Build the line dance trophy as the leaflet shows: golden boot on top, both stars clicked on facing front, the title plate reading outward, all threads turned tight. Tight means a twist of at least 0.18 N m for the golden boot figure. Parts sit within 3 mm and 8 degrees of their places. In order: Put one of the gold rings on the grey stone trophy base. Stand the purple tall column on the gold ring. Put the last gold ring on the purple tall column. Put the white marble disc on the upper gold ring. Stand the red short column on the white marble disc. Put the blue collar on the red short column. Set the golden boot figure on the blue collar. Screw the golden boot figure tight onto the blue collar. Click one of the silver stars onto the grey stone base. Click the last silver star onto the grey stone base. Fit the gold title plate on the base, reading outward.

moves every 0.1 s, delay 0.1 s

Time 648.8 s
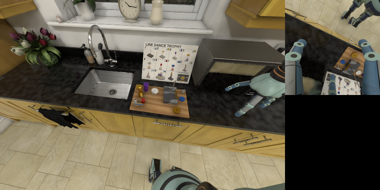C553 R614593310500600500402500521142t500418647i571541647m429541647e563509242

hold
B500501500
B502505501
B504510502
B505515504
B507520505
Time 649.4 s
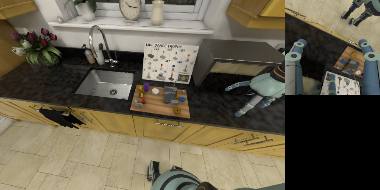C553 R614593310500600500402500521142t500418647i571541647m429541647e561509243

B509524505
B510528506
B510530507
B511533508
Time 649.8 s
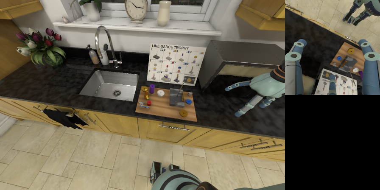C553 R614593310500600500402500521142t500418647i571541647m429541647e561509243

B512535508
B513536508
B513537508
B513537508
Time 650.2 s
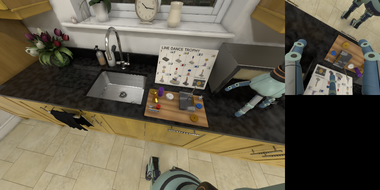C553 R614593310500600500402500521142t500418647i571541647m429541647e561509243

B513537508
B513535508
B512532508
B510530507
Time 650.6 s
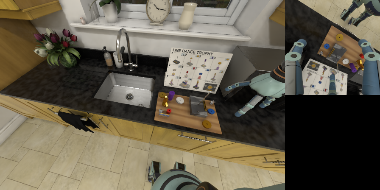C553 R614593310501600500402501521142t500418647i571541647m429541647e561509243

B509527506
B508524505
B507519505
B506515504
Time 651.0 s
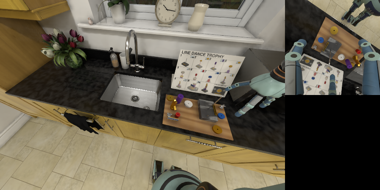C553 R614593310501600500402501521142t500418647i571541647m429541647e562509243

B504510502
B502505501
hold
hold
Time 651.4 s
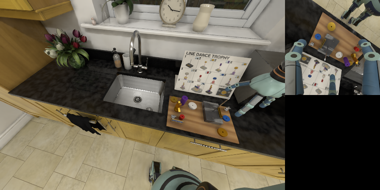C553 R614593310501600500402501521142t500418647i571541647m429541647e563509242

hold
hold
Rt500501500i499500500m501500500
R501504498500498500500t500512500i490494500m510494500
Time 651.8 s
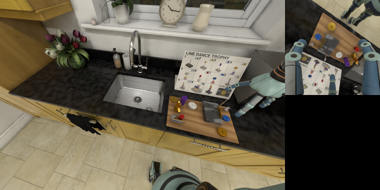C553 R614593310500600500402500521142t500418647i571541647m429541647e563509242

R502508496500496500500
R502509495500495500500t500511499i491495499m509495499
R502509496500495500500t500507499i491495499m509495499
R502512494500496500500t500506500i490495500m510495500
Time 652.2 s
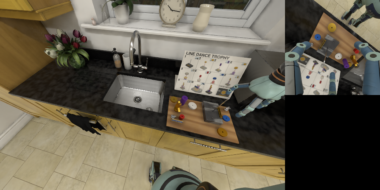C553 R615596308500600500401500515122t500431647i560534647m440534647e563509243

R503516492500496500500t500505500i490494500m510494500
R504518491500496500500t500506500i489494500m511494500
R504519491500496500500t500507500i490494500m510494500
R503520490500496500500t500508500i490494500m510494500
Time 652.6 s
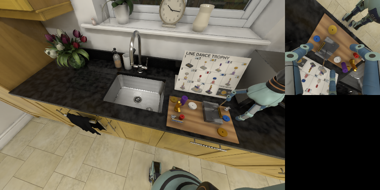C553 R616603305500600500400500509098t500439646i547528647m453528647e564510243

R504520490500496500500t500508500i496497500m504497500
R504519491500497499500t500508500i496497500m504497500
R504520491500497499500t500509500i497498500m503498500
R503520491500496500500t500509500
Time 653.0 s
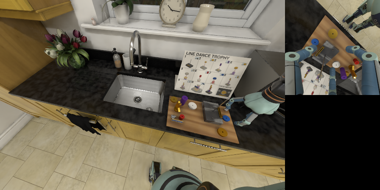C553 R618612301500600500400500503081t500448646i541523647m459523647e565510244

R503520492500495500500i488494498m512494498
R503521493500495500500i499500500m501500500
R503522493500495500500
R503521493500495500500
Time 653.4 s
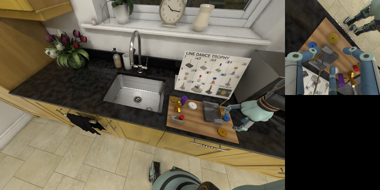C553 R619621297500600500400500496067t500456646i534520646m466520646e568511246

R503521493500495500500
R502521495500495499500
R502521496500495499500
R501521496500495500500
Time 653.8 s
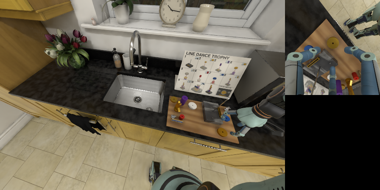C553 R620631295500600500401500488072t500456646i538522647m462522647e572513249

R501519496500495500500
R501517497500495500500
R501514499500496500500
R500513500500497500500
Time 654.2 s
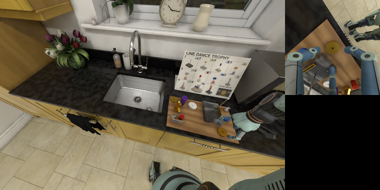C553 R621638294500600500402500481072t500456646i538522647m462522647e575515252

R500511500500497500500
R500507499
hold
R500500500
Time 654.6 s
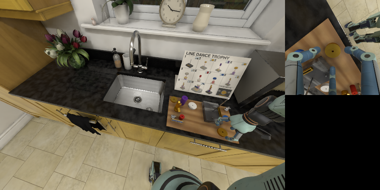C553 R621643293500600500403500478072t500456646i538522647m462522647e577516254

hold
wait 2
R500501500
R499503500
R498505500501500499500
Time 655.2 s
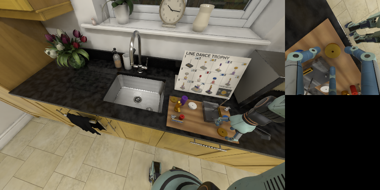C553 R621643293500600500402500478072t500456646i538522647m462522647e577516254

R498505500
R499505500
R499506500
R500506500
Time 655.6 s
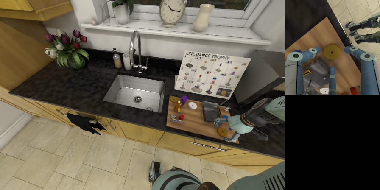C553 R620645293501600501403501478072t500456646i538522647m462522647e578516255

R500506500
R500506500
R500506500
R500505500
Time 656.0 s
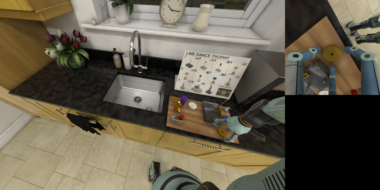C553 R620648293501600500403501478072t500456646i538522647m462522647e579517256

R500505500
R500505500
R500506500
R500506500
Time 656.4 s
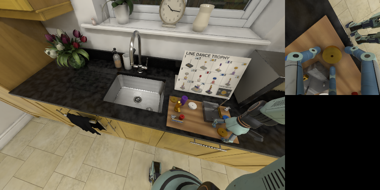C553 R620650294501600501403501478072t500456646i538522647m462522646e580518257

R500500500
hold
R501500500
hold
hold
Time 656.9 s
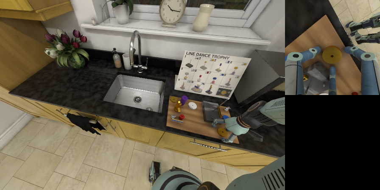C553 R620650293500600501402501478072t500456646i538522647m462523647e580518257

R500500500m500499500
hold
R500500499499500500500
R499499499499500501500t500507500i494496500m506496500
Rt500512500i490494500m510494500
R500500500t500512500i490494500m511494500
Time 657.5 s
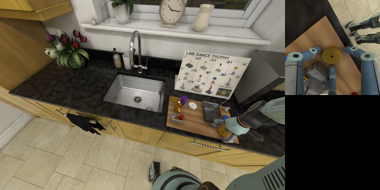C553 R620650293500600500403500478066t500459647i536521647m464521647e580518257

Rt500504499i495497499m505497499
Rt500514496i482490494m518490494
Rt500523491i471483485m528484486
R500497500t500527488i468480482m530483483
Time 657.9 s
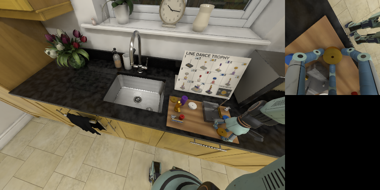C553 R620650293500600500403500478046t500468646i527517646m474515645e580518257

R500486500500502500500t500525489i472481484m526485485
R500472500500504500500t500522491i475482487m523487488
R499459500500505500500t500520492i476482488m521487489
R499452502499506500500i477482488m520488490
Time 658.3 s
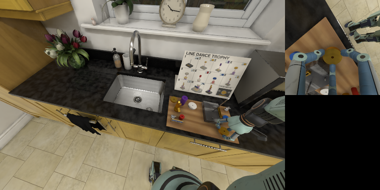C553 R620641293500600500402500482045t500469646i526517646m476514645e574514251

R499450507499507500500t500519493i478483489
R498451513500508500500i479483489m519488491
R497453520500508501500
R496456527500508501500t500519493
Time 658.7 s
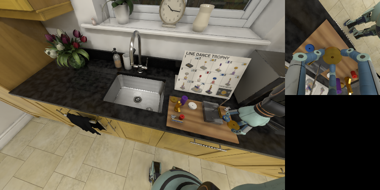C553 R619619297500600500400500493045t500468646i527517646m476514645e566510245

R495463534499508500500
R495468540499507500500i480483490m518489492
R494474544500506501500
R493478546501506501500
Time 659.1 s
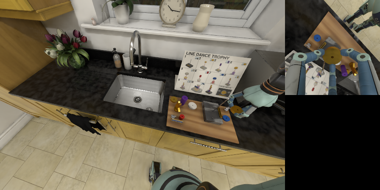C553 R617603312501600499400501504045t500468646i527516646m476514645e567512249

R493483548501507500500
R494490546500508500500
R495504533500508501500
R497513520501508501500t500518493i481483490m517488492
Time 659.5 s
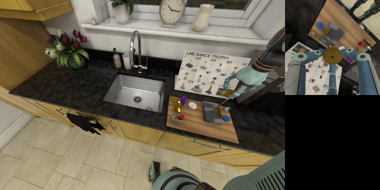C553 R614598332500600499401500515045t500468646i527516646m476514645e571517260

R499510508
Ri481482490
Rt500520493
Rt500520492i479483489
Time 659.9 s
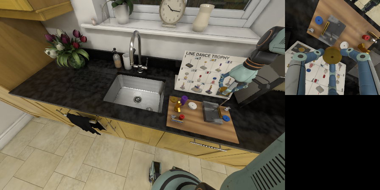C553 R613601335499600500402500520045t500468646i528515646m476514645e572518262

R500501500
hold
hold
R501500498
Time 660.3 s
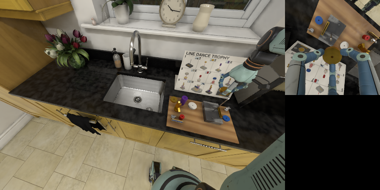C553 R613601335499600500402499520045t500468646i528515646m476514645e572518261

R504499490
R507499482i480482489m517488491
R509499478
R509499479
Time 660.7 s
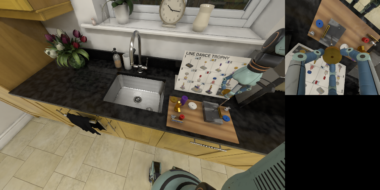C553 R616601329499600500402499520045t500467646i528515646m476513645e571516258

R505499487
Rt500522491i478482488m517487491
R499500500499500499500
hold
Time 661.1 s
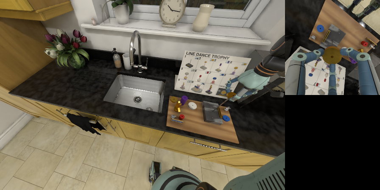C553 R617601326500600500402500520045t500467646i528515646m476513644e571515256

Rt500522492
hold
hold
R500502501
R500504502
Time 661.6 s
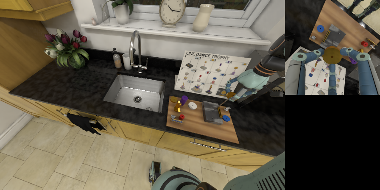C553 R617601326500600499402500520045t500467646i528515646m476513644e571515256

R500505502501500501500
R500505502t500521492i479482489m516487492
R499504501
R499504500
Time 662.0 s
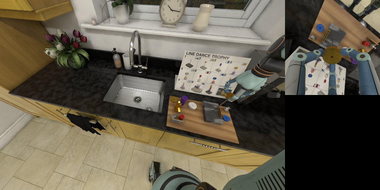C553 R617603326499600500402499520045t500467646i528515646m476513644e571516257

R500504500
R500505500
R500505500
R500504500
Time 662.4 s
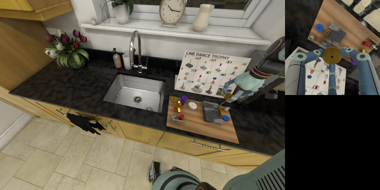C553 R617605326499600500402499520045t500467646i528515646m476513645e571516257

hold
R500501500
hold
Rt500522492m515487493
R500502500
R500512500500501499500
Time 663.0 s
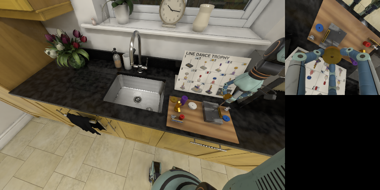C553 R617606326499600500402499520045t500467646i528515646m476513645e572516257

R500523500
R500530500
R500533500t500521492i480482489m514488492
R500533500
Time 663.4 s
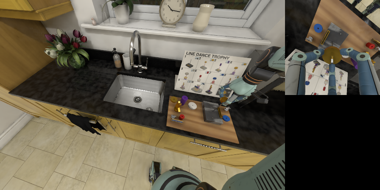C553 R617616326500600500402500521045t500467646i528515646m475513645e573518260

R500530500
R500521500
R500513500t500515495i485488494m510492496
R500506500t500504499i496496499m503497499
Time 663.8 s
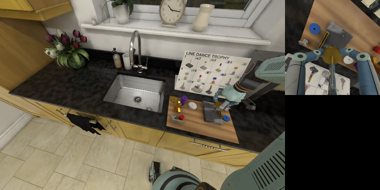C553 R617628326500600500402500521045t500467646i528515646m476513645e576520264

Rt500499500i501501500m499501500
Rt500497500i503501500m497502500
Rt500496500i504502500m496502500
hold
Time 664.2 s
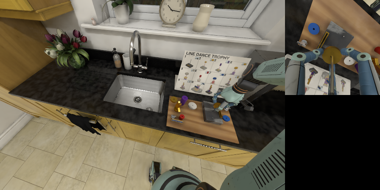C553 R617628326500600500402500521051t500464646i530516646m473514645e576520264

Rt500499500m496502500
Rt500499500i502502500m496503501
R500497500m496504501
R500485500500499500500
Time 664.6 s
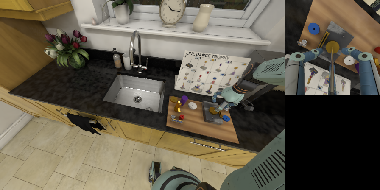C553 R617628326500600500402500521058t500462646i533518646m469517646e576520264

R500471500500497500500
R499459500500495500500
R496453504499494500500t500501500i499500500m501499500
R489460516499493500500m500500501
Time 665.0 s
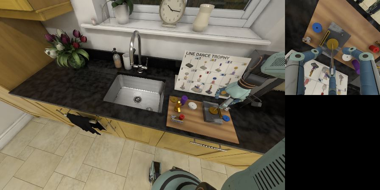C553 R617614327500600500401500516061t500461646i533519646m467519646e572517259

R481476529500492500500
R475497537500492500500
R471514537500493501500
R466523533500493501500
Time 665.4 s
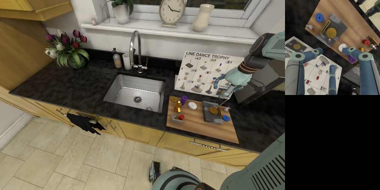C553 R608607339501600500400501505060t500462646i533519646m467519647e571520265

R461525525500494500500
R457524515500494500500
R454524506501494500500
R453524499501495500500
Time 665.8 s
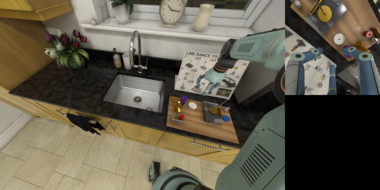C553 R590618348501600499400501495060t500462646i533519646m467519647e566522271

R456524496501495501500
R467523496500495501500
R479520497500496501500
R490512499
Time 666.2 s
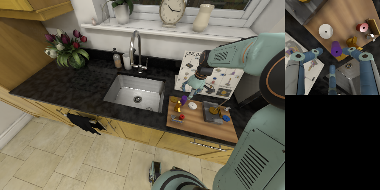C553 R573628347501600500401501488060t500462646i533519646m467519647e561522272

hold
R500500499500500500500
hold
hold
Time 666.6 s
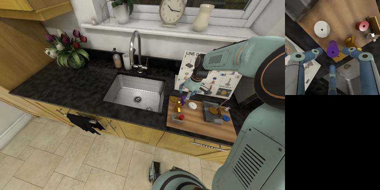C553 R572630346500600500401500487060t500462646i533519646m467519647e561522272

R501501500
R501508499
R501516497
R501520498
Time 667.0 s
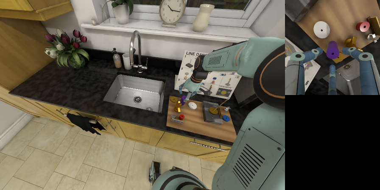C553 R572633346500600500401500487060t500462646i533519646m467519647e561523273

R501519499
R500511499
R500504500
R500500500
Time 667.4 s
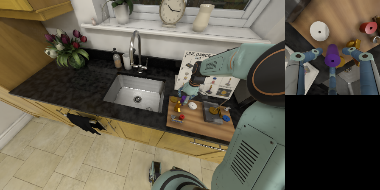C553 R572639345500600500401500487060t500462646i533519646m467519647e562524275

Rt500505500i495497500m506497499
Rt500511500i490494500m511494499
Rt500511500m511494499
Rt500502499i497498499m504498499
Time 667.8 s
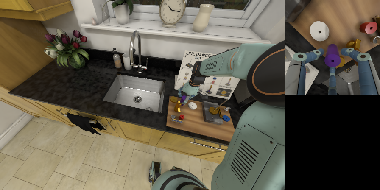C553 R572638345500600500401500487042t500471646i525514646m475514646e562524275

Rt500512496i484491494m516491494
Rt500503499i496498499m503498499
Rt500515496i483490493m517490493
Rt500524489i471484482m529483482
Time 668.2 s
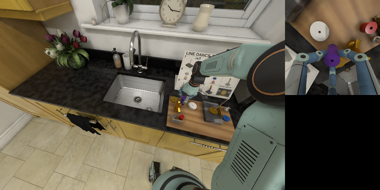C553 R572638345500600500401500487034t500474646i522512645m479512645e562524275

R500498500t500528485i467481476m533481476
R503489499500502500500t500525487i470482480m530483480
R507479497500504500500t500523489i473484483m527484483
R515469493500505500500t500521490i474485484m526485484
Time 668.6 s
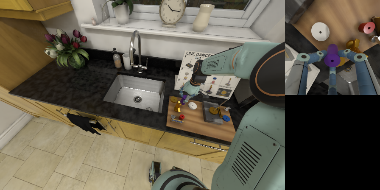C553 R574634345500600500401500490032t500476645i521512645m480512645e562523273

R523463489500505500500t500520490i475485485m525485485
R528461487500505501500t500520491i476486486m524486486
R529462487499505500500t500519491
R530463487499505500500
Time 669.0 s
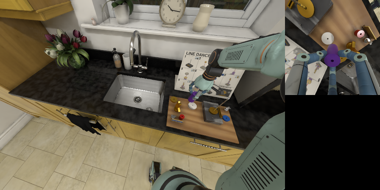C553 R585617340500600500400500497032t500475645i521512645m480512645e564517264

R530465486500505500500m523486486
R531465486500505500500i477487487
R531464486499505500500
R530465486499505500500
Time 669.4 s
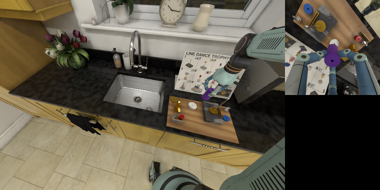C553 R599602334499600500400499505032t500475645i521512645m480512645e566515257

R531466486500505499500
R532468486500506499500
R532473485499506500500
R526490489499507500500
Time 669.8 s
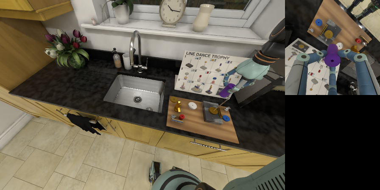C553 R613588328499600500401499514032t500475645i521512645m480512645e568514254

R517506493500507499500
R508508497500505499500
R502503499
hold
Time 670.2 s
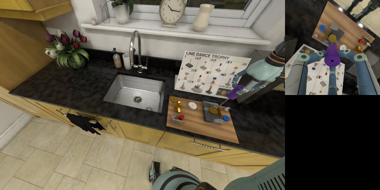C553 R618590326500600500402500521032t500475645i521512645m480512645e570514254

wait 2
R499501500
R499503499499499499500
R499505499499499498500
R499505500
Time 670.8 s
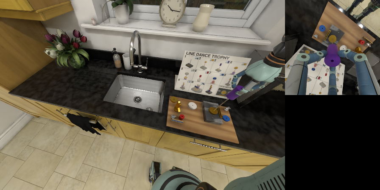C553 R617591326502600499402502520032t500475645i521512645m480512645e569514254

R500504500m524487487
R500505500
R500505500
R500504500
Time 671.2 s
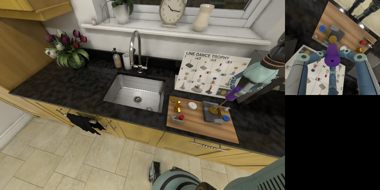C553 R617593326502600499402502520032t500476645i521512645m480512645e569514254

R500504500
hold
hold
hold
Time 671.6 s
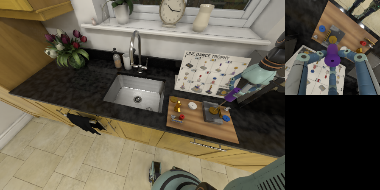C553 R617594326502600499402502520032t500476645i521512645m480512645e569514254

R500513500500501500500
R500526500
R500534500
R500536500
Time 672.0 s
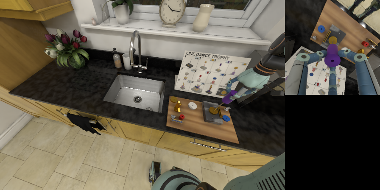C553 R617603326502600499402502521032t500476645i521512645m480512645e571515256

R500538499
R500538499
R500537500500501500500
R501534500
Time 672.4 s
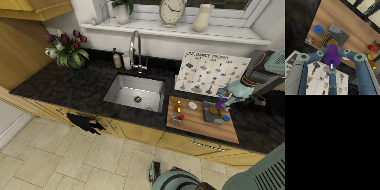C553 R617620326502600499402502521032t500476645i521512645m480512645e573518261

R500526500
R500516500t500514495i483490492m518490491
R500508500t500505499i494496498m506496498
Rt500499500i501500500m499500500
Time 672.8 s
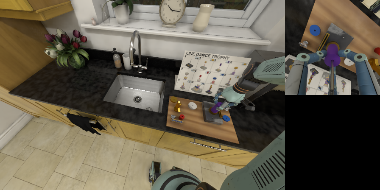C553 R617628325502600499402502522033t500475646i521512646m479512646e575520264

Rt500497500i502502500m497502500
R500500500t500495500i504502500m496502500
hold
Rt500498500m497502500
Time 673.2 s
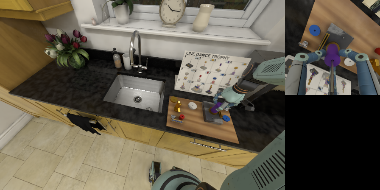C553 R617628325502600499402502522042t500470646i525514646m476514646e575520264

Rt500498500i502501500m497502500
R500497500i502501500m497501500
R500485500t500498501i502501501
R500471500i502501501m498501501
R500457500
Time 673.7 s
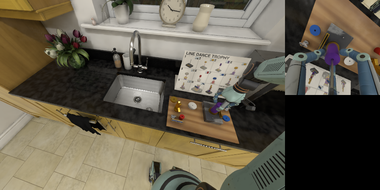C553 R617624325502600499402502522048t500468646i527516646m472516646e574518261

R499449500t500494500i505503500m494503501
R496446501t500488500i510506500m490506500
R490451504500499501500m491505500
R476478512
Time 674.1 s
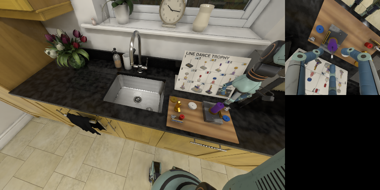C553 R616602326502600500402502521063t500460647i534519647m466520647e569514255

R462507519
R456523522
R455527522
R456529521500501501500
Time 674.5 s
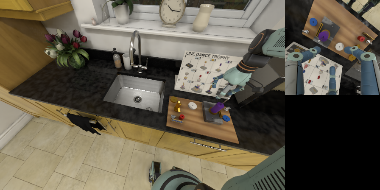C553 R600605334502600499402502521072t500456647i538522647m462522647e566515258

R457528521
R458528521
R457528521
R457527521
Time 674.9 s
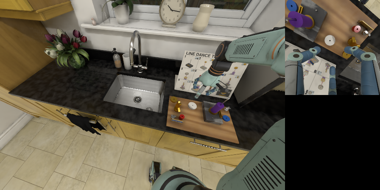C553 R581617343501600499402501522072t500456647i538522647m462522647e562519267

R458528521
R461532520501500501500
R465535517
R477536511
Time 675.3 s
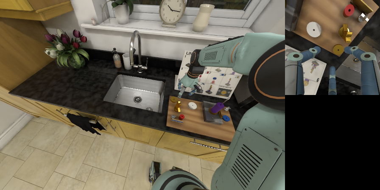C553 R563630351501600499402501522072t500456647i538522647m462522647e557525277

R490532505
R498519501
R500506500
hold
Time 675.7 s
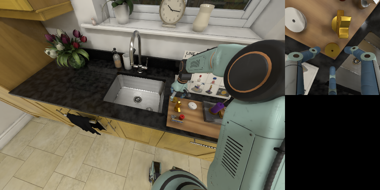C553 R558641353500600500402501522072t500456647i538522647m462522647e557529281

hold
hold
R501507499
R501514498
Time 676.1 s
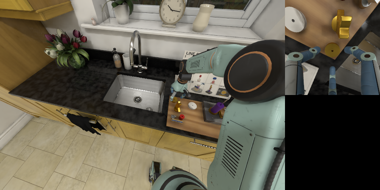C553 R558642353500600500402500522072t500456647i538522647m462522647e557529282

R500516499500500501500
R500513500
R500512500
R500510499
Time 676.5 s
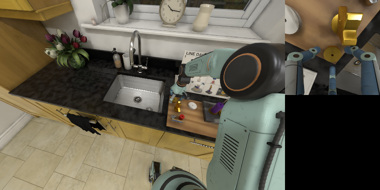C553 R558648353499600500402499522072t500456647i538522647m462522647e557531284

R500506499
R500502500
hold
Rt500506500i495497500m505497500
Rt500512500i490494500m511494500
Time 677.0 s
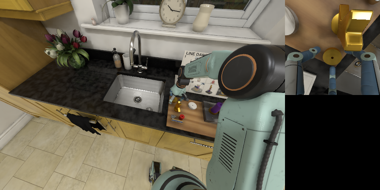C553 R558650352499600500402499522072t500456647i538522647m462522647e557532285

Rt500512500i490494500
Rt500504499i495497499m505497499
Rt500514496i483490494m517490494
Rt500520492i476486489m524486489
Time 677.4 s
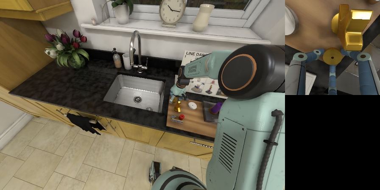C553 R558650352499600500402499522050t500467647i529516646m472516646e557532285

R500498500t500523491i473485487m527484487
R501487500t500521492i475486488m525486488
R503474499t500519493i477487489m523486489
R509463495t500518493i478488490m521487490
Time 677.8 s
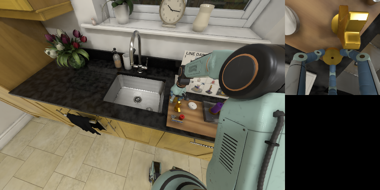C553 R559646352499600500402499522045t500470646i526515645m474515646e557529282

R515456492t500517494i479489491m520487491
R523457489500499500500t500516494m519488491
R530460487i480489492m519488492
R534466484t500516495i481489492
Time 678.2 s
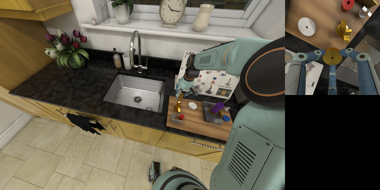C553 R567628349499600500402499521045t500469646i526515645m474515646e560521271

R537470482m519489492
R539472481
R540474481t500515495i482490493m518489492
R541473481t500514495m517489493
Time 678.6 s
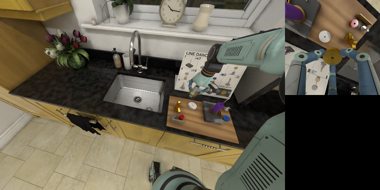C553 R583615341499600500402499521045t500469646i526515646m474516646e564517262

R540473482i483491493m516490493
R540474482t500513496i483491494
R540475481i484491494m516490494
R541478480
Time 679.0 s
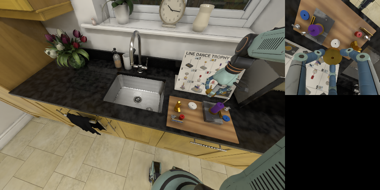C553 R601603333499600500402499521045t500469646i527515646m474515646e567515257

R541485481m515490494
R531499486t500512496m515491494
R519511491i485492494
R508511496
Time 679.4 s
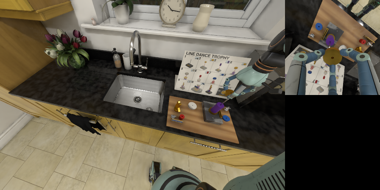C553 R616599326499600500402499521045t500469646i527515646m474515646e571515256

hold
hold
hold
hold
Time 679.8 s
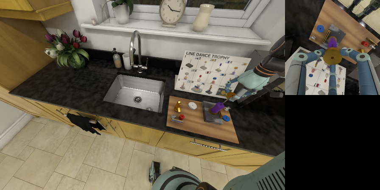C553 R618601326500600500402500521045t500469646i527515646m474516646e571515256

R500501500
R499503500501499499500
R499505501
R500505500
R500505500
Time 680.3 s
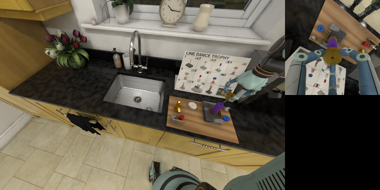C553 R617603326500600500402500520045t500469646i527515646m474516646e571515256

R500504500
R500504500
R500505500
R500504500
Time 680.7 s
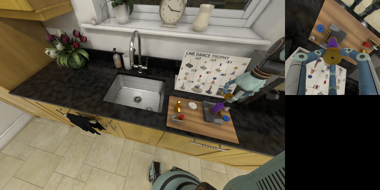C553 R617605326500600501402500520045t500469646i527515646m474516646e571515256

hold
hold
R500512500500501500500
R500525500
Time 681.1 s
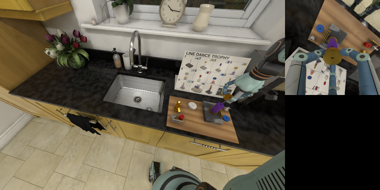C553 R617606326500600501402500520045t500469646i527515646m474516646e571516257

R500532500
R500531500
R500524499
R500515499t500509497i489494496m511493496
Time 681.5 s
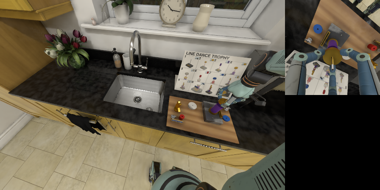C553 R617619326500600500402500521045t500469646i527515646m474516646e574518260

R500507500t500503499i496498499m504498499
Rt500499500i501501500m499501500
Rt500497500i503502500m497502500
Rt500495500i504502500m496502500
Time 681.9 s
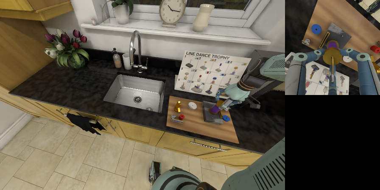C553 R617622326500600500402500521048t500468646i528516646m473517646e574518261

Rt500493500i506503500m494503500
Rt500495500i504502500
hold
R500498500499501500500
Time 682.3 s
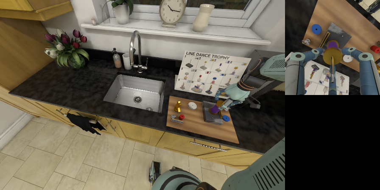C553 R617622326500600500402500521061t500461646i533519646m467519646e574518261

R500487500499503500500
R499474500500505500500t500494500i506504500m494503500
R493464497500509500500t500492500i507504500m493504500
R486464495500512501500
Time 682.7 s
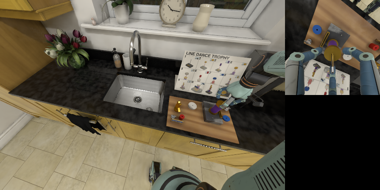C553 R617614325500600500404500527067t500458646i536520646m464521646e571516257

R475486493500513501500
R465512491500513500500
R462529496499512500500
R466536503499511500500
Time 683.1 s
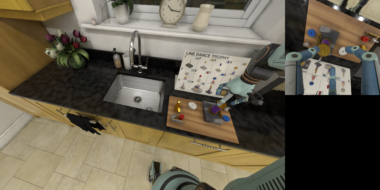C553 R605612322500600500411500545077t500453646i540523646m460523646e566513253

R473539515500511501500
R479538525501510501500
R485536531500509500500
R488536533500508500500
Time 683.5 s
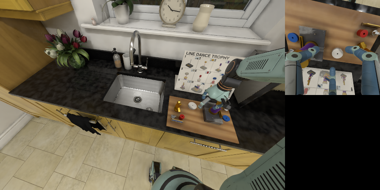C553 R594628329500600500419500558077t500453646i540523646m460524646e567518264

R492532527501508500500
R496525516501507500500
R498514507
R500504502501501500500
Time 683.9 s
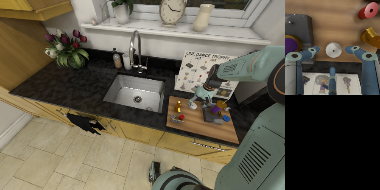C553 R590641339500600499426501567077t500453646i540523646m460524646e569525274

hold
hold
hold
R499507500
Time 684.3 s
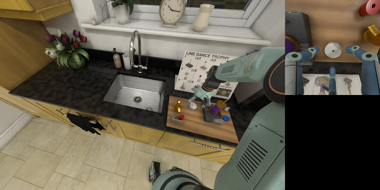C553 R590641339500600500426500567077t500453646i540523646m460524646e569524274

R498514499
R498516499
R499513500
R500512500
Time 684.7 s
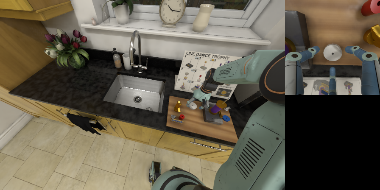C553 R590646339500600500426500567077t500453646i540523646m460524646e570527276

R500510500
R500506500
hold
hold
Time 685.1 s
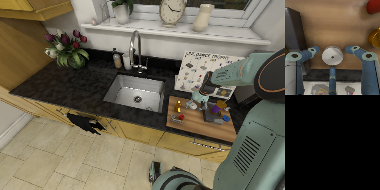C553 R590650339500600500426500567077t500453646i540523646m460524646e570528278

R500500499t500512500i490494500m510494500
hold
R500500500t500512500i490494500m510494500
Rt500504499i495497499m506497499
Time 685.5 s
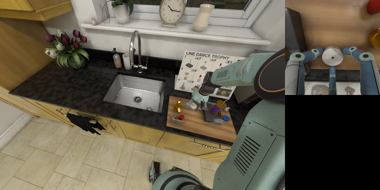C553 R590650339500600500426500567056t500465646i531518646m468518646e570528278

Rt500514496i483490494m517490494
Rt500520493i475486490m524486490
R500492500500499501500t500519494i477487491
R500479500500496501500t500517495i479488492m521488492
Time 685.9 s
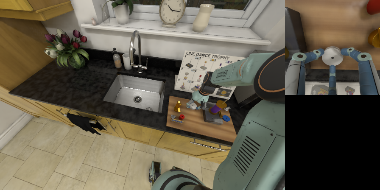C553 R590649339500600500425500566050t500467646i529516646m471517646e570527277

R500464500500494500500t500514495i481489493m518489493
R500452500500492500500t500513496i483490494m516490494
R500445500500490500500t500511496i485491495m515491495
R501444499500490500500i486492495m514492495
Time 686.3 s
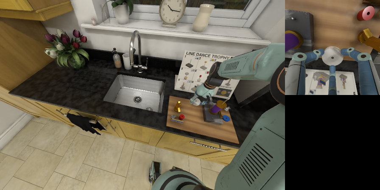C553 R590629339500600500418499557051t500467646i529516646m471517646e567521268

R504445498500490500500t500510497m513493496
R509446496499489500500i486493496
R518453491499488500500t500511497i486492496m513492496
R529461485500487500500i486492495m514492495
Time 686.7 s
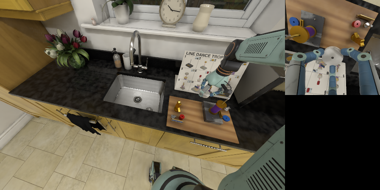C553 R594607337500600500410500543051t500467646i529517646m471517646e565516259

R539473480500487500500
R545487477500489500500
R543498479500491500500t500510497m513492496
R533505484499492500500
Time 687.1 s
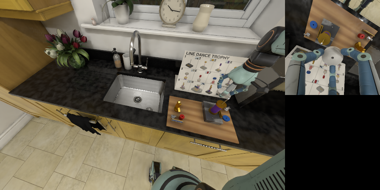C553 R612599328499600501404499527051t500467646i529517646m471517646e569515255

R520506490499493499500
Ri487492496m513493496
hold
hold
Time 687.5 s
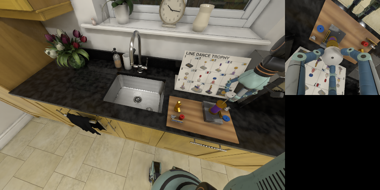C553 R617601325500600500402500521051t500467646i529517646m471517646e571515256

hold
hold
R500502500
R500504500
R500505500
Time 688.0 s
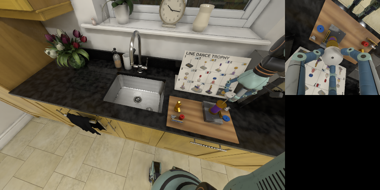C553 R617602326500600500402500521051t500467646i529516646m471517646e571515256

R500504500
R500504500
R500504500
R500504500
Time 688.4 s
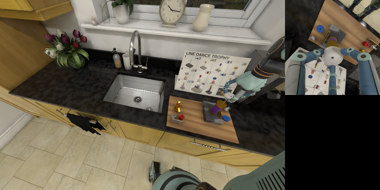C553 R617604326500600500402500521051t500467646i529516646m471517646e571515256

R500505500
R500504500
hold
Rt500509497m512493496
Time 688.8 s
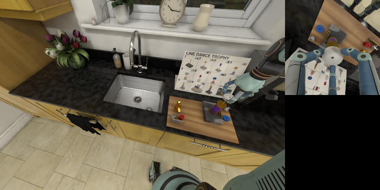C553 R617605326500600500402500521051t500467646i529516646m471517646e571516257

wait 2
R500510500
R500520500t500510497i486492495m513492496
R500525501
R500525500
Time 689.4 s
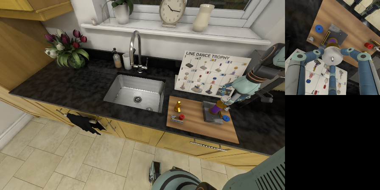C553 R617613326500600500402500521051t500467646i529516646m471516646e573517259

R500519500
R500512500t500508498i490494497m510494497
R500505500t500503499i496498499m503498499
Rt500499500i501501500m499501500
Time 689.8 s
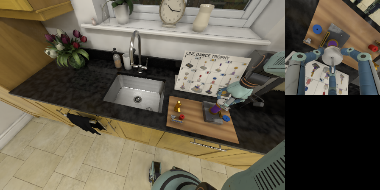C553 R617619326500600500402500521052t500466646i529516646m471517646e574518260

Rt500497500i503502500m497502500
R500500500t500495500i504502500m496502500
Rt500493500i506504500m494504500
Ri505503500m496503500
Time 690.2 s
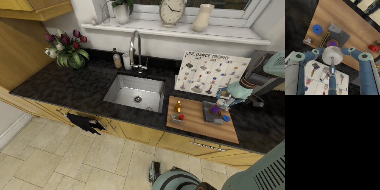C553 R617619326500600500402500521061t500461646i533519646m466519646e574518260

Ri503502500
R500498500
R498487499500503500500
R494475499500506500500t500505500i495497500m505497500
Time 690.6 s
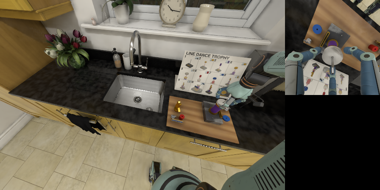C553 R617616325500600500403500523067t500458646i536521646m464521646e573517259

R480474496500511500500t500511500i490494500m510494500
R465482494500515500500t500511500
R457500492500514500500t500502500i496498500m504498500
R455517492500511500500t500512496i484491494m516491494
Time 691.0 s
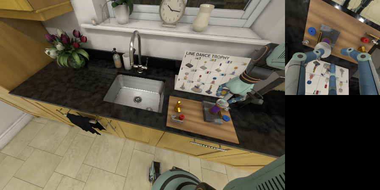C553 R604610323501600500409500540047t500468646i527516646m473516646e566513252

R455526492500510501500t500504500i495497499m505497499
R455529492500510501500t500514496i484491493m516490493
R455530492500509501500t500499502i501501502m499500502
R456530492500508501500t500496502i506504503m493504503
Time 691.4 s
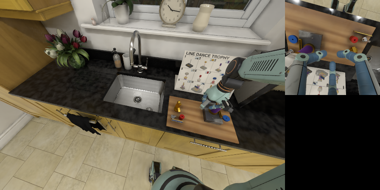C553 R584622319500600500415500553022t500478644i515509642m485508642e561511250

R457531493500508501500
R460531493500508500500
R468529494500508500500
R479523496500508501500
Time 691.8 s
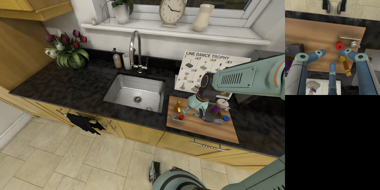C553 R568635316501600500422501563041t500471647i524514646m475514646e558512253

R491513498500505501500
R498504500
hold
hold
hold
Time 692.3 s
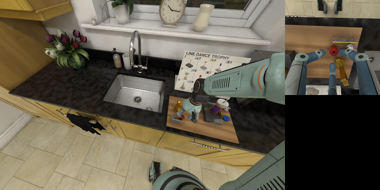C553 R565638316500600500425500567042t500471647i525514646m475515646e558513255

R499507499
R498515499
R499518499
R500516500
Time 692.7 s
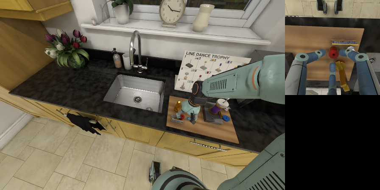C553 R564644315500600500425500566042t500471647i525514646m475515646e558514259

R500509500
hold
R500500500
Rt500505500i496497500m505497500
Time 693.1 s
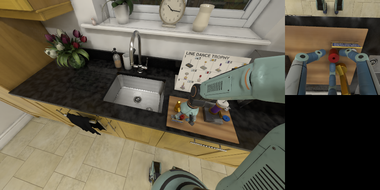C553 R564646315500600500425500566042t500471647i525514646m475515646e559515260

Ri492495500m509495500
Rt500505500i496498500m504498500
Rt500505500i496498500m504498500
Rt500505500i499500500m501500500
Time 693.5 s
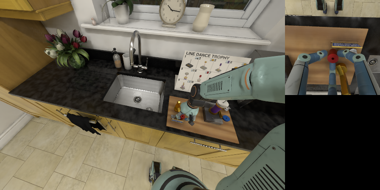C553 R564646315500600500425500566030t500477647i520512647m480511647e558515260

Rt500503499i495497498m505497498
Rt500508495i486492493m514492493
Rt500513492i479488488m521488488
R501499500t500515492i479488488m521489488
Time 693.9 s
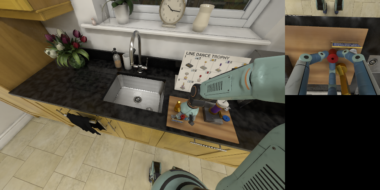C553 R564646315500600500425500566024t500480645i518510646m482509646e558515260

R504489500500497501500t500518491i475486484m526487484
R509478501500494501500t500520489i473484481m529485481
R518468503500492500500t500521489i472484481m529485480
R527463505500492500500
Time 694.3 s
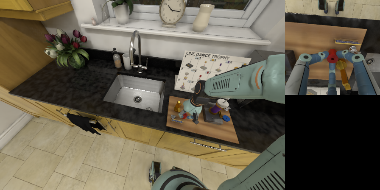C553 R569637316499600500420499561023t500481645i517509645m483509645e559513255

R533462506500493500500
R535463506499493500500
R535464507499492499500
R536464507500492499500
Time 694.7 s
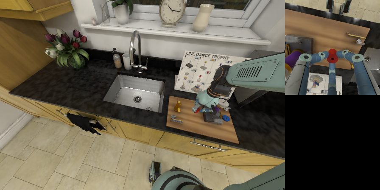C553 R584621319499600500414499551023t500481645i517510645m483509645e560511249

R537464507500492500500
R537465506500492500500
R537465507500492499500t500520490i474484482m528486482
R537465507500492499500
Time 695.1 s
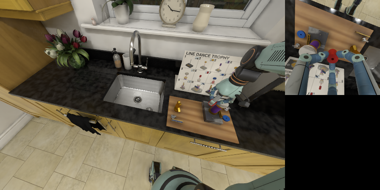C553 R600605322499600500408499540023t500481645i517510645m483509645e563511249

R539468507500491499500
R539474507500490500500
R530491506500489500500
R519507504500490499500
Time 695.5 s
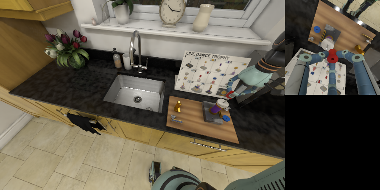C553 R615595325499600500403499526023t500481645i517510645m483509645e569514253

R508509502500494499500
hold
R500501500t500519490i475484483m527486482
hold
hold
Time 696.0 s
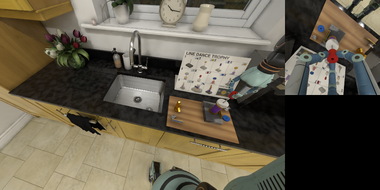C553 R618597325500600500402500521023t500481645i517509645m483509645e570515255

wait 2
R499502500
R499505500
R499506500
R500505500
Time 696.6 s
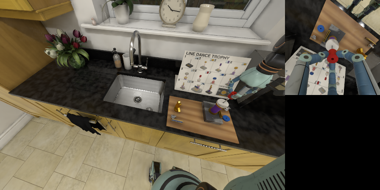C553 R617599325500600500402500521023t500481645i517509645m483509645e570515255

R500504500
R500505500
R500505500
R500504500
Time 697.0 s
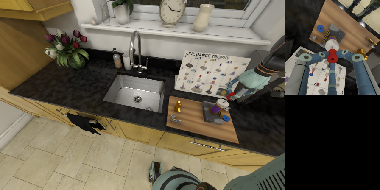C553 R617601325500600500402500521023t500481645i517509645m483509645e571515255

R500503500
R500502500
hold
hold
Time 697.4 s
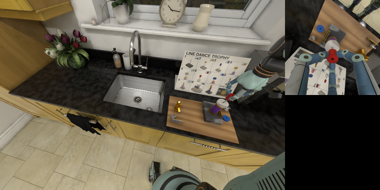C553 R617602326500600500402500521023t500481645i517509645m483509645e571515256

R500508500
R500516500500500499500
R500520501
R499519500
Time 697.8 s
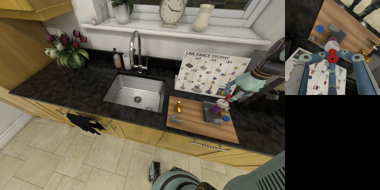C553 R617607326500600500402500521023t500481645i517509645m483509645e571516257

R500515500
R500510500t500515493i480487488m521489488
Rt500505498i493495497m508496497
R500501500t500499500i501500500m499500500
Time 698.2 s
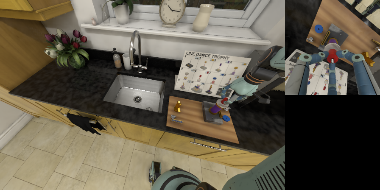C553 R617613326500600500402500521023t500480645i517509645m483509645e572516258

Rt500497500i502502500m497502500
Rt500496500i503502500m497502500
hold
Rt500499500i503501500m498502500
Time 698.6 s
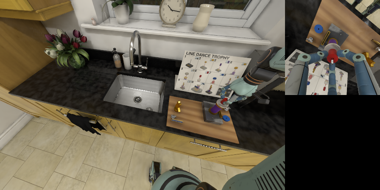C553 R617613326501600500402500521031t500476645i520511646m480511646e572516258

Rt500498500i503502500m497502500
R500498500t500498501
R500487500t500497501m498502501
R503477498t500492501i506504501m494504501
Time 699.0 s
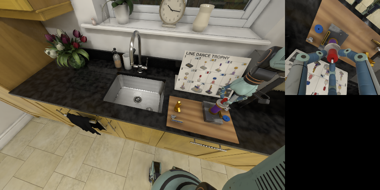C553 R617610326501600500402500521037t500474646i523513646m477513646e572516257

R516484492t500487501i510507501m490507501
R529499486t500489500
R537514483
R537527483
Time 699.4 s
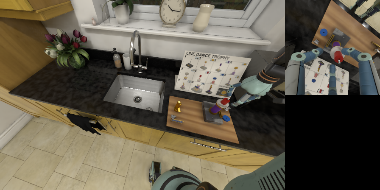C553 R628609321500600500402500521060t500462647i532519647m468519647e576517257

R530536485
R523542489
R513547494
R505549497
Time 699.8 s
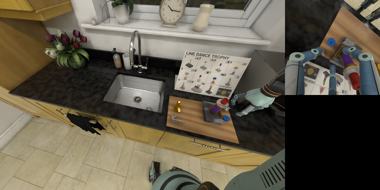C553 R638626316500600500402500521061t500461646i533520647m467520647e584522262

R501543499
R500532500
R500518500
R500506500
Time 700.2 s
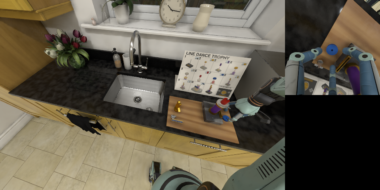C553 R639641316500600500402500521061t500461646i533520647m467520647e588526266

hold
hold
hold
R501507500
R501514500
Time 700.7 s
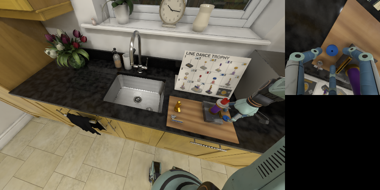C553 R639641316501600500402500521061t500461646i533520647m467520647e589527266

R501515501
R500512501
R500512500
R500510499
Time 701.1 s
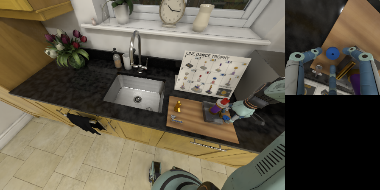C553 R639647316500600500402500521061t500461646i533520647m467520647e591529269

R500506500
hold
hold
Rt500505500i495496499m506496499
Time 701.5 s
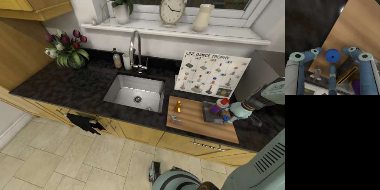C553 R639650316500600500402500521061t500461646i533520647m467520647e591530269

Rt500511500i489493499m511493499
Rt500511500i489494500m511493500
Rt500502499i497498499m504498499
Rt500512496i485491494m516491494
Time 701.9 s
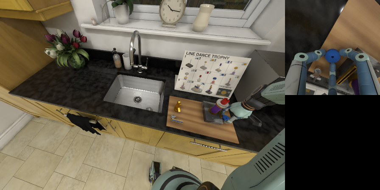C553 R639650316500600500402500521040t500471646i524514646m476514647e591530269

Rt500503499i496497498m505497498
Rt500513497i485491494m515491494
Rt500522491i473485485m527484484
R500498500t500527487i468482479m532481478
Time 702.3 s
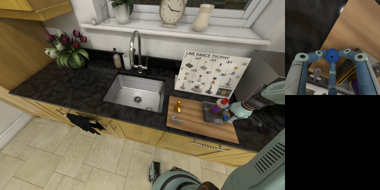C553 R639649316501600500402501521032t500474646i520511645m480512645e591530269

R500489500t500523489i473485484m527484483
R500477500t500516492i479488487m521489487
R500462500t500512494i484490491m517491490
R499452500t500509496i488491493m514493492
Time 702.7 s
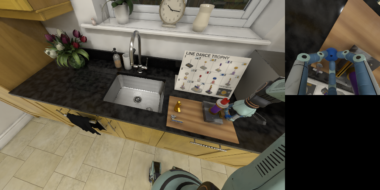C553 R639640316501600500402501521026t500478644i517511644m482509644e588526265

R499449500t500507497i490493495m511494494
R499449500499500501500t500506498i492494496m510496495
R498449501t500505498i493495497m509496496
R494451503m508497497
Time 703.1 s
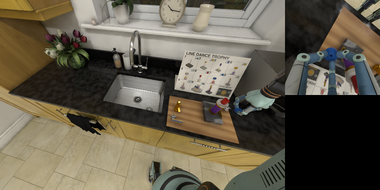C553 R638617316500600500402500521026t500477645i517510644m483509644e582520259

R486454507t500504498i494496497m506497497
R477460511t500503499i495497498m505498498
R467473516i496497498
R460486519t500502499m504498498
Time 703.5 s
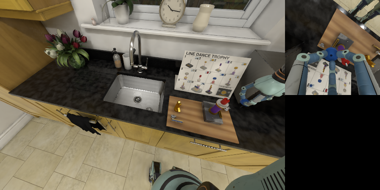C553 R629600320501600500402501521026t500477645i518510644m483509644e574516255

R465499517i497498498
R475506512m503499499
R488505506
R497502502t500503499i495498498m505498498
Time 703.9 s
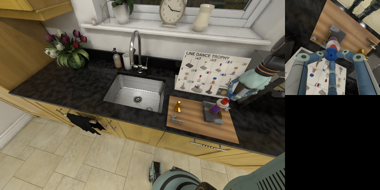C553 R617601326500600499402501521026t500476645i518510644m483509644e571515256

Rt500504499i494497498
Rm506497497
hold
Ri495497498m505497498
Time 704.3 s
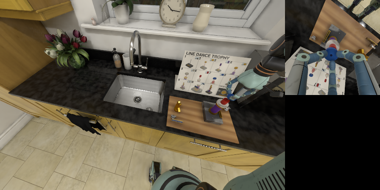C553 R617601326500600500402500521026t500476645i518510645m483509645e571515256

Rt500503499i496498498m504498498
Rt500502499i497499498m503499498
R499500500t500501500i498499499m502499499
R498500500500499500500
R496500501t500502499i497498499m503499499
R497502501
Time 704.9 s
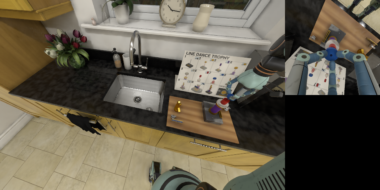C553 R617601326500600500402500520027t500476645i518510644m483509644e570515256

R499504500i497499499
R501504500
R501504500
R500504500i496498498m504498498
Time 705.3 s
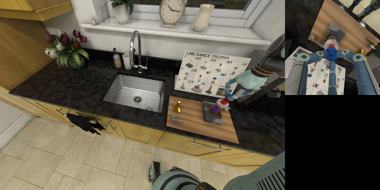C553 R616602326500600500402500520027t500476645i518510644m483510644e571515256

R500504500t500503499
R500503500
Rm505498498
hold
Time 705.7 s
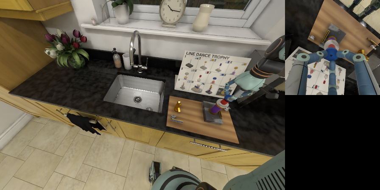C553 R616604326500600500402500520027t500476645i518510644m483510644e571515256

hold
R500503500501500500500
R500506499
R500506499
R500505500m504498498
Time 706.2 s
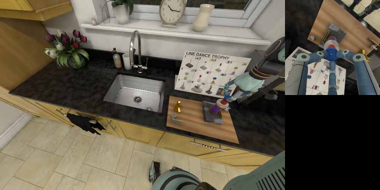C553 R616606326500600500402500520027t500477645i518510644m483510644e571515256

Rt500499500i499500500m501500500
Rt500494501i506504501m493504501
R500500500t500490502i511506502m489507502
Ri511506502m488507502
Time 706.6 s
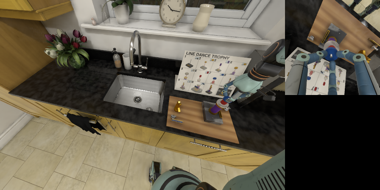C553 R616606326500600500402500520032t500473645i520512645m480511645e571515256

R500500500500501500500
Rt500498500
hold
R500500500500502500500
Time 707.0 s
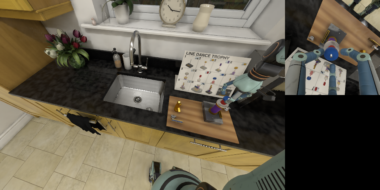C553 R616606326500600500402500521051t500467647i529516646m471517646e571515256

R499497500500513500500
R498494500500526500500t500494500i506503500m495503500
R495493501500536500500t500493500i507504500m494503500
R492495501500542500500
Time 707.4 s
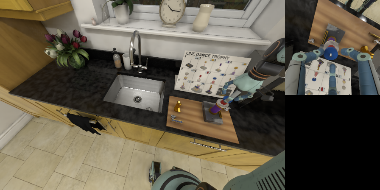C553 R616605326500600501411500546057t500463647i531518647m469518647e570515256

R489498501500544500500t500497500i503502500
R485500502500545501500m499501500
R481503503500545501500
R478506503500545500500
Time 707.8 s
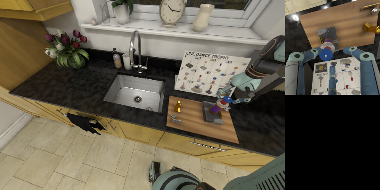C553 R610604326500600501459499591066t500459647i535520647m465520647e568514254

R474509503500545500500
R471511504500546501500
R470512504500545501500
R472512504500544501500
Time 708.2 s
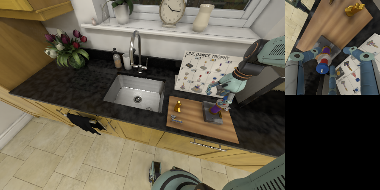C553 R599608328501600501525499597066t500459647i535520647m465520647e564513254

R474512504500546501500
R476512503500545501500
R477511503500545500500
R476511503500545500500
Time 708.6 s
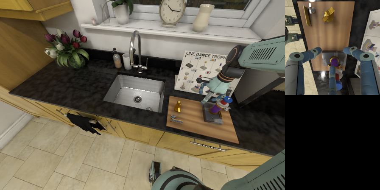C553 R587614329500600500580500560066t500459647i535520647m465520647e562513254

R472513504500545501500
R469515504500544501500
R468516504501544500500
R468516504500545500500
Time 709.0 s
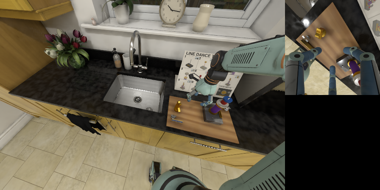C553 R575619331500600500600500497066t500459647i535520647m465520647e559514256

R472514504500546501500
R478513503501545501500
R483511502500546500500
R487509502500544500500
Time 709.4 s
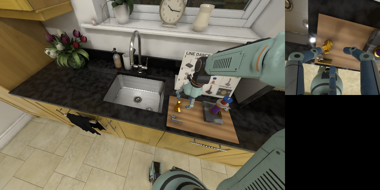C553 R563626332500600501576500435066t500459647i535520647m465521647e557515259

R492508501500539500500
R496506500500533501500
R499503500501520501500
hold
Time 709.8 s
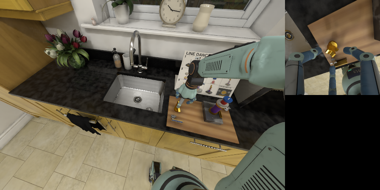C553 R560629332500600500531500405066t500459647i535520647m465520647e557515261

hold
hold
hold
R500510500499501499500
R500520500
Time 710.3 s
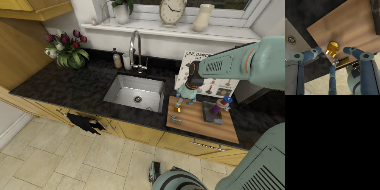C553 R560629332500600501529501404066t500459647i535520647m465521647e557516262

R500529500
R501533500
R501531500
R500525499500500500500
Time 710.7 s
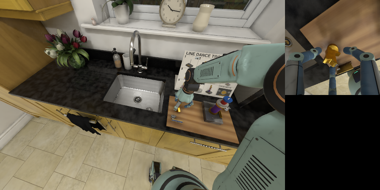C553 R560642332501600500528500404066t500459647i535520647m465521647e557520269

R500518499
R500514500t500506500i495497500m505497500
R500508500t500512500i490494500m510494500
Rt500512500i490494500m510494500
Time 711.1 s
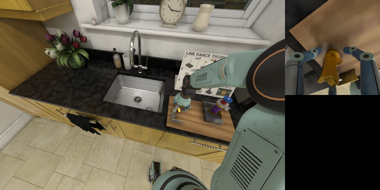C553 R560649332501600500528500404061t500462647i534519647m467519647e558522273

Rt500511500i490494500m510494500
Rt500508498i490495497m510494497
Rt500501500i496498500m503498500
Rt500508497i490495496m510494496
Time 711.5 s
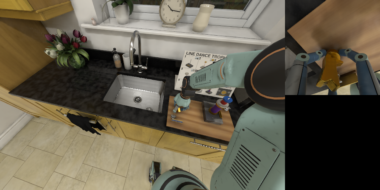C553 R560650332501600500528500404038t500473647i523513646m476514646e558522273

Rt500517493i481489491m520488490
R500498500500498500500t500523489i474485485m527484484
R501492500500489500500t500516494i482489491m520488490
R502485500500478500500t500513495i485491493m517490492
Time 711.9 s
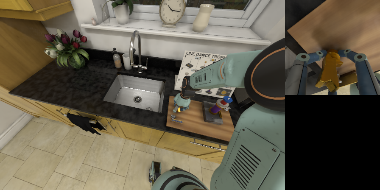C553 R560649332501600500532500405035t500475646i522513646m477513646e558522272

R505478500499467500500
R509473499499459501500t500516494i482489491m520489491
R514472498500456501500t500518493i480488490m522488489
R518471498500456500500t500519491i478486487m524486487
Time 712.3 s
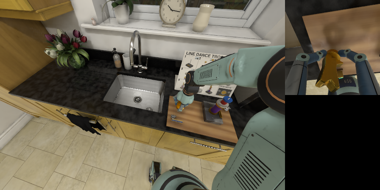C553 R563639332500600500575500434036t500474646i522513646m477513646e558518265

R523471497500457500500i478486488
R527470497500456500500t500518492i479487489m523487488
R531471496499456500500
R532472496499456500500
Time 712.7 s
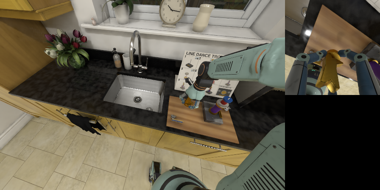C553 R574626331501600500600500493035t500475646i522513646m477513646e561515259

R532474496500455500500
R530475496500456500500
R530476496499455500500
R529476497499456500500
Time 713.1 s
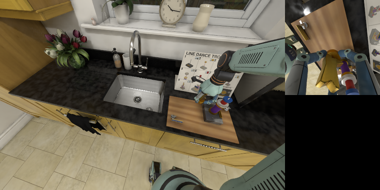C553 R588615329500600500583500556035t500475646i522513646m477513646e563513255

R530476497500456500500
R531475496500456500500
R533474496500456500500
R533476496500456500500
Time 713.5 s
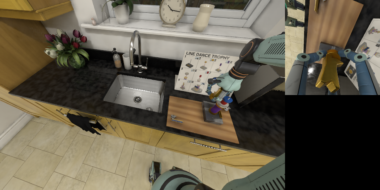C553 R601604328500600500531500595035t500475646i522513646m477513646e566513253

R531482496500455499500i480486489
R526488497500456499500
R519496498499457500500
R514503498499457500500
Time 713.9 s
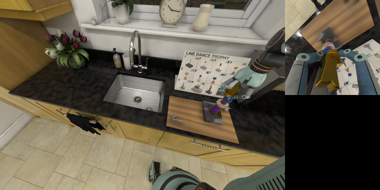C553 R614597326500600500466500594035t500475646i522513646m477513646e569514255

R508508499500462499500
R504510499500469499500
R502507500500482500500
hold
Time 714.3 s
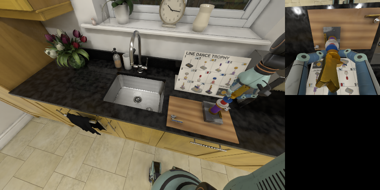C553 R617600326501600499424501565035t500475646i522513646m477513646e571515256

Rt500515494i483488491m520488490
R499500500t500512495i486490493m516490492
hold
hold
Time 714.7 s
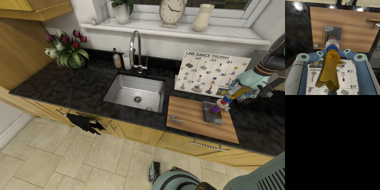C553 R617601326500600499423501564036t500474646i522512646m477513646e571515256

Rt500514495m517491493
hold
hold
R500502499501497500500
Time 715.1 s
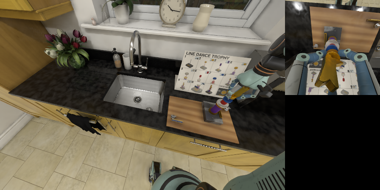C553 R617601326500600499423501564036t500474646i522512646m477513646e571515256

R500504499501495500500
R500505498500494500500
R500505499500495500500
R500504500
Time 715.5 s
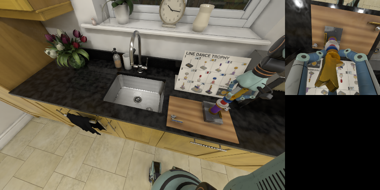C553 R617603325500600500418500557036t500474646i522512646m477513646e571515255

R500504500t500513495i486491494m515490493
R500504500
R500504500
R500504500m516491493
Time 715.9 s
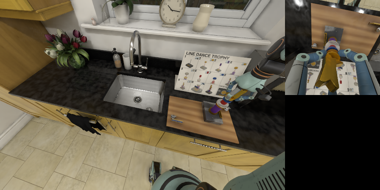C553 R617604325500600500418500557036t500474646i522512646m477513646e571515256

R500503500t500514494i486490493m517490492
R500503500
R499502500t500515494i484489492m518490491
R500500500t500517493i481488490m521488489
Rt500519492i480487489m523487488
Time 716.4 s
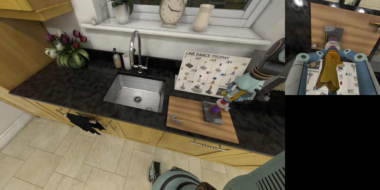C553 R617605325500600500418500557035t500474646i522512646m477513646e571515256

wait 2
R499500500m522487488
hold
R499500500500503500500
R499500500500521500500t500517493i482488491m520488490
R499500500500542500500t500516494i483489492m519489491
R499500500500552501500t500515494i484489492m518489491
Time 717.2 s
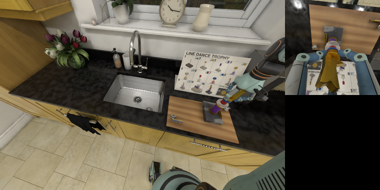C553 R617605325501600500432500573036t500474646i522512646m477513646e571515256

R499500500500555501500i485490493m517489492
R500500500500555500500t500514494i486490493
R499500499500555500500m516490492
R499500499500554500500t500513495
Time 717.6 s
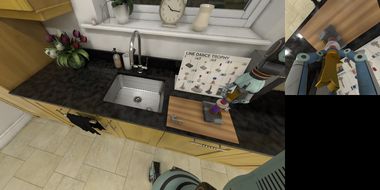C553 R617605325500600500507500600036t500474646i522512646m477513646e571515256

R500500500500555500500
R500500500500555500500
R500500499500555500500
R499500499500554500500
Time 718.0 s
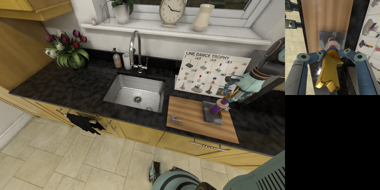C553 R617605325500600500578500562036t500474646i523512646m477514646e571515256

R499500499500554500500
R499500499500555500500t500514494i484490492m516488492
R499500499500555500500
R499500500500554500500
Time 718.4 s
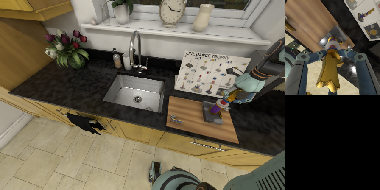C553 R617605325500600500599500485036t500475646i523512646m478514646e571515256

R499500500500554500500
R499500499500555500500t500515494i482490492m516487492
R499500499500556500500
R499500499500555500500
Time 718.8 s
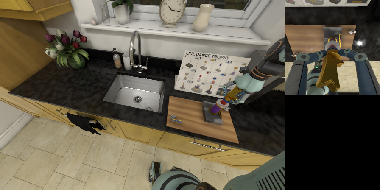C553 R617605325500600500556500417036t500474646i523512646m478513646e571515256

R499500500500554500500t500512496i485492494m513490494
R499500500500554500500t500505498i494497498m505496498
R499500500500552501500t500499500i501500500m499501500
R499500500500534501500t500497500i503502500m498502500
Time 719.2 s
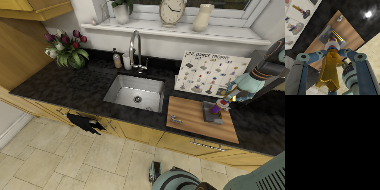C553 R617605325500600501479501402037t500473646i524512646m478513646e571515256

R500501500500513500500t500496500i504503500m496503500
Rt500489500i509507500m489506500
R500500500500498500500t500489500m491505500
R500499500500480500500t500493500
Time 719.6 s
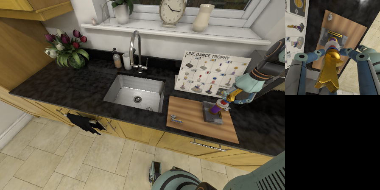C553 R617605325500600501459501409053t500465646i530516646m471518646e571515256

R500500500500460500500m497501500
R500500500500450500500
R500500500500447500500
R500500500500447500500
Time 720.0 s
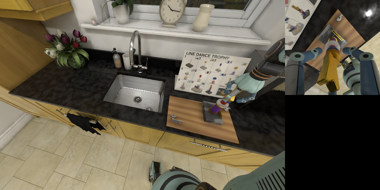C553 R617605325500600500517500401062t500461646i534519646m467519646e571515256

R500500500500448500500
R500500500500447500500
R500500500501448500500
R500500500501447500500
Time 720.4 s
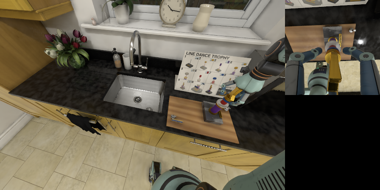C553 R617605325500600500582500443062t500461646i534519646m467519646e571515256

R500500500500448500500
R500500500500447500500
R500500500500448500500
R500500500500448500500
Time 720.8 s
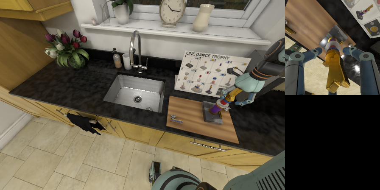C553 R617605325500600500598500518062t500461646i534519646m467519646e571515256

R500500500500447500500
R500500500500447500500
R500500500500447500500
R500500500501448500500
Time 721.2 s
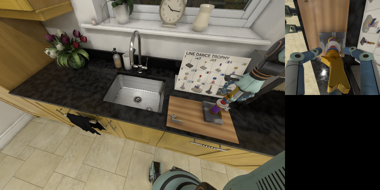C553 R617605325500600500556500583062t500461646i534519646m467519646e571515256

R500500500501448500500
R500500500500447500500
R500500500500448499500
R500500500500448499500
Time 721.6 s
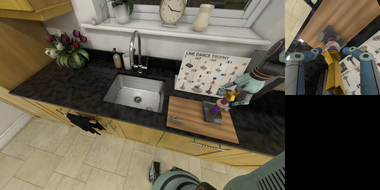C553 R617605325500600500480500598062t500461646i534519646m467519646e571515256

R500500500500448500500
R500500500500448500500
R500500500500447500500
R500500500500447500500
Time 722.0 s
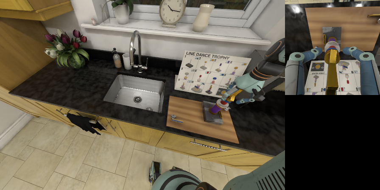C553 R617605325500600500417500555062t500461646i534519646m467519646e571515256

R500500500500447500500
R500500500500448500500
R500500500501448500500t500504500i496498500m503498500
R500500500501448500500t500512500i490495500m509494500
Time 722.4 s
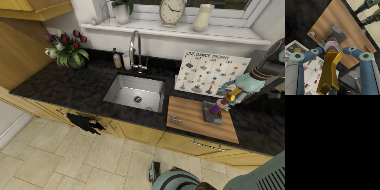C553 R617605325500600500402500479062t500461646i534519646m467519646e571515256

R500500500500450499500
R500500500500467499500t500507500m506497500
Rt500507498i491495497m509495497
Rt500517493i479488490m521489490
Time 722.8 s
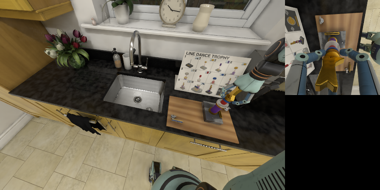C553 R617605325500600500430500428042t500471647i525515646m475514646e571515256

Rt500525488i471483483m529483483
R500499500500502500500t500523489i474485484m526485485
R500499500500520500500t500521490i475485485m524486486
R500499500500541500500i476486486m523486487
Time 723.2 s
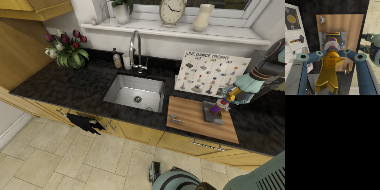C553 R617606325500600500427500432034t500474645i522513645m479513644e571515256

R500499500500550500500t500520491i476486487
R500499500500552500500m522486488
R500499499500552501500
R500499499500553501500t500519491i477487487
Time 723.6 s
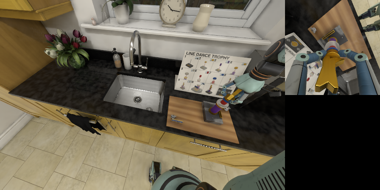C553 R617606325500600500400500500035t500474645i522513645m479512645e571515256

R500499500500553500500
R499499500500553500500t500519492i479486488
R500499499500552500500
R500499499500553501500
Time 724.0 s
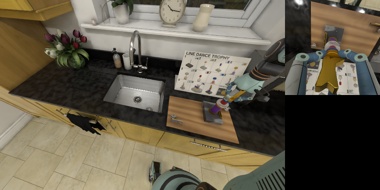C553 R617606325500600501429500571035t500474645i521513645m478512645e571515256

R499499499500552501500
R499499499499552500500t500518492m522487488
R499499499499553500500
R499499499500553501500
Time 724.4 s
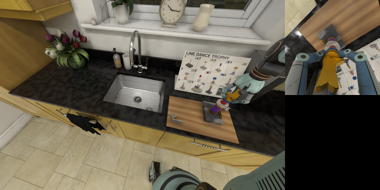C553 R617606325501600500501500600035t500474645i521513645m478513645e571515256

R499499499500552501500i480487489m521487489
R499499499500553500500
R499499499500552500500
R499499499500553500500
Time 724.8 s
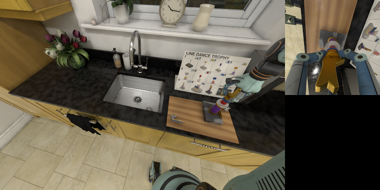C553 R617606325500600500572500570035t500474645i522513645m478513645e571515256

R499499499500553500500
R499499499500553500500t500517493
R499499499500553501500m520487489
R499499500500552501500
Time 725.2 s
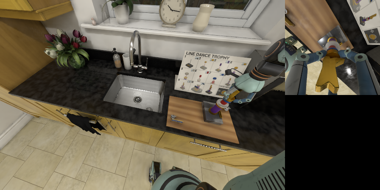C553 R617606325500600500600500498035t500474645i522513645m479513645e571515256

R499499500500553500500t500516493
R499500500500553500500
R499500500500552500500
R499499500500552500500
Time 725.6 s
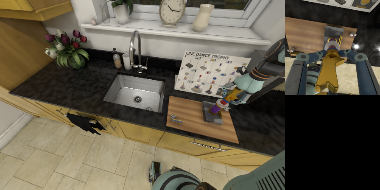C553 R617606325500600500569500427035t500474645i522513645m479513645e571515256

R499499500500553500500
R499500500500553500500t500513495i484490492m516490492
R499500500500553500500t500505498i493496497m506496497
R499499500500551500500t500499500i501500500m499500500
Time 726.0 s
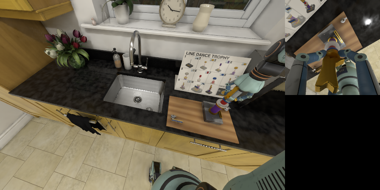C553 R617606325500600500497500400035t500474646i522513645m479513645e571515256

R500500500500532500500t500497500i502502500m497501500
R500500500500512500500t500496500i503503500m496502500
Rt500489500i509506501m490506501
R500500500500498500500i510506501m490506501
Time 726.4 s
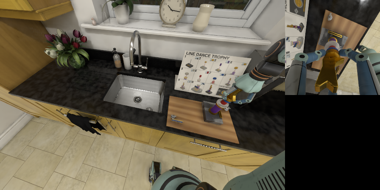C553 R617606325500600500459500409043t500470646i525515645m475514645e571515256

R500500500500480500500i507504501
R500500500500460500500t500498501m496502501
R500500500500449500500
R500500500500448500500
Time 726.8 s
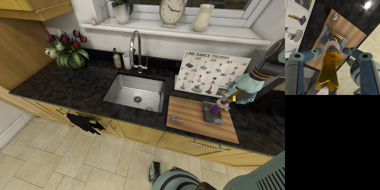C553 R617606325500600500498500400062t500461646i533519646m466520646e571515256

R500500500500448500500
R500500500500448500500
R500500500500447500500
R500500500500447500500
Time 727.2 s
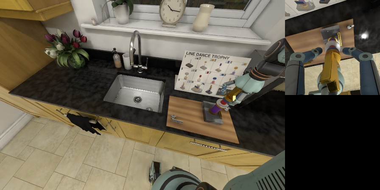C553 R617606325500600500569500428062t500461647i533519646m466520647e571515256

R500500500500447500500
R500500500500448500500
R500500500500448500500
R501500500500447500500
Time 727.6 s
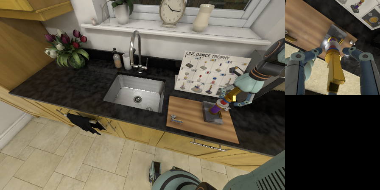C553 R617606325500600500600500499062t500461647i533519646m466520647e571515256

R501500500500448500500
R500500500500448500500
R500500500500447500500
R500500500500448500500
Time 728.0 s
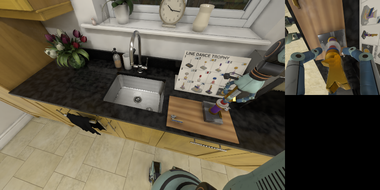C553 R617606325501600500571500570062t500461647i533519646m466520647e571515256

R500500500500448500500
R500500500500447500500
R500500500500447500500
R500500500500448500500
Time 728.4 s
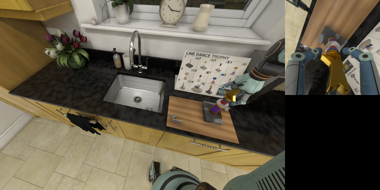C553 R617606325500600500500500600062t500461647i533519646m466520647e571515256

R500500500500448500500
R500500500500447500500
R500500500500447500500
R500500500500448500500t500505500i496498500m504497500
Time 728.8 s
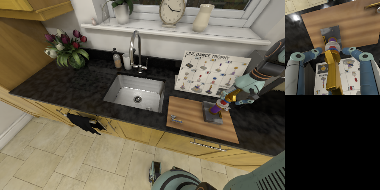C553 R617606325500600500428500570062t500461647i533519646m466520647e571515256

R500500500500448500500t500513500i490494500m510494500
R500500500500450500500i490494500m510494500
R499500500500467500500t500504499i496498499m504498499
Rt500513495i484491494m516491494
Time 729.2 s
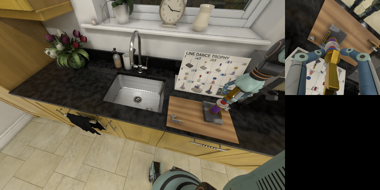C553 R617606325500600500400500504042t500472647i525514647m474515647e571515256

Rt500517493i480488490m521488490
Rt500522490i476486487m525485486
R500499501501502500500t500522490i476486487m525485486
R500499501500520500500t500521491i478487488m524486487
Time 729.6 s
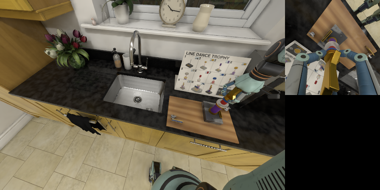C553 R617606325500600500400500499036t500473646i521512645m477514645e571515256

R500499501500540500500m523485488
R500499501500550500500t500520492i478489489m521485488
R500499500500552500500t500519492m520484489
R500499500500553500500i479490489
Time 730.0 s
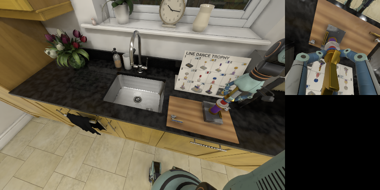C553 R617606325500600500416500555036t500474646i522512645m478514645e571515256

R500500500500553500500t500518492i480490490m519485489
R501500500500553500500t500517493m519485490
R501500500500553500500i481490491
R501500500500553500500m518485490
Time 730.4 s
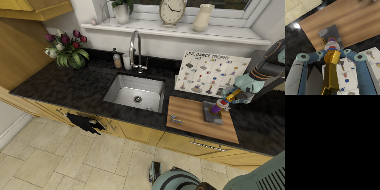C553 R617606325500600500481500598036t500474646i522512645m478514646e571515256

R500500499500553501500
R500500499500552501500i481491491
R500500499499552500500
R500500499499553500500
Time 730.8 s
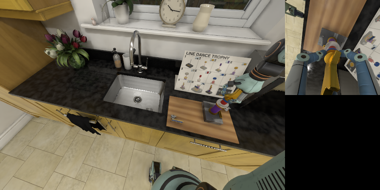C553 R617606326500600501557499582036t500474646i521513645m477514646e571515256

R500500499500552500500
R500500498500553500500
R500500498500553501500
R500500499500553501500
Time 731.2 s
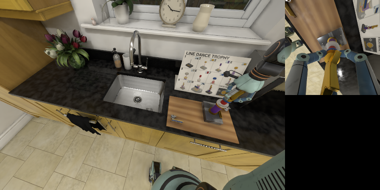C553 R617606326500600500598499518036t500474646i521513645m477514646e571515256

R499500499500553500500t500516494i482490492m517486491
R499500498500552500500
R499500499500552501500
R499500499499553501500
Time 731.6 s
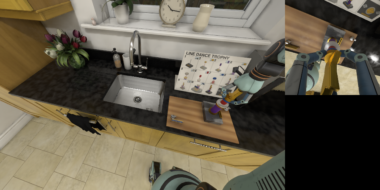C553 R617606326500600501582500443036t500474646i522513645m477514646e571515256

R499500499499553500500t500515494i483490492m516486492
R498500499500553500500i484491492m515486492
R498500499500553500500t500512495i487493494m512489494
R499500500500553500500t500505498i495497498m505496498
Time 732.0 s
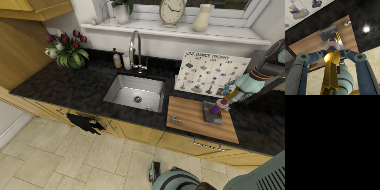C553 R617606325500600501517500401036t500473646i522513645m477513646e571515256

R499500500500551501500t500499500i500501500m499501500
R498500500500532501500t500497500i502502500m498502500
R499500500500512500500t500496500i503503500m496502500
Rt500489500i510506500m490505500
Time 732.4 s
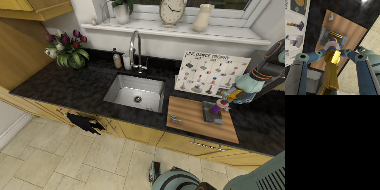C553 R617606325500600500459500409041t500471647i524514646m476515646e571515256

R500500501500500500500i511506501
Rt500493500i508504501
R500500500500498500500t500498500
R500500500500480500500m499500501
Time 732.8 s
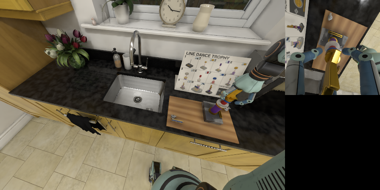C553 R617606326500600500459500409062t500461647i533520647m467520646e571515256

R500500500500460500500
R500500500500450500500
R500500500500447500500
R500500500500447500500
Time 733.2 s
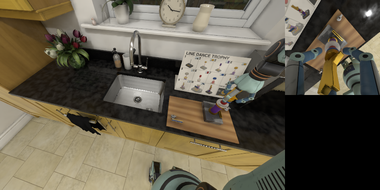C553 R617606325500600500517500401062t500461647i534520647m466520647e571516256

R500500500500448500500
R500500500501448500500
R500500500501447500500
R501500500500448500500
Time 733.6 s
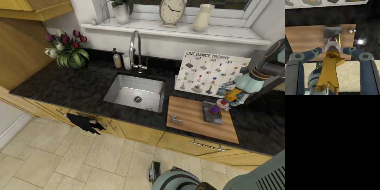C553 R617606326500600500582500443062t500461647i534520647m466519647e571515256

R500500500500447500500
R500500500500447500500
R500500500500447500500
R500500500500448500500
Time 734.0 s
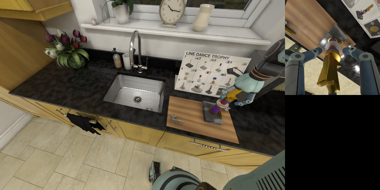C553 R617606325500600500598500518062t500461647i534520647m466519647e571516257

R500500500500447500500
R500500500501448500500
R500500500501447500500
R500500500500448500500
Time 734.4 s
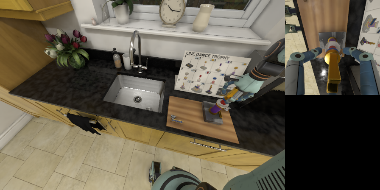C553 R617606325500600501556500583062t500461647i534520647m466519647e571515256

R500500500500448499500
R500500500500448499500
R500500500500447500500
R500500500500447500500
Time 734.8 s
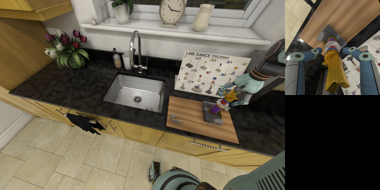C553 R617606325500600500480500598062t500461647i534520647m466519647e571515256

R500500500500448500500
R500500500500448500500
R500500500500448500500
R500500500500447500500
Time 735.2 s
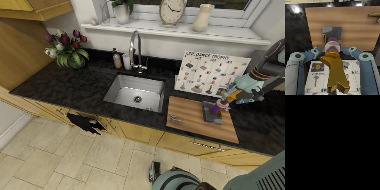C553 R617606325500600500417500555062t500461647i534520647m466519647e571515256

R500500500500447499500
R500500500500447499500
R500500500500448500500t500505500i496497500m505497500
R500500500500448500500t500512500i490494500m511494500
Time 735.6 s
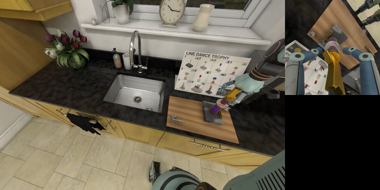C553 R617606325500600500402500480062t500461647i534520647m466519647e571516257

R500500500501449500500t500512500i490494500m511494500
R500500500501467500500t500503499i496498499m505497499
R500500500500488500500t500513496i484491494m517490493
Rt500502499i497499499m503498499
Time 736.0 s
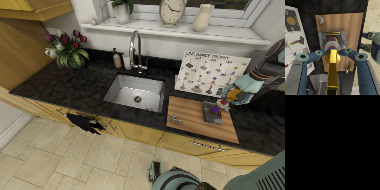C553 R617606326500600501430500429041t500471646i525514646m476514647e571515256

Rt500510497i489494496m512493495
R500499500500502500500t500517494i479488490m522487489
R500500500500520500500t500521491i474485486m527485485
R500500500500541500500t500519492i476486487m524486486
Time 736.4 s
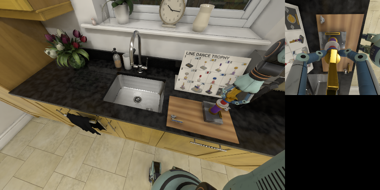C553 R617606326500600500427500432035t500474646i523513646m478513646e571515256

R500500500500550500500t500517493i479488489m521487488
R500500500500552500500t500515494i480489491m520488490
R500500499500553500500t500514494i482490491m518489490
R500500499500553501500i482491492m517489491
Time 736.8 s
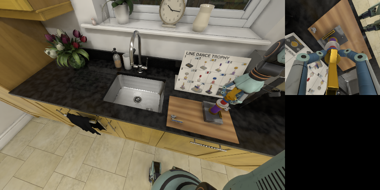C553 R617606326501600501400501499035t500474646i523513646m479513646e571515256

R500500500500553501500t500513495i483491493m517490492
R500500500499553500500
R500500500499552500500
R500500500500553500500
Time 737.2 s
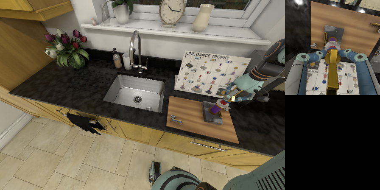C553 R617606326500600500430500571035t500474646i522513646m478513646e571516257

R500500500500552500500t500512496i484491493m516491493
R500500500500552500500i485492493
R500500500500552500500
R500500500500553500500t500511495m515491493
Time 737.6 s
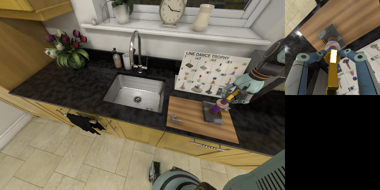C553 R617606326500600500501500600036t500474646i522513646m478513646e571516257

R499500500500553500500t500511496i486493494m514492494
R499500500501553500500t500510496i487493494
R500500500501553500500
R500500500500553501500
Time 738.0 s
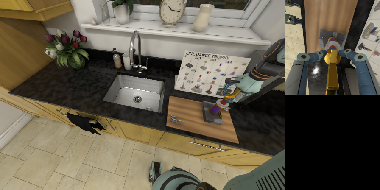C553 R617606325501600500572499570036t500474646i522513646m478513646e571515256

R500500500500552501500
R500500500500553500500
R500500500500553500500
R500500500500552500500t500511496i486493494m515491493
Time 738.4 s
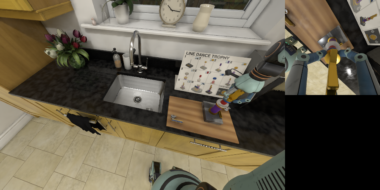C553 R617606325500600500600500498036t500474646i523513646m478513646e571516256

R500500500500552500500
R500500500500553500500
R500500500500552500500
R500500500500552500500
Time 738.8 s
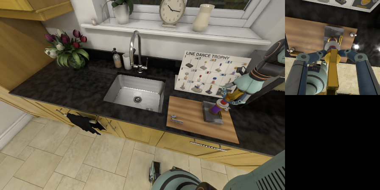C553 R617606325500600500569500427036t500474646i522513646m478513646e571515256

R500500500500553500500
R500500500500553500500t500509497i489494495m512493495
R500500500500553500500t500503499i496498499m505497499
R500500500500549500500t500499500i501500500m499500500
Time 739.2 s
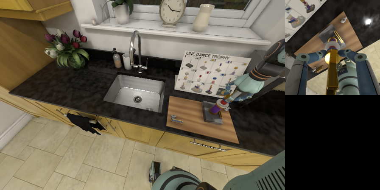C553 R617606325500600500496500400036t500474646i523513646m478513646e571515256

R500500500500532500500t500497500i502502500m497501500
R500501500500513500500t500495500i504503500m496502500
Rt500488500i510506500m489506500
R500500500t500490500
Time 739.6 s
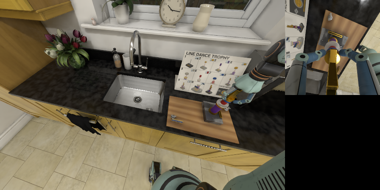C553 R617606325500600501458501409044t500470646i526515646m475515647e571515256

Rm493504500
R500499500500497500500
R500500500500480500500
R500500500500460500500
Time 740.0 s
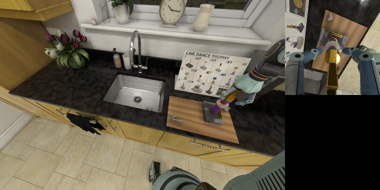C553 R617606325500600501463501407062t500461646i534520646m466519647e571515256

R500500500500450500500
R500500500500448500500
R500500500500448500500
R500500500500448500500
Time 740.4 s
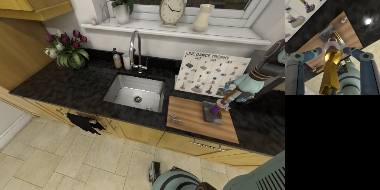C553 R617606325500600500536500407062t500461646i534520646m466519647e571515256

R501500500500449500500
R501500500500448500500
R500500500501448500500
R500500500501447500500
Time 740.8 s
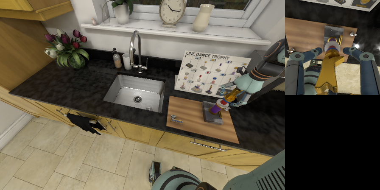C553 R617606325500600500591500458062t500461646i534520646m466519647e571515256

R500500500500447500500
R500500500500449500500
R500500500500448500500
R500500500500448500500
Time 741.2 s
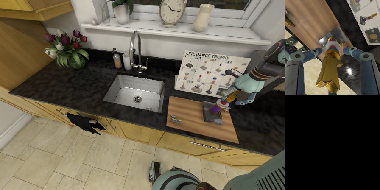C553 R617606325500600500594500535062t500461646i534520646m466519647e571515256

R500500500500449500500
R500500500500448500500
R500500500500448500500
R500500500500448500500
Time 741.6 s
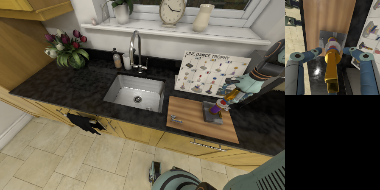C553 R617606325500600500542500591062t500461646i534520646m466519647e571516257

R500500500500449500500
R500500500501448500500
R500500500501448500500
R500500500500449499500
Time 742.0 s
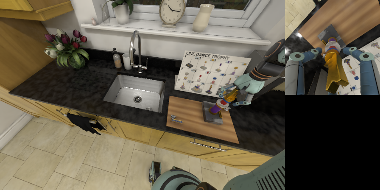C553 R617606325500600501465499594062t500461646i534520646m466519647e571515256

R500500500500449499500
R500500500500448500500
R500500500500448500500
R500500500500448500500
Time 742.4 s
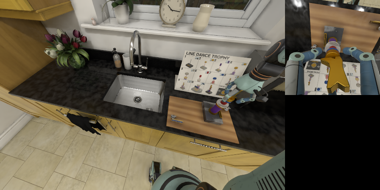C553 R618606325500600500410500543062t500461646i534520646m466519647e571515256

R500500500500448500500
R500500500500448500500t500504500i496498500m504498500
R500500500500448500500t500511500i490494500m511494500
R500500500501451500500t500511500
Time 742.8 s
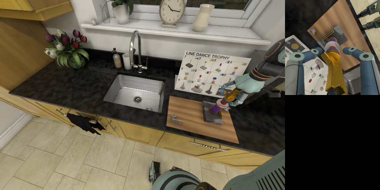C553 R617606325500600500406500466059t500463646i533519646m468519647e571516257

R500500500501468500500i494496500m503498499
R500500500500488499500t500507498i491495497m510494496
Rt500502500i498499500m503498500
Rt500506498i492496497m509495497
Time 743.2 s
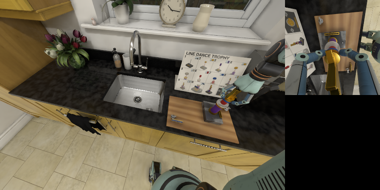C553 R617606325500600500426500433038t500473646i523513645m476514646e571516256

R500500500500503500500t500516494i482489491m520489491
R500501500500521500500t500525488i470483482m531482481
R500502500500541500500
R500503500500550500500t500522489i472485484m527483483
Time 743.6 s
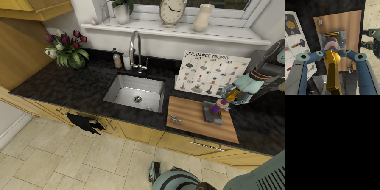C553 R617606325500600500413501451034t500475645i522512645m479513646e571515256

R500504500500553501500t500521490i474486485m526483484
R500504500500553501500t500520491i475486486m525484485
R500503500499554500500i475487486
R500503500499554500500t500519491m524484485
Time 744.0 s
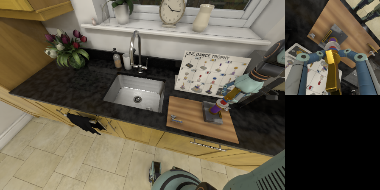C553 R617607326500600501404500527034t500475645i522512645m479513645e571516257

R500504500500553501500
R500504500500554501500
R500503500500554500500
R500503500499554500500
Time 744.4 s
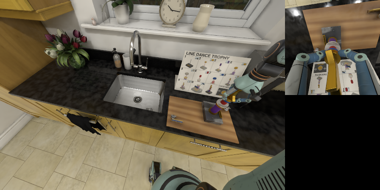C553 R617607326500600501452500588034t500475645i522512645m479513645e571515257

R500503500500554501500
R500504500500553501500t500520491i474486486m525483485
R500503500500553500500
R500503500499553500500
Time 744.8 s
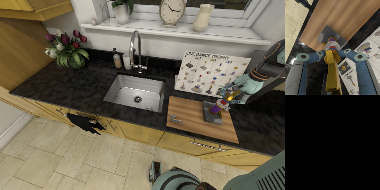C553 R617607326500600501530499595034t500475645i522512645m478513645e571516257

R500504500500554501500
R500504500500553501500
R500503499500553500500
R500503500500554500500
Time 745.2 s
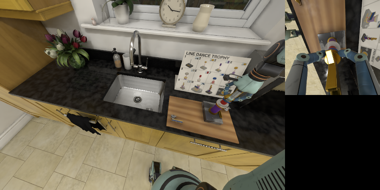C553 R617607326500600500589500545034t500475645i522512645m478513645e571516257

R500503500500553501500
R500504500500553501500
R500504500499553500500
R500503500499547500500
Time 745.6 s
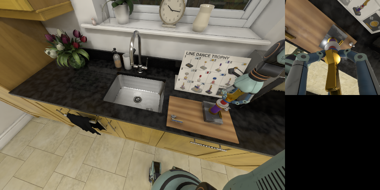C553 R617607326500600501594500467034t500475645i522512645m479513645e571516257

R500503500500538500500
R500503500500532500500
R500503500500528500500
R500504500500524501500i473488486m523482485
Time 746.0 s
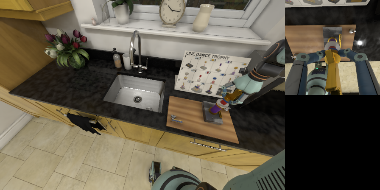C553 R617607326501600500563500422034t500475645i523511645m479514645e571516257

R500504500500520501500
R500503500500518500500
R500503500499515500500i472489485m523480485
R500503500499509500500
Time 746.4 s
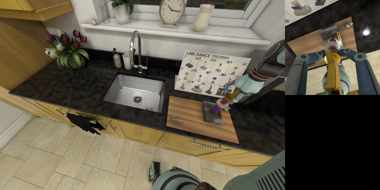C553 R617607326501600501538501408034t500475645i523511645m480514645e571516257

hold
hold
R500500500500500500500t500517493i477491489m519485489
Rt500506498i491497497m507493497
Rt500499500i501500500m499500500
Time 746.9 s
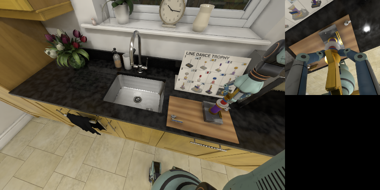C553 R617607325501600500534500406035t500474646i523511645m479514645e571515256

Rt500497500i502501500m498501500
Rt500496500i503502500m496502500
Rt500491500i507506500m491504500
Rt500491501i507507501m490504501
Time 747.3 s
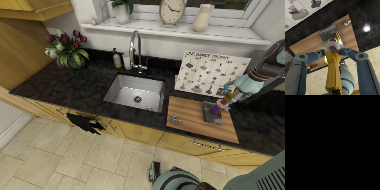C553 R617607325501600500534500406045t500469646i527513645m475517646e571515256

Rt500494501i505505501m493502501
R500499500
R500489500
R500476500500501501500
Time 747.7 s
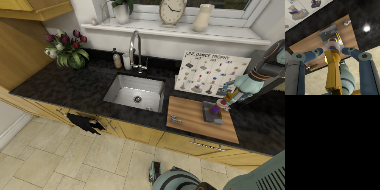C553 R617605325501600500534500406058t500463647i532518646m468519646e571515256

R499463502
R497456505500498500500t500505500i496498500m504497500
R493464510499485498500t500512500i490495500m510494500
R491479514497470497500t500512500i490495500m510494500
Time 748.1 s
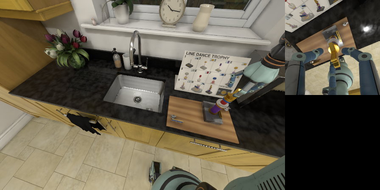C553 R616588328501600500542500409049t500468647i529516646m472516647e569514254

R489492518497462497500t500503499i496498499m504498499
R487499520497460497500t500513495i484491493m516491493
R486504518497460497500t500503499i497498499m503498499
R488505515496460498500t500512496i487493495m513492495
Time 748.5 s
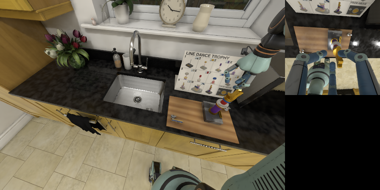C553 R611587335507600498585493447022t500480644i516509643m484509643e568516259

R488507512495461498500t500496503i505503504m495503504
R488509510495461498500t500503499i496498499m504498499
R485509508495461498500t500493503i507504504m493504504
R483510507494461498500m495503502
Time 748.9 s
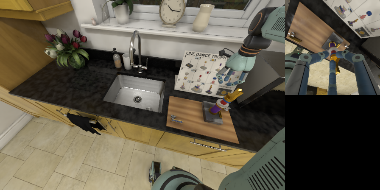C553 R605590340513599495599488505021t500481645i516509644m485509644e566517262

R482512506493461498500
R480513506492461499500
R478514504492462499500
R477515503492461499500
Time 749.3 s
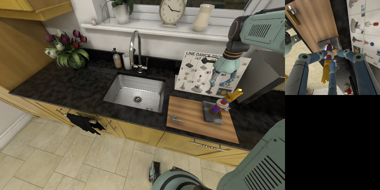C553 R596596342519598493579489561032t500476647i521512647m480512647e563517263

R475516502491461500500
R473518501490462500500
R471519500489462500500
R470520498489462500500
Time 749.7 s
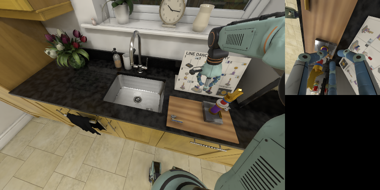C553 R585603342524597491532501595032t500476647i521512647m479512647e559518265

R469521497489462500500
R469521497488462501500
R470520496487462501500
R472519495487463501500
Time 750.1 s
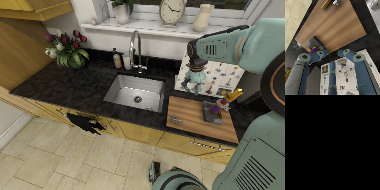C553 R572612341530595489475519595032t500476647i521512647m479512647e554518267

R474517494486464501500
R476516494486463502500
R478516493485463502500
R479515492484464502500
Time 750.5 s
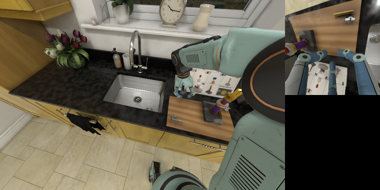C553 R561620338536593488429535561032t500476647i521512647m479512647e550520269

R481513491484464502500
R484512491484464502500
R486510490483465502500
R487509489482464503500
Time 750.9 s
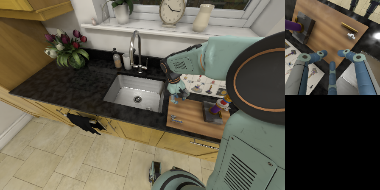C553 R554625333541590486410542507032t500476647i521512647m479512647e546521271

R488508488481464503500
R490507486481465503500
R490508481481466503500
R489510476481467503500
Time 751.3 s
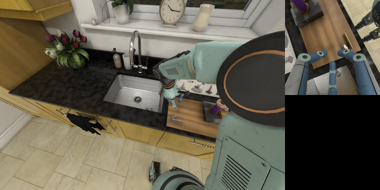C553 R549628327546587484421532448032t500476647i521512647m479512647e543521271

R490512476481467503500
R492512480480468504500
R494510487481470504500
R496509493483474503500
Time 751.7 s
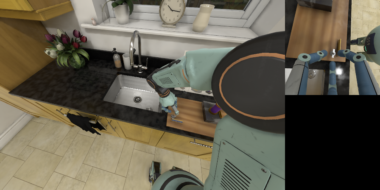C553 R546633318551584482455509411032t500476647i521512647m479512647e540521270

R499506497490484502500
R500502499
hold
hold
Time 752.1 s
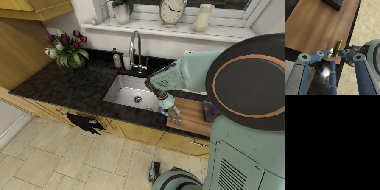C553 R546634317552583482468500405032t500476647i521512647m479512647e539522271

hold
R500506499500500499500
R501511497500499499500
R502513497
R503512498
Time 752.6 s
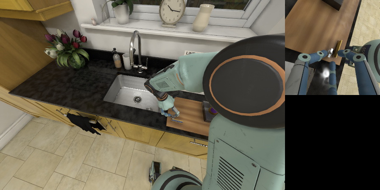C553 R546637316553583483469500405032t500476647i521512647m479512647e539523272

R504512498
R503512499
R503512499
R503511499t500505500i495497500m504497500
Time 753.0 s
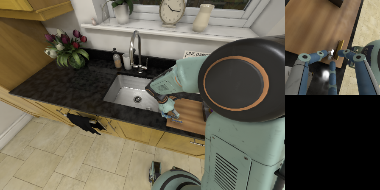C553 R547643316553583483469500405032t500476647i521512647m479512647e538525275

R502506499
Rt500505500m505497500
Rt500505500i495497500m505497500
R500500500t500505500i495497500m505498500
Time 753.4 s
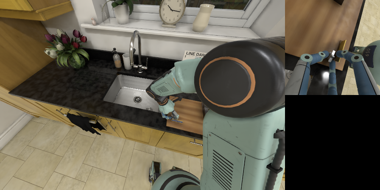C553 R548645315553583483469500405022t500481647i516509647m484509647e538526276

Rt500505500i495497500m505497500
Rt500505500i495497500m505497500
Rt500501500i497498500m503498500
Rt500511494i486491491m514492491
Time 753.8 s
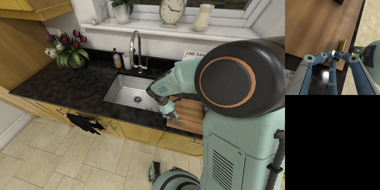C553 R548645316553583483469500405012t500486647i511507648m488507647e538525276

Rt500521487i475485480m525485480
Rt500524485i474484477m526484478
Ri480485482m519485483
Rt500524485i476483478m524484479
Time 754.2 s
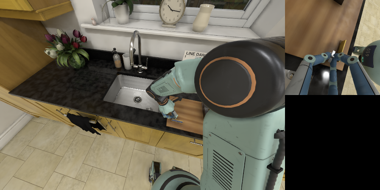C553 R548645315553583483469500405003t500488646i505506644m495506644e538525276

Ri475483477m525483478
R501498500500501499500t500525484
R502490501500507500500
R506481504500514500500
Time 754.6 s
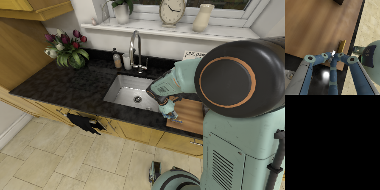C553 R548644315553583482467500406003t500488646i505506644m495506644e539525276

R518476510500521500500
R530476515499526500500
R540482519499525500500
R545489521500522500500
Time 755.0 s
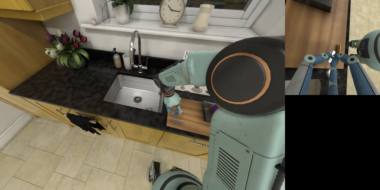C553 R557634320544583465438500422003t500488645i505506644m495506644e547526278

R547493521500521499500
R547495521500521499500
R547496522500522500500
R548496522500523500500
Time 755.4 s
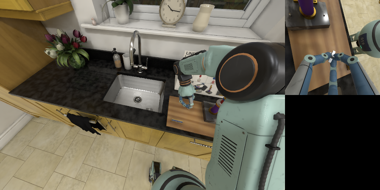C553 R577631329530583453416500446003t500488645i505506644m495506644e559534287

R548496521500522499500
R548496521500522499500
R547496521500522499500
R547497521500522499500
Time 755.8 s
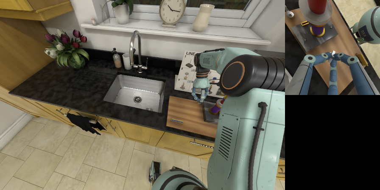C553 R598629339512583445402500478003t500488645i505506644m495506644e573547295

R545498520500522500500
R543501518500522500500
R531508508500520500500
R517515497500517499500
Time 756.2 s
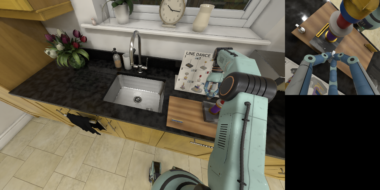C553 R616629347493583444401500512003t500488645i505506644m495506644e588570302

R506511495500511499500
hold
hold
hold
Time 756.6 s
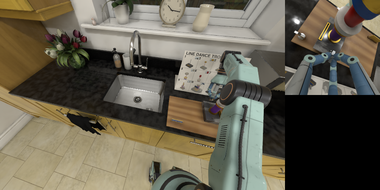C553 R618633346487583446403501525003t500488645i505506644m495506644e591571301

hold
hold
R499501498
R499502496
R498501495
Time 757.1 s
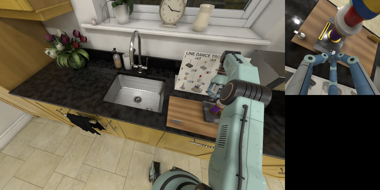C553 R618633345487583445403501524003t500488645i505506644m495506644e590569301

R498501494
R498501494
R499502495
R499501495
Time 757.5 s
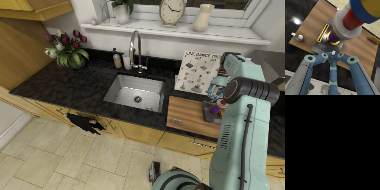C553 R617634343487583445403501524003t500488645i505506644m495506644e589565299

R499502496
R499501498
R499502499
R500504500
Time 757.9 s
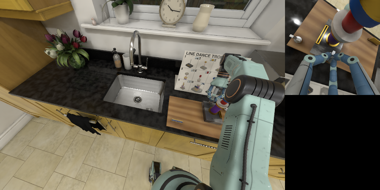C553 R617634341487583445403501524003t500488645i505506644m495506644e589563299

R500505500
R500505500
R500505500
R500500500
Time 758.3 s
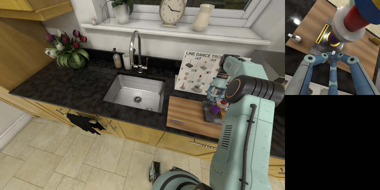C553 R617636341487583446403501524002t500488645i505506644m495506644e589564299

hold
hold
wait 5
R500501500
R500502500
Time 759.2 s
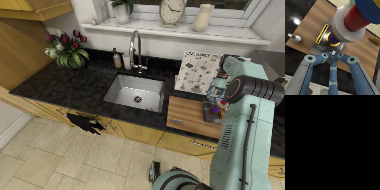C553 R617636341487583446403501524002t500488645i505506644m495506644e589563299

R500503500
hold
Ri474482477
R500501500
R500500499
hold
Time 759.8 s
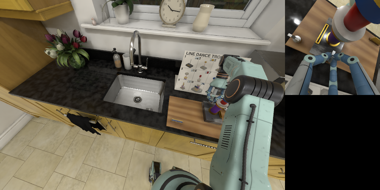C553 R617636341487583445403501524002t500488645i505506644m495506644e589563299

R499500501
R500499502
Rt500524485i475483477
R500501501
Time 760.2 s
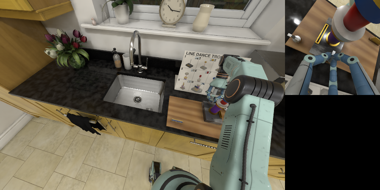C553 R617636341487583445403501524002t500488645i505506644m495506644e589564299

R500502500
R500502500m524483478
hold
hold
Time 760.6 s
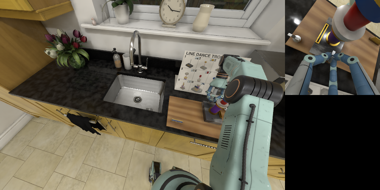C553 R617636342487583446403501524002t500488645i505506644m495506644e589564299

R501501499
R502501498
R502501499
R501499499
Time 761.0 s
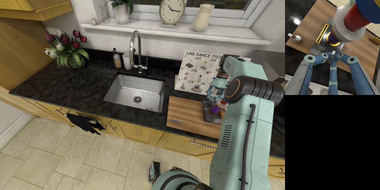C553 R617636341487583446403501524003t500488645i505506644m495506644e590564299

R499499498
R499501499
R500502500
R500503500
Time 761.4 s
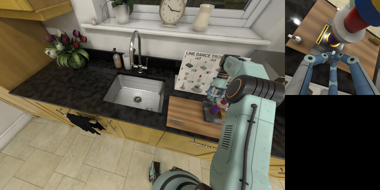C553 R617636341487583446403501524002t500488645i505506644m495506644e589563299

R500502500
R500502501
R500502501
R500502500
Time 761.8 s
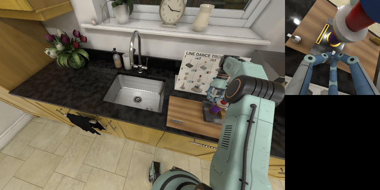C553 R617637341487583445403501524002t500488645i505506644m495506644e589564299

R500502500
R500503500
hold
R500502500
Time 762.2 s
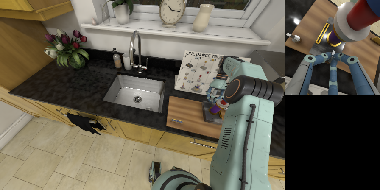C553 R617638341487583445403501524002t500488645i505506644m495506644e589564299

R501503500
R501503500
R500504500
R500503500499500500500
hold
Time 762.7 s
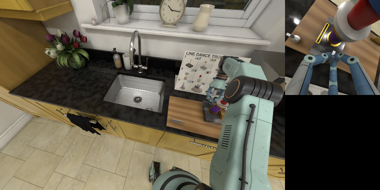C553 R617638341487583445403501524002t500488645i505506644m495506644e590565299

hold
hold
R500500500
hold
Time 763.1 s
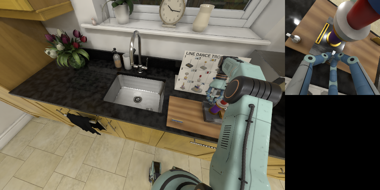C553 R617638341487582445403501524002t500488645i505506644m495506644e590565299

hold
hold
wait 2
R500503500
R500505500
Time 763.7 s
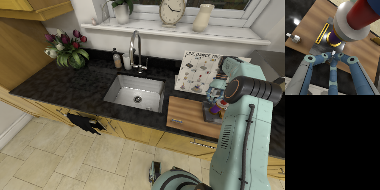C553 R617638341487582445403501524002t500488645i505506644m495506644e589565299

R500506500
R501507500
hold
R500507500i474482477
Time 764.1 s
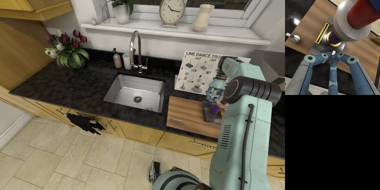C553 R617639341487582445403501524002t500488645i506506644m495506643e590565300

R500507500
Rm524483478
Rt500525484i474482476
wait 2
R501499501
R501497501m525482477
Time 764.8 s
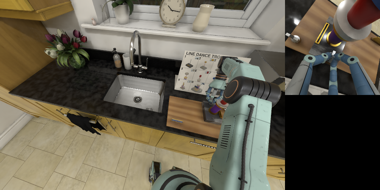C553 R617639341487582445403501524002t500488645i505506644m495506643e590565300

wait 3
Rm525482477
hold
Rt500524485
hold
hold
R500500500i475482477
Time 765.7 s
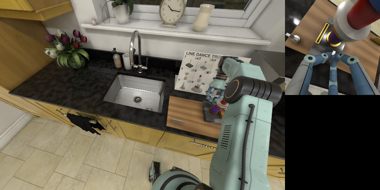C553 R617638341487582445403501524002t500488645i505506644m495506644e590565299

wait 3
Rt500515492i483489488m516489488
Rt500503499i497498499m503498499
Rt500498500i502501500m498501500
Rt500496500i504502500m496502500
Rt500493500i508503500m492503500
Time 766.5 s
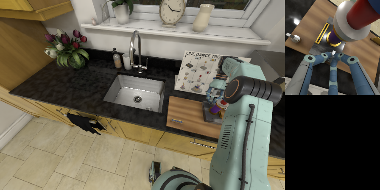C553 R617638341487582445403501524007t500486646i507507645m493507645e589565299

Rt500492500i510503501m491503501
Rt500496501i509502502m491502502
hold
R501496502500503499500
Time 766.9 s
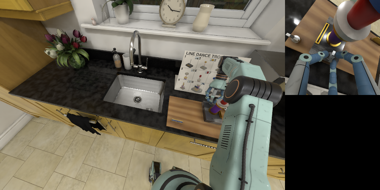C553 R617638341487582445403501524024t500479646i516510646m484510646e589565299

R503487507501510497500
R507477509503517495500t500497500i503502500m497502501
R512470504504523494500
R516465498505527493500t500497500m497501500
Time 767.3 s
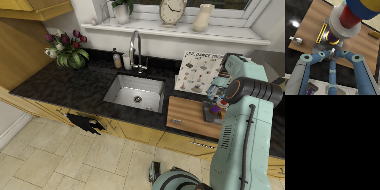C553 R619631344482585450409505542028t500478647i519511647m481511646e592564297

R519464493505528492500
R521464490504529492500m499500500
R522464489504529493500
R521465489505528493500
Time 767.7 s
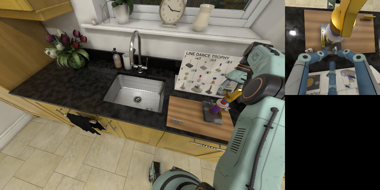C553 R627616341474590466436510576032t500476647i520512647m479512646e597553288

R521464488505529492500
R521463487504528492500
R523460487504524493500
R524459488504523494500
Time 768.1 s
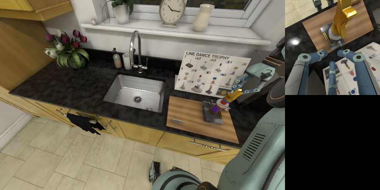C553 R637600337474595484474509596032t500476647i520512647m479512647e598542278

R523461488504525493500
R519467490504526493500
R511478493504525493500
R506489496503521494500
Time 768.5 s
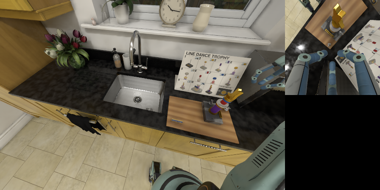C553 R646584333481598499512503599032t500476647i520512647m479512647e597535271

R502495498502511497500
hold
hold
hold
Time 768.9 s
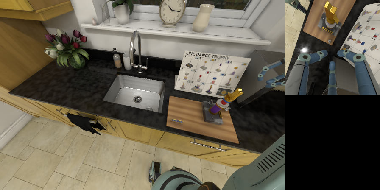C553 R647582332485599505527500596032t500476647i520512647m479512647e596532268

R500502500
R500506500e500506500
R500511500e500514500
R500516499e501523501
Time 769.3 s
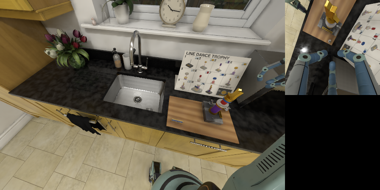C553 R647583332485599504526500596032t500476647i520512647m479512647e596533268

R499519498500500500500e501527500
R500523500e501528500
R500525501e500525500
R500523501e500523500
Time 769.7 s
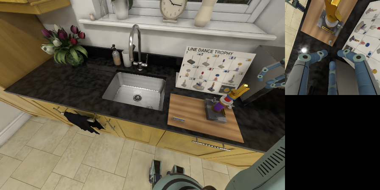C553 R647584332485599504527500596032t500476647i520512647m479512647e596535268

R500521500e500523500
R500521500e501523500
R500519500e501522501
R500519501e500521501
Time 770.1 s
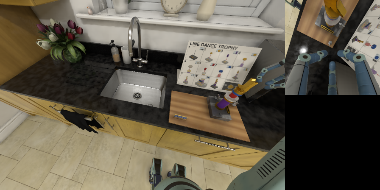C553 R647584331485599504527500596032t500476647i520512647m479512647e596536267

R500519501e500521501
R500520500e500521501
R501522500e499520500
R500522500e499520501
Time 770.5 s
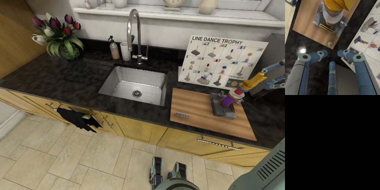C553 R647584330485599504527500596032t500476647i520512647m479512647e596537267

R500521501e499520501
R500521501e499520501
R500520500e499519501
R500521500e498520501
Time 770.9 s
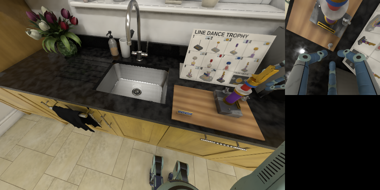C553 R647585329485599504526500596032t500476647i520512647m479512647e595536266

R500520500e498520502
R500520500e498520502
R500517500e498519502
R500512500e499518502
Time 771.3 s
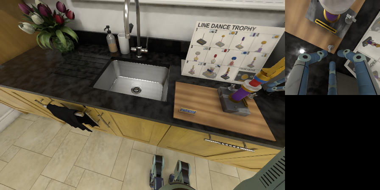C553 R646584326485599504527500596032t500476647i520512647m479512647e594535264

R500505499e499510501
hold
hold
hold
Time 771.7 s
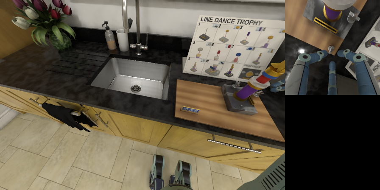C553 R646581325485599504527500596032t500476647i520512647m479512647e593533262

hold
hold
R500506502
R501512503
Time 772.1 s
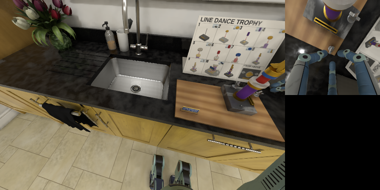C553 R646582325485599504527500596032t500476647i520512647m479512647e593533263

R501515502
R499515501
R499513501
R499513500
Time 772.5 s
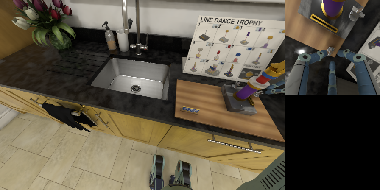C553 R646588326485599504526500596032t500476647i520512647m479512647e593533263

R499514500
R499513501t500505500i496497500m505497500
hold
R500503500t500505500i496497500
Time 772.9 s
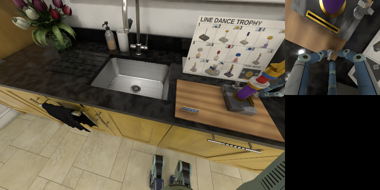C553 R645593326485599504526500596028t500478647i519511647m481511647e592533263

Rt500505500i496497500m505497500
Rt500505500i496498500m505497500
Rt500505500i495498500m505497500
Rt500505500i495498500m505497500
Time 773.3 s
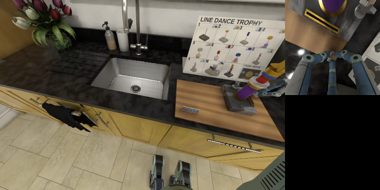C553 R645593326485599504526500596016t500484647i514508647m487508647e592533263

Rt500501500i495497500m505497500
Rt500502499i499498499m502499499
R500500500t500513493i487491491m514491490
Rt500523487i477486482m524485481
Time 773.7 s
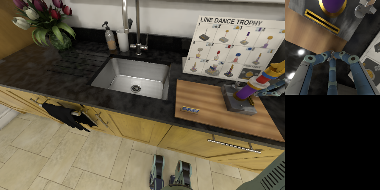C553 R645593326485599504526500596010t500485647i511507647m490506647e592533263

Rt500524486i476485481m524484480
Rt500523486i478485482m522485481
Rm522484481
R500500500500498500500
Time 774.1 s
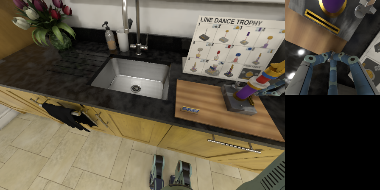C553 R645593326485599504526500596003t500488646i506506644m495506644e592533263

R500497500500489500500
R500494500500478500500
R499494498500472500500m521485482
R498495496500470500500
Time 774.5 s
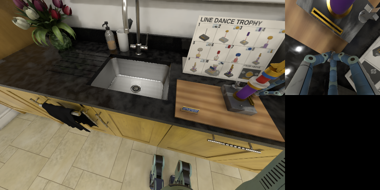C553 R645592326484599501504500600003t500488646i506506644m495506644e593534264

R497495494500469500500
R496497493500468500500
R494498491500469500500
R493499489500469500500
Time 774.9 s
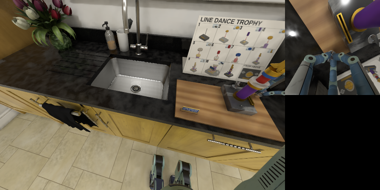C553 R644590323486599494458500591003t500488646i506506644m495506644e591533264

R493500488500469500500
R494501488500469499500
R495503490499469499500
R496503493499469500500
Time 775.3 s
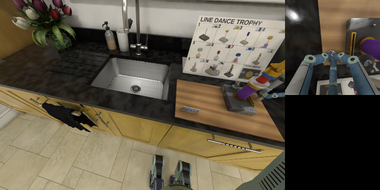C553 R641590317491599488422500562003t500488646i506506644m495506644e587529261

R497504496500470500500
R498504497500474500500
R499502499500485500500
hold
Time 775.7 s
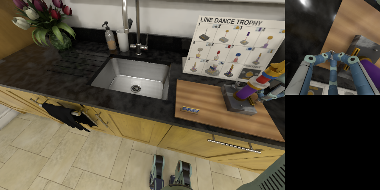C553 R640592315496599485403500526003t500488646i506506644m495506644e584527261

R500500500
hold
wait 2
R500501499
R501502499
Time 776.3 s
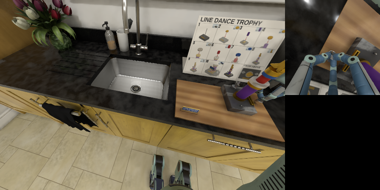C553 R640592315496599485403500525003t500488646i506506644m495506644e584527260

R501503499
R500503500
R500503500
R500503500
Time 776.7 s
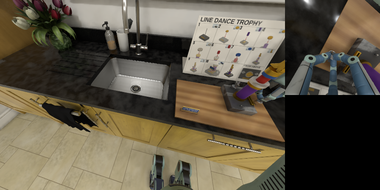C553 R641593315496599485403500525003t500488646i506506644m495506644e584527260

R500503500
R500503500
R500504500
R500500500m522484481
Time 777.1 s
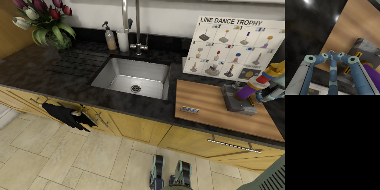C553 R641594315497599485403500525003t500488646i506506644m495506644e584527260

hold
hold
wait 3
Rt500514493i486490490m514490490
R500499500t500502499i497498499m503498499
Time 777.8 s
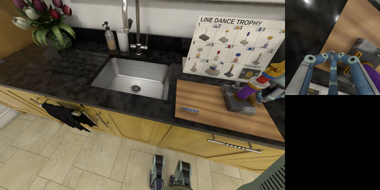C553 R641594315496599485403500525003t500488646i506506644m495506644e584527260

Rt500498500i501501500m499501500
R500499500500499501500t500497500i503502500m497502500
R500492501t500493499i507504500m492504500
R501484501t500489500i510504501m489504501
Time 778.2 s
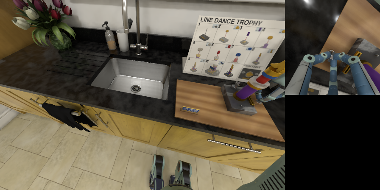C553 R641593315496599485403499524009t500485646i508508644m493508645e584527261

R500480501t500491500i510503502m489504502
R500481501t500496501i508502502m492502502
R500486500505500498500m495501501
R499491498511500497500
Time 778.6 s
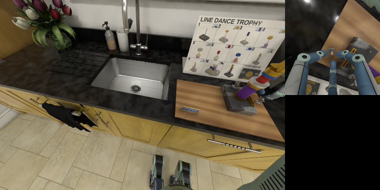C553 R641585316496599486403500524029t500475647i518511646m482512646e583526259

R497491495514500496500
R497491494514501496500i501500500
R498494495514500496500
R499498495515500496500
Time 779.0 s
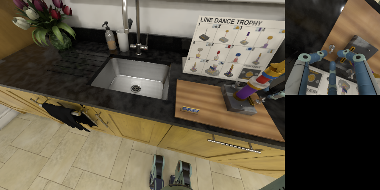C553 R640582314501600506403500524031t500476647i520512647m480512647e575517249

R499502496515500496500
R499505498513500497500
R499504499507500498500
R500501500502500499500
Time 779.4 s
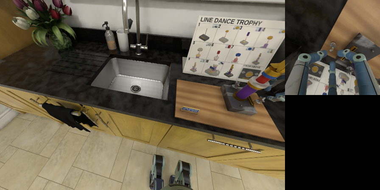C553 R640583314506596526403499524032t500476647i520512646m480512647e568513243

hold
hold
hold
R500509501500502500500
R500517501500504500500
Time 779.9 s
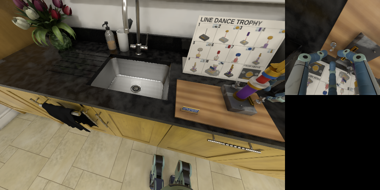C553 R640583314507596526403500524032t500476647i520512646m480512647e568513243

R500518502500504500500
R500515502
R500515501
R501514501
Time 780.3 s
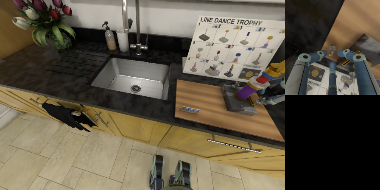C553 R640591314508596526404500528032t500476647i520512646m480512647e569513244

R500508501
R500503501
hold
R500500500t500506500i496498500m504497500
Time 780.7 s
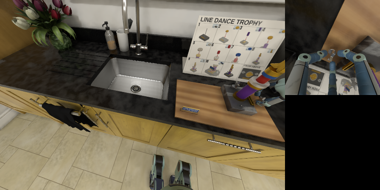C553 R640594315508596526404500528032t500476647i520512646m480512647e569514244

hold
Rt500506500i496498500m504497500
Rt500506500i496497500m505497500
Rt500506500i496497500m505498500
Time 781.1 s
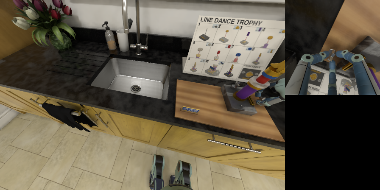C553 R640594315508596526404500528020t500483647i516509647m484509647e569514244

Rt500506500i496497500m505498500
Ri495498500m505497500
Rt500500499i500500499m505497499
Rt500512493i487492492m513491491
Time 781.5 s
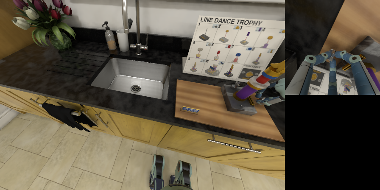C553 R640593315508596526404500528012t500486648i513508647m488507648e569514244

Rt500522486i476485482m523485481
Rt500526484i473483479m525484479
Rt500527483i476484479m524483478
Rt500527482i475483477m525482476
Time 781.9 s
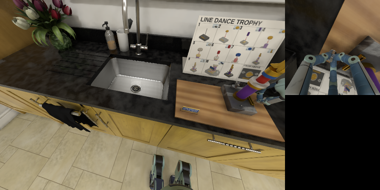C553 R640594315508596526404500528003t500489646i506507643m495507643e569514244

Rm525482477
R499498499t500526483i476482478
R497488494
R493478487500499500500
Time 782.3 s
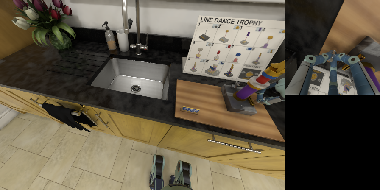C553 R639592314508596526404500528003t500489646i506507643m495507643e568513243

R484474474
R475477464500499500500
R464478467500499500500
R457480479500498501500m524482478
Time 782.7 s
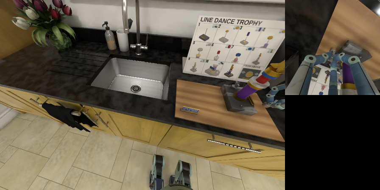C553 R629581301508596527404500527003t500489646i506507643m495507643e555508233

R453482497i476483479
R453486511
R464500516499499500500
R479512515
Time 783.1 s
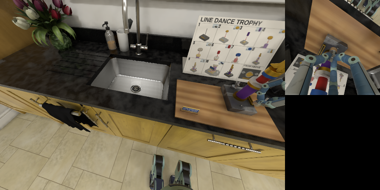C553 R611576303508596527403501525003t500489646i505507643m495507643e546507224

R491512510500499501500
R497504504
hold
hold
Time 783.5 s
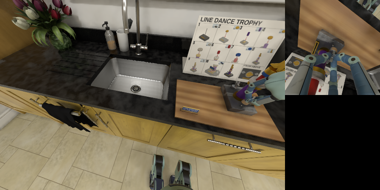C553 R608579305507596527403500525003t500489646i505507643m495507643e546507224

hold
R500501500
R501503500500500499500
R501504500500500498500
R501505500499500497500
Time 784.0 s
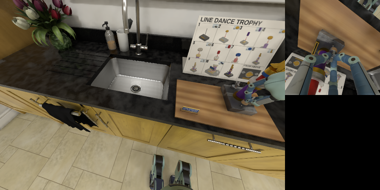C553 R609580305508596527403501525003t500489646i505507643m495507643e546507223

R501506500i477483479
R501506501500501499500
R501505500
R500505500
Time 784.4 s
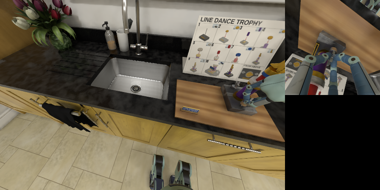C553 R609583305510596526403503525003t500489646i506507643m495507643e547507223

R500505500
R500506500
R500505500
R500505500
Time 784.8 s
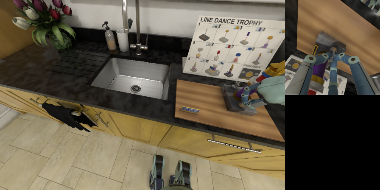C553 R609585305510596526403503525003t500489646i506507643m495507643e547507224

R500505500
R500505500
R500504500
R500500500
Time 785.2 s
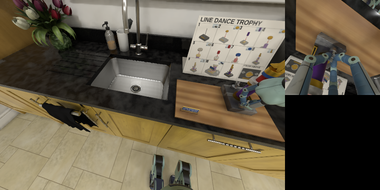C553 R609586305510596527403504525003t500489646i505507643m495507643e547507224

hold
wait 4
R500501500
R500503500
R500505500
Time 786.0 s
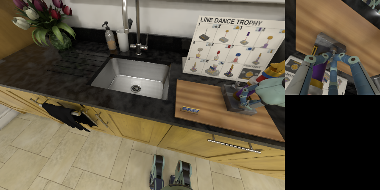C553 R609586305510596526403504525003t500489646i505507643m495507643e547507224

R500507500
R500507500i477482479
R500508500m525482477
Ri476482478
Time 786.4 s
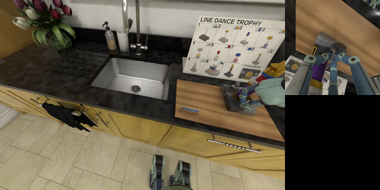C553 R609587305511596527403504525003t500489645i505507643m495507643e547507224

hold
R500507500
hold
Rt500526483
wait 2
R500499500
hold
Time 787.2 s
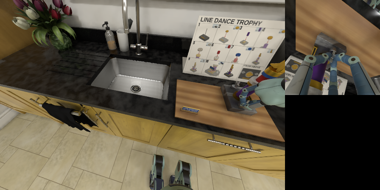C553 R609587305511596527403504525003t500489645i505507643m495507643e547507224

R500499500
hold
hold
Ri476482478
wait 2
Rt500514493i487490491m513490491
Rt500499500i499500500m501500500
Rt500498500i502501500m498501500
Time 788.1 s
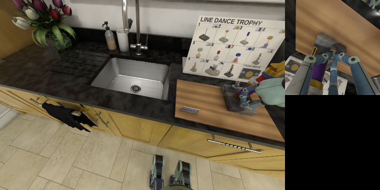C553 R609586305510596526403503525004t500489646i506507643m495507644e547507224

Rt500496500i503502500m497502500
Rt500494499i506502500m493502500
Rt500493500i508502502m492502502
Ri508501502m491501502
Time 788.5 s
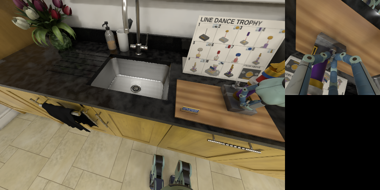C553 R609586305510596526403503525014t500483646i510510644m490510644e547507224

Ri506501502
R498495498500502499500
R496486496500507499500i502500501m498500501
R491482495501518499500
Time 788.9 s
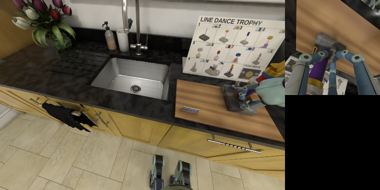C553 R609585305512596526404504528024t500479646i517511646m483510646e546507222

R487486495502531499500
R484492496502539499500i501500500
R482496498502542498500
R482499499502542498500
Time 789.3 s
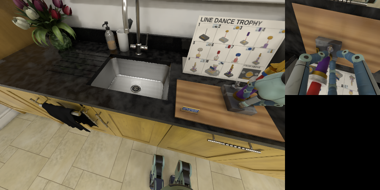C553 R603579303525595520427504568026t500479646i518510646m482510647e545506215

R484501499502542498500
R485502500502542498500
R485501501501541498500
R484501501500541498500
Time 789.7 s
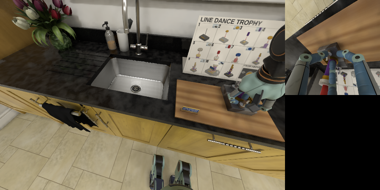C553 R596579302536593504481503598026t500479646i518511646m482510647e551506218

R485502500500542498500
R485502500500542497500
R485501500499542497500
R486501500499541498500
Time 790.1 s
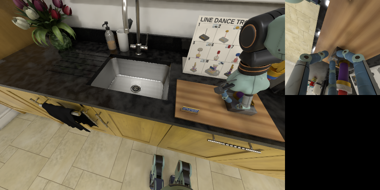C553 R589580301535592481542503591026t500479646i518511646m482510647e554508229

R486501500499541498500
R484502500498542498500
R481502500498541499500
R479502499498541499500
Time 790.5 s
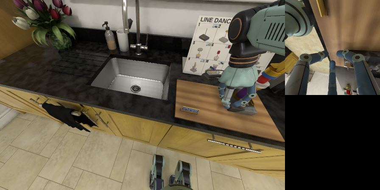C553 R582580300520590462587502549026t500479646i518511646m482510647e556510240

R479502498497541500500
R481502499497541500500
R483502499497541500500
R484502498497542500500
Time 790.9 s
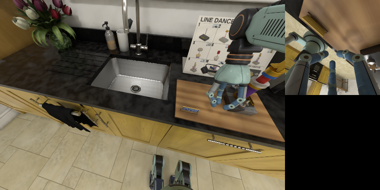C553 R573581299494589454599501490026t500479646i518511646m482510647e558512244

R485503498497542500500
R487503498498541501500
R489503497499541502500
R491502497499541503500
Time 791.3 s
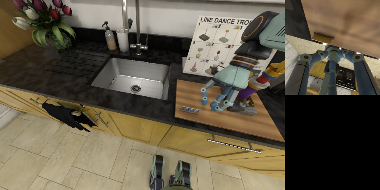C553 R566582299467587463574501433026t500479646i518511646m482510647e557510240

R492502498499541503500
R494503498499541503500
R495503498499541502500
R496503497499539502500
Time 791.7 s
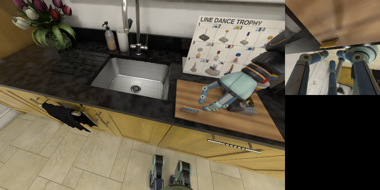C553 R562583298447584490521501402026t500479646i518511646m482510647e553508229

R498503498500535502500
R499503499500526502500
R500501499
R500500500500502500500
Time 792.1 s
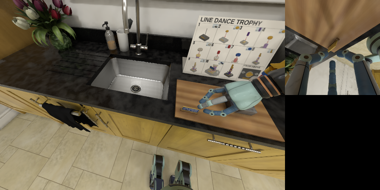C553 R561585298446583513477500403026t500479646i518511646m482510647e547507222

hold
hold
hold
hold
R501508500499500499500
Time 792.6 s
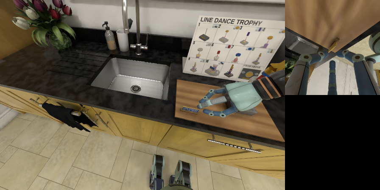C553 R561584298446583513476500403026t500479646i518511646m482510647e547507222

R501515500499501499500
R499517501
R497515501
R497515501
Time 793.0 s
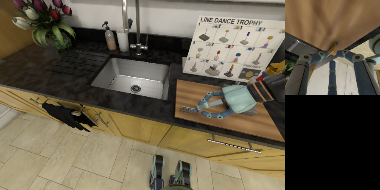C553 R561590298446583513476500403026t500479646i518511646m482510647e548507223

R497512501
R498508500
hold
R500500500
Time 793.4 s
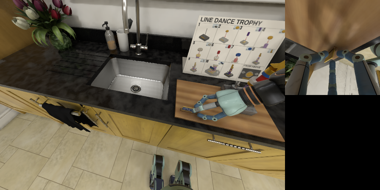C553 R560595299446583513476500403026t500479646i518511646m482510647e549507224

Rt500504501i496498501m505497500
Ri496498501
Rt500504500i496498500m505497500
Rt500506500i494497500m505497500
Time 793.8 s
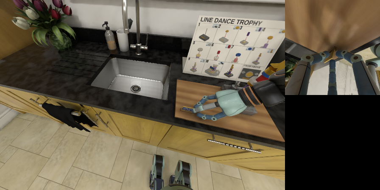C553 R560595299447583513476500403018t500483647i515509647m486508647e549507224

Rt500506500i494497500m505497500
Rt500505500i495497500m505497500
Rt500506499i494496499m505497499
Rt500504499i494496499m506497499
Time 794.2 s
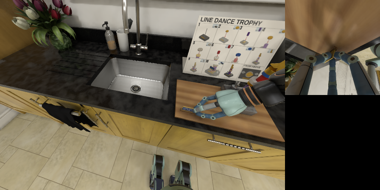C553 R560595299447583513476500403006t500488647i509506647m491505647e549507224

Rt500500499m501499499
Rt500506496i493495495m507495495
Rt500519489i480487484m521487484
Rt500529481i470482470m532481470
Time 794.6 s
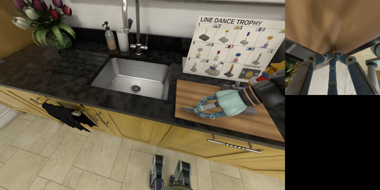C553 R560595299447583513476500403000t500490646i506504646m494504646e549507224

Rt500530478i468480467m534480466
Rt500529480i467480467m533480467
hold
hold
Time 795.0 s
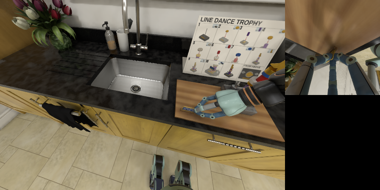C553 R560595299447583513476500403000t500491645i505504645m495504645e549507224

hold
R500498500
R500496500
R500493500
R500492500
R500495500
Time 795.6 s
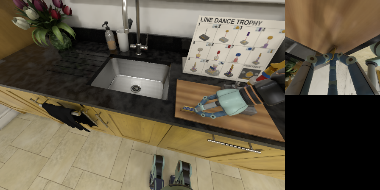C553 R560593299447583513476500403000t500491645i505504645m495504645e548507223

hold
R500500500
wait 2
R500497500
R500492499e501492500
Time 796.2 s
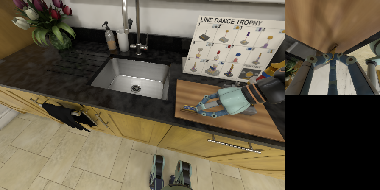C553 R560592299447583513476500403000t500491645i505504645m495504645e548507223

R500486499e502484499
R500482500e503478500
R500479500e503478499
R500474500e501478498
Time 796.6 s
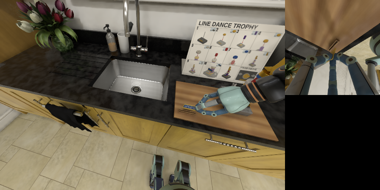C553 R560592301447583513476500403000t500491645i505504645m495504645e549505224

R500475500e501479498
R500479500e502479499
R500479501e502479500
R500480501e502480500
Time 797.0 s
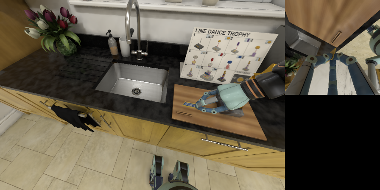C553 R561591303447584513476500403000t500491645i505504645m495504645e551506226

R500480500e501480500
R500479500e501480500
R500480500e501480500
R500480501e501480500
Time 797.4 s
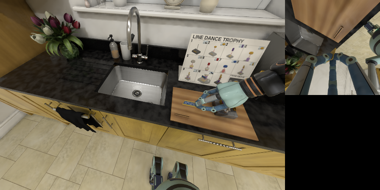C553 R561590304447584513476500403000t500491645i505504645m495504645e551506227

R500479501e501480500
R500478500e500480500
R501480500e501480500
R501481500e501480501
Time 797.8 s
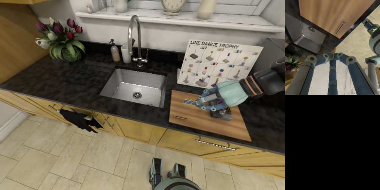C553 R561590305447584513476500403000t500491645i505504645m495504645e552506228

R500478501e500479500
R500479501e501479500
R500479500e501478500
R500479500e501477500
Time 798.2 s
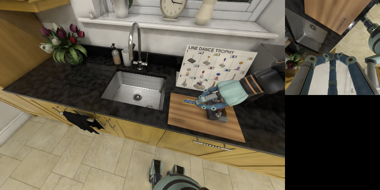C553 R561590306447584513476500403000t500491645i505504645m495504645e552506228

R500479500e501476501
R500483500e502476502
R500488500e503478503
R500494500e502486503
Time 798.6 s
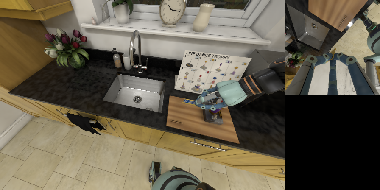C553 R561592306447583513476500403000t500491645i505504645m495504645e553505229

R500499499
hold
hold
hold
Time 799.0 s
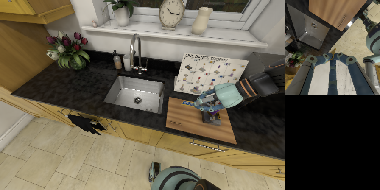C553 R561594306447584513476500403000t500491645i505504645m495504645e553507230

hold
R506501493500494501500
R513503482500489501500
R522506471499487501500
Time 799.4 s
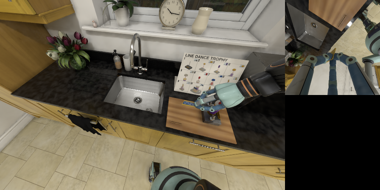C553 R563594304445583510481500402000t500491645i505504645m495504645e554507231

R528508465499486501500
R535512465499482501500
R539515471499478501500
R544518481499477502500i468480467
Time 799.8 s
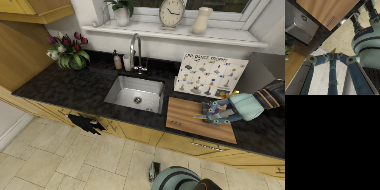C553 R576598289443582496505499400000t500491645i505504645m495504645e560508237

R547521491499479501500
R548523499499481500500
R548524503499482500500
R547523508499485500500
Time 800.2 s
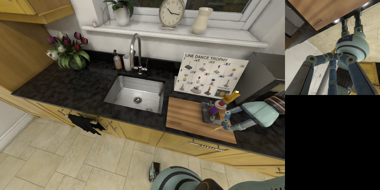C553 R596607286445581478535498406000t500491645i505504645m495504645e576514251

R547524511499485500500
R545524514499485500500
R545524518500485500500
R543524523500483501500
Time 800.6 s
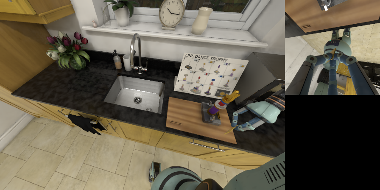C553 R616617290450579466554498416000t500491645i505504645m495504645e592526264

R541524527499481501500
R535522533499479500500
R528519540500478500500
R519516547500478501500
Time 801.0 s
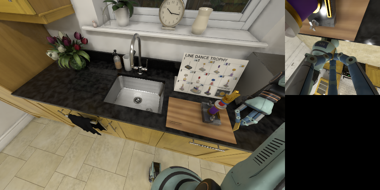C553 R633627303460578451576498435000t500491645i505504645m495504645e602544279

R510514551500479501500
R499515550500479501500
R489517545500480501500
R480518532500483500500
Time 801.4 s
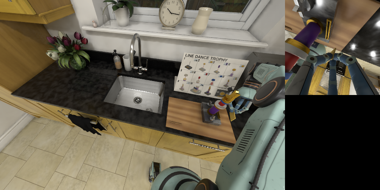C553 R636633323475577441592500461000t500491645i505504645m495504645e601563293

R477516517500488500500
R485508506500494500500
hold
R500500500
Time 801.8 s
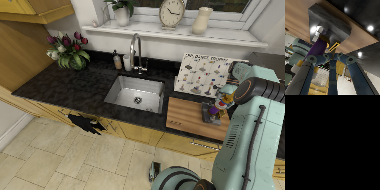C553 R629638329484576437597500476000t500491645i505504645m495504645e597564297

hold
hold
hold
R501503500
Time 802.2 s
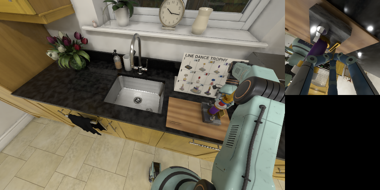C553 R629638329484576438597500476000t500491645i505504645m495504645e597564297

R501505500
R501506500
R501504500
R501503500
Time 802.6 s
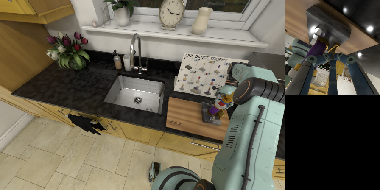C553 R630640329484576438597500475000t500491645i505504645m495504645e597565297

R500503500
R500503500
R500503500
R500500500
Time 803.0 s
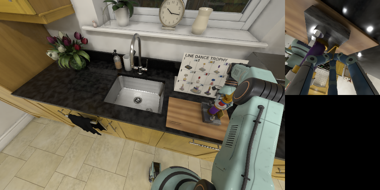C553 R630641329484577438597500475000t500491645i505504645m495504645e597565297

hold
hold
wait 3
R500499500
R500498499
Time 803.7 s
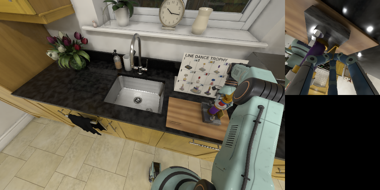C553 R630641329484577438597500476000t500491645i505504645m495504645e597565297

R499497499
hold
hold
R500501501
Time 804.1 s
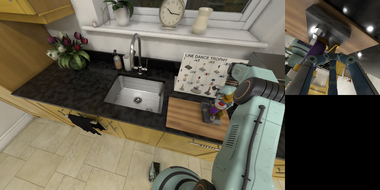C553 R629640329484577438597500476000t500491645i505504645m495504645e597564297

R500502500
R499503500
R500503500
R500503500
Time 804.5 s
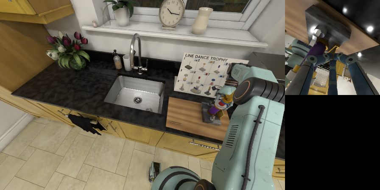C553 R629641329484576438597500476000t500491645i505504645m495504645e597565297

R500503500
hold
hold
hold
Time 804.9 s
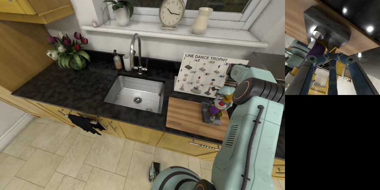C553 R629642329484576438597500476000t500491645i505504645m495504645e597565297

R500500501
R501500503
R501500504
R501501503
hold
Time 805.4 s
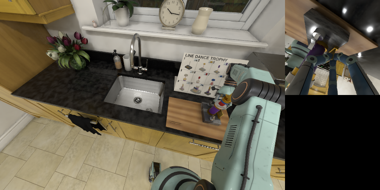C553 R630642330484576438597500476000t500491645i505504645m495504645e597567298

R500502500501500500500
R500502499503500499500
R499502498504500498500
R499501498505500498500
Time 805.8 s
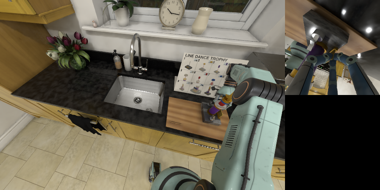C553 R630643330485579440597500476000t500491645i505504645m495504645e597564297

R499502498506500499500
R500502498505500499500
R500502499
hold
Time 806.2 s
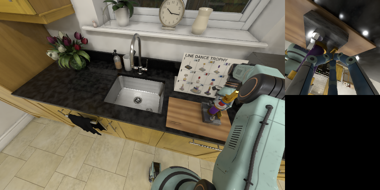C553 R630644329486583446597500476000t500492645i505504645m495504645e596559295

R500500500
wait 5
Rt500527481i469481469m531481469
Rt500514493i483490488m517490488
Rt500499500i500500501m500500501
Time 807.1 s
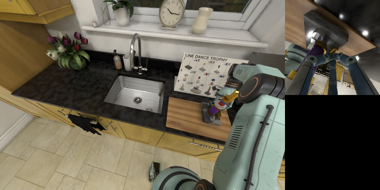C553 R629643329486583445597500476000t500491645i505504645m495504645e596558295

Rt500498500i502501500m498501500
R500501500t500496499i503502499m497502499
Rt500494499i506503499m494503499
Rt500493500i507503500m494503500
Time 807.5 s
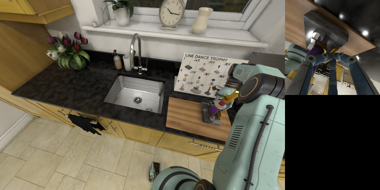C553 R629644329486583445597500476005t500487646i508506646m492506645e596559295

Rt500496501m494502501
Rt500499501i504501501
R502493504
R506482509t500499501i503501501m497501501
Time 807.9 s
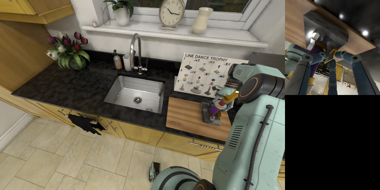C553 R630643329486583445597500476017t500482646i514508646m486508646e596559295

R515476503t500489500i510506500m490506500
R527475488
R534477475m492505500
R536479469
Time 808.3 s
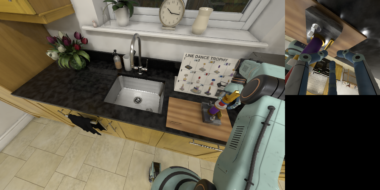C553 R638633328486583446597500476036t500473646i522513646m478513646e600558291

R532480464
R526481460
R517481457
R508480454
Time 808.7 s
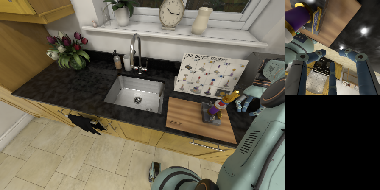C553 R651625312486583446597501475040t500472646i524514646m476514646e604548281

R500480452
R495482452
R494485458
R495488466
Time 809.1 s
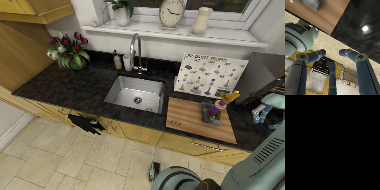C553 R652617291486583446597500476040t500472646i524514646m476514646e599533269

R496492480
R498497492
R500500499
hold
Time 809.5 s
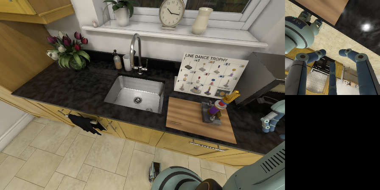C553 R650614284486583446597500476040t500472646i524514646m476514646e597530266

hold
hold
hold
hold
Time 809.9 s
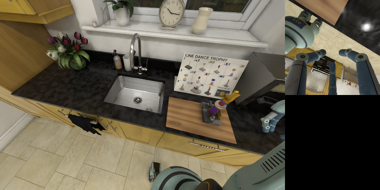C553 R650614284486583445597500476040t500472646i524514646m476514646e597530266

hold
hold
hold
hold
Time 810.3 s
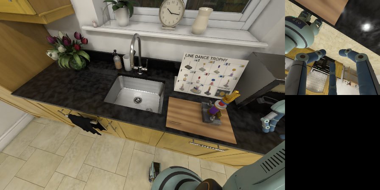C553 R650614284486583445597500476040t500472646i524514646m476514646e597530266

done
